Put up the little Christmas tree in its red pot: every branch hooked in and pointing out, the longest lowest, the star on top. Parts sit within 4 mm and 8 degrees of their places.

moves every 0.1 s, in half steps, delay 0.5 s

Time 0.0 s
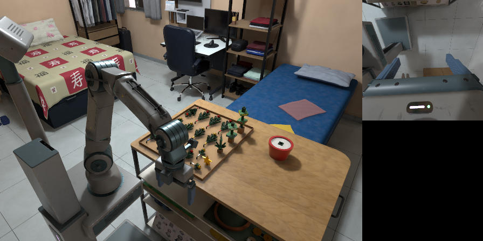C535 R493663377500600501580501440110e434588439

hold
B496500495
B486500483
B473501466
B461502450
R495500494 B452503439
B445503433
B443504430
B444504431
B449503437
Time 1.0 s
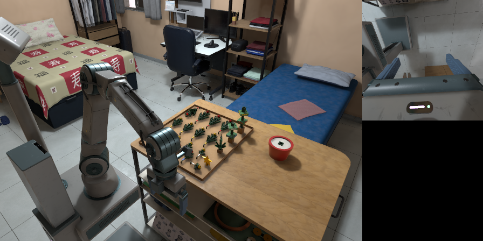C535 R485663365500600501576501435110e431588433

B457502449
B468501462
B481501477
B494501491
R506500504 B503500491
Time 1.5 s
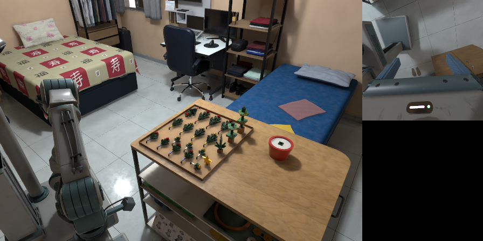C535 R446663324500600501557501418110e412588405

B508500479
R500500500 B511500462
B514500449
B517500439
R500500500 B520499431
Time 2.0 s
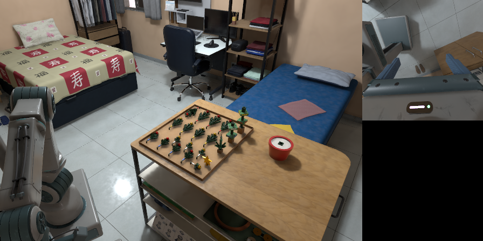C535 R428663312500600501549501413110e399588393

B521499425
B522499421
B523499420
B523499420
R500500500 B521499424
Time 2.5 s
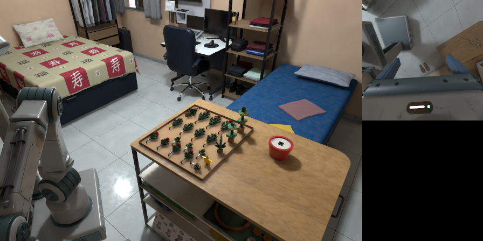C535 R421663306500600501534501406110e404588391

B519499430
B517499438
B515499449
B511499462
B507500476
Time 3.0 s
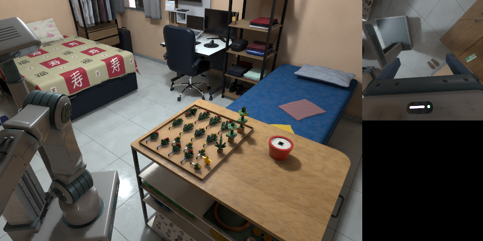C535 R404663298500600501507501400110e412588384

R500498500 B503500489
R503498500
R503500500
hold
hold
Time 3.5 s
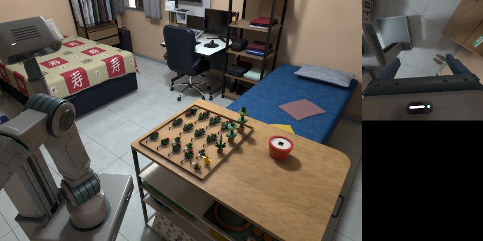C535 R392663296501600501488501401110e416588379

B500500500
B502500504
B505500512
B510500523
R503500500 B514500534
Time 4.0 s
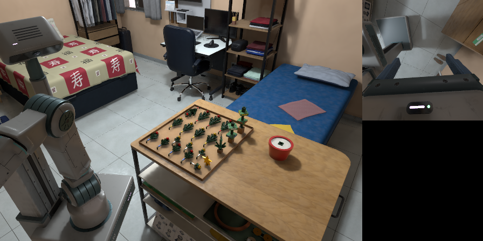C535 R391663296501600501487501401110e416588378

B518501543
R503500500 B522501551
B525501557
B527502563
B530502571
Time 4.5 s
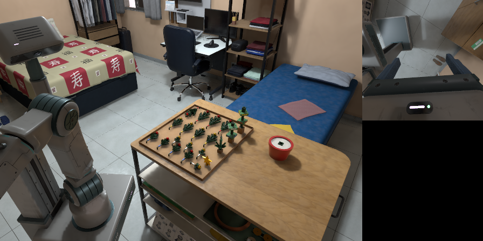C535 R399663295501600501491501400110e419588379

B532502575
R503500501 B534502577
B534503581
B535503583
B535503581
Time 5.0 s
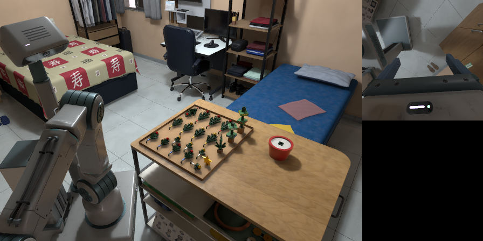C535 R434663299500600501513501401110e435588384

B534503578
B533503577
B531502573
B529502567
B526502561
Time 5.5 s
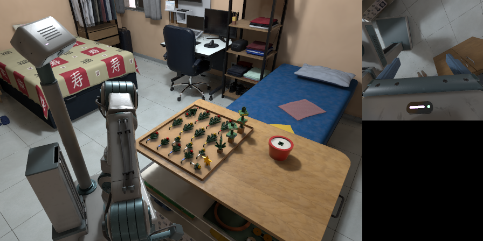C535 R481663317500600501541501409110e456588398

B523502555
B520501546
B517501538
B512501529
B508501520
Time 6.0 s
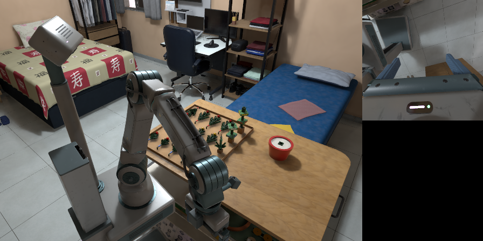C535 R517663345500600501564501424110e472588417

R497498497 B504501510
hold
R499500498
hold
hold
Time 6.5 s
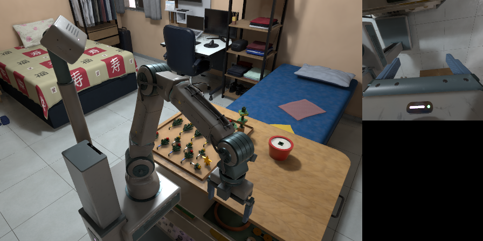C535 R533663364500600501575501434110e478588429

R516510525501506498500 B500500500
R535520551503514497500
R555530580503522497500
R567536595505528495460
R571538603506532493460
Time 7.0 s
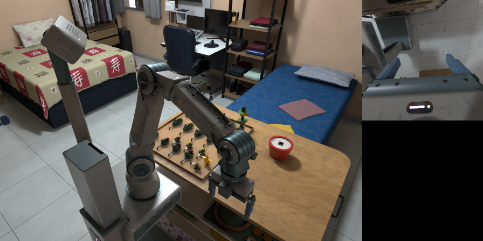C535 R534663364500600501575501434110e479588430

R571540603504534493460
R571540603504534493460e523508537
R573540603505536491500e529512543
R573540601505538489500e530514548
R572538601505538489500
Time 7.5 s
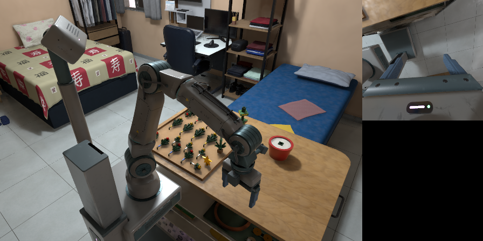C535 R546670382503600503562501422083e479588434

R572538601503538490500
R573538601503540490500
R574538601503540490500
R572538599501540488500
R572538599499538487500e535548582
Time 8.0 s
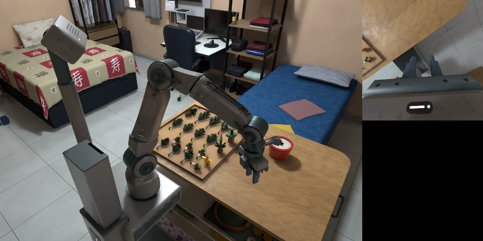C535 R565681410512599504533500406030e485590444

R572540601499538489500
R572540601498538491500
R572538599499536489500
R573538597499532489500
R572538599498530491500
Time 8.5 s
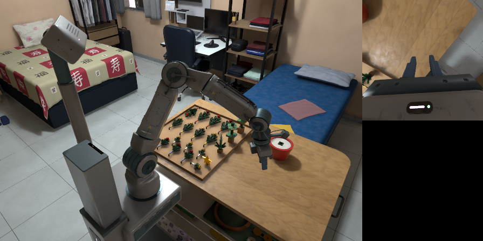C535 R583690434520598500500500400030e495598461

R570538598498528493500e541594563
R570540598500526494500e541598553
R570540600500522494500e548600536
R569538596499518496500e553598517
R557532578499512496500e549584503
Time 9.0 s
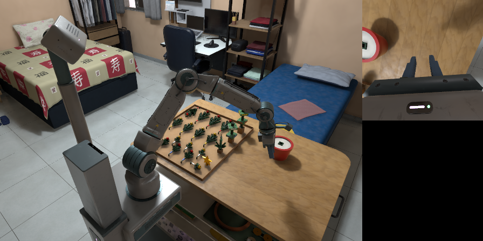C535 R604702463527596489465500406030e505616483

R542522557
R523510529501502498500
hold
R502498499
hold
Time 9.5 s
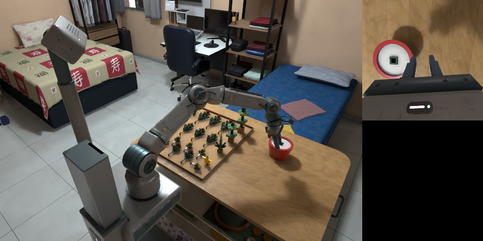C535 R622713490528594482446499416030e517642495

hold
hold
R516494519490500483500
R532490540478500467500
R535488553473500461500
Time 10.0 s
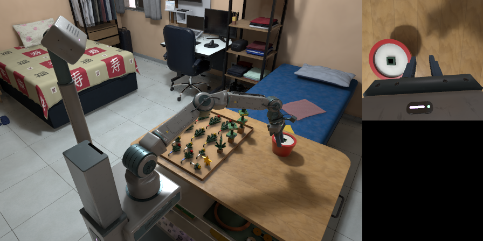C535 R626715495528594481444500417030e522651494

R533488545475500464500
R522492525486500477500
R507498510494500490500
hold
hold
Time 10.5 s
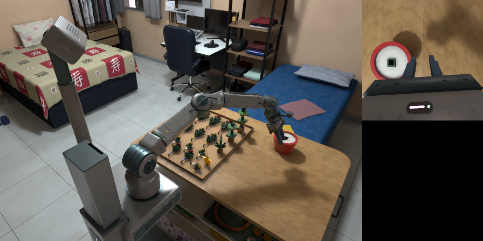C535 R630714501542586472444500417030e520655498

R505522505
R510542509
R510550507
R505544505
R501524502
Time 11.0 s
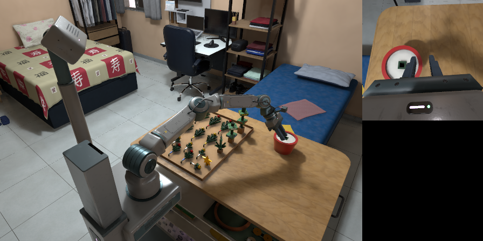C535 R633712505553577464444500417030e518662503

R500510500
hold
hold
R500498500
R500498500500500500470
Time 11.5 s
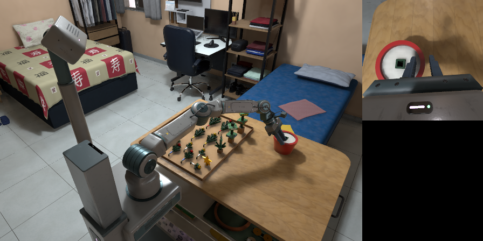C535 R635722507553577464444500417030e520668502

hold
hold
hold
hold
hold
R494498490
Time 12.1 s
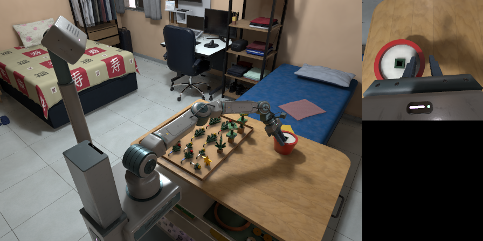C535 R635723507553577464444500417021e520669502

R487496480
R478496467
R471496456499502502500e466476524
R466496449
R464496442
R461496439
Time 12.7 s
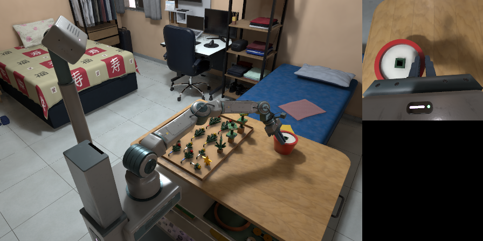C535 R635723507554577465445501417011e520668502

R461496439
R460496443
R460496443
R460496443
R460496441
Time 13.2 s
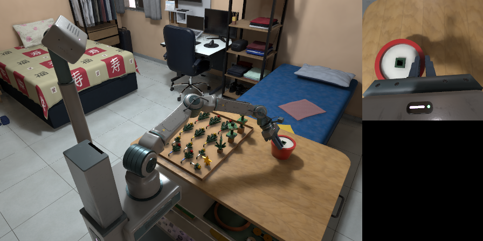C535 R628723496554577465445501417011e511661508

R462496442
R462496442e484472498
R460496443e485468494
R460496441498502501500
R462496442
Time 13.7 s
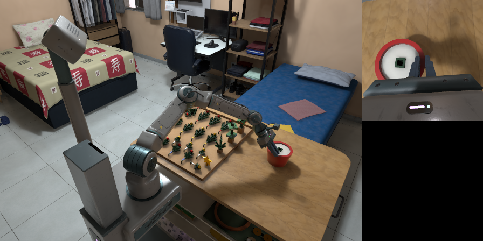C535 R618722482554577465444501417011e504650510

R462496442
R460496441
R460496441
R462496442
R462496442
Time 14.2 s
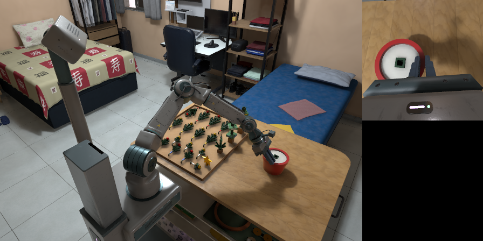C535 R609722468554577465444501417011e500641507

R463498446
R468498452
R479498469
hold
hold
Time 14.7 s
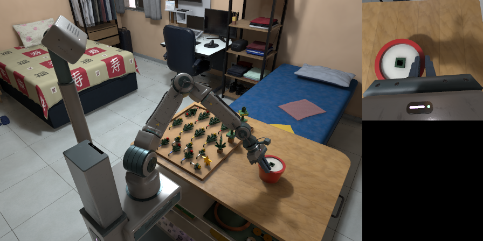C535 R599722454554577465444501417011e499629501

hold
R499498498
R500500500500500500519
hold
hold
hold
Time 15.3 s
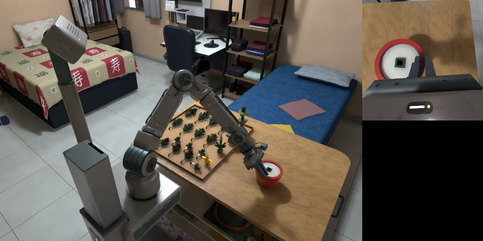C535 R594722447553577465444501417011e500622494

hold
hold
R500480500
R499458502
R499444512502498501500
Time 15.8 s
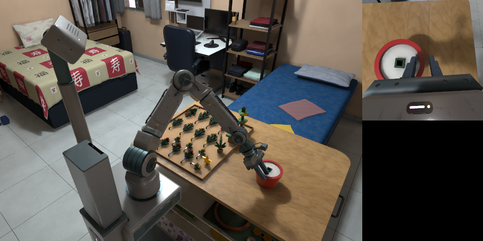C535 R594722447553577465444501417030e500622494

R500442531501492502500
R499446570501478504500
R499452610503462505514
R497460630502450507500
R497468636501442511500
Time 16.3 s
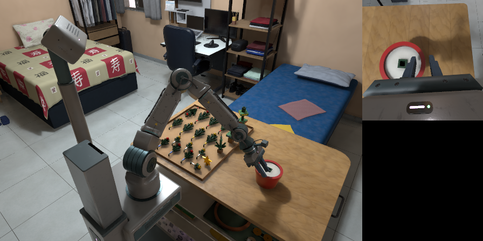C535 R594717448554577465444501417030e497621494

R496472640501440511500
R496474640501438511500e504472457
R494476640501438513500e515484467
R496478642499438512500
R496480642499438510500
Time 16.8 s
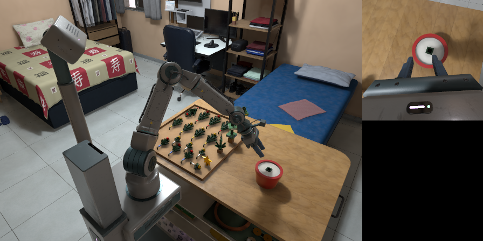C535 R594704472557580484473500404044e487611491

R496482640497440510500
R497484638495446509500
R497486638496450507500
R499488637496454507500
R501490631496462505500
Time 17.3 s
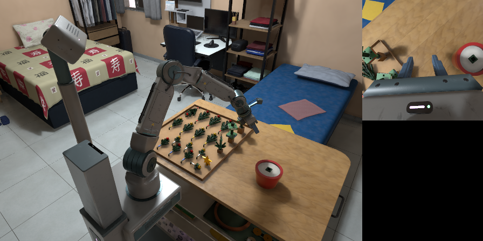C535 R592697510549586514529500404044e488605482

R500494610497474503500
R500496583499484502500
R500496544
R503500513
hold
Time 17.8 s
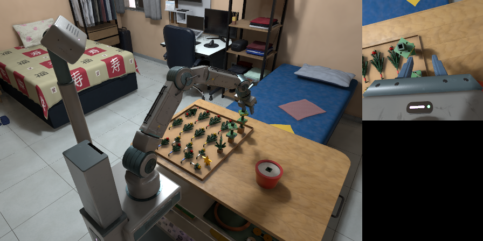C535 R591693547531590530569500428044e498614486

hold
R494518498500498500500
R490536497499498502500
R492544498
R496542499e499510510
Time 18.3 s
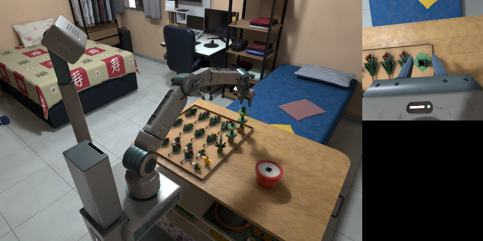C535 R591692561527591532576500435044e504625493

R498526499
hold
hold
R501500498500500500460
R500500500500500500460
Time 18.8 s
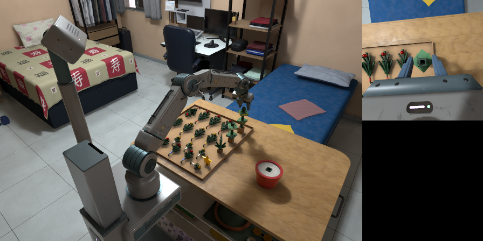C535 R590700561526591532577501436044e504625493

R500500500500500500471
hold
hold
hold
R500480500
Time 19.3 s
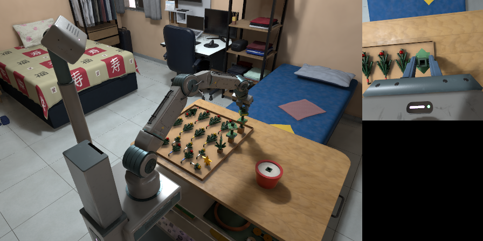C535 R590702561526591532577501436017e504626494

R500460500
R501440498
R499434498
R501436490
R503442474
R508452440
R514460406500502500500
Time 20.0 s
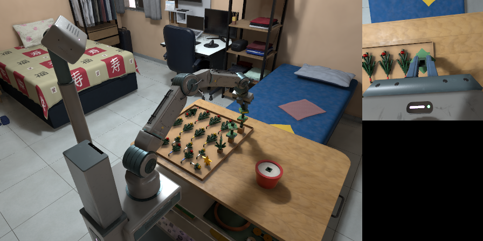C535 R590696561526591532577501436017e504625494

R515470386
R513476379500502500500
R513482377500502500500
R514484375500502500500e488462445
R516488376
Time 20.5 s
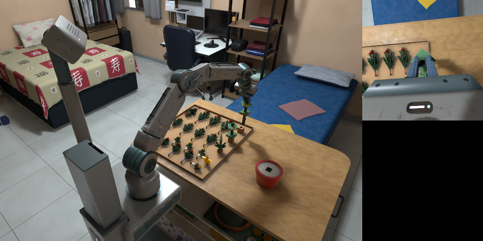C535 R591681552526591532577500436017e502618488

R515490378498502499500
R516492376
R515496373500502500500
R516502376
R516506376
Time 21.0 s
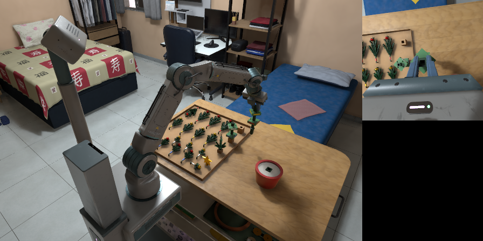C535 R595676520527591532575501434017e499605472

R515512378
R514514381498502499500
R510516403
R509512430
R504508462
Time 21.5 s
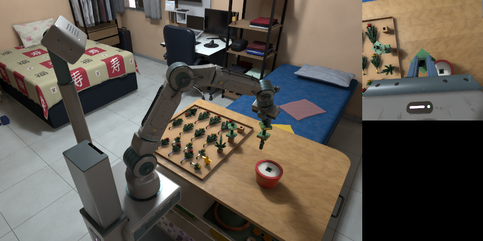C535 R599675486528591532575501434017e498599458

hold
hold
hold
R500506500499500502500
R499514502
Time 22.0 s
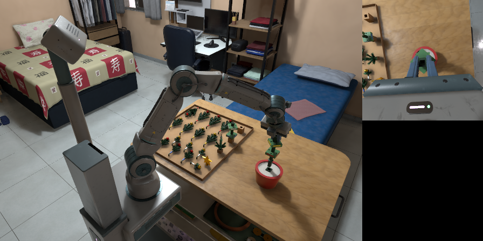C535 R603679461528591531574500433017e502599448

R499518502
R500516500
R500520500
R500526500
R500532500
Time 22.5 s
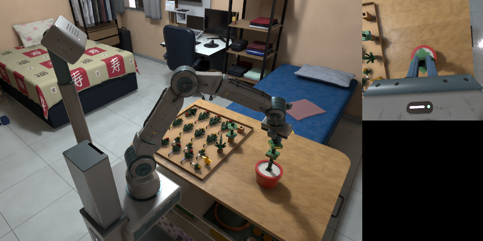C535 R603680461528591531574500433017e502599448

R498534499
R498530499e510508507
R500522500e510506509
R500512500
hold
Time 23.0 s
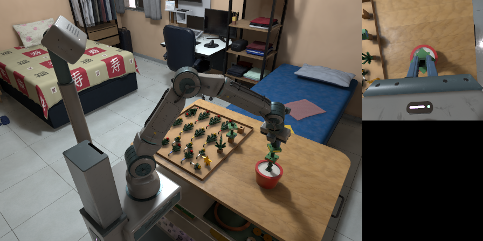C535 R603686461528591531574500433017e504600448

hold
R500502500500500500527
hold
hold
hold
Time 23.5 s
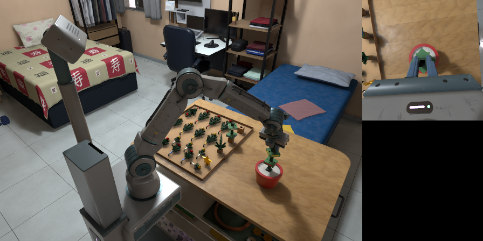C535 R603692461528591531574500433017e507602449

hold
hold
R497478497
R491456493
R485446500498500501500
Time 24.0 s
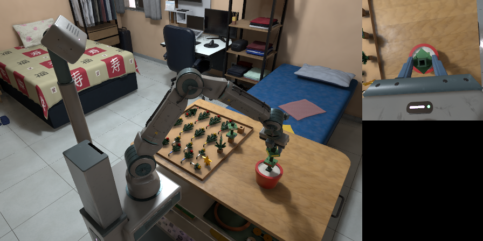C535 R603692461528591531574501433044e507602449

R477454516495500505500
R461474551492498508500
R445492580491498510480
R435510600489498509500
R435526607489500509500
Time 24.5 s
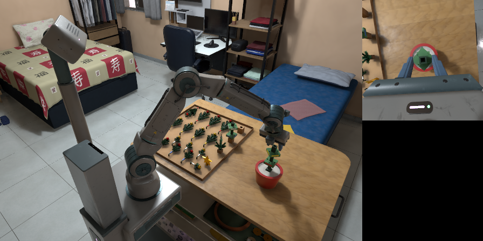C535 R601686460528591531574500433044e504600449

R436534609491500510500
R437538607492498508500
R435540606492498508500
R435542606492500508500
R438544605492500508500e485522562
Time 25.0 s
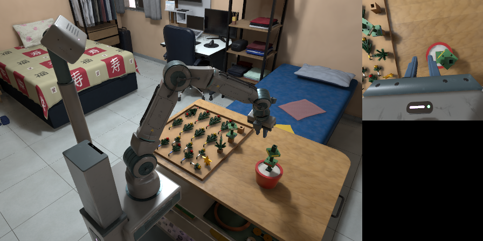C535 R588683478520595523575500434024e495596454

R438546603492498508500
R438546605492498508500
R438546603492500508500
R438546603492498508500
R436548603491498510500
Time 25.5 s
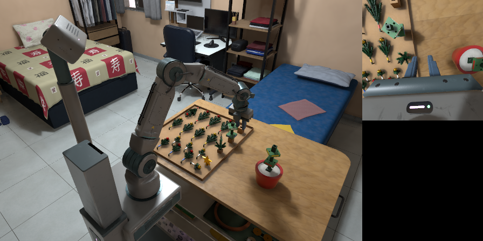C535 R571694506513598515575500434024e490598467

R436548603492500508500
R436548603492500508500
R436546603492498508500
R438546603492498506500e485566569
R438548603494500507500e483572568
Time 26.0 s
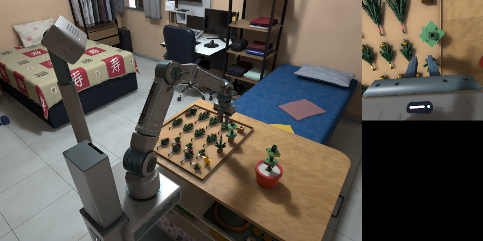C535 R554706534505600507576500435024e487606484

R436548605495500505500
R438546603496500505500
R441544600497500503500
R452538584
R464528563499498502500
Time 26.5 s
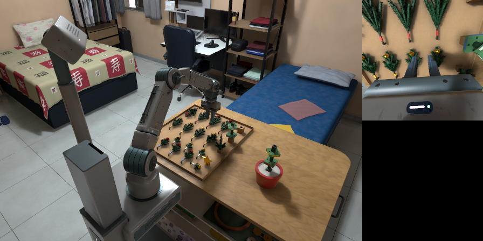C535 R537719561499600498576500435024e484621502

R483514533
R497504510502500501500
hold
R500498500
R500504500
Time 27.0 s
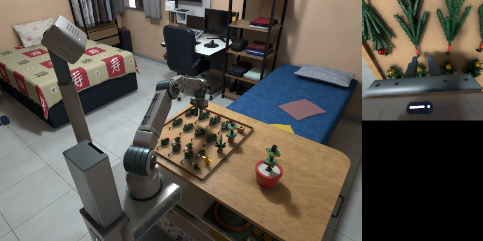C535 R522730587496600494576499435024e481643517

R501518498
R501534496
R501544496
R501542498
R501524498
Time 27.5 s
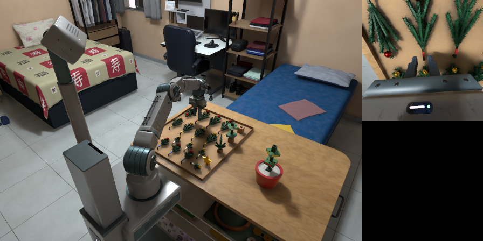C535 R521731589495600495577500436024e482648519

R500508500500500500500
hold
hold
R501500498500500500476
hold
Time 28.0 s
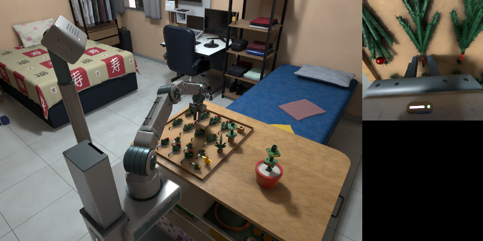C535 R521740589495600494577500436024e482651520

R500498500
hold
hold
hold
R500478500
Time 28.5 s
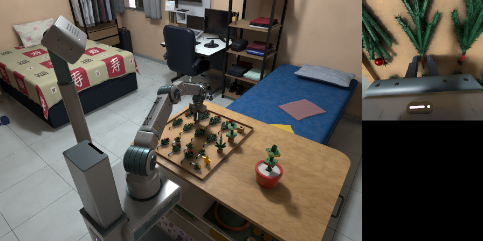C535 R521741588495600494577500436022e482652520

R502454499
R511436489500504500500
R523432475500508500500
R544428452499512502500
R561424432498518501500
R573428418498520501500
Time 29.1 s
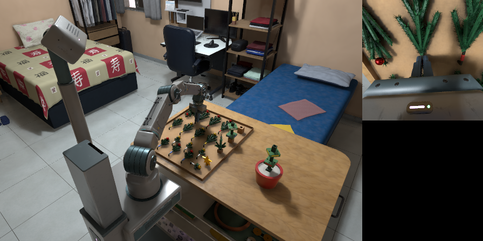C535 R521739589495600494577500436004e482651520

R576436413498520501500e520446458
R580446408498522499500e521452460
R580452408500522500500e530458459
R583458405499522502500e535468458
R585464403498522501500
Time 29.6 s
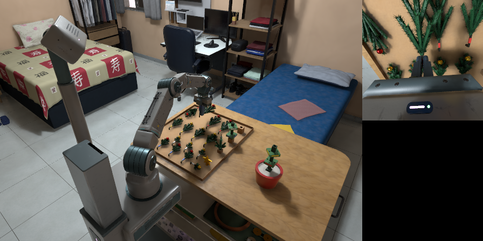C535 R530721579494600495570500429004e485638513

R583470405498524501500
R583474403499526502500
R584478401499526502500
R584482401498526499500
R582484400498528499500
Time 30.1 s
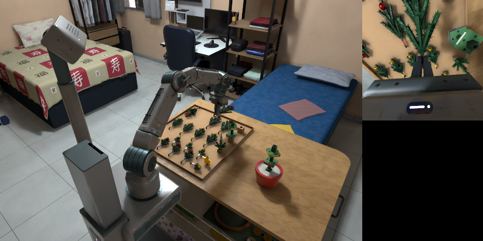C535 R551706555492600495555501416004e492625502

R582484398499530502500
R582488398499532502500
R582492398499534502500e556524464
R578494397499536502500
R577498395499538502500
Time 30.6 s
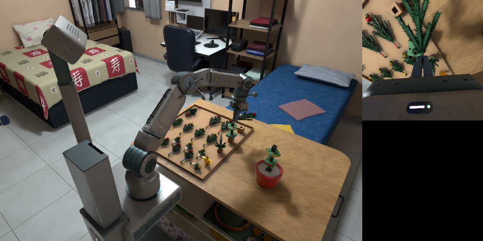C535 R573700529490599496534500406004e503622491

R576500392500540500500
R572502391502542501500
R566508390501546502500
R559514386501550502500
R543522383501554502500
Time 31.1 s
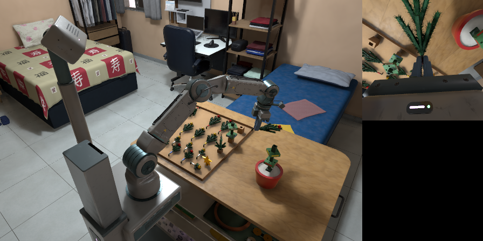C535 R595697502487599499504500400004e518627480

R523528386501554502500
R501532407502546501500
R487530434500532500500e492480492
R486516467500516500500e493488504
R494506492e497496503
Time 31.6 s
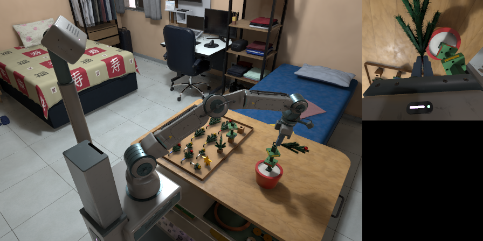C535 R614698473486599505464500407004e534637464

hold
hold
R500498500
hold
R493500502
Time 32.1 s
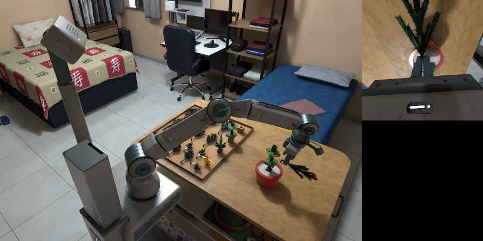C535 R615705452487598512433500425004e536636456

R479502507
R473504509
R475504508
R484504506499500502500
R491502502
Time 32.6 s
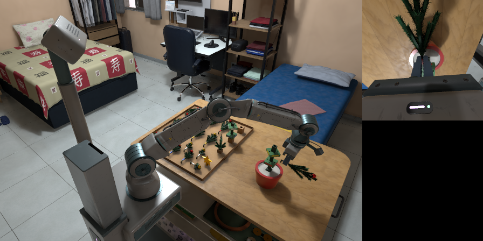C535 R615706452487599512433500425004e536635456

R496504501498500499500
R498508501497500495500
R497514503495500495500
R499516502493500494500
R500516500495500495500
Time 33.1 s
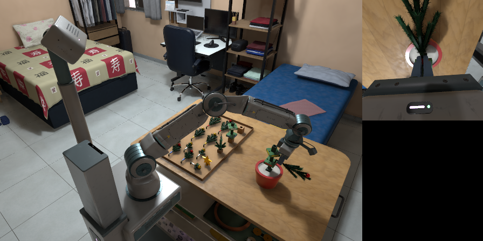C535 R609707454487598512433500425004e532631460

hold
hold
hold
R500500500500500500520
hold
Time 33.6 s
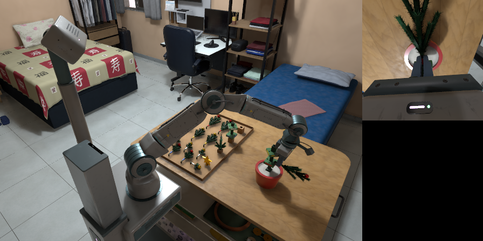C535 R609710454491599508433500425004e530629462

hold
hold
hold
hold
R508470494
R516438488
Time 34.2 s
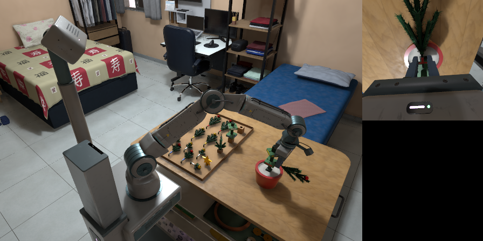C535 R609710454492599508433500425024e530629463

R528424489
R537428500500496500500
R530436533501486502500
R512448570501474502500
R486466604501464502500
R464484621501458502500
R451494623501456502500
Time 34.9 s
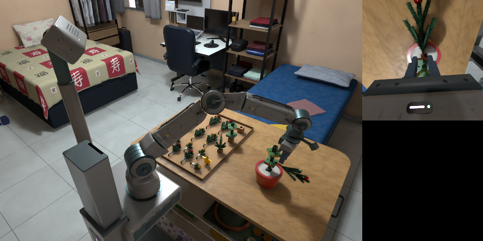C535 R612700452492599508433500425024e531629460

R444502619501454502500
R439508616501454502500e457484565
R435510615499454502500
R431512614499452502500
R428514611501452504500
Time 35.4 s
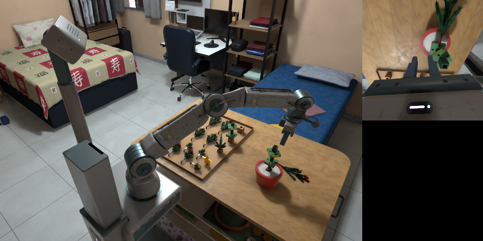C535 R612688472488599506454500411024e531632463

R427516606501450504500
R425518606499450504500
R422522603499450504500
R422528601499450504500
R423536597499450502500
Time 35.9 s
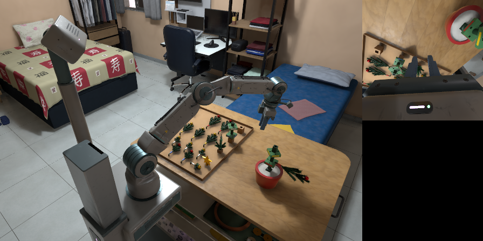C535 R598690500485599501491500400024e520627479

R424546595498450501500e460524553
R430564588498454501500
R440582581499460502500
R456598567499470502500
R470608554499480502500
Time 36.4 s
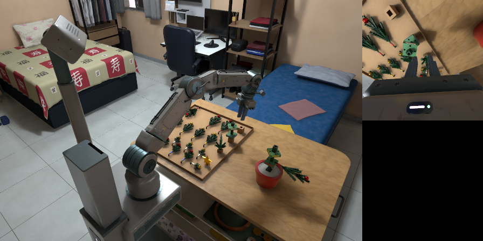C535 R575696531483598492541500409024e509628492

R485598539500490500500
R493574525500496500500
R497538512
R499514502
hold
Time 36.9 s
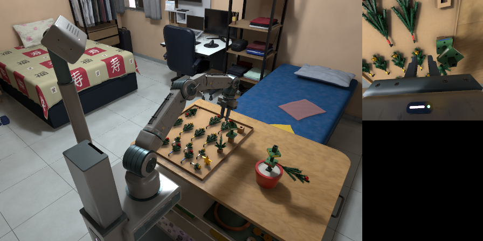C535 R558714553486598485573500432024e502638505

hold
R502518501
R501538502
R502546501
R500540500500498500500
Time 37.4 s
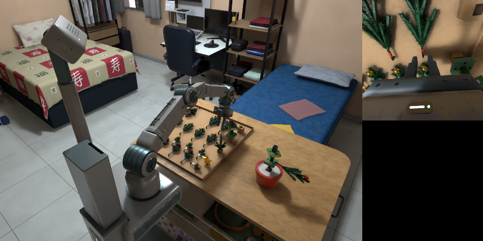C535 R556731559486598483576500435024e503649509

R498524499
R500510500
R500500500
hold
R500498500500500500476
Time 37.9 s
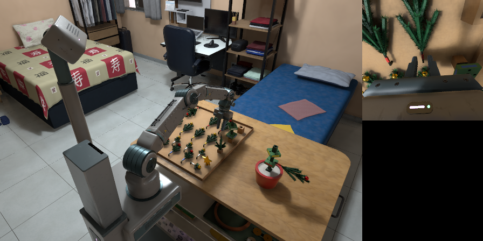C535 R556737559486598483576500435024e504652510

hold
R500500500
hold
hold
hold
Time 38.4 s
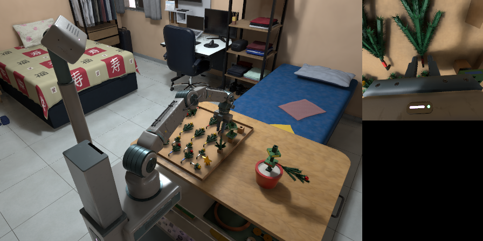C535 R556740559487598483577500436021e505654510

R500478500
R501452498
R503420488
R509402475
R518390459e493434473
R526390443499502502500e495434465
R537398425e503436459
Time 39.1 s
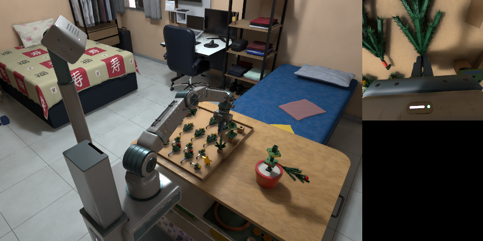C535 R556739559486598483577500436004e504653510

R548414410
R554442397
R560468390499502502500
R565490385
R568504384498502499500
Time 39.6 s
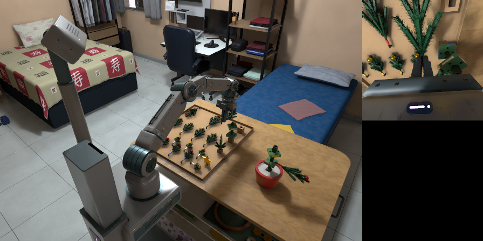C535 R559714551486598484577500436004e503637504

R566508383498502499500
R565508385
R568506384500502500500
R568506384
R569508386e547522457
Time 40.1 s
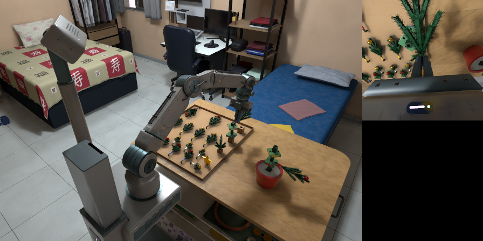C535 R574700524485598484576501435004e508626491

R569510393
R558512410
R543510433
R522506465
R507502490
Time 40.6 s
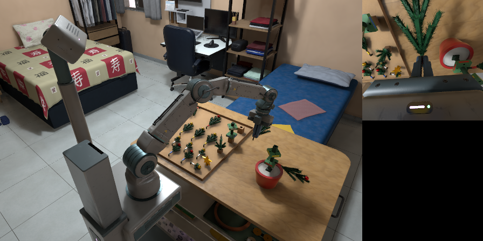C535 R592702493484597484575501433004e519625478

hold
hold
R506502487499500502500
R511504474
R512508470501502502500
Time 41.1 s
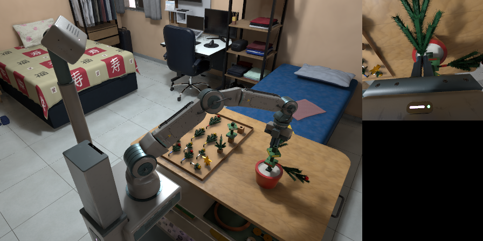C535 R606705472484598484574501433004e529632469

R508508477501502502500
R503506488
R502504494
R501506498
R500512500
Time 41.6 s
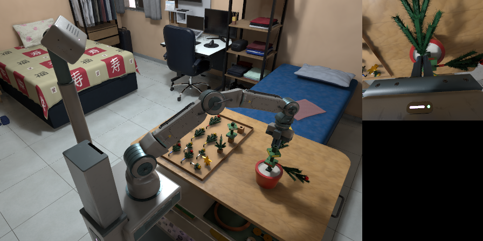C535 R607705470484597484575501434004e530633468

R500518500502500499500
R500518500
R498512499
hold
hold
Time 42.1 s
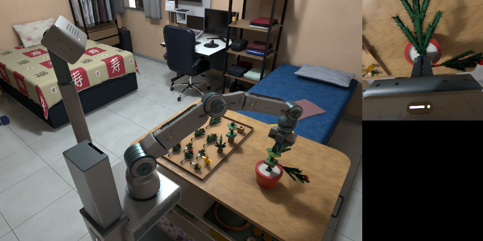C535 R608707466483597485574503433004e532635466

hold
R500502500500500500520
hold
hold
hold
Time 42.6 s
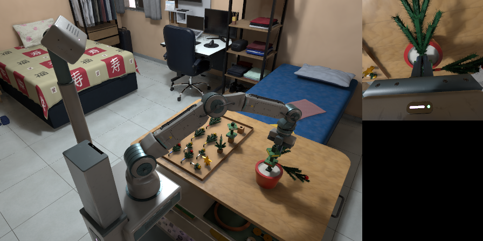C535 R608710466483598486574503433004e532635466

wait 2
R508468508
R516440519500498500500
R514440533500490500500
R506456552497478503500
R490470580493460504500
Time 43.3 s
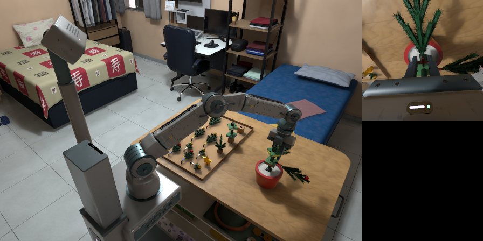C535 R608710466483598486574503433024e532635466

R474480603491446504500
R460488613491440504500
R456496614491442504500
R454506612489446501500
R450512611489448501500
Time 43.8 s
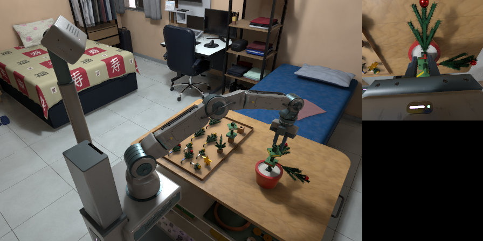C535 R610699473484597484579503439024e534638466

R447514610492448500500e446498568
R447516608492448500500
R447516610490448497500
R445520609490448497500
R445522607493448496500
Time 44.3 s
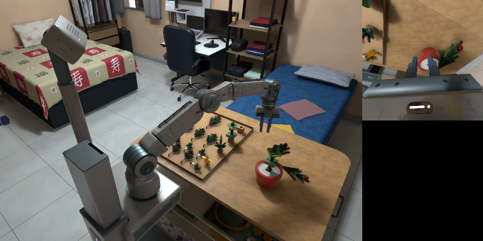C535 R601697502493595469599502486024e525638483

R445522607493446496500
R443524609493444494500
R443526609493444494500
R443524609494444492500
R443526609494440490500
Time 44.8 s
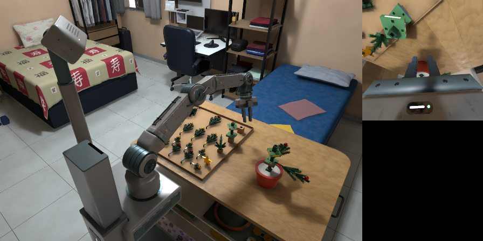C535 R586701531512592462594502534024e511640499

R440526610494438490500
R440526610494436490500
R442528612497434489500
R438528611499432487500
R436530611501430488500
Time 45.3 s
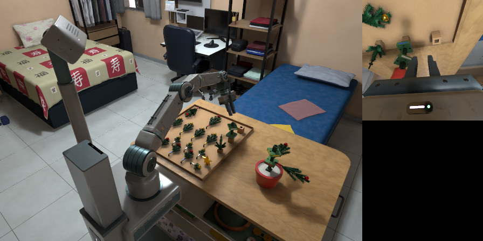C535 R571708560535588468566502575024e496643511

R435532613503428488500
R435534613503426488500
R432536612506426487500
R430538609508428488500
R431538605509430490500
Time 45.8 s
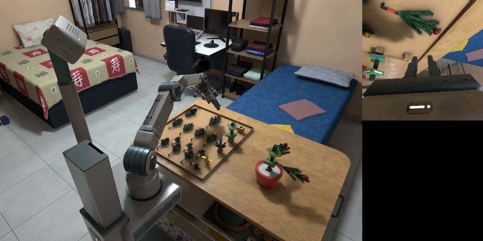C535 R555715589556582492512501599024e483646518

R445532586508442494500
R459522563507458496500
R478510533505476497500
hold
hold
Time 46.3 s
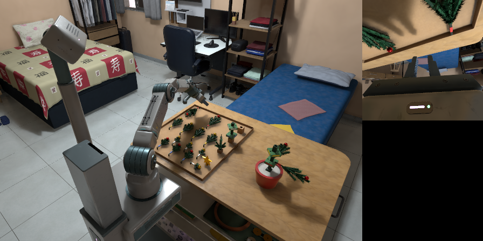C535 R537725619556576534447501585024e476650521

hold
hold
hold
R502520499499502502500
R504542499501502502500
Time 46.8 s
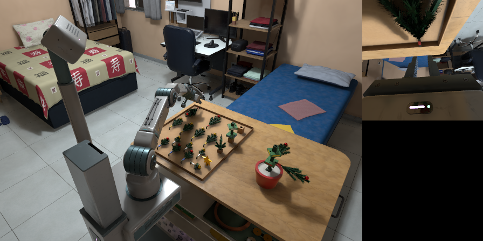C535 R527730633544572554423501563024e478656523

R504552499
R502544501
R500524500
R500510500500502500500
hold
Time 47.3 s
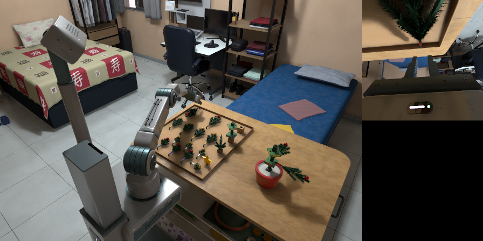C535 R528733633544572553423500564024e478657523

hold
hold
R502500499500500500476
hold
hold
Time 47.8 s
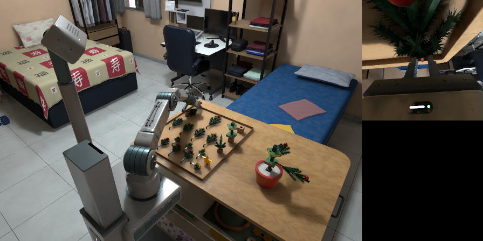C535 R528740633545572554424499565024e478663524

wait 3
R500476500e494486500
R501454498
R508440488500510500500
R519444470499524502500
R538442440499544502500
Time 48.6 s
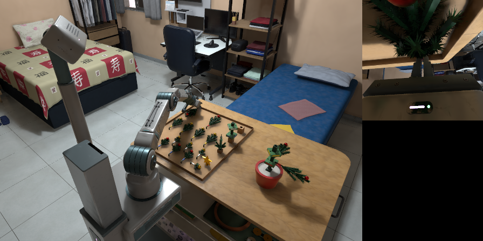C535 R528740633545572554424499565004e478664524

R554440411500562500500
R561440392500566500500
R563446387498564499500
R561452384498562499500
R562456382498558499500
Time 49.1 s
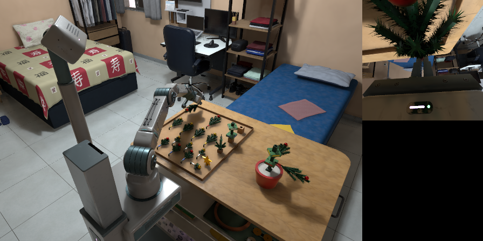C535 R530730630548572550429499571004e476656523

R560458382498556499500
R560460382498556499500
R560464382498556499500e516482488
R560466380499556502500e522486487
R559470379499558502500
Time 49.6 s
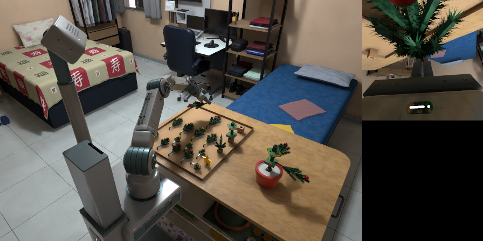C535 R545715603567572517477498597004e469642519

R559472379498560499500
R559476379498564499500
R557480379499566502500
R555486378499568502500
R553492378500572500500
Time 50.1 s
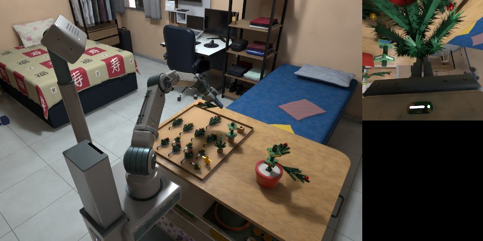C535 R561704572567572482528499596004e473635515

R548502379500576500500
R544512379500580500500
R535530383499580502500
R525548389499578502500
R510568397500570500500
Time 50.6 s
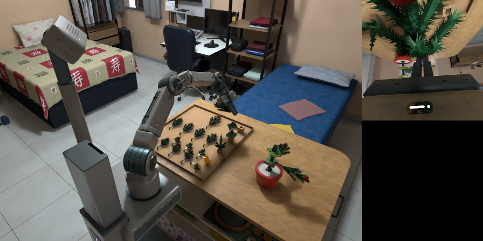C535 R576698540545572447576499565004e488637512

R499582408500560500500
R485594421500546500500e528524483
R478604431500532500500e509516496
R472604444500520500500e497510503
R469598454502512501500e498512508
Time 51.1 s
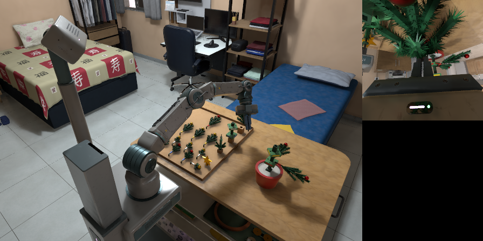C535 R586704509499572431600500498004e514651502

R479576471
R491550489
R498526499
R500508500500500500518
hold
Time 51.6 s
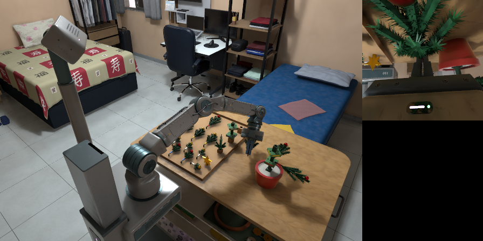C535 R582729489472571436592500460004e521657498

hold
hold
R499498502502500499500
R503502505515500492500
R506502510531500486500
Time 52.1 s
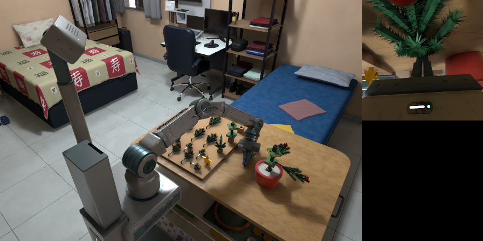C535 R580741485470572437591500458006e521661499

R506500514548500478500
R509500519558500472500
R508498517553500475500
R505496512540500482500
R504498507522500489500
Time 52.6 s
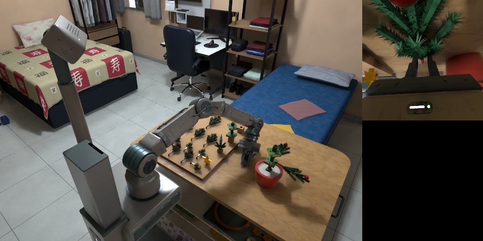C535 R580742485472575440591500458022e520658499

hold
hold
hold
hold
R499500498
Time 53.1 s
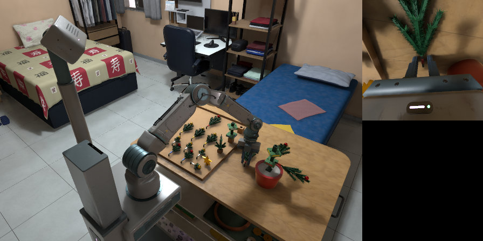C535 R581742489488596475590500457022e517635490

hold
hold
R500500500500500500478
hold
hold
hold
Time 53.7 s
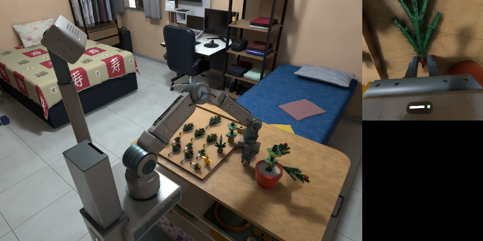C535 R582742489491598481590500457022e516633489

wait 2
R500480500
R500460500500496500500
R501442496500486500500
R503432488500470500500e478458483
R506428477502446501500e475448472
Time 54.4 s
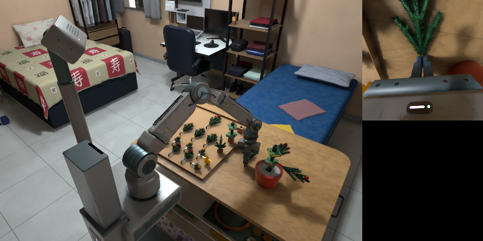C535 R582742489491598481590500457004e516633489

R511428468502426501500
R515428454500416500500
R516430442500412500500
R520432429502412501500
R522438421501414502500
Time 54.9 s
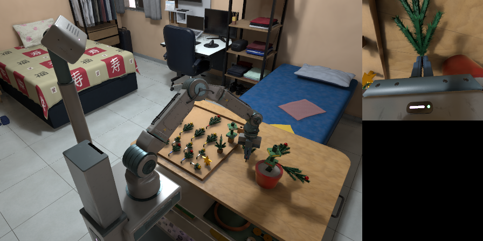C535 R582731488493598480595500468004e513626486

R522452429499428502500
R516468449500448500500
R509484474500472500500
R503494490500490500500
hold
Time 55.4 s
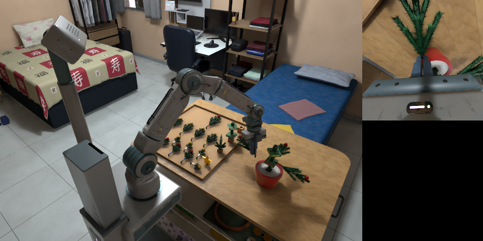C535 R586712475508598483591500542004e507610470

hold
R513504506499500502500
R526506511498500501500
R530510512498500501500
R520508510e516518517
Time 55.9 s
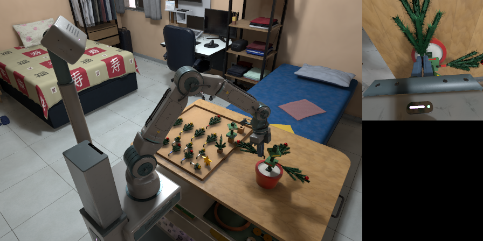C535 R590704463513598488567500574004e506604458

R511506505e509512513
R506504502e505506505
R502508501e506504502
R500512500
R498518499
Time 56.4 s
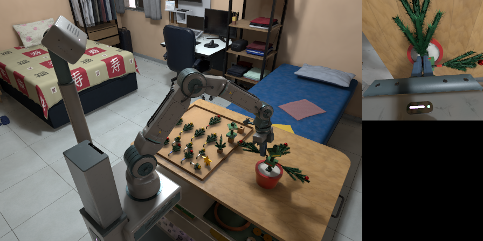C535 R594705465512598486567502574004e509607460

R498520499
R500512500
R500504500
hold
hold
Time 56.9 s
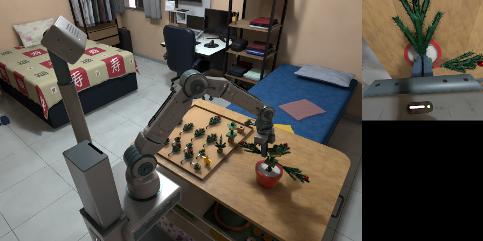C535 R595708466512598486567502574004e511609462

R500502500499500502520
hold
R500500500500500500500
hold
hold
hold
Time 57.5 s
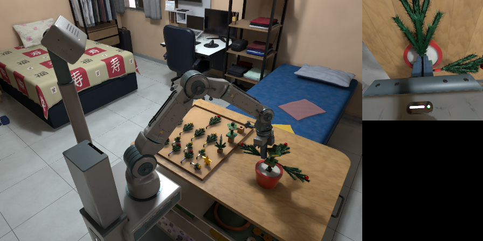C535 R595710466512598486567502574004e512610462

R494470507
R483440518500502500500
R466434538500514500500
R452450559502530501500
R442470583502550501500
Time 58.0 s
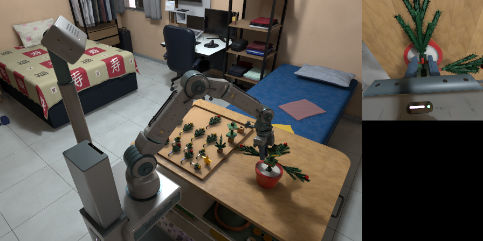C535 R595710466512598486567502574024e512610462

R433482598502566501500
R430498609502572501500
R434512610504570501500
R436522609504566501500e477522562
R436528609502560501500
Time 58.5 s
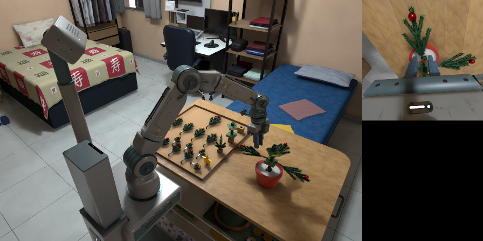C535 R589699474511598486574502567024e504605464

R438532611502552501500
R443536609502546499500
R445540607502542499500
R445542609502536501500
R449544610502532501500
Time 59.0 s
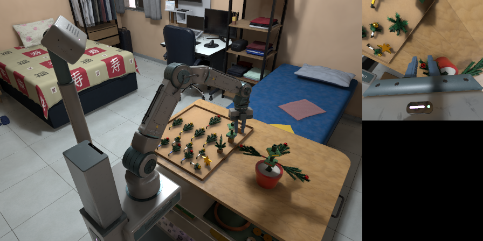C535 R569699504500599484600501506024e496607478

R451546609502528501500
R455550610502526499500e487562561
R457554609502526499500e489570561
R460558607502528501500
R465560602502528501500
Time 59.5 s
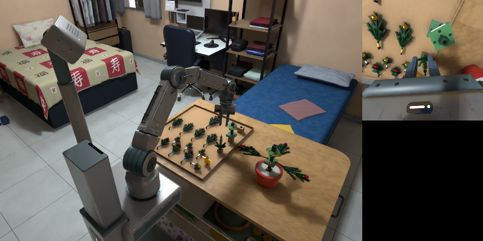C535 R554710534494599486594501467024e491616494

R474552584501522498500
R483540562501516498500
R491520533502510499500
hold
R500498500502500501500
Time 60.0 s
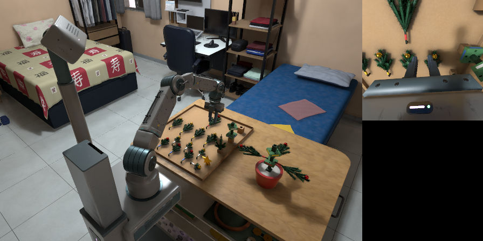C535 R542724563491599488583500444024e489634509

hold
R502504501
R500520500
R498536499
R498544499
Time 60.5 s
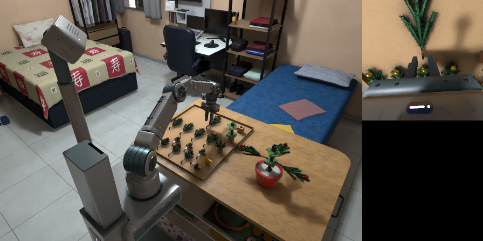C535 R538731574491599489576500436024e490647516

R498542499
R500526500
hold
R501500498
R501500498500500500476
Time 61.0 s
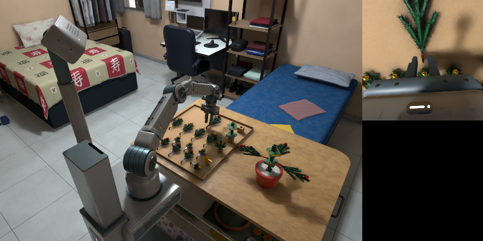C535 R538736574491599489577500436024e490649516

hold
hold
hold
hold
hold
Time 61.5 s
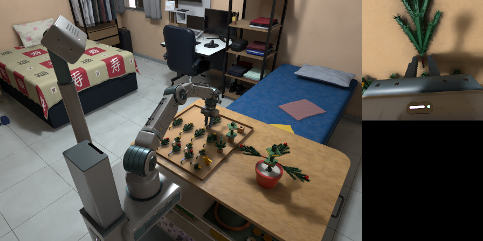C535 R538741574491599489577500436021e491651517

R500478500
R501452498
R503432488500510500500
R509424474500522500500
R519414453499538502500
R526406435499550502500e491426464
R531408419498560499500
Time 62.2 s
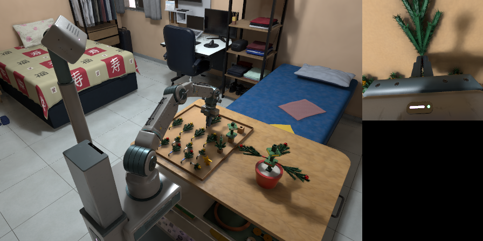C535 R538739574491599489577500436004e490651517

R529414412498564499500
R532422407499568502500
R534430401499570502500
R535440396499572502500
R532450391498574499500
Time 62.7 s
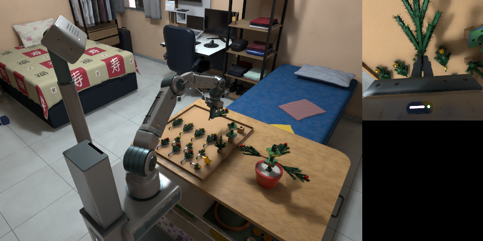C535 R542718565488599492558500418004e489635510

R534462387498574499500e489458457
R532470384499572502500e492464460
R533480382499572502500
R532488378499572502500
R530496376500570500500
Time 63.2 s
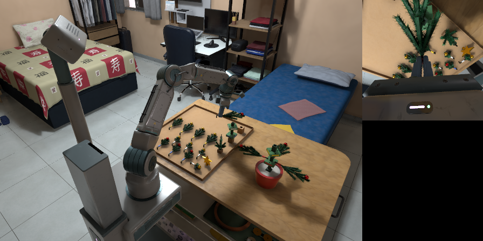C535 R552697537485599501491500400004e486616497

R530500378500570500500
R532508378498568501500
R533514381498568501500e523502486
R539518382500568500500e532510490
R545520384500570500500
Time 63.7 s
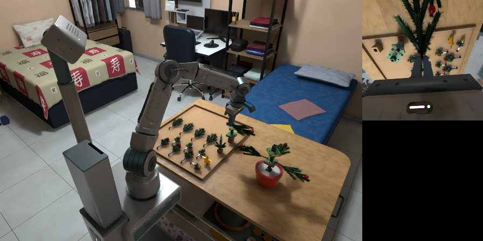C535 R560691505488599510430499429004e485606485

R560526390500574500500
R574530400500578500500
R588534416500580500500
R596536431501580498500
R586534451499566498500
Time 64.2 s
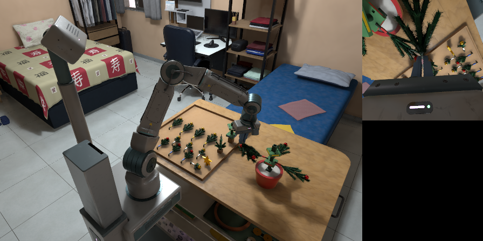C535 R570694473495599516401498485004e491604479

R564526470499548498500
R535512487501526498500e528530504
hold
R501500502
hold
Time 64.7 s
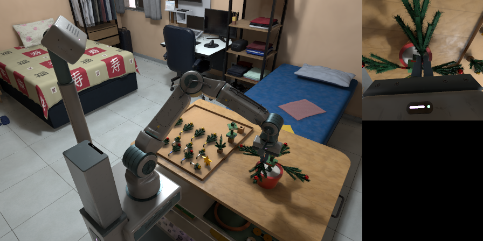C535 R592703450506599515416497554004e510616477

hold
hold
R494500515498500499500
R490502528499500498500
R489504530499500496500
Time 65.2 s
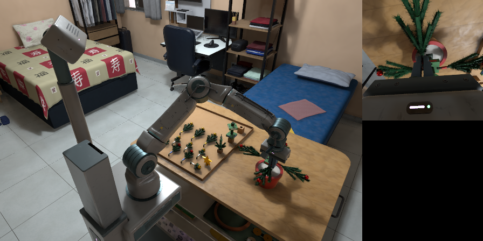C535 R598705447509599514426497567004e517623477

R492506523
R495504511
R498504506498498499500
R499508502498498501500
R500512500495500503500
R500516500495500505500
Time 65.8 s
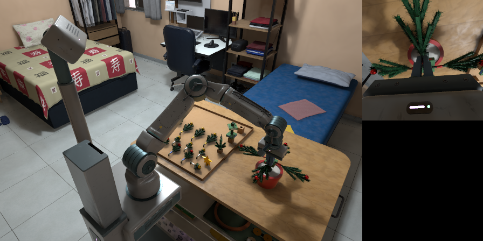C535 R597706452511598514426499567004e514622480

R500518500495500505500
R500512500
hold
hold
R501502502499500502520
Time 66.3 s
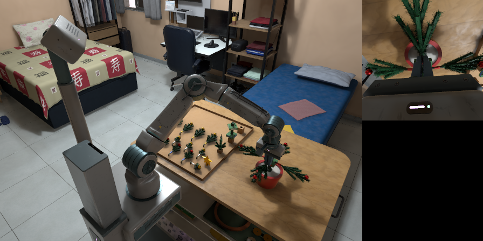C535 R596708453510599512425500566004e514623482

hold
R500502500500500500500
hold
hold
hold
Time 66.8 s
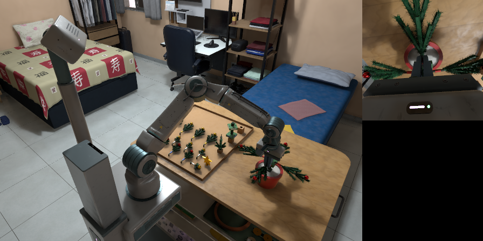C535 R596710453508599509425500567004e515625483

R493468494
R485440487
R468436487500498500500
R452454499500492500500
R430468528500474500500e433454510
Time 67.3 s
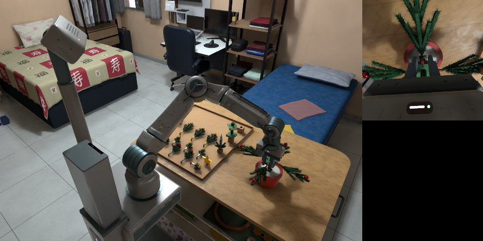C535 R596710454508599509425500567024e515625483

R407478557499456502500
R399490580498440501500
R403504589498428501500
R405514594498420501500
R409520597498416501500e431470495
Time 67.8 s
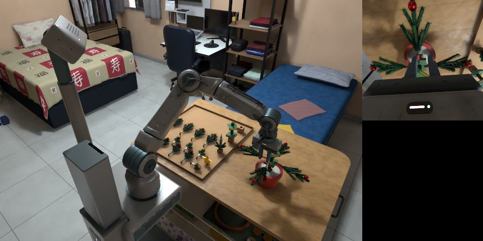C535 R588698452508599510422500563024e508617481

R412524598498414501500e440480498
R414528599498414501500e451484497
R418530600499414502500e459488499
R418532600499414502500
R421536598498414499500
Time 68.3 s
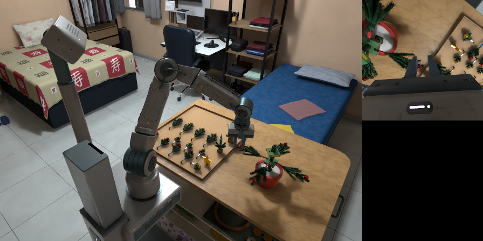C535 R564697472502599511401501514024e484604482

R423538599498414499500
R423538599500416500500
R423540599500416500500
R425540597501416498500e477522537
R425542597500416500500
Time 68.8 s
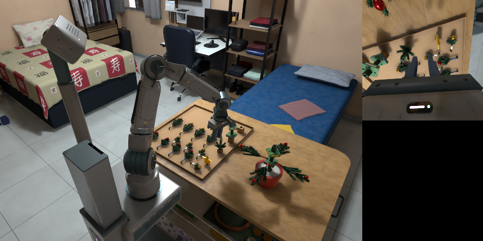C535 R539706501493600507427500432024e471600482

R427542600500418500500
R428544600502420499500
R430542601502420499500
R431542597501422498500
R444536582500436500500
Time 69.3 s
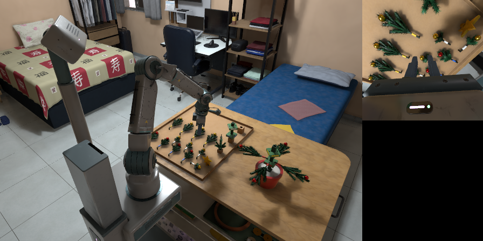C535 R519717527492600500497499400024e465603489

R458526561502452501500e488532530
R479512531502474501500
hold
hold
hold
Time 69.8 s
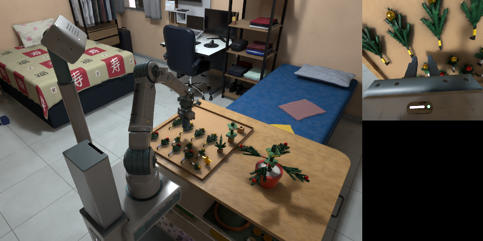C535 R500728553495600494565499424024e461613501

hold
hold
R500520500
R501540498
R501550498
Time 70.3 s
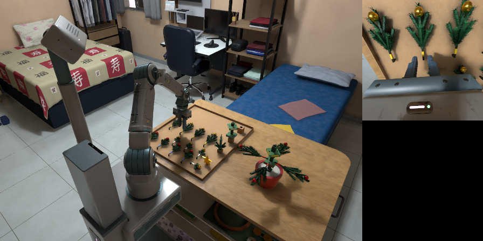C535 R496731559495600494577500436024e459618505

R502542499
R502526499
hold
hold
R500498500500500500476
hold
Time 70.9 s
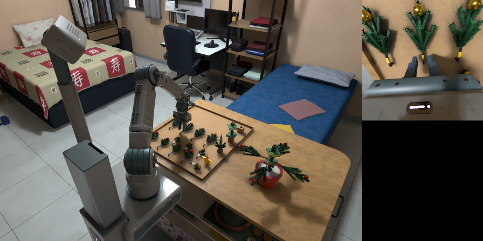C535 R496737558495600494577500436024e460621508

hold
hold
hold
hold
R500478500
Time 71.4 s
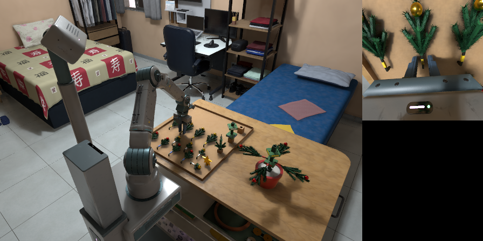C535 R496741558495600494577500436018e461622509

R501454498500498500500
R507436490500484500500
R521430477500468500500
R541420457500448500500
R558416439500430500500
R570422428500430500500e529446433
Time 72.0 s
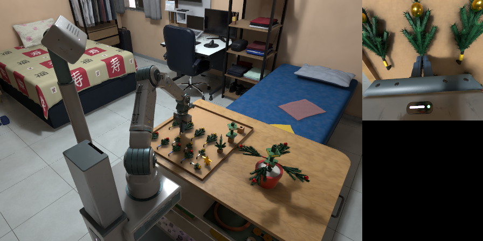C535 R496739558495600494577500436004e461622508

R576432421498438499500
R579444418498448499500
R584452415498456499500
R587462412500462500500
R587468412500466500500
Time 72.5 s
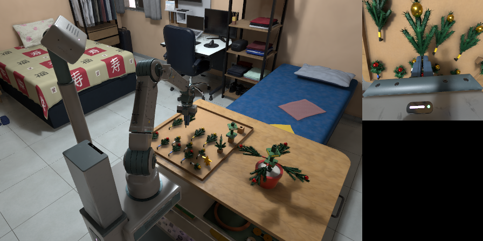C535 R506717548498600494597501475004e465609495

R587472410499468498500
R590476409499466498500
R588478408500462500500
R588478408500458500500
R586478408498448499500e529498469
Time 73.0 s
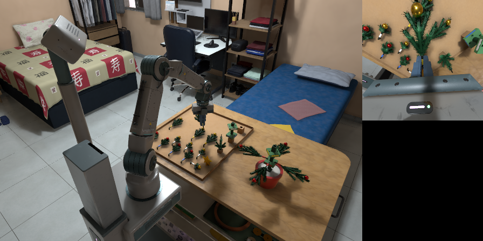C535 R528704526500600494598501517004e474599479

R584476407498440499500
R584474407500430500500
R585474405500424500500
R585476405498422499500
R585478410498422499500
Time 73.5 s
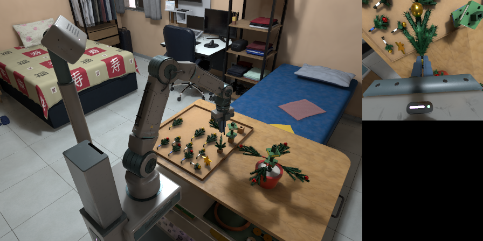C535 R551698502503600495586500551004e483596467

R587484410498430499500
R585490412500442500500
R572498427500458500500e554522461
R554500447498472499500e549518445
R528500473498486499500e527510456
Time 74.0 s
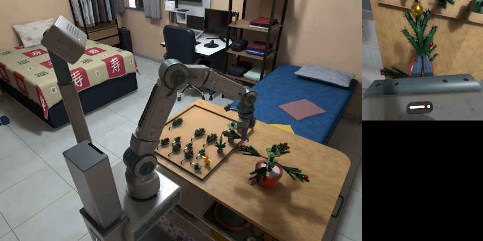C535 R574691477505600497536501593004e493596457

hold
hold
R499500502
R500502500
R496504505502500501500
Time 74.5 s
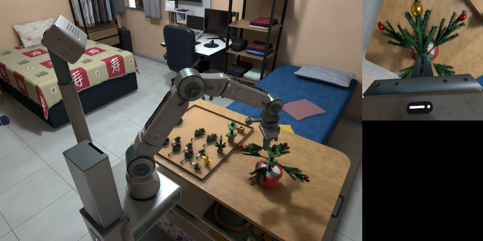C535 R593690458505600499495501600004e507601446

R495508511502500499500
R495508509e499498489
R498508506e502500484
R500510500502500501500e503502490
R500514500
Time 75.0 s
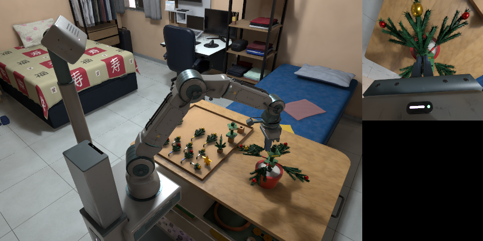C535 R593690458505600499495501600004e508602443

R500518500
R500518500
R500512500e504502493
hold
hold
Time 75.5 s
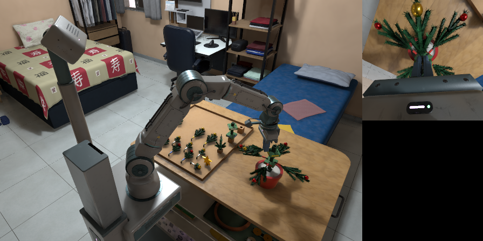C535 R592692459506600501495500600004e508602441

hold
R500502500500500500520
R500502500
hold
hold
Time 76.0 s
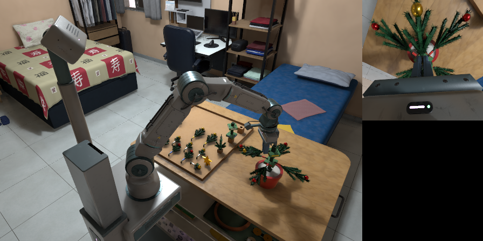C535 R592695459506600501495500600004e509602441

hold
hold
R500474500
R498450501
R490442507500502500500
R478450519500506500500
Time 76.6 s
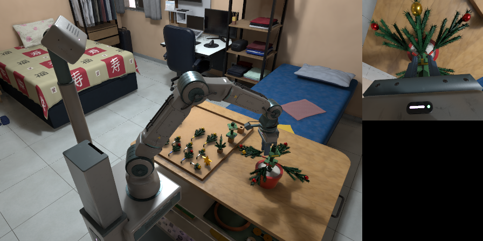C535 R592696459506600501495500600024e509602441

R454466545500518500500
R431480570500530500500
R418498585500538500500
R416514587500544500500
R416528585500550500500
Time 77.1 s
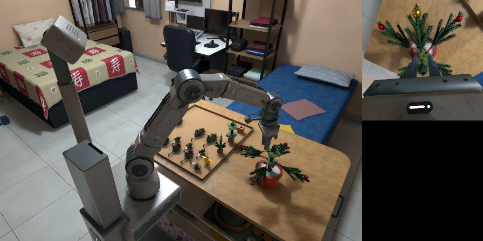C535 R591686460506600501496500600024e506600440

R416534585502552501500
R416536585502554501500
R416538585502556501500
R418540585502560501500
R417542583499562502500
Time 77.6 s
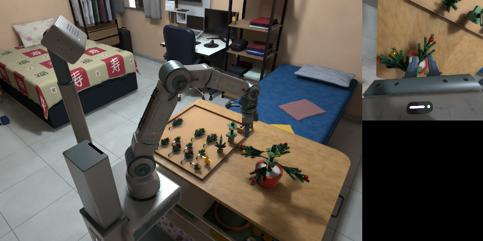C535 R571685480507600498528500596024e494594446

R417544581499562502500
R417544583502562501500
R417542583502564501500
R417542583502564501500
R417544583502564501500
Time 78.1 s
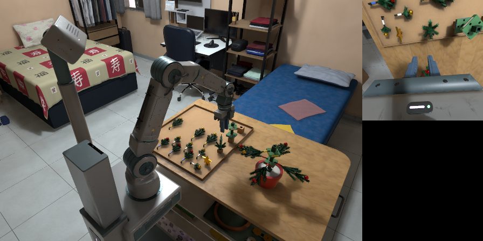C535 R549695502505600496572499569024e487593455

R417542583500564500500
R417540583499562502500
R416540585501560502500
R416542585502556501500
R417540583502552501500
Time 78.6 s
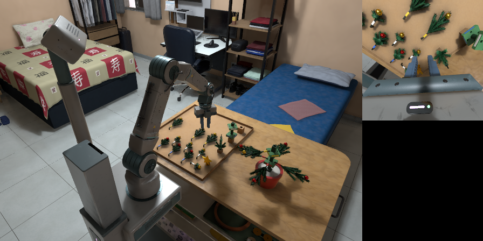C535 R529705522502600493597500524024e483596469

R416540585502546501500
R418540585502540501500
R418540585502532501500e456546562
R421538582502524501500
R434532567500516500500
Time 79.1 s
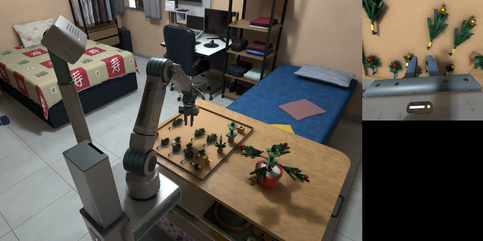C535 R504718546498600493593500464024e477604486

R454524547
R476512527502502501500
hold
hold
hold
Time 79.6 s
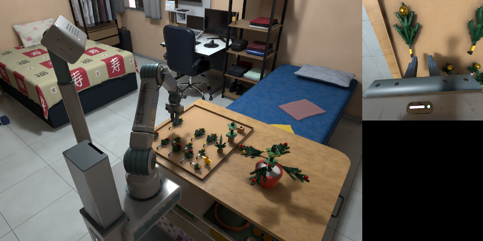C535 R483728569496600494578499438024e467616503

hold
hold
R502518499
R501538498
R501548498
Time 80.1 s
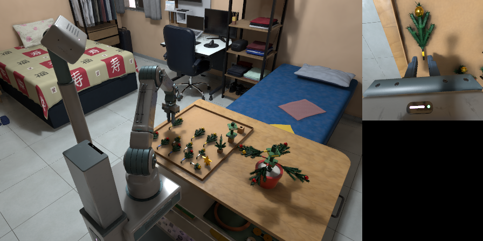C535 R478731573496600494577500436024e464620507

R501544498
R501526498
hold
R500500500500500500500
R500500500500500500476
hold
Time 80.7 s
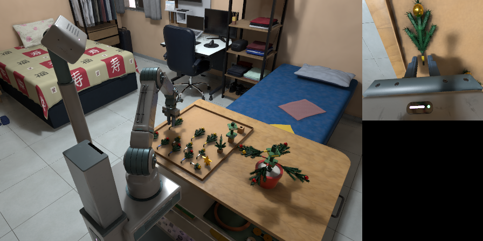C535 R478738573496600494577500436024e464623509

hold
hold
hold
hold
R501476498
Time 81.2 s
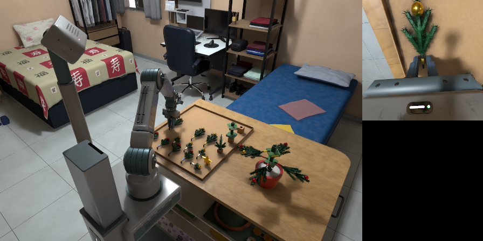C535 R478741573496600494577500436005e465625511

R502454499
R508442492500498500500
R522444481498494499500
R547444457498486499500
R572448435499478502500
R588452421499472502500
R593458418500472500500
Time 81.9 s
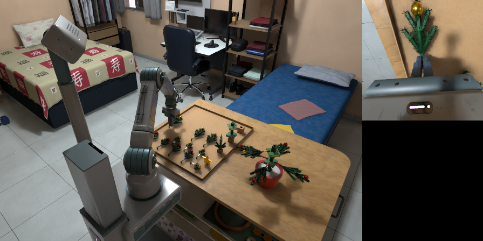C535 R478736573496600495577500436004e464623509

R593460418500474500500
R596462417498476499500
R598464417498478499500
R596466417498480499500
R596466417500482500500
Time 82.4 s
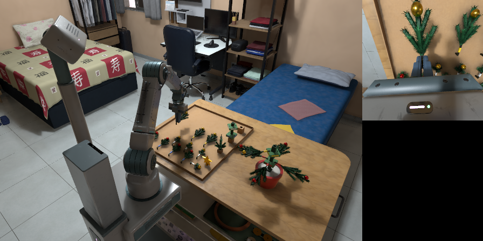C535 R493722560496600494586500449004e471611497

R598468417501484498500
R598468417501484498500
R596470417498486499500
R597468419498488499500
R597470419500488500500
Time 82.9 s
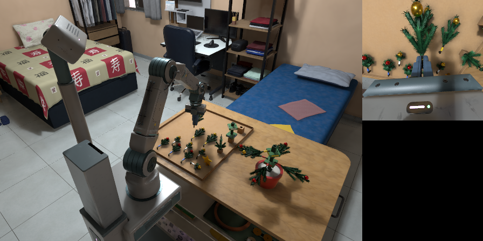C535 R518712538497600493595501469004e481602481

R598472417500490500500
R598472415500492500500
R598474417498492499500
R598474417498490499500
R598474417500490500500
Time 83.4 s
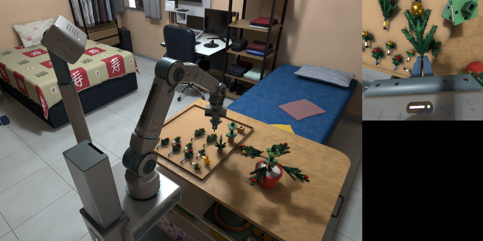C535 R544703516498600493598500482004e489599470

R598476415501490498500
R596478415501490498500e549526480
R591480418498488499500
R578486430498486499500
R558492448500488500500
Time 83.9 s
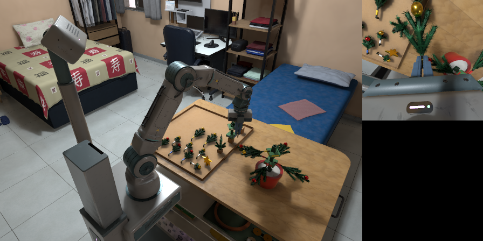C535 R570696494498600493600501491004e500601462

R531496471501492498500
hold
hold
hold
R506502500
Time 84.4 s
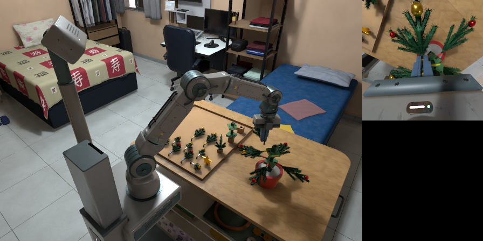C535 R595690473499600493600501502004e513608456

R511504499499500502500
R511506499
R508508500
R504504501500502500500
R502504501
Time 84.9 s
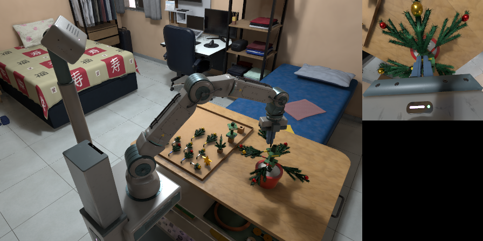C535 R599690469500600493600500506004e516610454

R500508500
R500514500
R500516500
R500518500
R500512500
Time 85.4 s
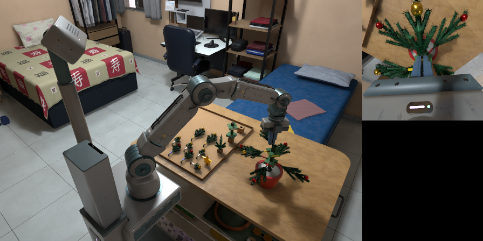C535 R601691469499600493600501505004e518612454

hold
hold
R500502500500500500520
hold
hold
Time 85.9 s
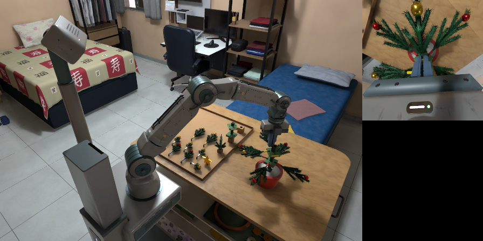C535 R601695469499600493600501505004e519613455

hold
hold
hold
R500474500
R498450501
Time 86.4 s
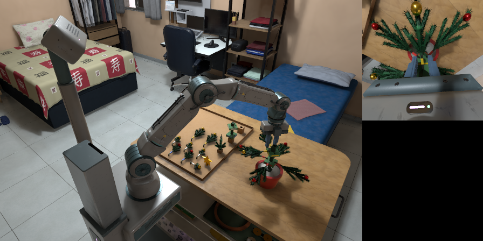C535 R601696469499600493600501505024e519613455

R490442507
R480452519500502500500
R455466542500510500500
R427482561500518500500
R411500573500522500500
R406516576500526500500
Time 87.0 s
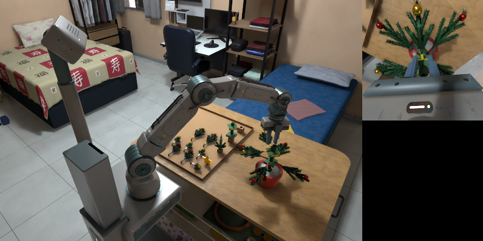C535 R601689469499600493600501505024e518612454

R408530576502528501500
R411536575502528501500
R411540573500528500500
R413546573500528500500
R413550573500528500500
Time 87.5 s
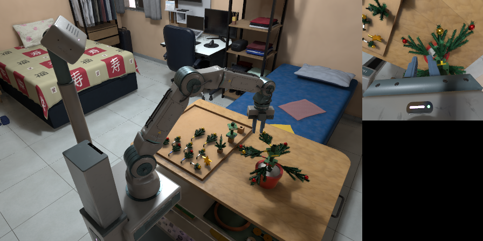C535 R584684483499600493600501491024e507604458

R416552572502526501500
R418554573502524501500
R418558571500522500500
R418560571500522500500
R420560571502520501500
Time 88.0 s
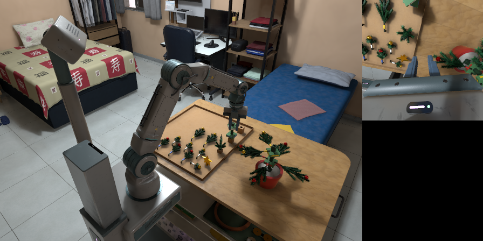C535 R560695503497600493594500465024e495599464

R421562567502518501500
R421564567500516500500
R423566568500512500500
R425564566502508501500
R439552554502506501500e478528548
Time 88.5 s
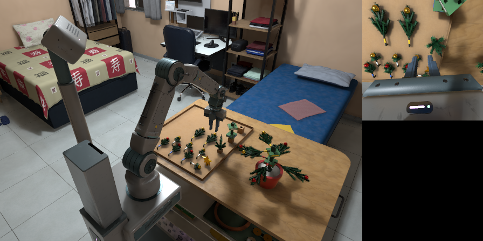C535 R538710522496600494584500446024e488601474

R456536540
R476518520
R492506506
hold
hold
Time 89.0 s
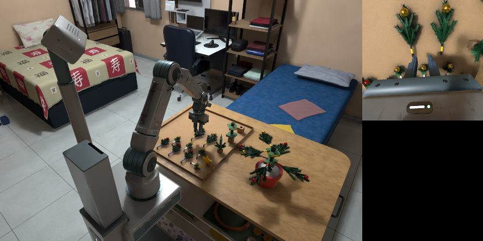C535 R518727540496600494577500436024e484608488

R500518500
R502538501
R502548501
R500544500
R498526499
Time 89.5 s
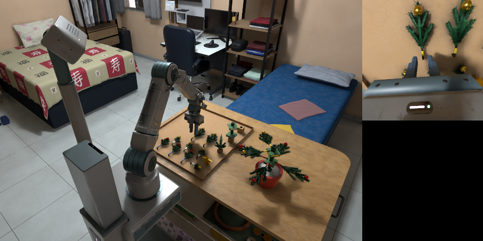C535 R513731543496600495577500436024e481611493

R500508500
hold
R500500500500500500476
hold
hold
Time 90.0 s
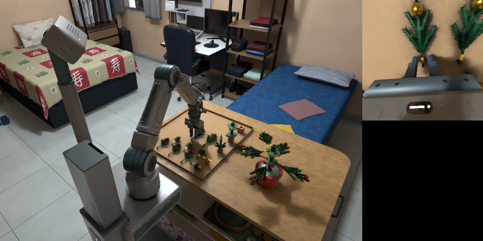C535 R514739543495600495577500436024e484616497

hold
hold
hold
R501476498
R502454499
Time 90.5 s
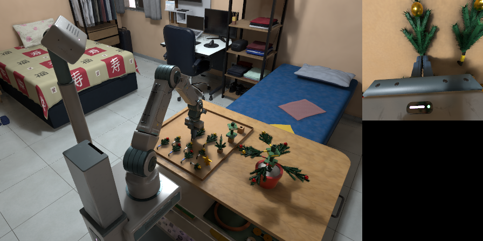C535 R514741544496600495577500436003e484616498

R509438490
R522434479
R544426462499502502500
R562418449499504502500
R572414441499506502500
R573416439500506500500
R575420438500508500500
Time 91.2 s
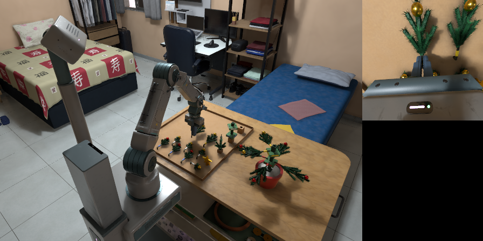C535 R514732543496600495577500436004e482612494

R580422437500510500500
R582428438499514502500
R584432436498518501500
R589438435498520499500
R591442434500524500500
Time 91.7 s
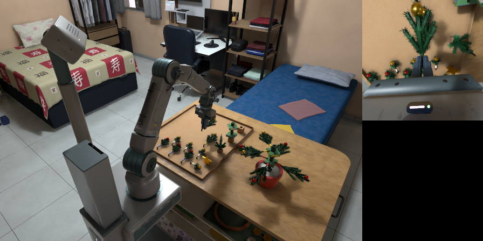C535 R530711530494600495574501433004e484602479

R595450433500528500500
R597456434501530498500
R601466435499534498500
R602472433498538499500
R604482431498538499500
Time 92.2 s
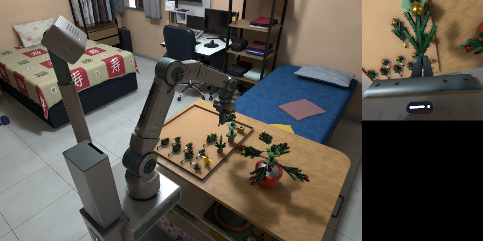C535 R552692513493600496564501423004e489599469

R605488428499538498500
R600496424501534498500
R591508418501528498500
R581528410500522500500
R566542411500516500500
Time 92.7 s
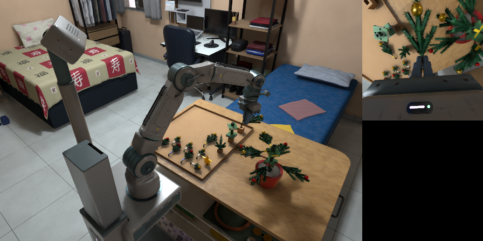C535 R576681497493600497542501409004e502605467

R548546426500510500500
R529540448500506500500
R511524474500504500500
R503508490
hold
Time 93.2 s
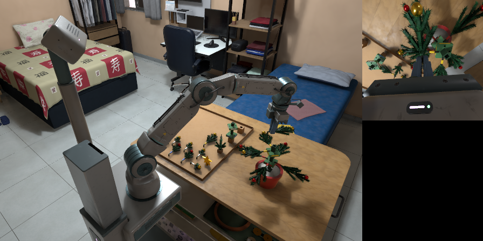C535 R604682474492600499511500401004e522618461

hold
hold
hold
R499504496
R499508489499500498500
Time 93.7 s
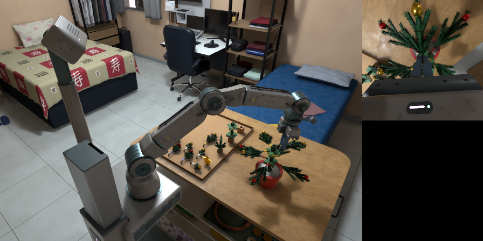C535 R611690462492600500505500400004e529624456

R499508489
R500504494
R501508498
R500514500
R500518500
R500518500
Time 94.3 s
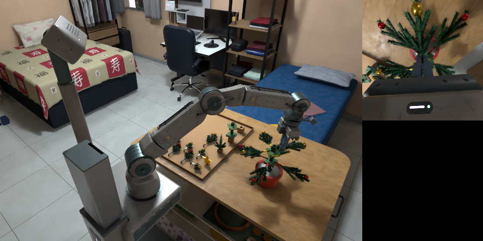C535 R611691461492600499505500400004e528624456

R500512500
hold
hold
R498500499500500500520
hold
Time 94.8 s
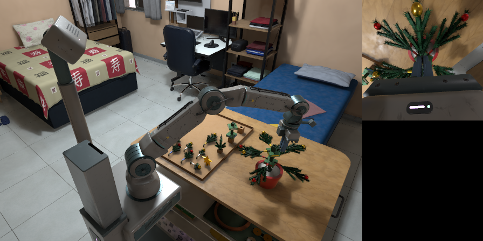C535 R611694461493600499505500400004e528624456

R500500500
hold
hold
hold
R500476500
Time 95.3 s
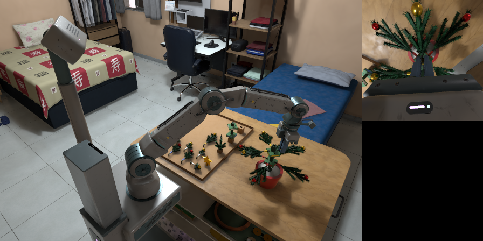C535 R611695461493600499505500400022e528624456

R499450502
R491434510500498500500
R478438525
R450452553500492500500e453458528
R423472576500486500500e431442539
R407496588500482500500
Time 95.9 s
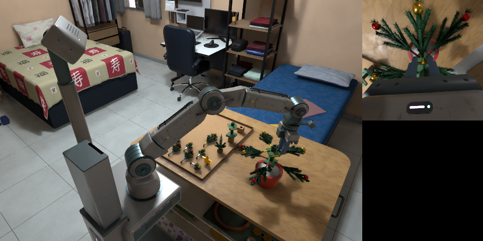C535 R611694461493600499505500400024e528624456

R405516588500478500500
R406530586499476502500
R404534585499476502500
R404538585500474500500
R406540584502472501500
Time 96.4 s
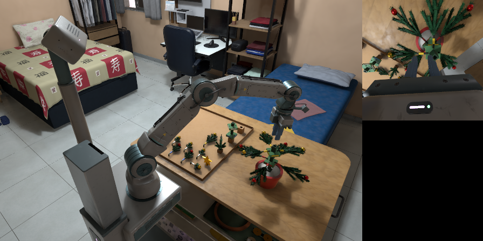C535 R601680471493600499511500401024e518614460

R406542584502470501500
R407544582500468500500
R407550580500468500500
R410558577499466502500
R416572570499468502500
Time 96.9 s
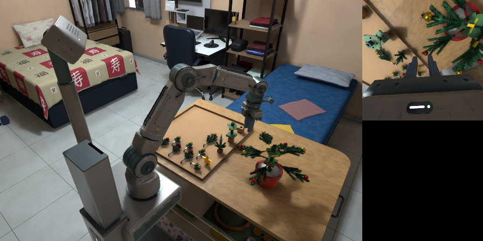C535 R575688494493600497532499405024e500603467

R423586562500470500500
R430598549502474501500
R439604539502478501500
R455592527500484500500
R470570519500490500500
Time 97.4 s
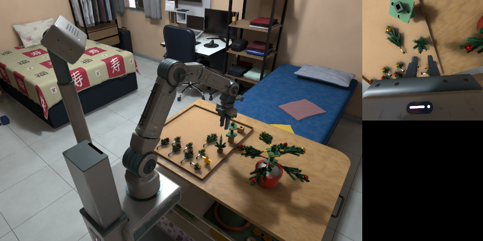C535 R551701515494600496559500419024e490601473

R483538510
hold
hold
hold
R502520501
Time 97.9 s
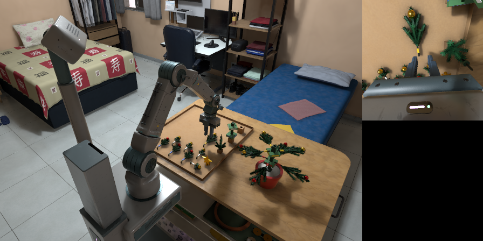C535 R533726527495600494575500434024e490608484

R502540501
R501548502
R500542500500498500500
R500524500
R500508500500500500500
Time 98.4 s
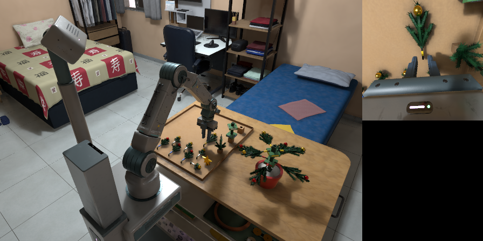C535 R531731529495600494576500435024e491610486

hold
hold
R500500500500500500476
hold
hold
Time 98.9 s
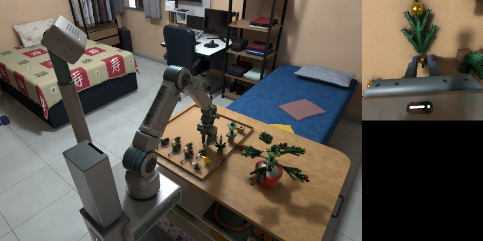C535 R531741529495600494577500436024e494615491

hold
hold
hold
R500478500
R501452498
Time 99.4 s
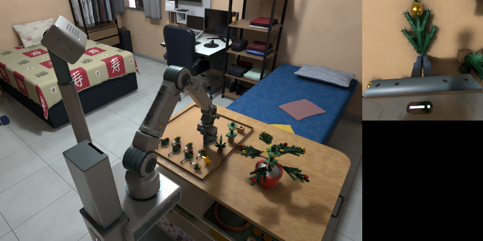C535 R531741529495600494577500436004e494615491

R502426486500504500500
R507410475500510500500
R515396461500518500500
R520388450500524500500
R525388440500530500500
R531394434499536502500
R543402429498546501500
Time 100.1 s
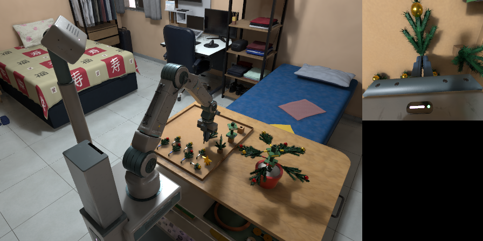C535 R531734529495600494576500436004e491610487

R550410425498554499500
R558422419500562500500
R564434410500570500500
R572450404500578500500
R575464403500584500500e517502490
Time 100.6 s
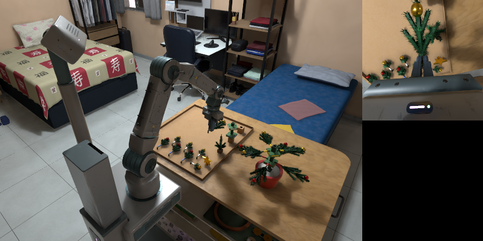C535 R537703514494600496558500419004e483597469

R577476401500586500500
R580484400500586500500
R580492398500586500500
R582498398501586498500
R587504404499586498500
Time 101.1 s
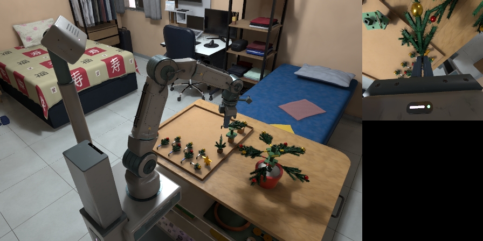C535 R553683492493600500501500400004e482593459

R593512412499584498500
R600528430500578500500
R603540452501570498500
R588544481501550498500
R563538503501530498500
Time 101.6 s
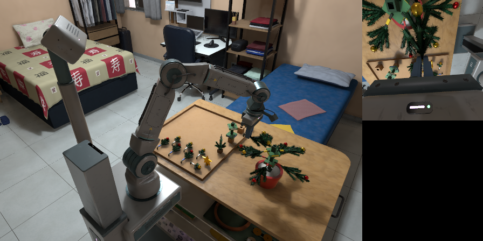C535 R572679468494600505435500424004e493597458

R533522509499514498500
R511508505
hold
hold
R493504502502498501500
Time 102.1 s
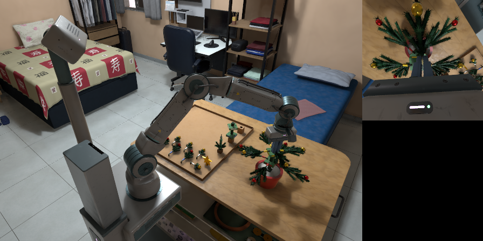C535 R600687449498600507401499489004e515612460

R485508500
R488508499502500501500
R494506500
R498510501
R499514502
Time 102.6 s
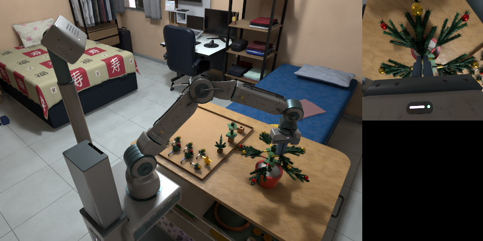C535 R604690450500600507400500495004e519615461

R500518500
R500518500
R500512500
hold
hold
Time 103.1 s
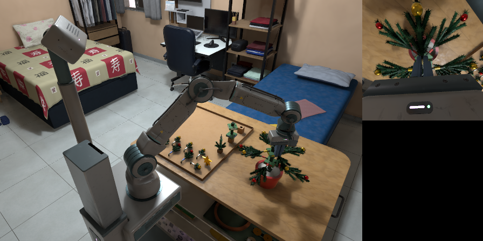C535 R602692450499600508400500495004e518614461

R500500500500500500520
hold
hold
hold
hold
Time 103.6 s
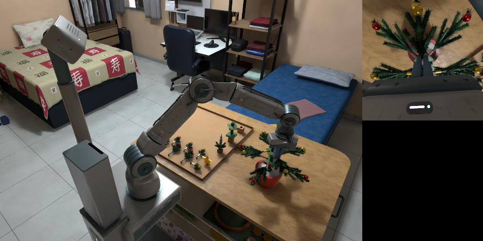C535 R602695450499600508400500495004e519615461

hold
R500476500
R498452499500498500500
R494438507498488499500
R490438520494476500516
R482446549488452499500
R471456573485430496500
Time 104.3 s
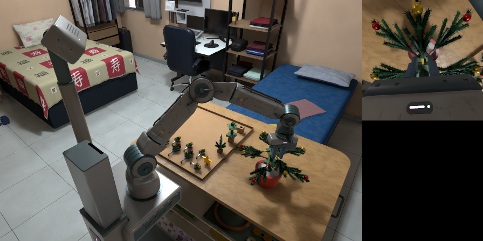C535 R602695450499600508400500495024e519615461

R463470589485420494500
R459486595486418492500
R459504601487418488500
R458516605487418486500
R458524607490418485500
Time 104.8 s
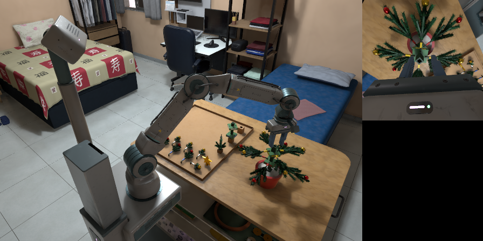C535 R599680457499600502405500468040e514611461

R459530609492418483500
R461536612497420482500
R461540612499420483500
R463542610500418484500
R465544611505418483500
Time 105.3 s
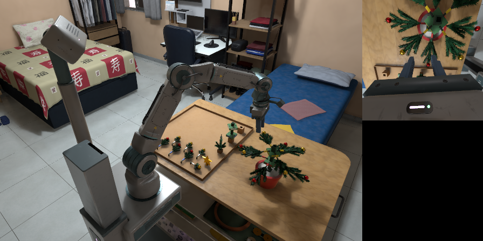C535 R588679484513599493453500412040e499603468

R465546611509418484500
R464548606508422486500
R471542589508436488500
R480530565508454492500
R489516532505476497500
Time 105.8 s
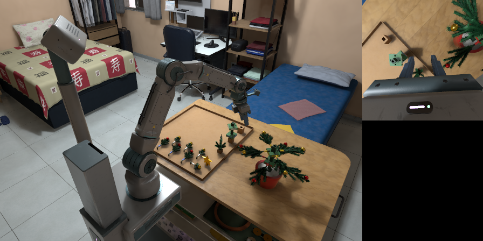C535 R578690513529595508528499404040e489600470

R497504510502492501500
R499500502502498501500
hold
hold
R500522500499500502500
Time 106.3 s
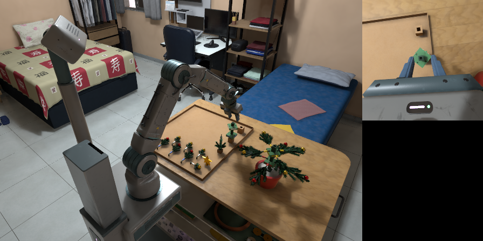C535 R570700535528591530574499433040e494602470

R499544502
R501556502499500502500
R502548501
R501528498
hold
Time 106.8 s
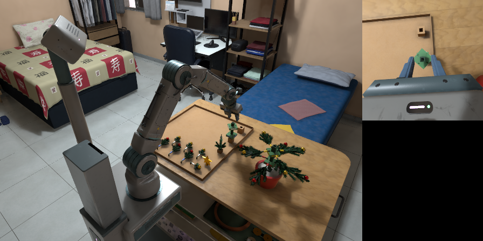C535 R570701537527591532577500436040e496602470

R498500499
R498500499500500500460
hold
R500500500
hold
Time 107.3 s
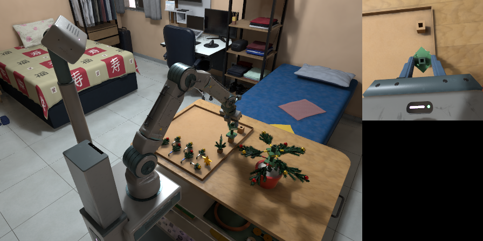C535 R570712537526591532577500436040e500606472

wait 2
R500462500
R501424498
R504408485e465470478
R509414469
R516412444500502500500
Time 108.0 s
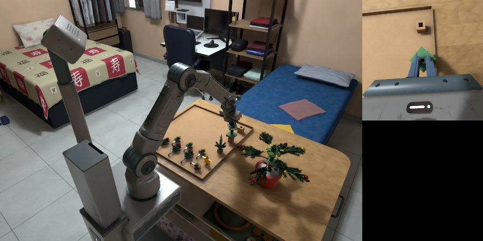C535 R570712537526591532577500436014e500606472

R521404419
R523408403
R527416397500502500500
R529424394
R530426392500502500500
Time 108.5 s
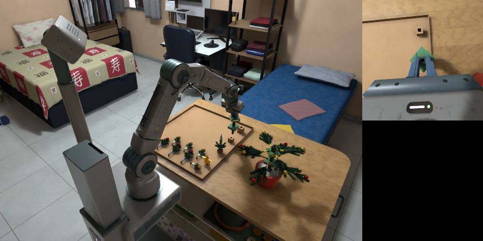C535 R571695534526591532577500436014e494600467

R534426393500502500500
R538428394
R546432394500502500500
R555442393500502500500
R564460391500502500500
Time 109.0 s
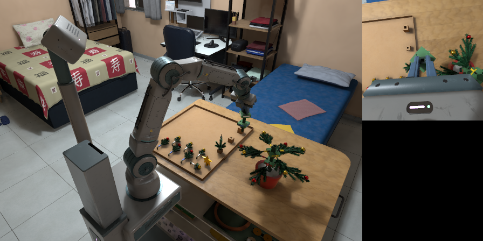C535 R578670506527591532576501435014e486592452

R569480395
R562498411
R547506434
R524506465
hold
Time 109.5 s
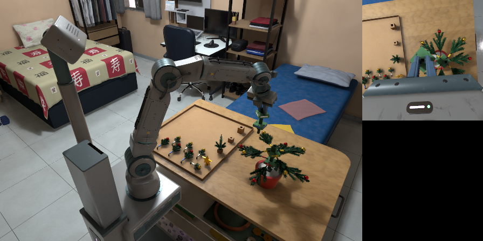C535 R590652478527591532575501434014e487591443

hold
hold
R498506499
R498512499498500499500
R498510499
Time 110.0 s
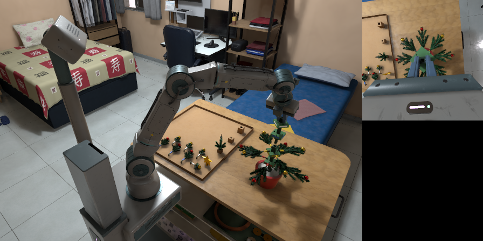C535 R602652460527591532575501434014e498596440

R498508499
R498510499
R500516500
R499522502
R500528500
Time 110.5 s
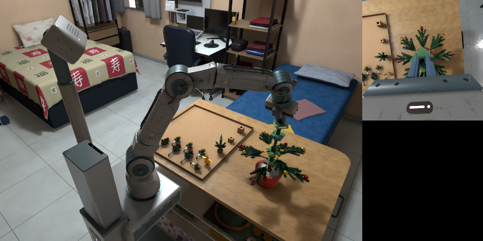C535 R602653460528591531575500434014e498595440

R500532500
R500530500
R498520499
hold
hold
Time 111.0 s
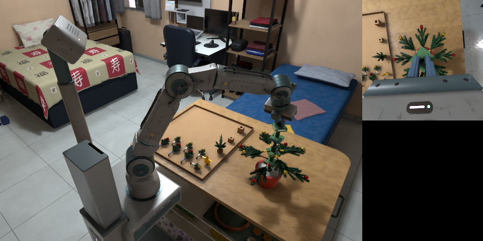C535 R602658460528591531575500434014e498595440

hold
R500502500500500500526
hold
hold
hold
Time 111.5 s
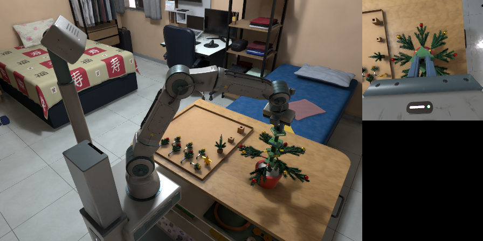C535 R602662460528591531575500433014e498596440

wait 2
R497478497
R493456494
R483450495497500503500
R468462504494500507500
R438486522489500509500
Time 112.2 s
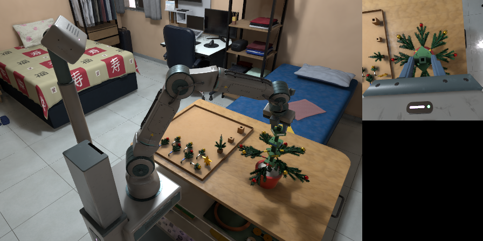C535 R602663460528591531575500433040e498596440

R408508539487500511484
R390526550486498513500
R387538554486498513500
R389546554489500511500
R389550556489500509500
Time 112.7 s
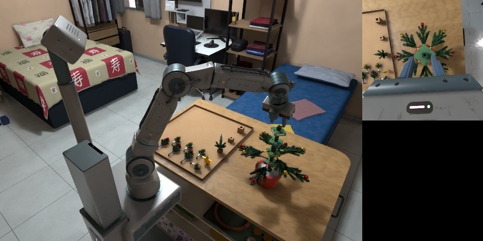C535 R598654460526592529575500433040e495594440

R391552557489498509500
R393552557491498510500
R393554555491500510500
R393554557491500510500
R395556558491498510500
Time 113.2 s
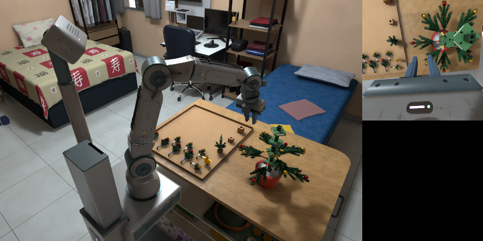C535 R571661472516597518575500434024e477588441

R395556556491498510500
R395556556491500510500
R395558556491500510500
R395560556491500510500
R397558556491498510500
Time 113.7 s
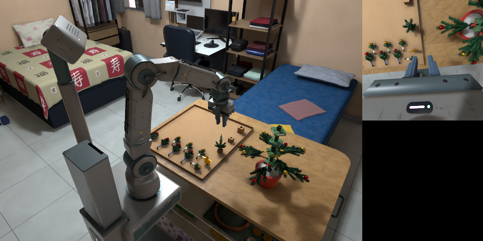C535 R541675487509599509575499434024e466586440

R397558556491498510500
R397558558491500510500
R397560558492500508500
R397560556492500508500
R397558556493500509500
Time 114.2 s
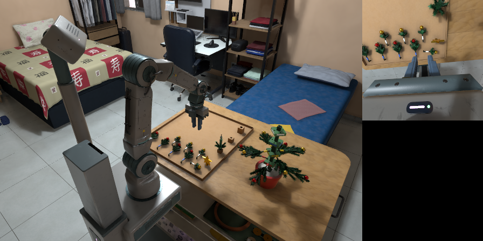C535 R513691502500600500576500434024e465586444

R397558558493500509500
R397560558494498507500
R397560558496498507500
R399560557496500505500
R401558556497500503500
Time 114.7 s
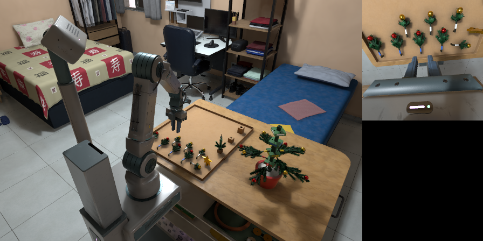C535 R486707517493599490576499435024e470590460

R418548548499500504500
R440536535
R470518517
R490506506
hold
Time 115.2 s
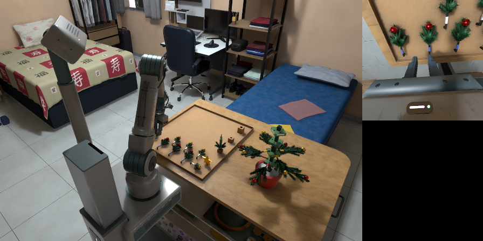C535 R458723532488598484576499436024e470600482

hold
hold
R503518497
R504536495
R503544497498500499500
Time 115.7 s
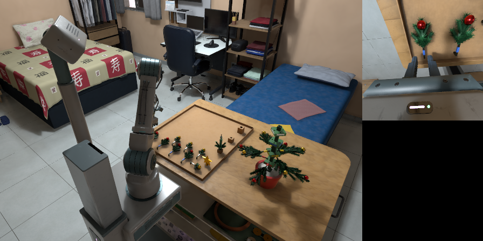C535 R445731540486598484577500436024e466607493

R501540498
R501524498
hold
hold
R501500498500500500476
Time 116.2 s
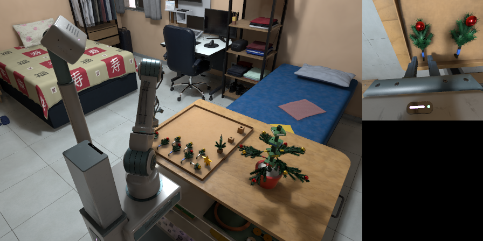C535 R445735539486598484576500436024e466609495

hold
hold
hold
hold
hold
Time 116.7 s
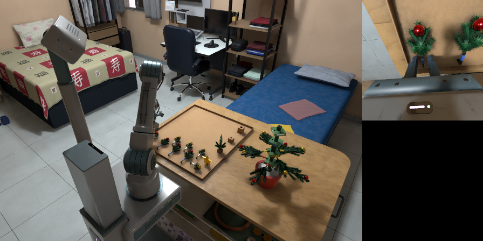C535 R445740539486598483576499436024e466612498

R500478500
R502454501500498500500
R512440495500492500500
R527440487500482500500
R554440471500466500500
R580442458500452500500
R597446448498448499500
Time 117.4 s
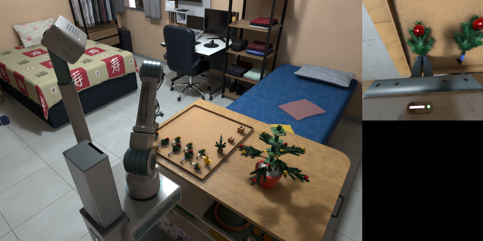C535 R445739539486598483576499436004e466611497

R604452446498448499500
R607456445498450499500
R607458443499452498500
R607460443499454498500
R607460445498456499500
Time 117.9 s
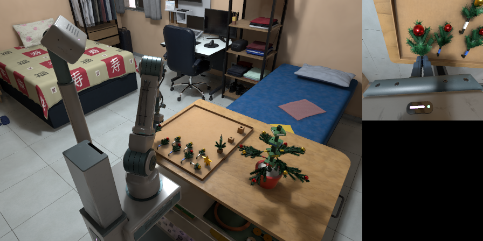C535 R456723533490598481590500456004e470601484

R609462445498458499500
R609462443499460498500
R607464443501462498500
R607464445500464500500
R607464445498466499500
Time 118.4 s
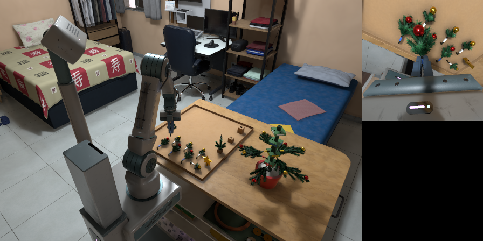C535 R484711519500598479600500499004e475593467

R607464445499468498500
R607464445499470498500
R607464445498472499500
R609464445498474499500
R607464443500476500500
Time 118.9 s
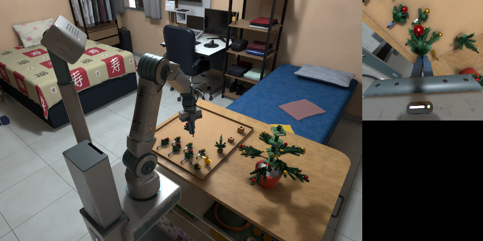C535 R513701504507598480594501535004e475590455

R605464442501478498500
R605464444501480498500
R605462444498484499500
R607462445498486499500
R607462445501490498500
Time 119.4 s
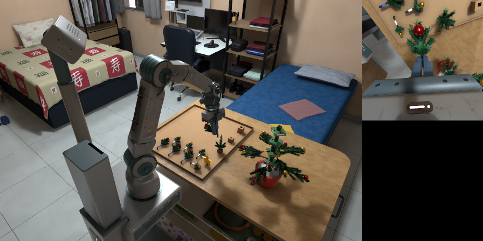C535 R542691489512598482581501559004e479589448

R600464447501492498500
R581470454
R561478467
R531488484
R510496494
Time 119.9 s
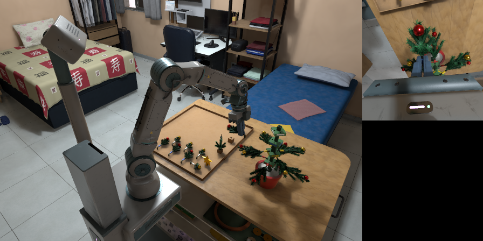C535 R570682474515598484570501572004e489592445

hold
hold
R513502506
R525504509
R526508509
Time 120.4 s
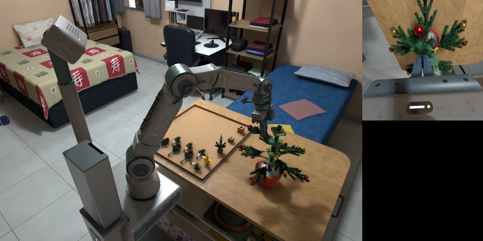C535 R589675464516598486567500574004e499597444

R521510506
R512506503
R506504502
R502506501
R500512500e508504494
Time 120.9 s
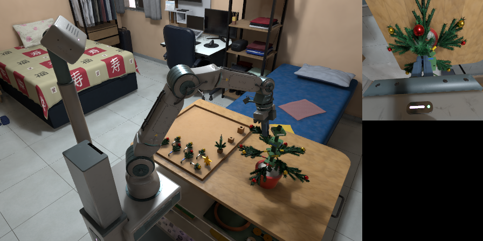C535 R592675465516598485567500574004e502598444

R500518500499500502500
R500518500501500502500
R498512501
R498504499
hold
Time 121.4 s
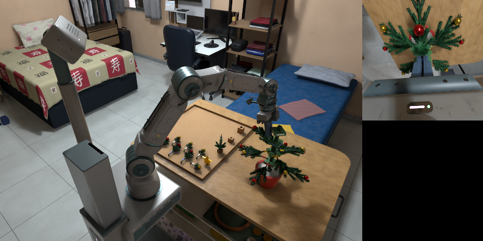C535 R595677466516598485567500574004e505600445

hold
hold
R500502500500500500520
hold
hold
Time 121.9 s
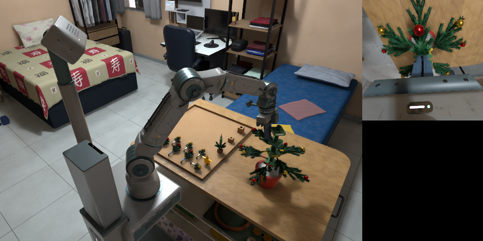C535 R595680466515598486567500574004e506601444

hold
hold
hold
R492468506
R479440515
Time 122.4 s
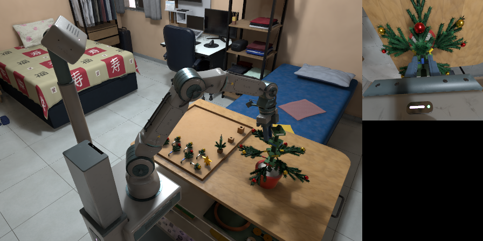C535 R595681466515598486567500574024e506601444

R456434531500504500500
R434452544500510500500
R408476553500520500500
R391500555500530500500
R386522553500538500500
R387538549501544502500
R388550546501546502500
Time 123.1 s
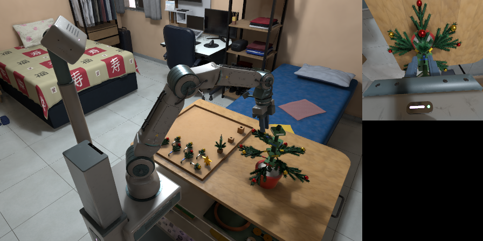C535 R588670470515598486569500573024e501598444

R390558544501548502500
R392562545500550500500
R393562543500550500500
R391562542502550501500
R393564543501550502500
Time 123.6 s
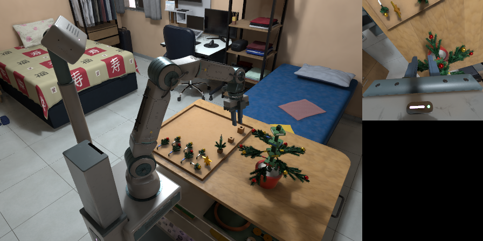C535 R563672483511598482586500551024e485591447

R393564543501548502500
R392562545501548502500
R392560545502546501500
R392560545500542500500
R392560547499538502500
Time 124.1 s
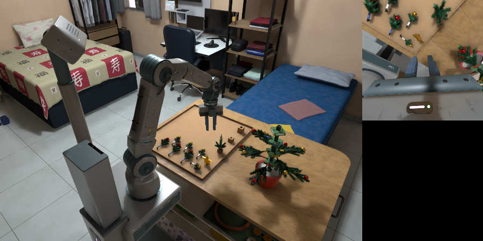C535 R530690495501598479600500504024e478589451

R393558547501534502500
R393560547502530501500
R395562548502528501500
R396564546502524501500
R402562545502520501500
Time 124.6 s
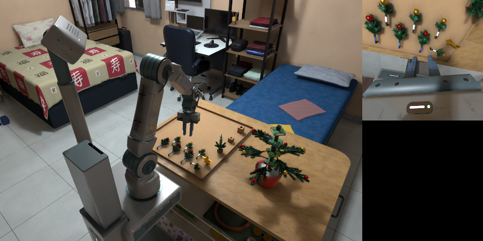C535 R501707507493598480593499463024e476591458

R419552538501514502500
R440540529501510502500
R469522514
hold
R500500500
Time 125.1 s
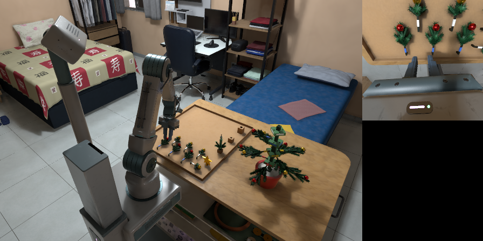C535 R473724519488598483581499441024e475596473

R502500501500500500500
R500500500
R500502500
R502520499
R502538501499498498500
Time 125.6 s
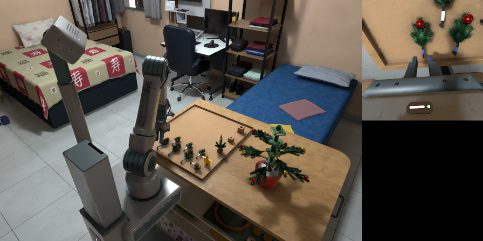C535 R463731524486598484577500436024e473601483

R502546501
R500544500
R501526498
hold
R500500500
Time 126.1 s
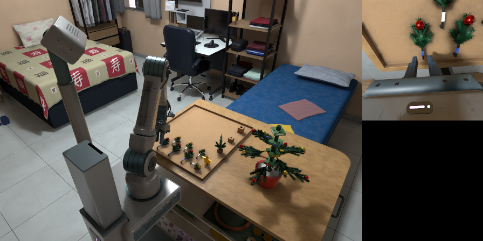C535 R463734524487598484577500436024e473602484

R500500500500500500476
hold
hold
hold
hold
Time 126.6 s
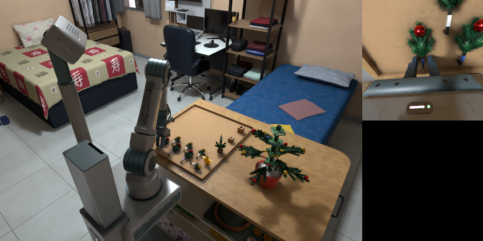C535 R463741524488598483577499436024e474607491

hold
R500478500
R502454499500502500500
R511434489500512500500
R523426477500528500500
R546422463500550500500
R566420448500570500500
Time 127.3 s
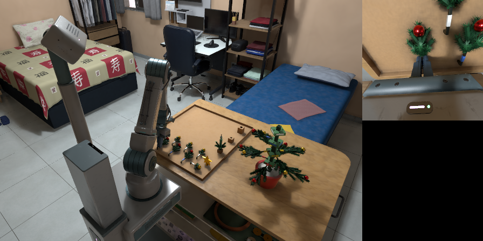C535 R463741524488598483577499437004e474607491

R581424440499580502500
R590432438499582502500
R594440437500584500500
R598444438498584499500
R601448437498584499500
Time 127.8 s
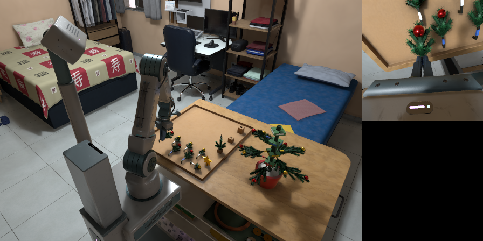C535 R470722519484598487557499418004e472596475

R605452438500584500500
R607456436500586500500
R607458436500586500500
R608460439498586499500
R609460437499586498500
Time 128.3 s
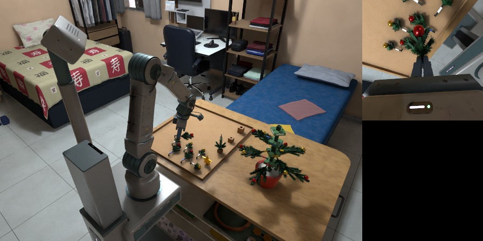C535 R495705502479598503483499401004e468588451

R611462436499586498500
R611462436500586500500
R613464438500584500500
R613464438501582498500
R613466436501578498500
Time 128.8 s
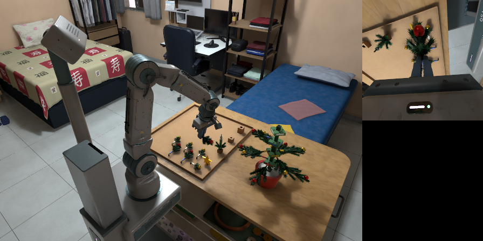C535 R523693486487598517417499444004e467586441

R615468437501572498500
R617470439498564499500
R616474441498554499500
R617480443501540498500
R616486447501526498500e589538508
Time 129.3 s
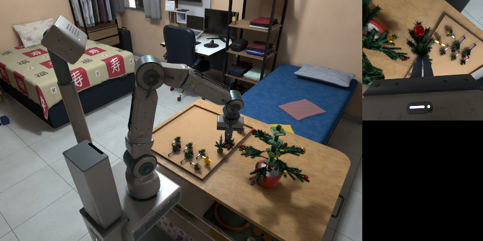C535 R553683469502598521402499519004e473587441

R599492459500516500500
R573496470
R537498485499502498500
hold
hold
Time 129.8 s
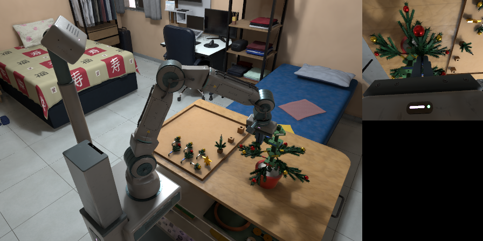C535 R585676453512598517422498563004e491593446

hold
R496502515501500498500
R490502528499502498500
R488504530499502498500
R492506521499502498500
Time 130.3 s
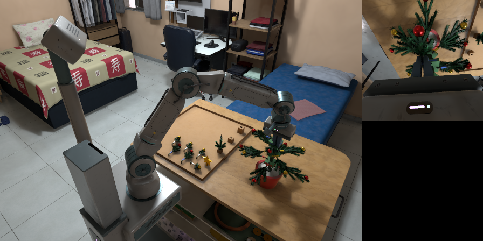C535 R597675448513598516426499567004e504600447

R497504512
R498504506
R499508504
R500512500
R500516500
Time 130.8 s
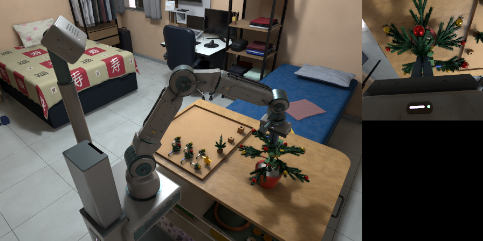C535 R596676453515598515427501568004e501598448

R500518500
R500514500
hold
hold
R500500500498500501500
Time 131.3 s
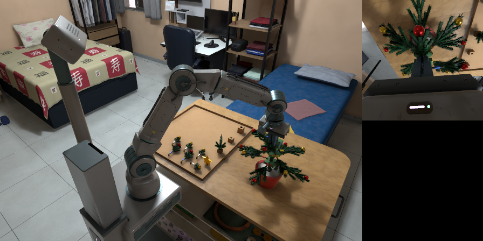C535 R595678454516598515427501568004e501598449

hold
R500500500500500500500
hold
R500500500500500500520
hold
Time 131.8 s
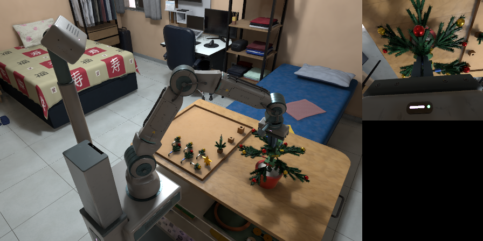C535 R595681453515598515427501568004e502599449

hold
hold
hold
hold
R492468492
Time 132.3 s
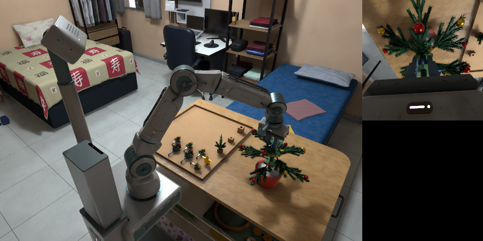C535 R595681454515598514427502568024e502599449

R481440484
R467436485500494500500
R452454495500482500500
R425476515499462502500
R399494534499442502500
R389514550498430501500
R391532557498422501500
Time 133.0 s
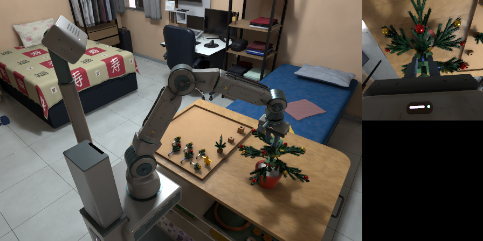C535 R594676452515598514427502568024e499597448

R398546559498420501500
R401554558498420501500
R403560558498418501500
R405562559497418503500
R407564557498418501500
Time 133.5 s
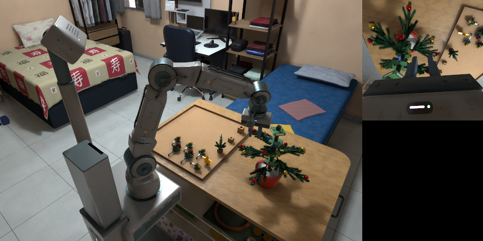C535 R572669457509598518406502534024e482589443

R408564555498416501500
R408564553498416499500
R409566551498416499500
R407566551498416499500
R409564551500416500500
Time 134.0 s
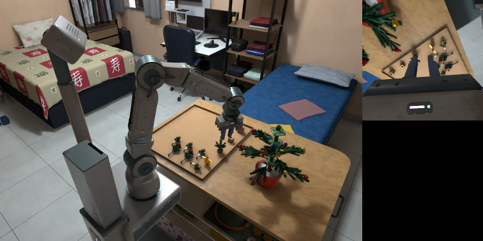C535 R546684473494598517408501461024e473587441

R409564551500416500500
R409564550498418499500
R409564551501418498500
R411564552501418498500
R411564550501422498500
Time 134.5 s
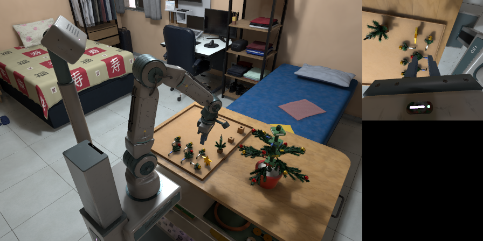C535 R521701487485599506462500407024e472587446

R415562551500426500500
R430550543502440501500
R450538532502458501500
R472520517502478501500
hold
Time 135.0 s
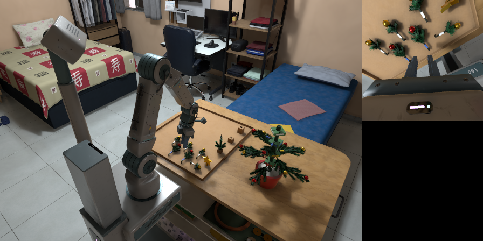C535 R497719500486599494538500407024e476591459

hold
hold
hold
hold
R500518500
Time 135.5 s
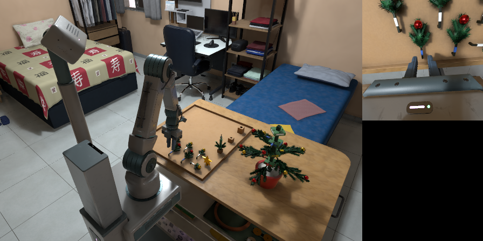C535 R480731509491599489576500436024e477596473

R500538500498500499500
R500548500
R500542500
R501524498
hold
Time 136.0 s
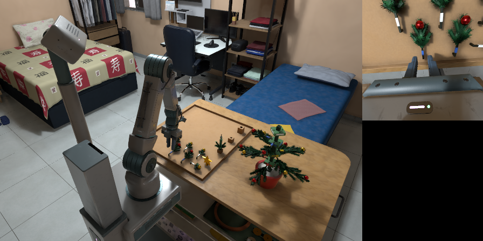C535 R481731510490599489576500436024e477596473

R500500500
R500500500500498500476
hold
R500500500500500500500
hold
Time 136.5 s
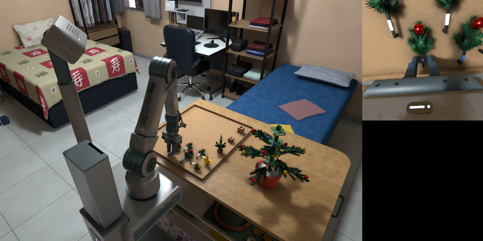C535 R481741510491599488577500436024e480602481

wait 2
R500476500
R502452499
R513432497
R530424496
R555412490
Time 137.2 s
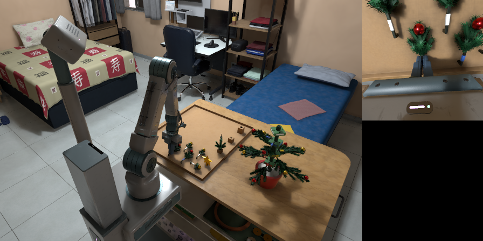C535 R480741510491599488577500436004e480602481

R575406485498502499500
R589408485
R599418486
R608428486
R614436486498502501500
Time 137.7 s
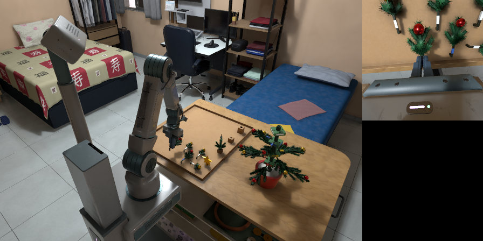C535 R484728509491599489577500436004e477595470

R618446487
R622454488496502499500
R624460487
R626464487498502499500e561524511
R626468487
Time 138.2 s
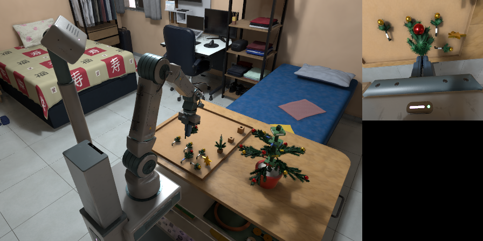C535 R507704506490599488576500435004e475590456

R626470487498502499500
R624470487
R625470483
R625470477498502499500
R623468470
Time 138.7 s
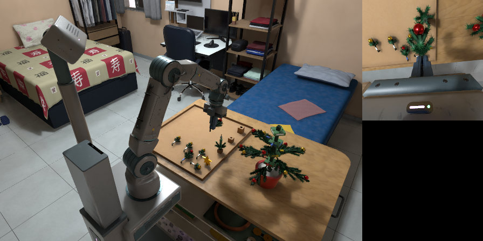C535 R539692503489599487575499434004e487594458

R618468458
R609468443500502500500
R598472424498502501500
R585478412
R560488417
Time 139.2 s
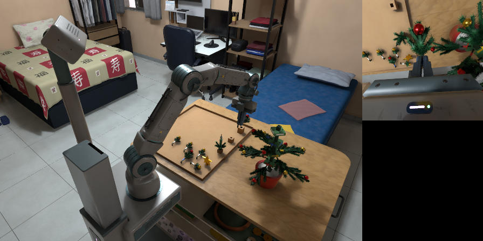C535 R573683498489598486574499433004e507605462

R538496432
R518500464
R507500490
R500500500
hold
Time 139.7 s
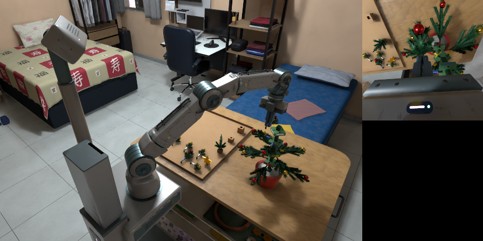C535 R601676482488598485574499432004e526622459

R501500498500502500500
R504502487
R507504475
R506506471
R504506478
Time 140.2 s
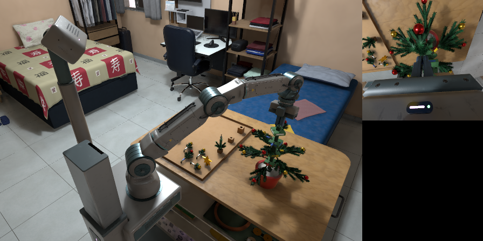C535 R606675473488598485574498432004e529625456

R503504488
R502504494
R501508498501500498500
R500512500504500495500
R500514500506500493500
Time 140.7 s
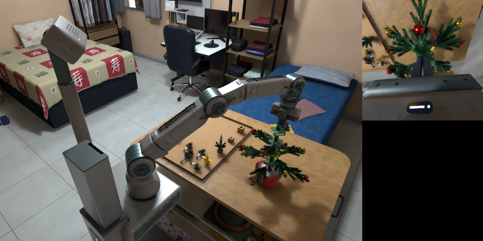C535 R607676468488598485573499432004e530625454

R498516499505500495500
R500512500
R500504500502498499500
hold
R500502500500500500500
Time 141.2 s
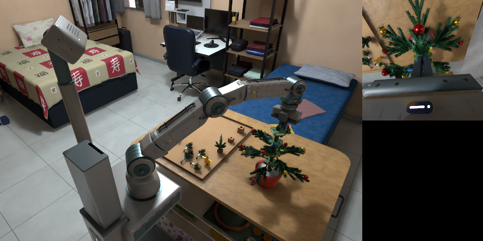C535 R608678467489598486573498432004e529623452

hold
R500502500
hold
R500500500500500500520
hold
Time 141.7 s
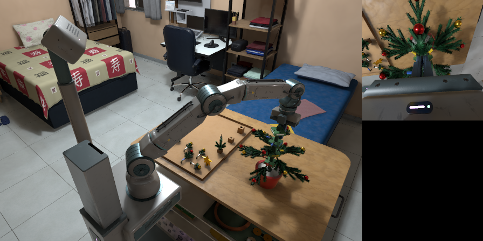C535 R608680467492599489573498432004e527621451

hold
hold
hold
hold
R506470508
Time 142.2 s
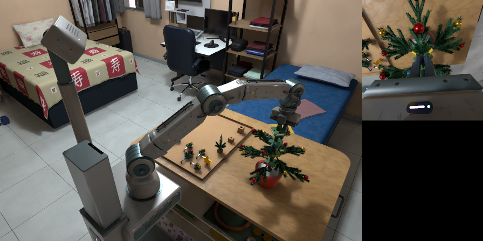C535 R608680467492599488573498432009e527621451

R512440518
R508440531501500498500
R493458546
R462476570
R432492587
R408514584499498502500
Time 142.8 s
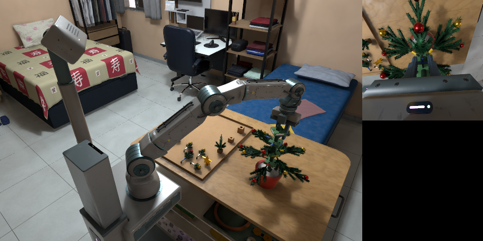C535 R608678467491599488573498432024e528622452

R397536571499498504500
R392554551499498504500
R392564538499498504500
R389568527499496504500
R387570518499496504500
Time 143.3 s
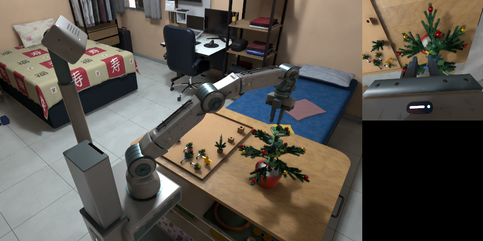C535 R602669482492599488573498432024e524620458

R385568511499498504500
R384566507499498504500
R385566503499498504500
R384564501
R382564498499500502500
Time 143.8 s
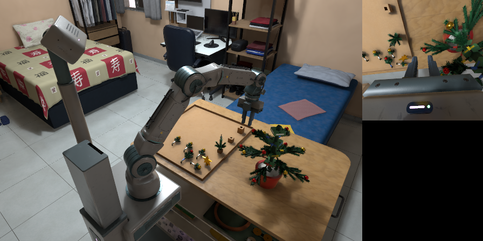C535 R573683495490599486575499434024e505604460

R384566499499498502500
R387568497
R389572496499500502500
R390574494499500502500
R396574494
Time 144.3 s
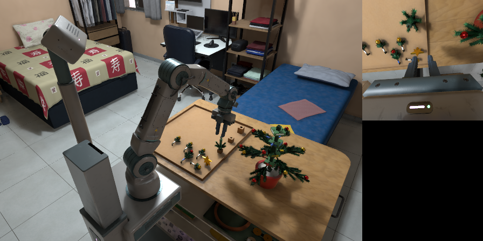C535 R542701497488598485576500435024e492596459

R414564495
R437550495
R468526497
R490508499
hold
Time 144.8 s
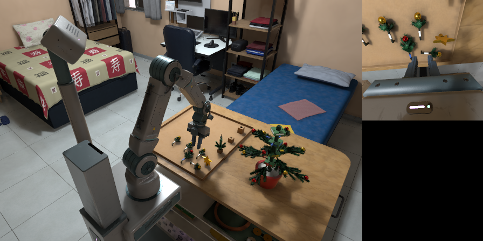C535 R512720496487598484576500436024e485594461

hold
R500518500
R500538500499500502500e530522525
R499546502e535528531
R499542502
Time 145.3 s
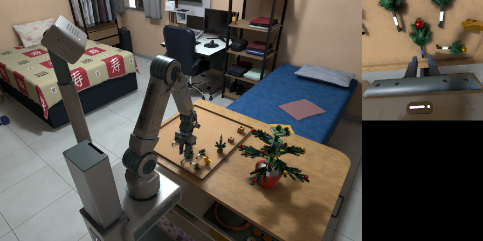C535 R498731495487598484577500436024e484596467

R500526500
hold
hold
R500498500500500500476
hold
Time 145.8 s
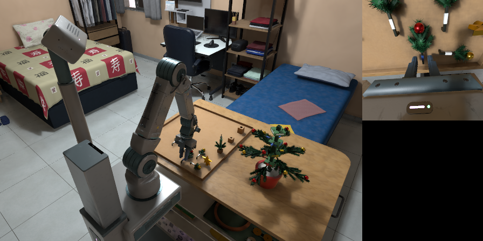C535 R498738495486598484577500436024e489600471

R500500500
hold
hold
hold
R500478500
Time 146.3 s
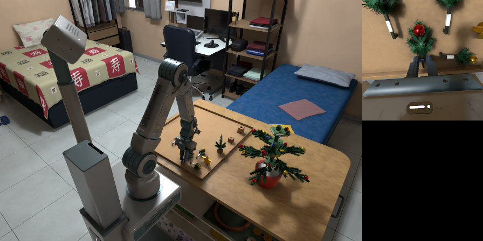C535 R498740495486598484576500436005e491602474

R501452498
R509430490500506500500
R522420481500512500500
R542408470500522500500
R555398459498530499500
R564396456498536499500
R571402455500540500500
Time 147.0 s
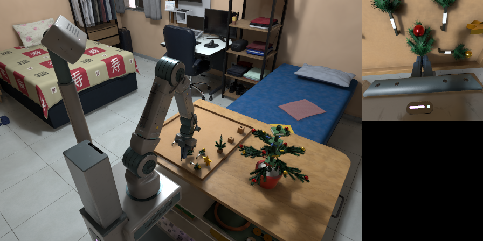C535 R498734495486598484576500435004e488599470

R577406455500544500500
R582410452498546499500
R587414449498548499500
R589420448500548500500
R592424447500548500500
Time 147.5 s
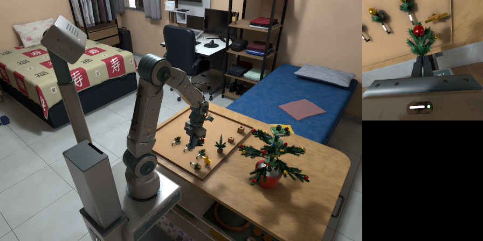C535 R511708486483598488558500418004e476589451

R595428443500548500500
R597432442500546500500
R598436440498546499500
R602442439498546499500
R604448440500544500500
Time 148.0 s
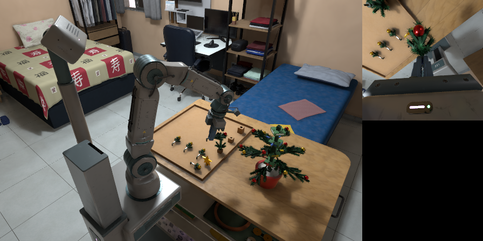C535 R533685473480598497519500402004e473587443

R610460441500544500500
R615470445500544500500
R621490453498542499500
R625510462499538498500
R624536480501534498500
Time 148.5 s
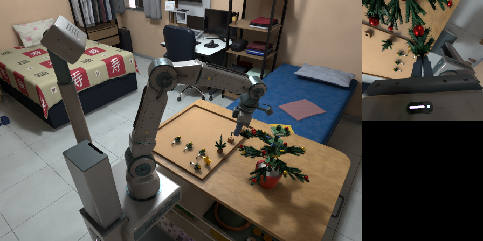C535 R559667457480598505476500403004e484590442

R615556497501528498500
R591562509500520500500
R562554515499514498500
R532532513
R510512507501502498500
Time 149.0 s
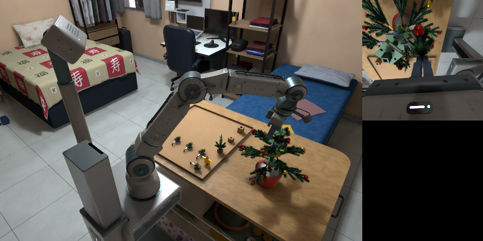C535 R590663445483598512443500418004e509602442

hold
hold
R501504517
R504504532
R503506534
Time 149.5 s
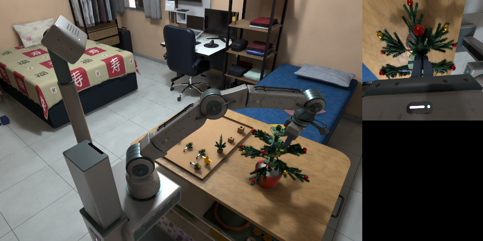C535 R607674447485598513432500427004e528620442

R502508523
R501506513
R502504507
R501506502
R500512500
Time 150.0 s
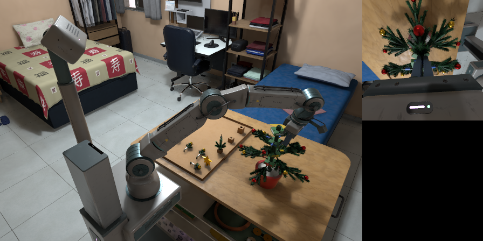C535 R608675451485598514432500427004e528620444

R500518500
R500518500
R500512500
hold
hold
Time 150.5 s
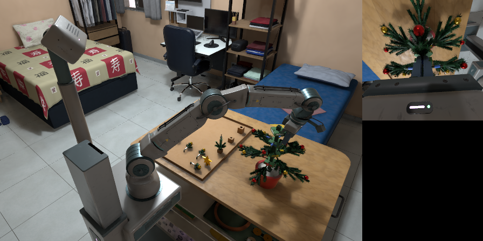C535 R608677454485598514432500427004e529621445

R498500499498500499520
hold
hold
hold
hold
R500500500
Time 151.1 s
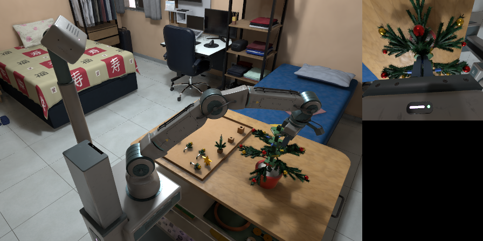C535 R608680454485598514432500427004e529621446

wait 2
R508470492
R515440483
R513430475499500498500
R502436471495500495500
R473436472491502489500
R442440476486504484500
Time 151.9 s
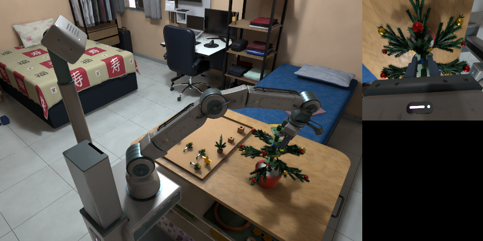C535 R608680454485598513432500427024e529621446

R418460490484502483500
R408490503484502483500
R402518516483502485500
R395534527485502486500
R395548533485502486500
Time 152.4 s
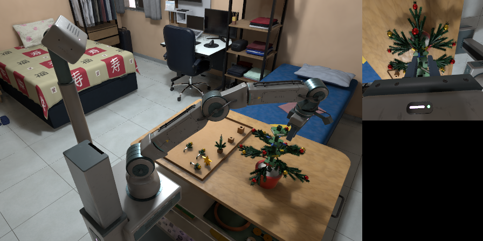C535 R609664447490599510431500427024e527619443

R399558536487502488500
R402564537488502490500
R406566538490502491500
R410570541490502491500
R411572544490502491500
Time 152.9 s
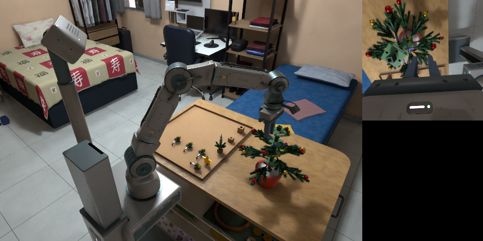C535 R584663449506600496430501429024e494594447

R413574544491502493500
R413576542493502494500
R417578543495502495500
R419580546495500496500
R419582546497500497500
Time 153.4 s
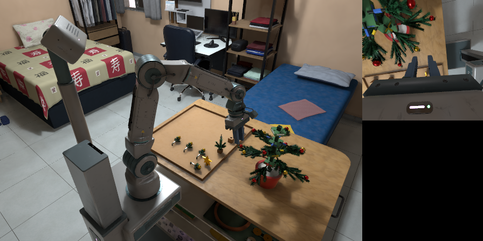C535 R558680459516597484428501430024e472587443

R420582548499500498500
R420582548498502499500
R422582549
R434572542
R450554532
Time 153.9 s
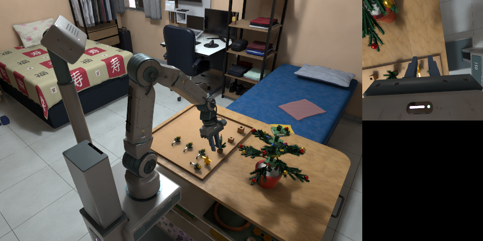C535 R538698469522595478427501431024e468587446

R470532519
R488512507e506504508
R498502501
hold
hold
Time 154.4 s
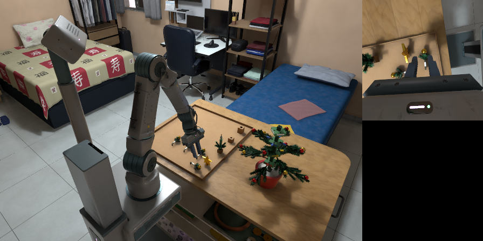C535 R517720482523594475427500432024e471591463

R500512500
R502530501500498500500
R502544501
R501550502499498502500
R500548500
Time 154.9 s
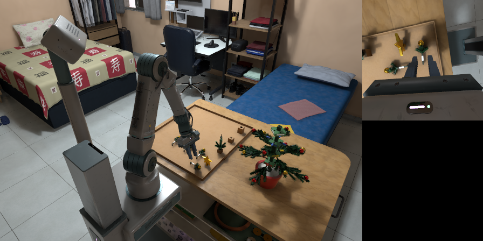C535 R512726485523594475427500432024e472593467

R500544500
R498528499
R500512500
R500502500500500500500
hold
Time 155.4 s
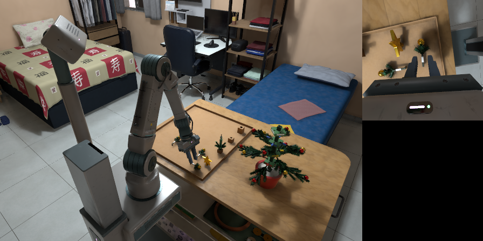C535 R512734485523594475428500431024e475597476

hold
R500498500500500500476
hold
hold
hold
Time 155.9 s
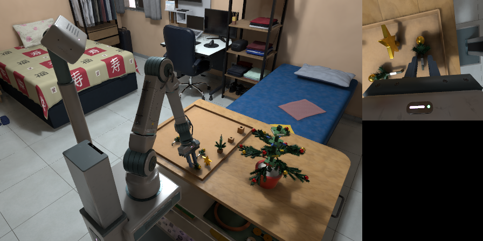C535 R512741485523594475428499431024e476602483

hold
hold
R500478500
R502454499
R512430495
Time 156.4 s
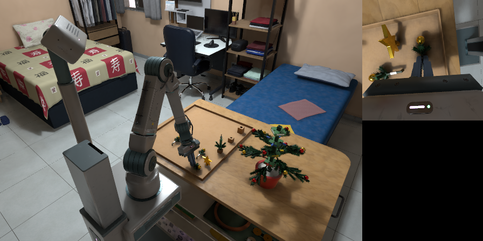C535 R512741485523594475428499431004e476602483

R525416492500498500500
R541402488498496499500
R554394484498492499500
R563392482498488499500
R569394482499482498500
R578396482499474498500
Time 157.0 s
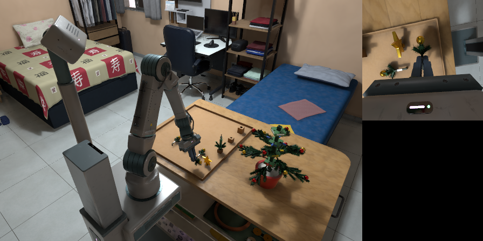C535 R513730485523594476428499431004e475596473

R582400481498466499500
R584404482498460499500
R582404481499460498500
R580402481501462498500
R581402479501466498500
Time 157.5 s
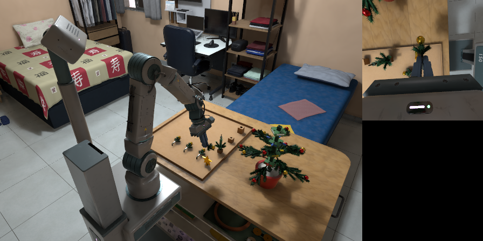C535 R529702481526594478437499422004e468587450

R581404479498470499500
R581406479498474499500
R586410476498476499500
R590414473499478498500
R599426474501480498500
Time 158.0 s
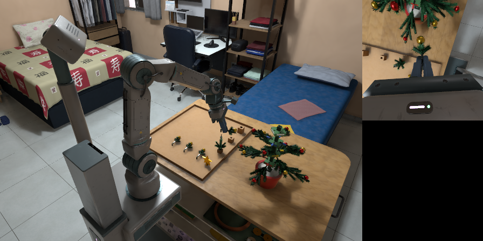C535 R550675476532594489467500406004e463585439

R605440473501482498500
R614464471500484500500
R618492471498486499500
R613528473499490498500
R602556477501494498500
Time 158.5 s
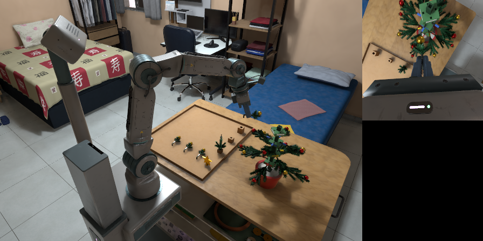C535 R573651470534594496490500401004e469586442

R578562482501496498500
R553554488
R524530496
R506510500
hold
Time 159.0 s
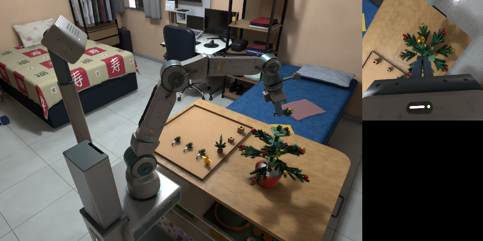C535 R603648463534594500502500400004e493594450

hold
R497512497501498502500
R495524496
R497524497501498502500
R498516499
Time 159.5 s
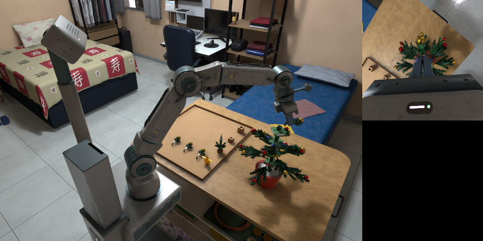C535 R613657461535594501504500400004e504601451

R498514499
R498514499
R499518502
R499520502
hold
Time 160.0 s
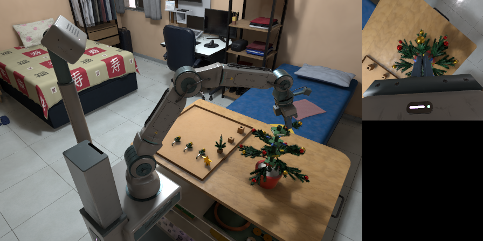C535 R612661460533594502505501400004e505601451

hold
R500504500
R500504500500500500520
hold
hold
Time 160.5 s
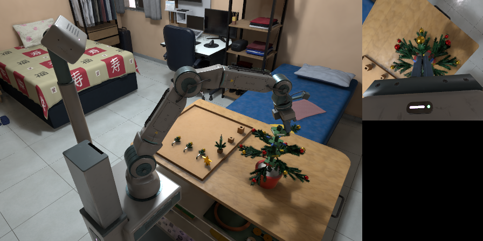C535 R612666460533594502505501400004e505601451

R500498500
hold
hold
hold
R496476499
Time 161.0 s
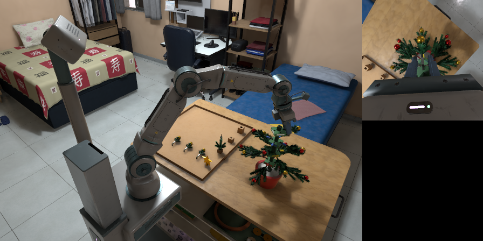C535 R612666460533594502505501400024e505601451

R490452499
R478440506501496502500
R462446516500490506500
R435466534497478512500
R406494548496468515500
R393522555495466517500
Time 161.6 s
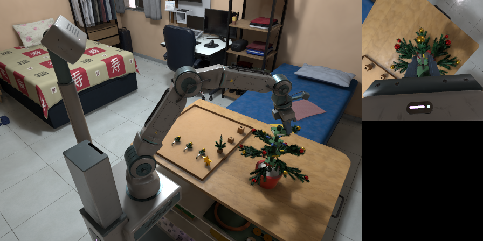C535 R611664460533594502505501400024e504601451

R393544557495466517500
R398558555495470517500
R400566553496472515500
R403570550494474513500
R406574548493476510500
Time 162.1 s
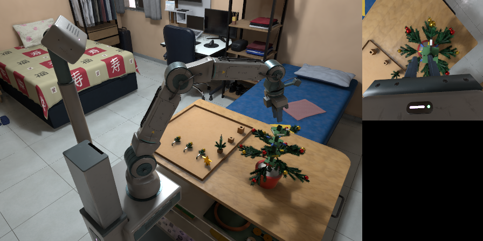C535 R597654467526596506520500402024e495595449

R409574550495478509500
R409576550495480509500
R412578548495482509500
R414580549496484507500
R414580549496486507500
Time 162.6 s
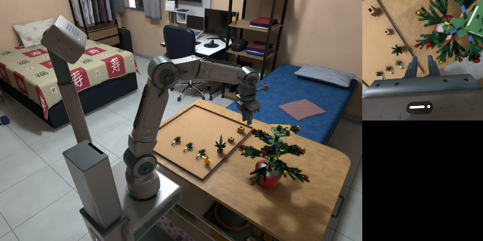C535 R570669481511599506546501411024e483590448

R414578549496488505500
R413580551496488505500
R416580549496488505500
R416580549497490503500
R414580549497490503500
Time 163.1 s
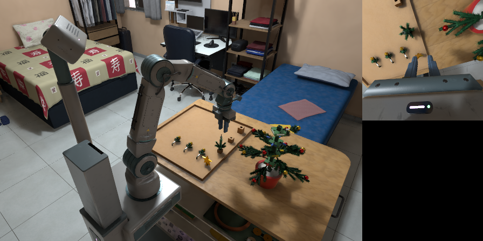C535 R546690494503600502561500421024e478590451

R414580547496488505500
R419578546496486505500
R433564538497488503500
R449546527497492503500
R472524513
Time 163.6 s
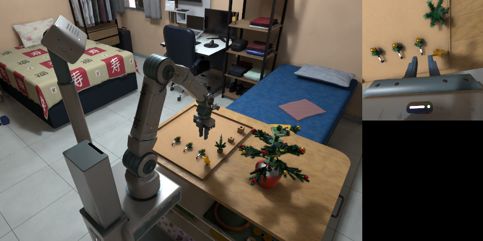C535 R523712507498600498569500428024e480592461

hold
R500500500
hold
R502502501
R501518498500498500500
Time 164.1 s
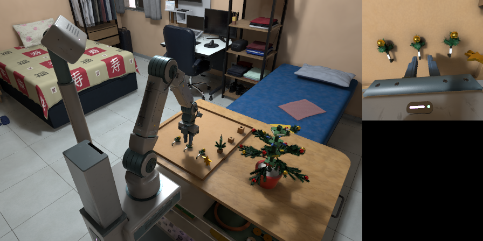C535 R504730517495600494576500435024e481599476

R499536498
R498546499
R500542500
R500526500
hold
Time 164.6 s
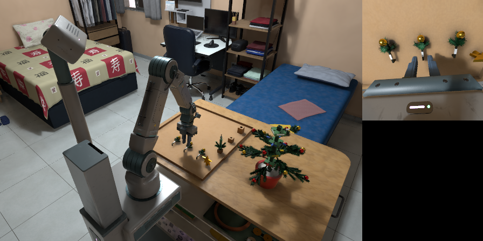C535 R503731518495600494576500435024e481600477

hold
R500498500500500500476
hold
R500500500
hold
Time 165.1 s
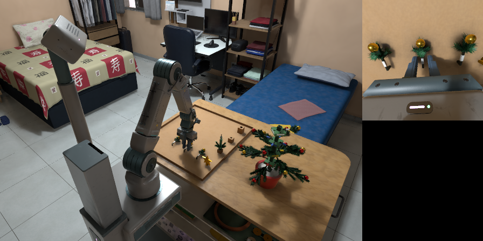C535 R502740518495600494577500436024e485605483

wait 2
R501478498
R502454499
R512436495
R526428489500496500500
R550418479500494500500
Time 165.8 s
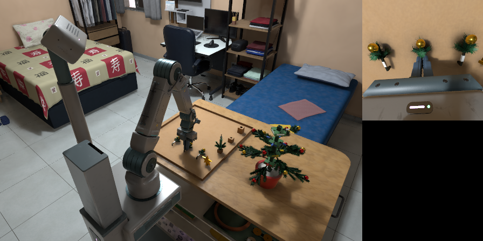C535 R502740518495600494577500436004e485605483

R569412469500492500500
R579410464498490499500
R584414461498488499500
R587418458498488499500
R587422456500486500500
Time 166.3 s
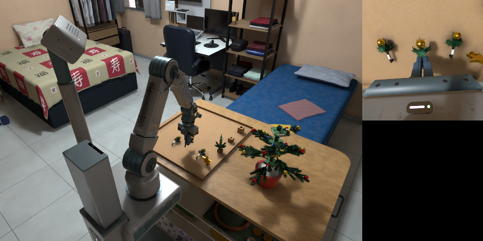C535 R505728517495600494578500437004e481599475

R589426456500482500500
R591426457498480499500
R593426455498478499500
R593428455500476500500
R593430457500472500500
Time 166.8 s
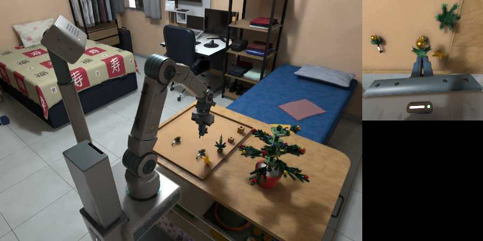C535 R526705507496600494583500444004e480592460

R594430460500470500500
R596432460500468500500
R599434457500468500500
R600440453498468499500
R603448452498470499500
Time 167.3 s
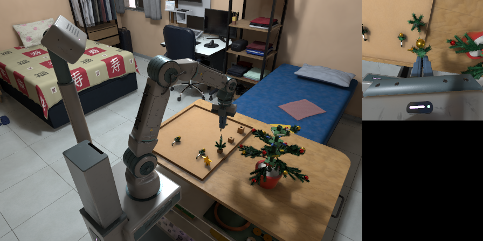C535 R550685496496600494592501462004e485592454

R606460448500476500500
R605472444500482500500
R587486449501490498500
R562496463501496498500
R533500480
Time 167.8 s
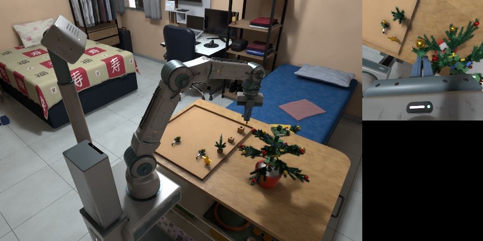C535 R576667484498600493599502490004e497597453

hold
hold
hold
hold
hold
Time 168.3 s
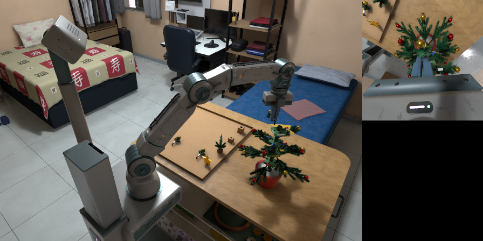C535 R600660472499600494600502504004e516609451

R501504496
R502508492498500499500
R502508492
R501506496
R499508498
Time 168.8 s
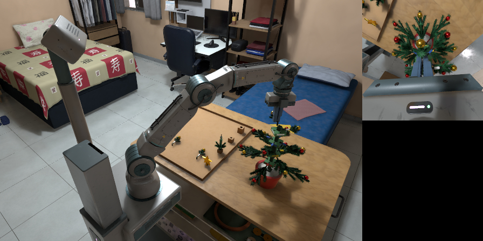C535 R601660471499600493600501504004e517610451

R498514499
R500518500
R500518500
R500512500
R500504500
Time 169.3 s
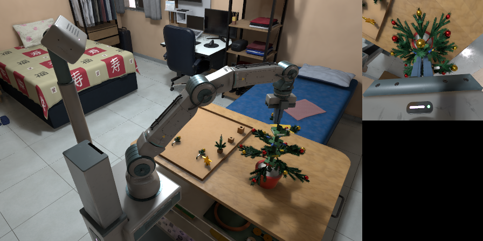C535 R601662469499600493600501504004e517610451

hold
hold
R500502500500500500520
hold
hold
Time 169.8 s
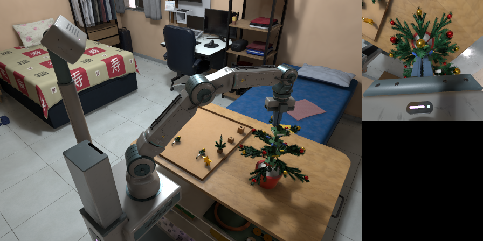C535 R601665469499600492600501504004e517610451

R500500500
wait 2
R499476502
R499452504
R490442507500502500500
R475450516500508500500
R443468532502518501500
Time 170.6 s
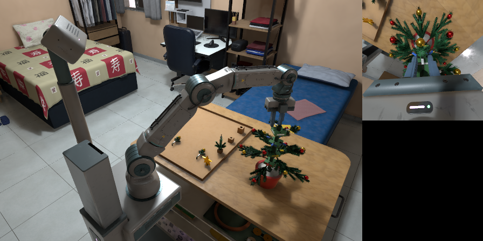C535 R601665469499600492600501504024e517610451

R414488547502526501500
R398514555500526500500
R397536556500526500500
R402552554500524500500
R404558552500522500500
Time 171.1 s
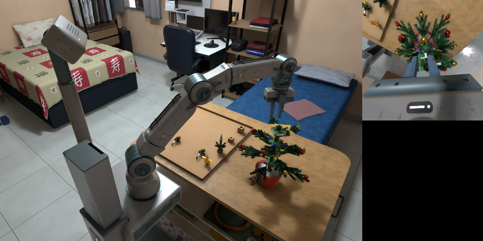C535 R598654472499600493600501500024e515609452

R407564551500520500500
R409568550502520501500
R410572548502518501500
R410572548502518501500
R410572548499516502500
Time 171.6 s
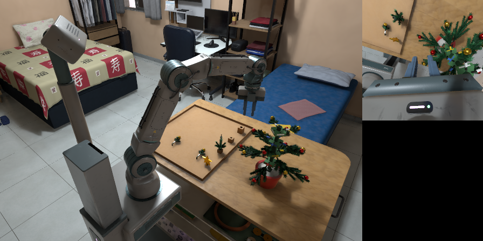C535 R571662486498600493597500477024e495596453

R410570548499516502500
R409572550502516501500
R409570550502514501500
R409570550500512500500
R409570550500512500500
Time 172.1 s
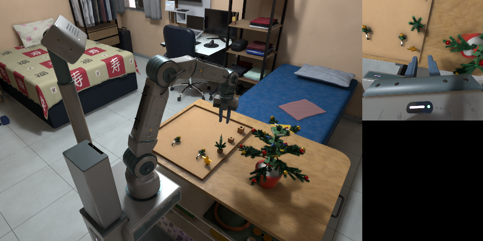C535 R549679498497600494592500461024e483591453

R409570550502512501500
R409568550502512501500
R411570550502510501500
R411570550502510501500
R411572550499510502500
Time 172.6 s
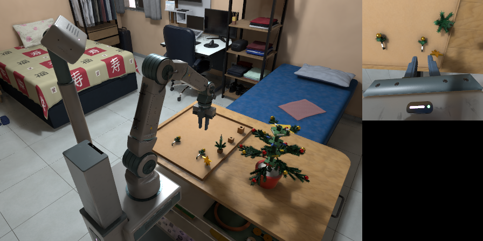C535 R523700512496600494585500448024e479591459

R414570549500508500500
R430558541502506501500
R449542527502504501500
R473520513
R492506506
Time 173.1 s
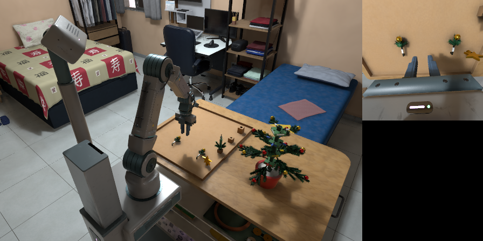C535 R499719525496600494579500439024e477595471

hold
hold
hold
hold
R501520498
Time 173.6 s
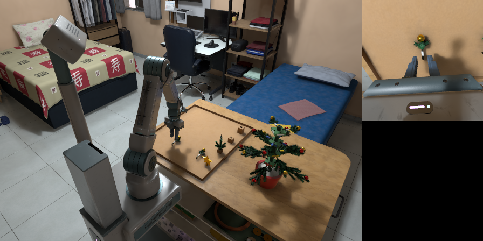C535 R485731533496600494577500436024e474602484

R499540498
R498548499
R500542500
R500526500
hold
hold
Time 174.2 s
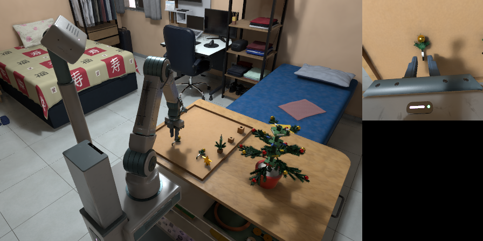C535 R485732533496600495577500436024e475602485

R501498498500500500476
hold
hold
R500500500
hold
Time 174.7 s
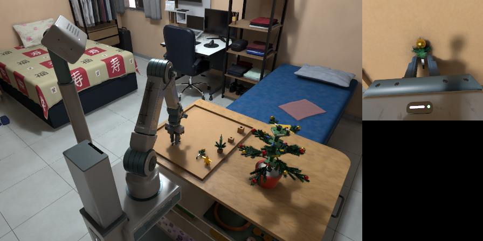C535 R485741533495600495577500436024e476607491

hold
R500478500
R501454498
R510436493500498500500
R524430482500492500500
R549426466500482500500
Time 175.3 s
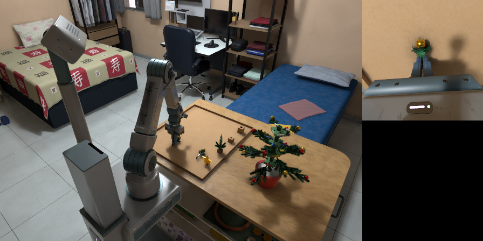C535 R485740532495600495577500436004e476607490

R571424447498474499500
R582428438498466499500
R587432435498460499500
R587436433498456499500
R588438431498454499500
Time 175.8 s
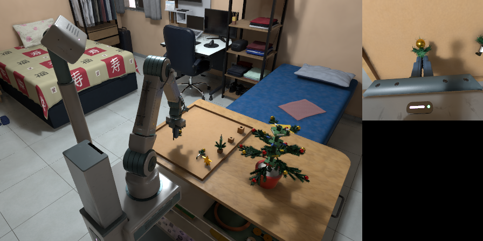C535 R488726530496600495580500439004e475600481

R588440429498450499500
R590442430498448499500
R590442430501446498500
R588442429501444498500
R588442429498440499500
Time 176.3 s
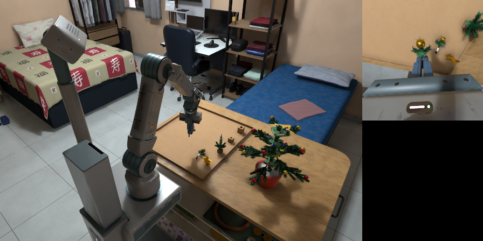C535 R510708513497600494596500470004e477592462

R590442432498438499500
R592442432498436499500
R592442432498434499500
R593444435498430499500
R594446437500428500500
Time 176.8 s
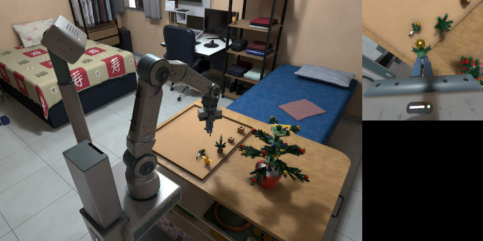C535 R534692494501600494598500520004e476589449

R598446440500428500500
R599446442498428499500
R600448445498428499500
R597452448500428500500
R583460457500440500500
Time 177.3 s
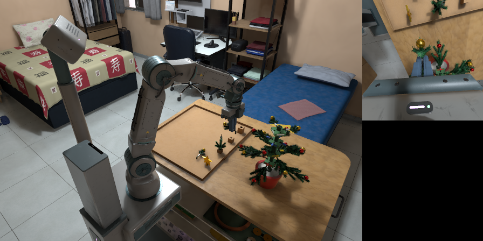C535 R559676477504600495569501573004e480589444

R561472469500456500500
R531484486499476498500
hold
hold
R500500500
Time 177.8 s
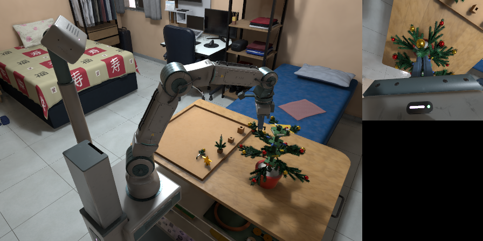C535 R585663462505600499510500599004e495594441

hold
R504506501
R508508502502500501500
R508508502
R504508501
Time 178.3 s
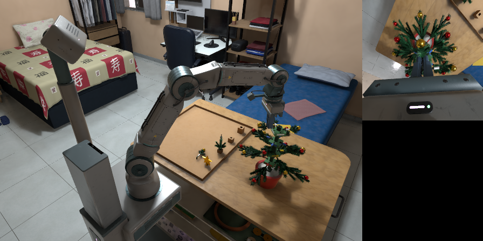C535 R591660459506600500495501600004e501597440

R500510500
R498512499
R500518500
R500518500
R500512500
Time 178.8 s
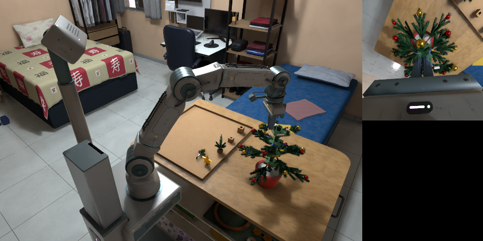C535 R592661460506600500495500600004e503598440

R500504500
hold
hold
R500502500500500500520
hold
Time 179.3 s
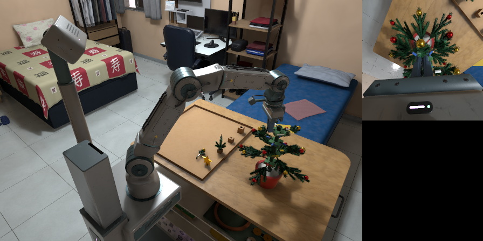C535 R592665460506600500495500600004e503598440

hold
hold
hold
hold
R500476500
R498452501500502500500
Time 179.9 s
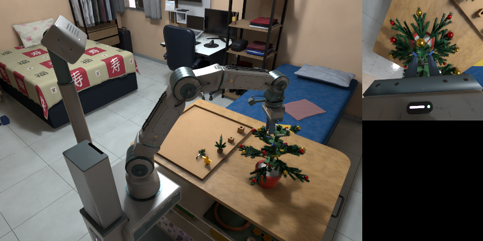C535 R592665460506600500495500600024e503598440

R486442506500508500500
R471450515500520500500
R441468533500542500500
R413488551500560500500
R401522556500570500500
R404552554500572500500
R414576549502574501500
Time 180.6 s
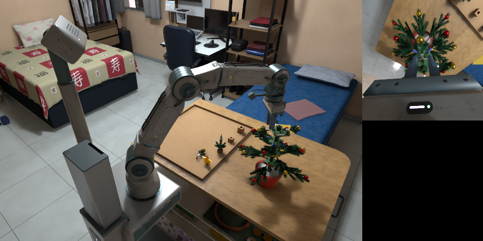C535 R591658460506600500498500600024e501597440

R421588546502574501500
R426596544502574501500
R430598543500576500500
R432600543500580500500
R432600543502582501500
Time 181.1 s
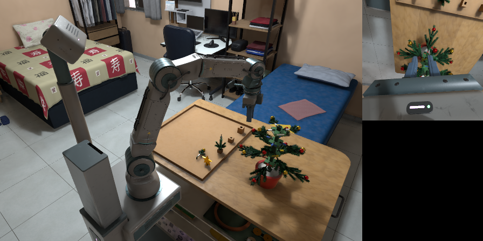C535 R570659472506600497549500587024e485590443

R434602544502582501500
R434602544502582501500
R434602544502578501500
R434600544502572501500
R434600544501562502500
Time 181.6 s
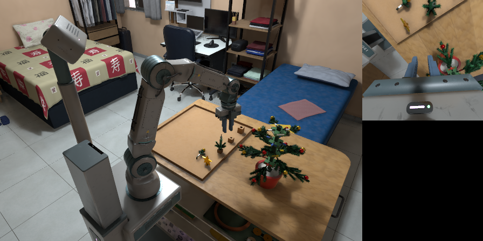C535 R550684484503600493594500535024e479589447

R436598542501554502500
R447582533500540500500
R462560525500528500500
R480530513502514501500
R495510505
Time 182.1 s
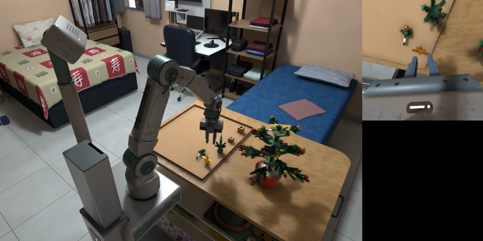C535 R532712495498600493593499464024e484593458

hold
hold
R499518502
R499538502500498500500
R499548502
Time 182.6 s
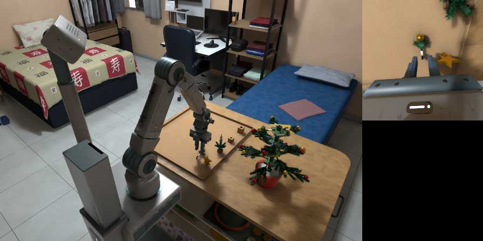C535 R520731503495600494576500436024e488599470

R500544500
R501526498
R500508500
hold
R500500500500500500476
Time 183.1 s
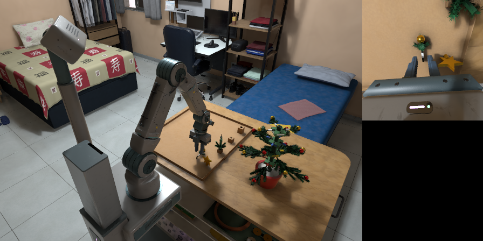C535 R520735503495600495577500436024e491601473

R500500500
hold
hold
hold
hold
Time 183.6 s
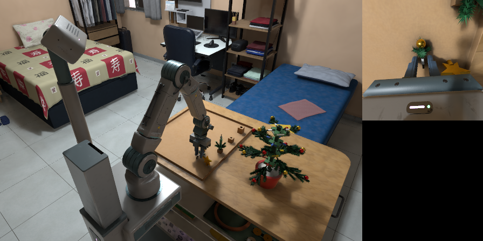C535 R520741503495600495577500436024e494604476

R500476500
R501452498500502500500
R508432488500514500500
R517424478500528500500
R529410462500546500500
R539400451500562500500
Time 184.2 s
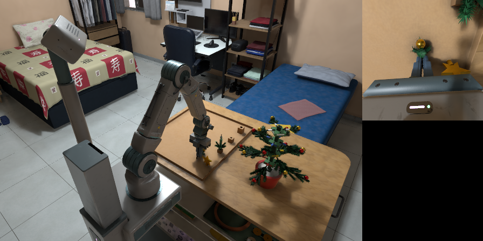C535 R520741503495600494577500436004e494604476

R547398443499566502500
R552402440499564502500
R555406436498562501500
R558408435498560499500
R561412432498558499500
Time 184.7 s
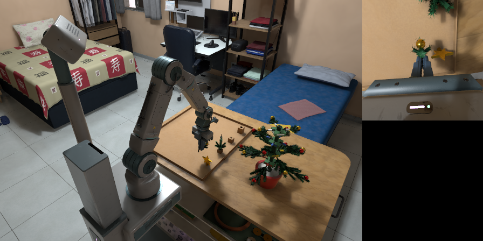C535 R523723499495600496563500422004e485595465

R564416428500556500500
R567422425500556500500
R567426423500556500500
R571430424500558500500
R575434423500562500500
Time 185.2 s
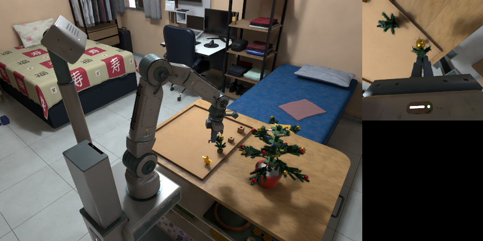C535 R537696483493600499509500400004e476589450

R582438427498566499500
R588442431498570499500
R598450440500576500500
R608460453500578500500
R620476479500576500500
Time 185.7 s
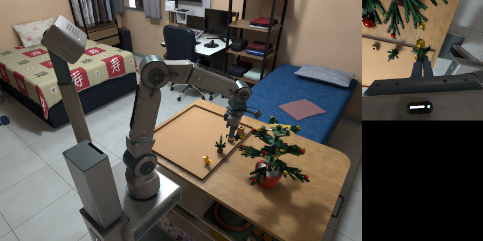C535 R555675463493600503457500410004e477588445

R622492503501568498500
R601504516501550498500
R571510522501532498500
R537508517501516498500
hold
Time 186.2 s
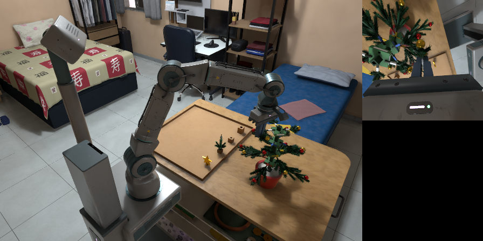C535 R580660446496600506410499456004e494595448

R501500502
hold
hold
R498504506
R497506510
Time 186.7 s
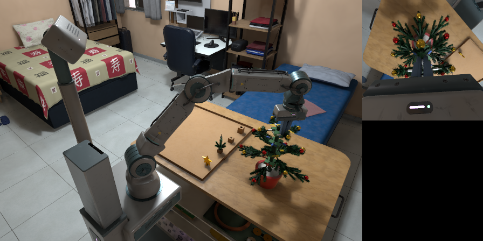C535 R602660449499600507400499495004e515609452

R500506508
R501506504
R500510500
R500514500
R500516500
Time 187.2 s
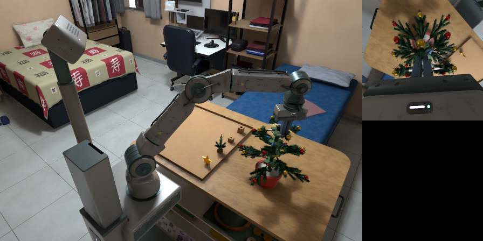C535 R602660449499600507400499496004e515609452

R500518500
R500512500
hold
hold
R498502499500500500520
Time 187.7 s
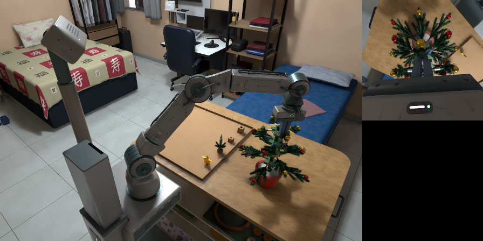C535 R602663451499600507400499496004e515609453

hold
R500500500
hold
hold
hold
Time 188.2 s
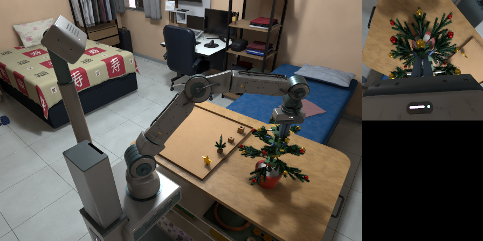C535 R602665451499600507400499496004e515609453

R500476500
R498452499
R492442506
R484448520500496500504
R461458549498484499500
R440470575494468500500
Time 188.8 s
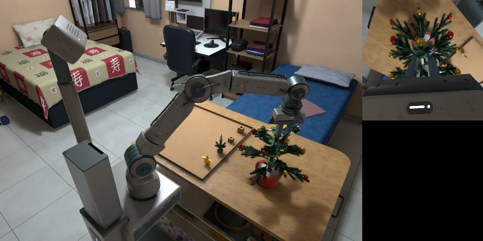C535 R602665451499600507400499496024e515609453

R425494589490450497500
R425520591487438496500
R428542586485428494500
R433558583486422492500
R437568578486418490500
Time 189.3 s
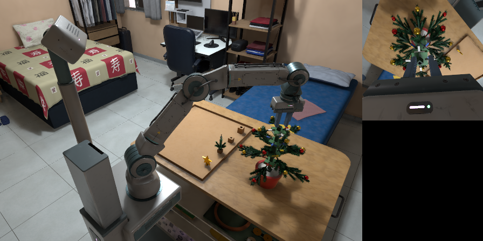C535 R598653455499600507400499491028e511606453

R442576575489416489500
R445582572492416485500
R447586570494418484500
R447588570496418484500
R450590569499418483500
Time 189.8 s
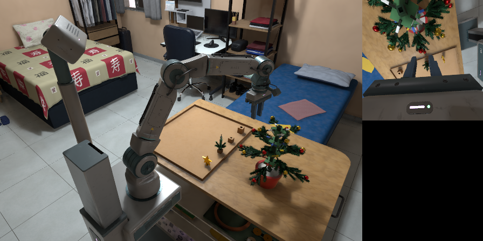C535 R579659479503600496422500437028e492596459

R450592567500418484500
R449588565504422485500
R456572552505436489500
R466552538505454491500
R482528520504476495500
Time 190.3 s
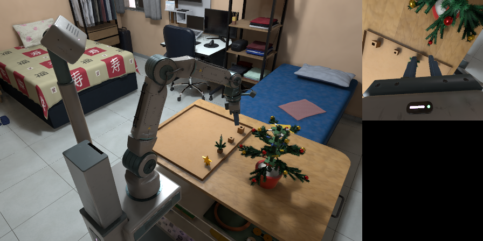C535 R565679496519598496481500402028e480592459

hold
R500500500
hold
R500504500
R500520500
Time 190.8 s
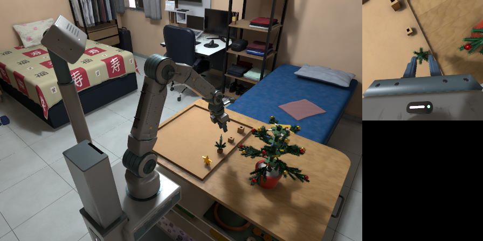C535 R552702513529594516550499413028e480592460

R499538502
R499546502499498502500
R499542502
R501526498500500500500
hold
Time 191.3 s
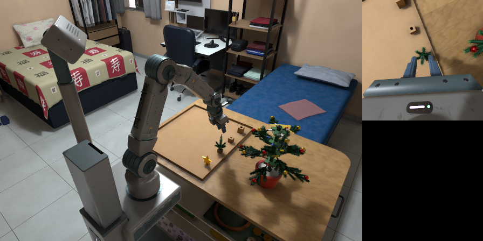C535 R551704513529594518553500415028e481593460

hold
hold
R502500501500500500472
hold
hold
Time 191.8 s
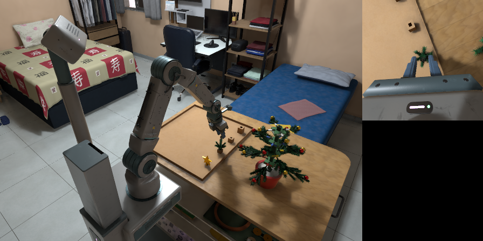C535 R551714514528594518553500415028e486596465

hold
hold
hold
R500470500
R501440498
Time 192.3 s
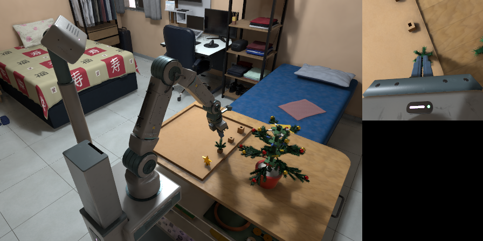C535 R551714514528594518553500415003e486596465

R505412491
R515398483
R525384476
R532380467500502500500
R540382461
R545384458
R548388453
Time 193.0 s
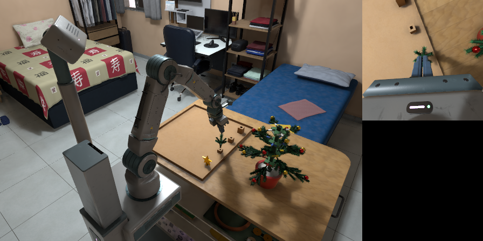C535 R551705513528594518553500415002e481592460

R552390448
R557394445500502500500
R560400442
R563406439500502500500
R565408431500504500500
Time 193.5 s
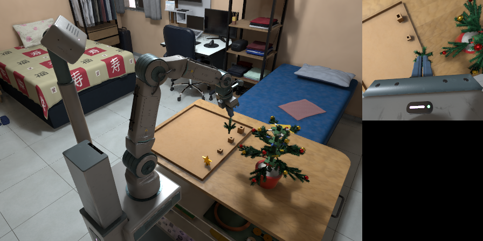C535 R560671504528594518553500415002e474588448

R568416426
R572426420500502500500
R578444414500504500500
R581464410
R571490424
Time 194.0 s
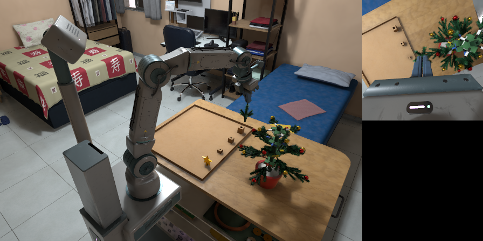C535 R575643489528594518552501415002e477588446

R555506445
R531506471
R511502491
hold
hold
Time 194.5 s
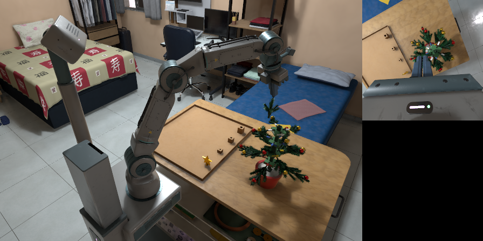C535 R595626468528594517550501413002e494594446

hold
hold
R498510499
R498520499
R498520499498500499500
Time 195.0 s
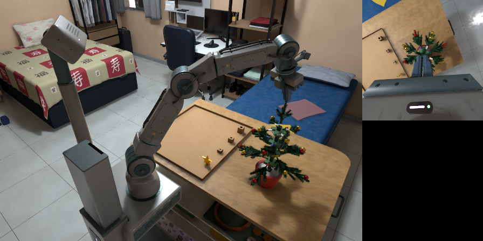C535 R603626460529594517550501413002e502598444

R500518500
R500518500
R501518498
R500518500
R498520499
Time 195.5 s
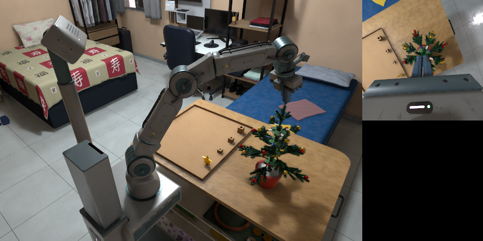C535 R602629460529594517549501413002e501597444

R498514499
hold
hold
hold
R500504500499500502526
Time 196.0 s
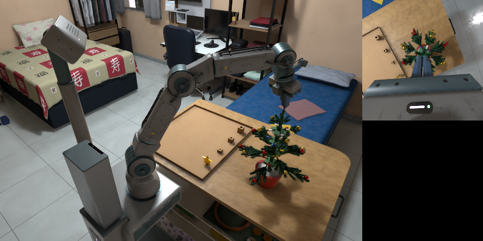C535 R602634460529594517549500413002e499597444

hold
hold
hold
hold
hold
R498482499
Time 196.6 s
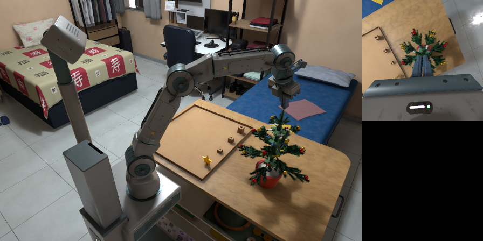C535 R602635460529594517550500413008e499596444

R494464498
R487458496501504498500
R477468500501512498500
R454498510501530498500
R434532521502550499540
R420560526502566499540
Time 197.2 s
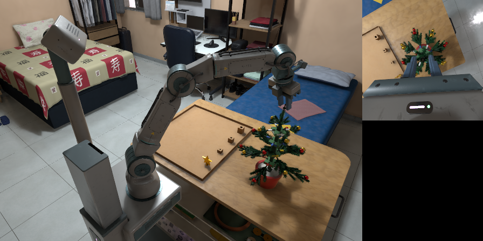C535 R602634460528594517550500413028e499596444

R420576526501576498540
R424588527501580498500
R426592527501580498500
R428594526501580498500
R431596524501582498500
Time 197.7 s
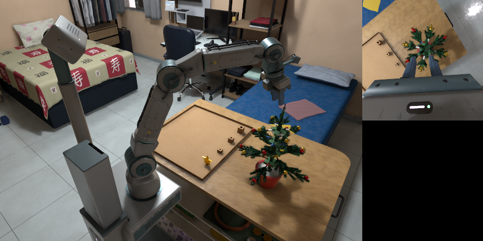C535 R593631462533594511530501405043e487591444

R431600524501584498500
R432602527498584499500
R432602527498582499500
R434604527498582499500
R435604525500584500500
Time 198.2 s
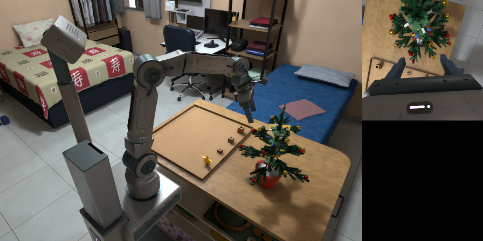C535 R572654468534593486459500409083e472587444

R436604528500584500500
R436604530498582499500
R436604530498580501500
R438606530499578502500
R441602531499574502500
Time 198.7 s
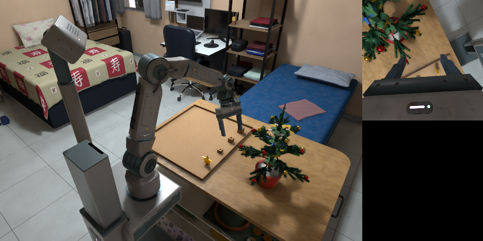C535 R554681475515592464407500462083e476590456

R451582528500560500500
R463558521500542500500
R480530511500522500500
hold
R500500500502500501500
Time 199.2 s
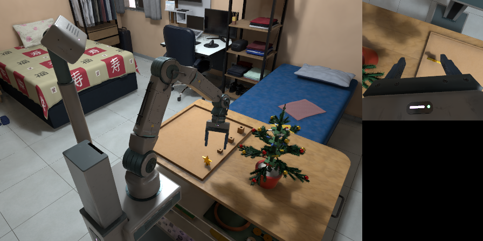C535 R537709483485591461407500536083e485600474

hold
hold
R501524502
R501548502500498500500
R503556503
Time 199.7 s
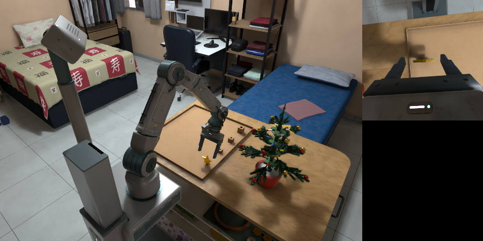C535 R529723488473590467424501565083e489606482

R502550501
R500532500
hold
hold
R500498500502500501460
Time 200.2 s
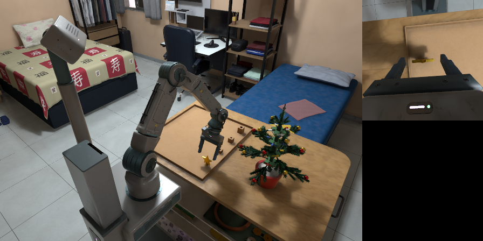C535 R529728488473591467423500564083e491608484

R500500500500500500460
R500500500500500500460
R500500500500500500490
R500500500500500500490
R500500500500500500490
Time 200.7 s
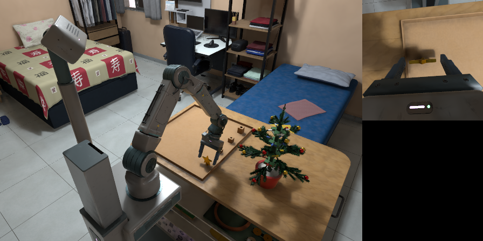C535 R529735488473591467423500564083e494612488

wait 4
R500478500
R502454499500496500500
R510430493500482500500
R522412487500464500500e469456456
R537396479500442500500e466450445
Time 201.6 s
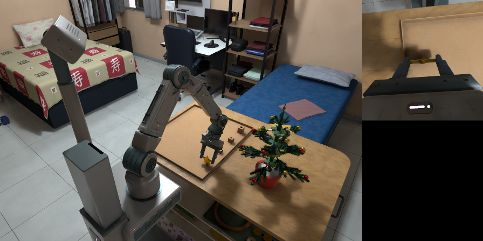C535 R529735488473591468423500564061e494612487

R549388472498426499500e461450439
R556386470498418499500
R560388471498416499500
R562390470498414499500
R564390470499414498500
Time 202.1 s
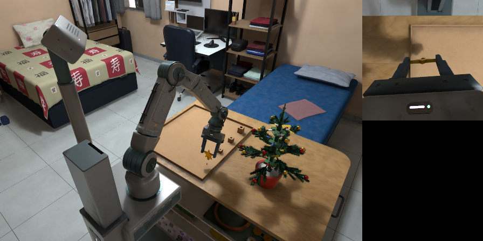C535 R531721487478591465415500553061e489605481

R564392470499414498500
R564392470498416499500
R562394470498416499500
R564394470498416499500
R562394470498416499500
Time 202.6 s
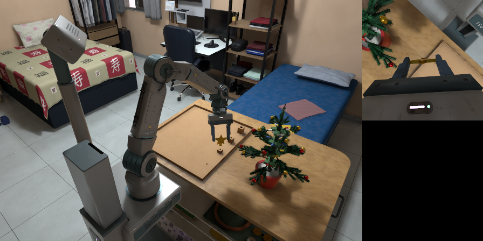C535 R546691479508591459402500481061e478592463

R562394470500418500500
R562396472500418500500
R564398470498420499500
R568400473498420499500
R572406474498418499500
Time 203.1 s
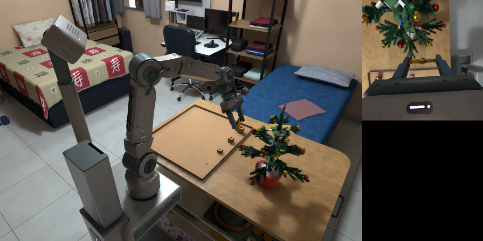C535 R563663471535591477444500417061e468586444

R576420480500420500500
R581436485500426500500
R577462492500436500500
R569486497500450500500
R544500500500470500500
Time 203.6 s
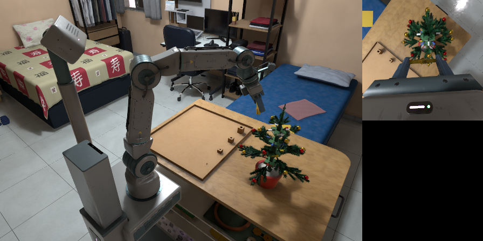C535 R580635464541591507515501401061e471586440

R518504501500488500500
hold
hold
hold
hold
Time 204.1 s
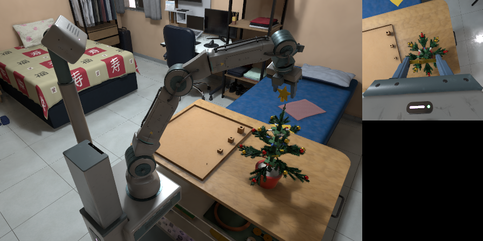C535 R600620460529591530570501429061e500597443

R499510502
R500520500500498500500
R502518501
R500510500
R500506500
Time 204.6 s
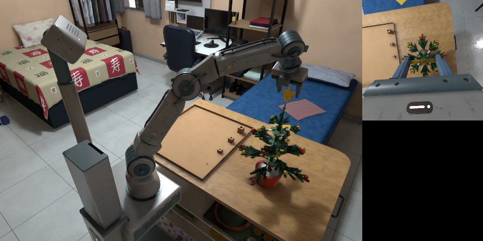C535 R602620460527591531574501433061e504599443

R500508500
hold
hold
hold
R500506500
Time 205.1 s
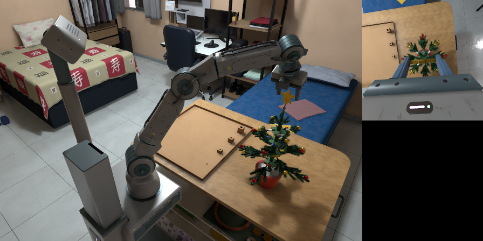C535 R603623460527591532575501433061e503599443

R500514500
R500518500
R500516500
R498510499
hold
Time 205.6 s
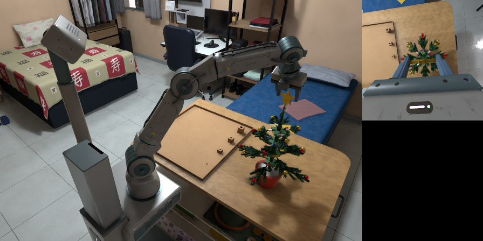C535 R603624460527591532575501433061e503598443

hold
R502502501
R502502501500500500523
hold
hold
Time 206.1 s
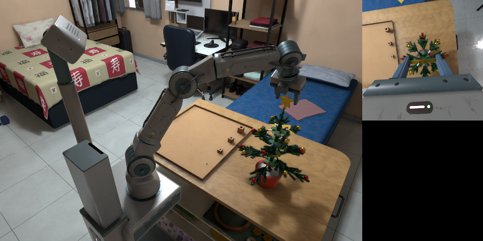C535 R602628460527591532575501433061e502598443

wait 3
R497478497
R492456492
R492452483502496499500
R493466473508490494500
R494502453513482489500
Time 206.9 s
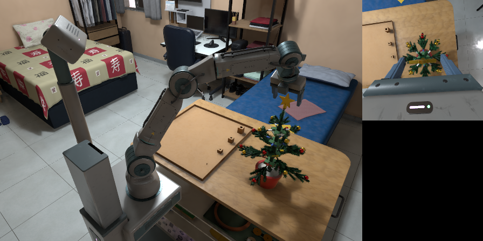C535 R603628461527591532575501433084e502598443

R495538434516476486504
R505568422518478488500
R516584419515482490500
R526592422513484491500
R527592425512484493500
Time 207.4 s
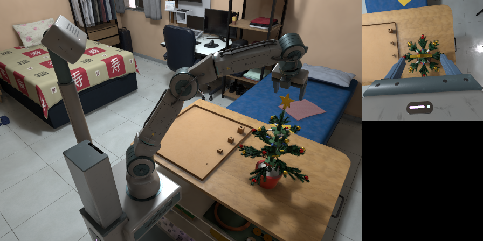C535 R601620457528590535577501436084e502598441

R529592425512484493500
R531596428512484493500
R529598431514486496500
R528600437514486496500
R526604445514484496500
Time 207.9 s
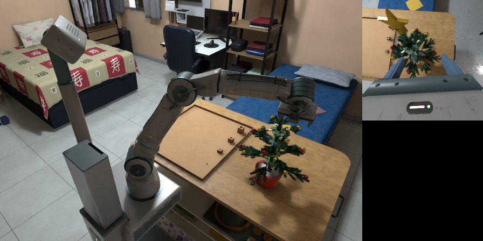C535 R605639436529579554588500453088e502597430

R522610452514484496500
R515616463514486496500e552576454
R509618475514486496500e546576461
R500620494514486496500e538570469
R492622508511488497500
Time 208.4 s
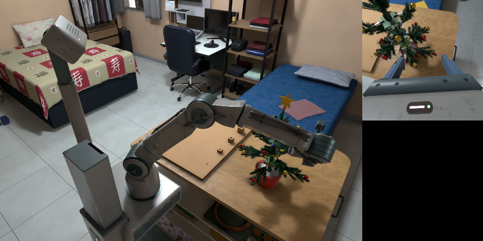C535 R612665418524570567594501466088e518610416

R480618528511490497500
R472612542509490498500
R464604556506492500500
R459598565504494499500
R452590574
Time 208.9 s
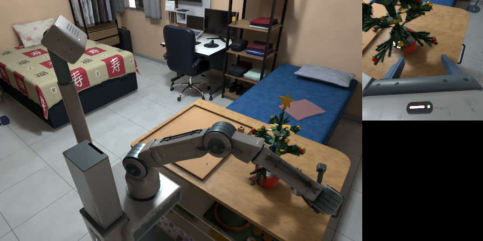C535 R615697411516560579598501479088e531631404

R452582576500498500500e511502528
R459564565500498500500e511504526
R470546550
R482524526
hold
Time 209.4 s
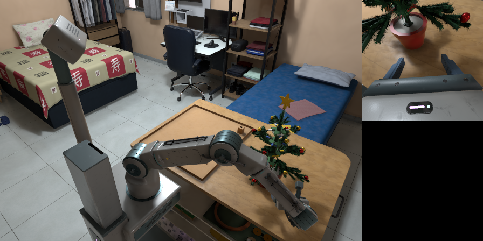C535 R606725424511554584599500486088e536639403

hold
hold
hold
R508500525
R513502549
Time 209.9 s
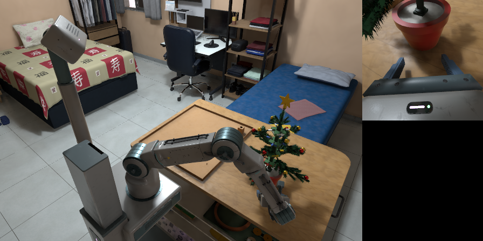C535 R598738438511553584599500487088e538640408

R514502560
R511502551
R508502540
R508502529
R511502526
R521500535
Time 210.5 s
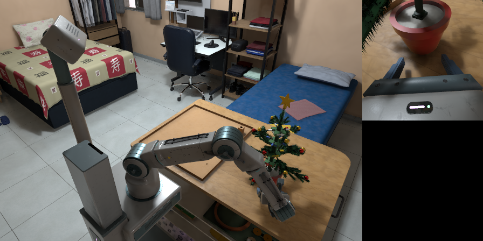C535 R599738443511553584599500487088e538640411

R530500548502502499497
R536500558502502499508
R537498562
R537498562
R537498562501500498500
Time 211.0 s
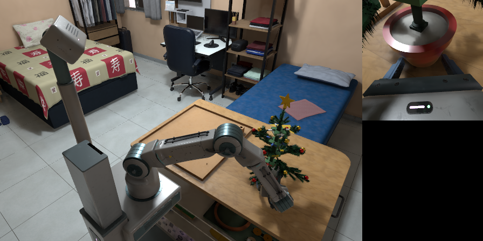C535 R601739451510554584599501488089e540641415

R537498560
R538498558e511522536
R538498556
R536498558
R538498558
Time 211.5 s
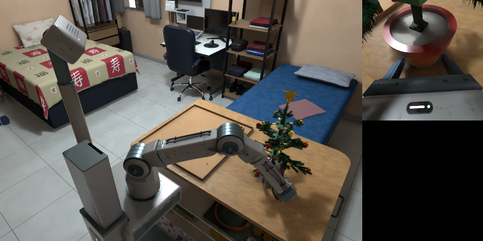C535 R609739464510554584599501487089e542644421

R538498558
R537498560
R537498560
R537498560
R538498558
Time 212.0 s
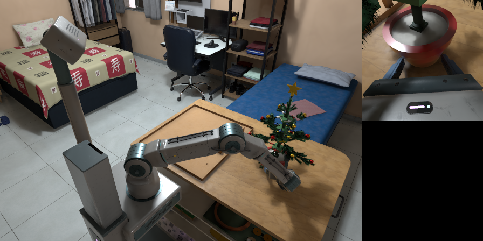C535 R618739477509554584599501488089e545651430

R538498558
R534498555
R532498550
R522498533
hold
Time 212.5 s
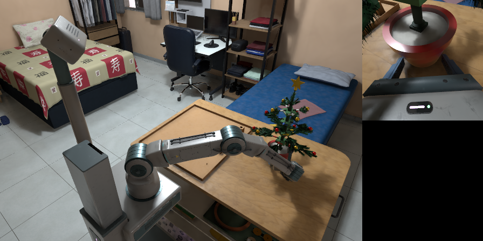C535 R627739491509554584599501489089e548659437

R504498507
hold
hold
R502498507501504498521
hold
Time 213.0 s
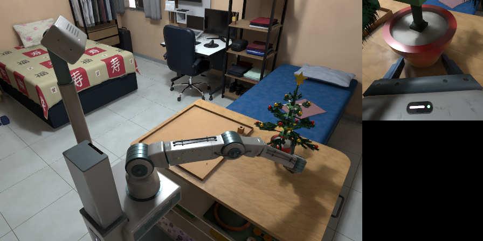C535 R634739502509554584599501489089e549671443

R504498507502502499500
hold
R500498479
R493494450
R490492425
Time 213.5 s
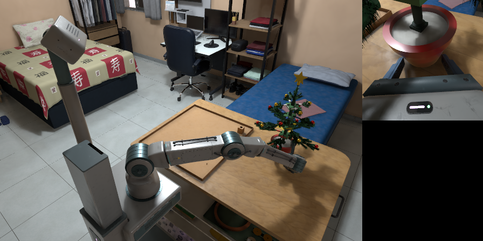C535 R634739502509554584599501488089e549671444

R489490412
R487492405e497472460
R485490404e495474459
R487492413
R488492424
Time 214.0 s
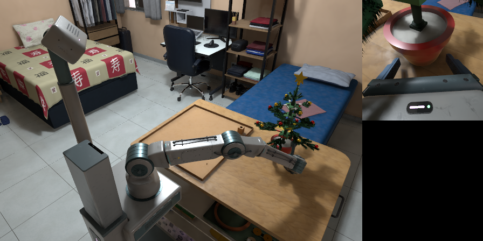C535 R634739499510553584599500487110e549669441

R492494446
R497496474
hold
hold
hold
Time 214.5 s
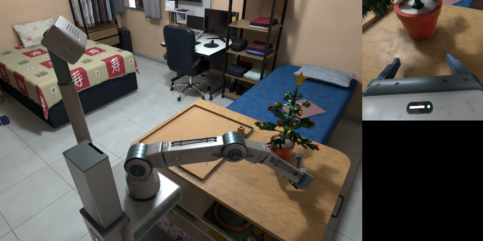C535 R631736477511553584599500487110e548661429

hold
hold
hold
hold
hold
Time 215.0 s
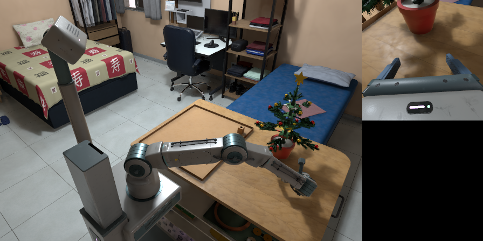C535 R630735467511553584599500487110e548660425

hold
hold
hold
hold
hold
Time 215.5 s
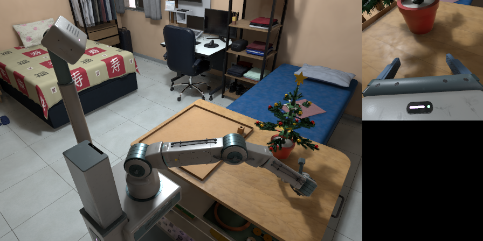C535 R630735467511553584599500487110e548660425

hold
hold
hold
hold
hold
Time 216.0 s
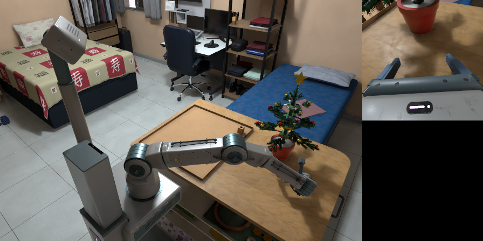C535 R630735467511553584599500487110e548660425

done
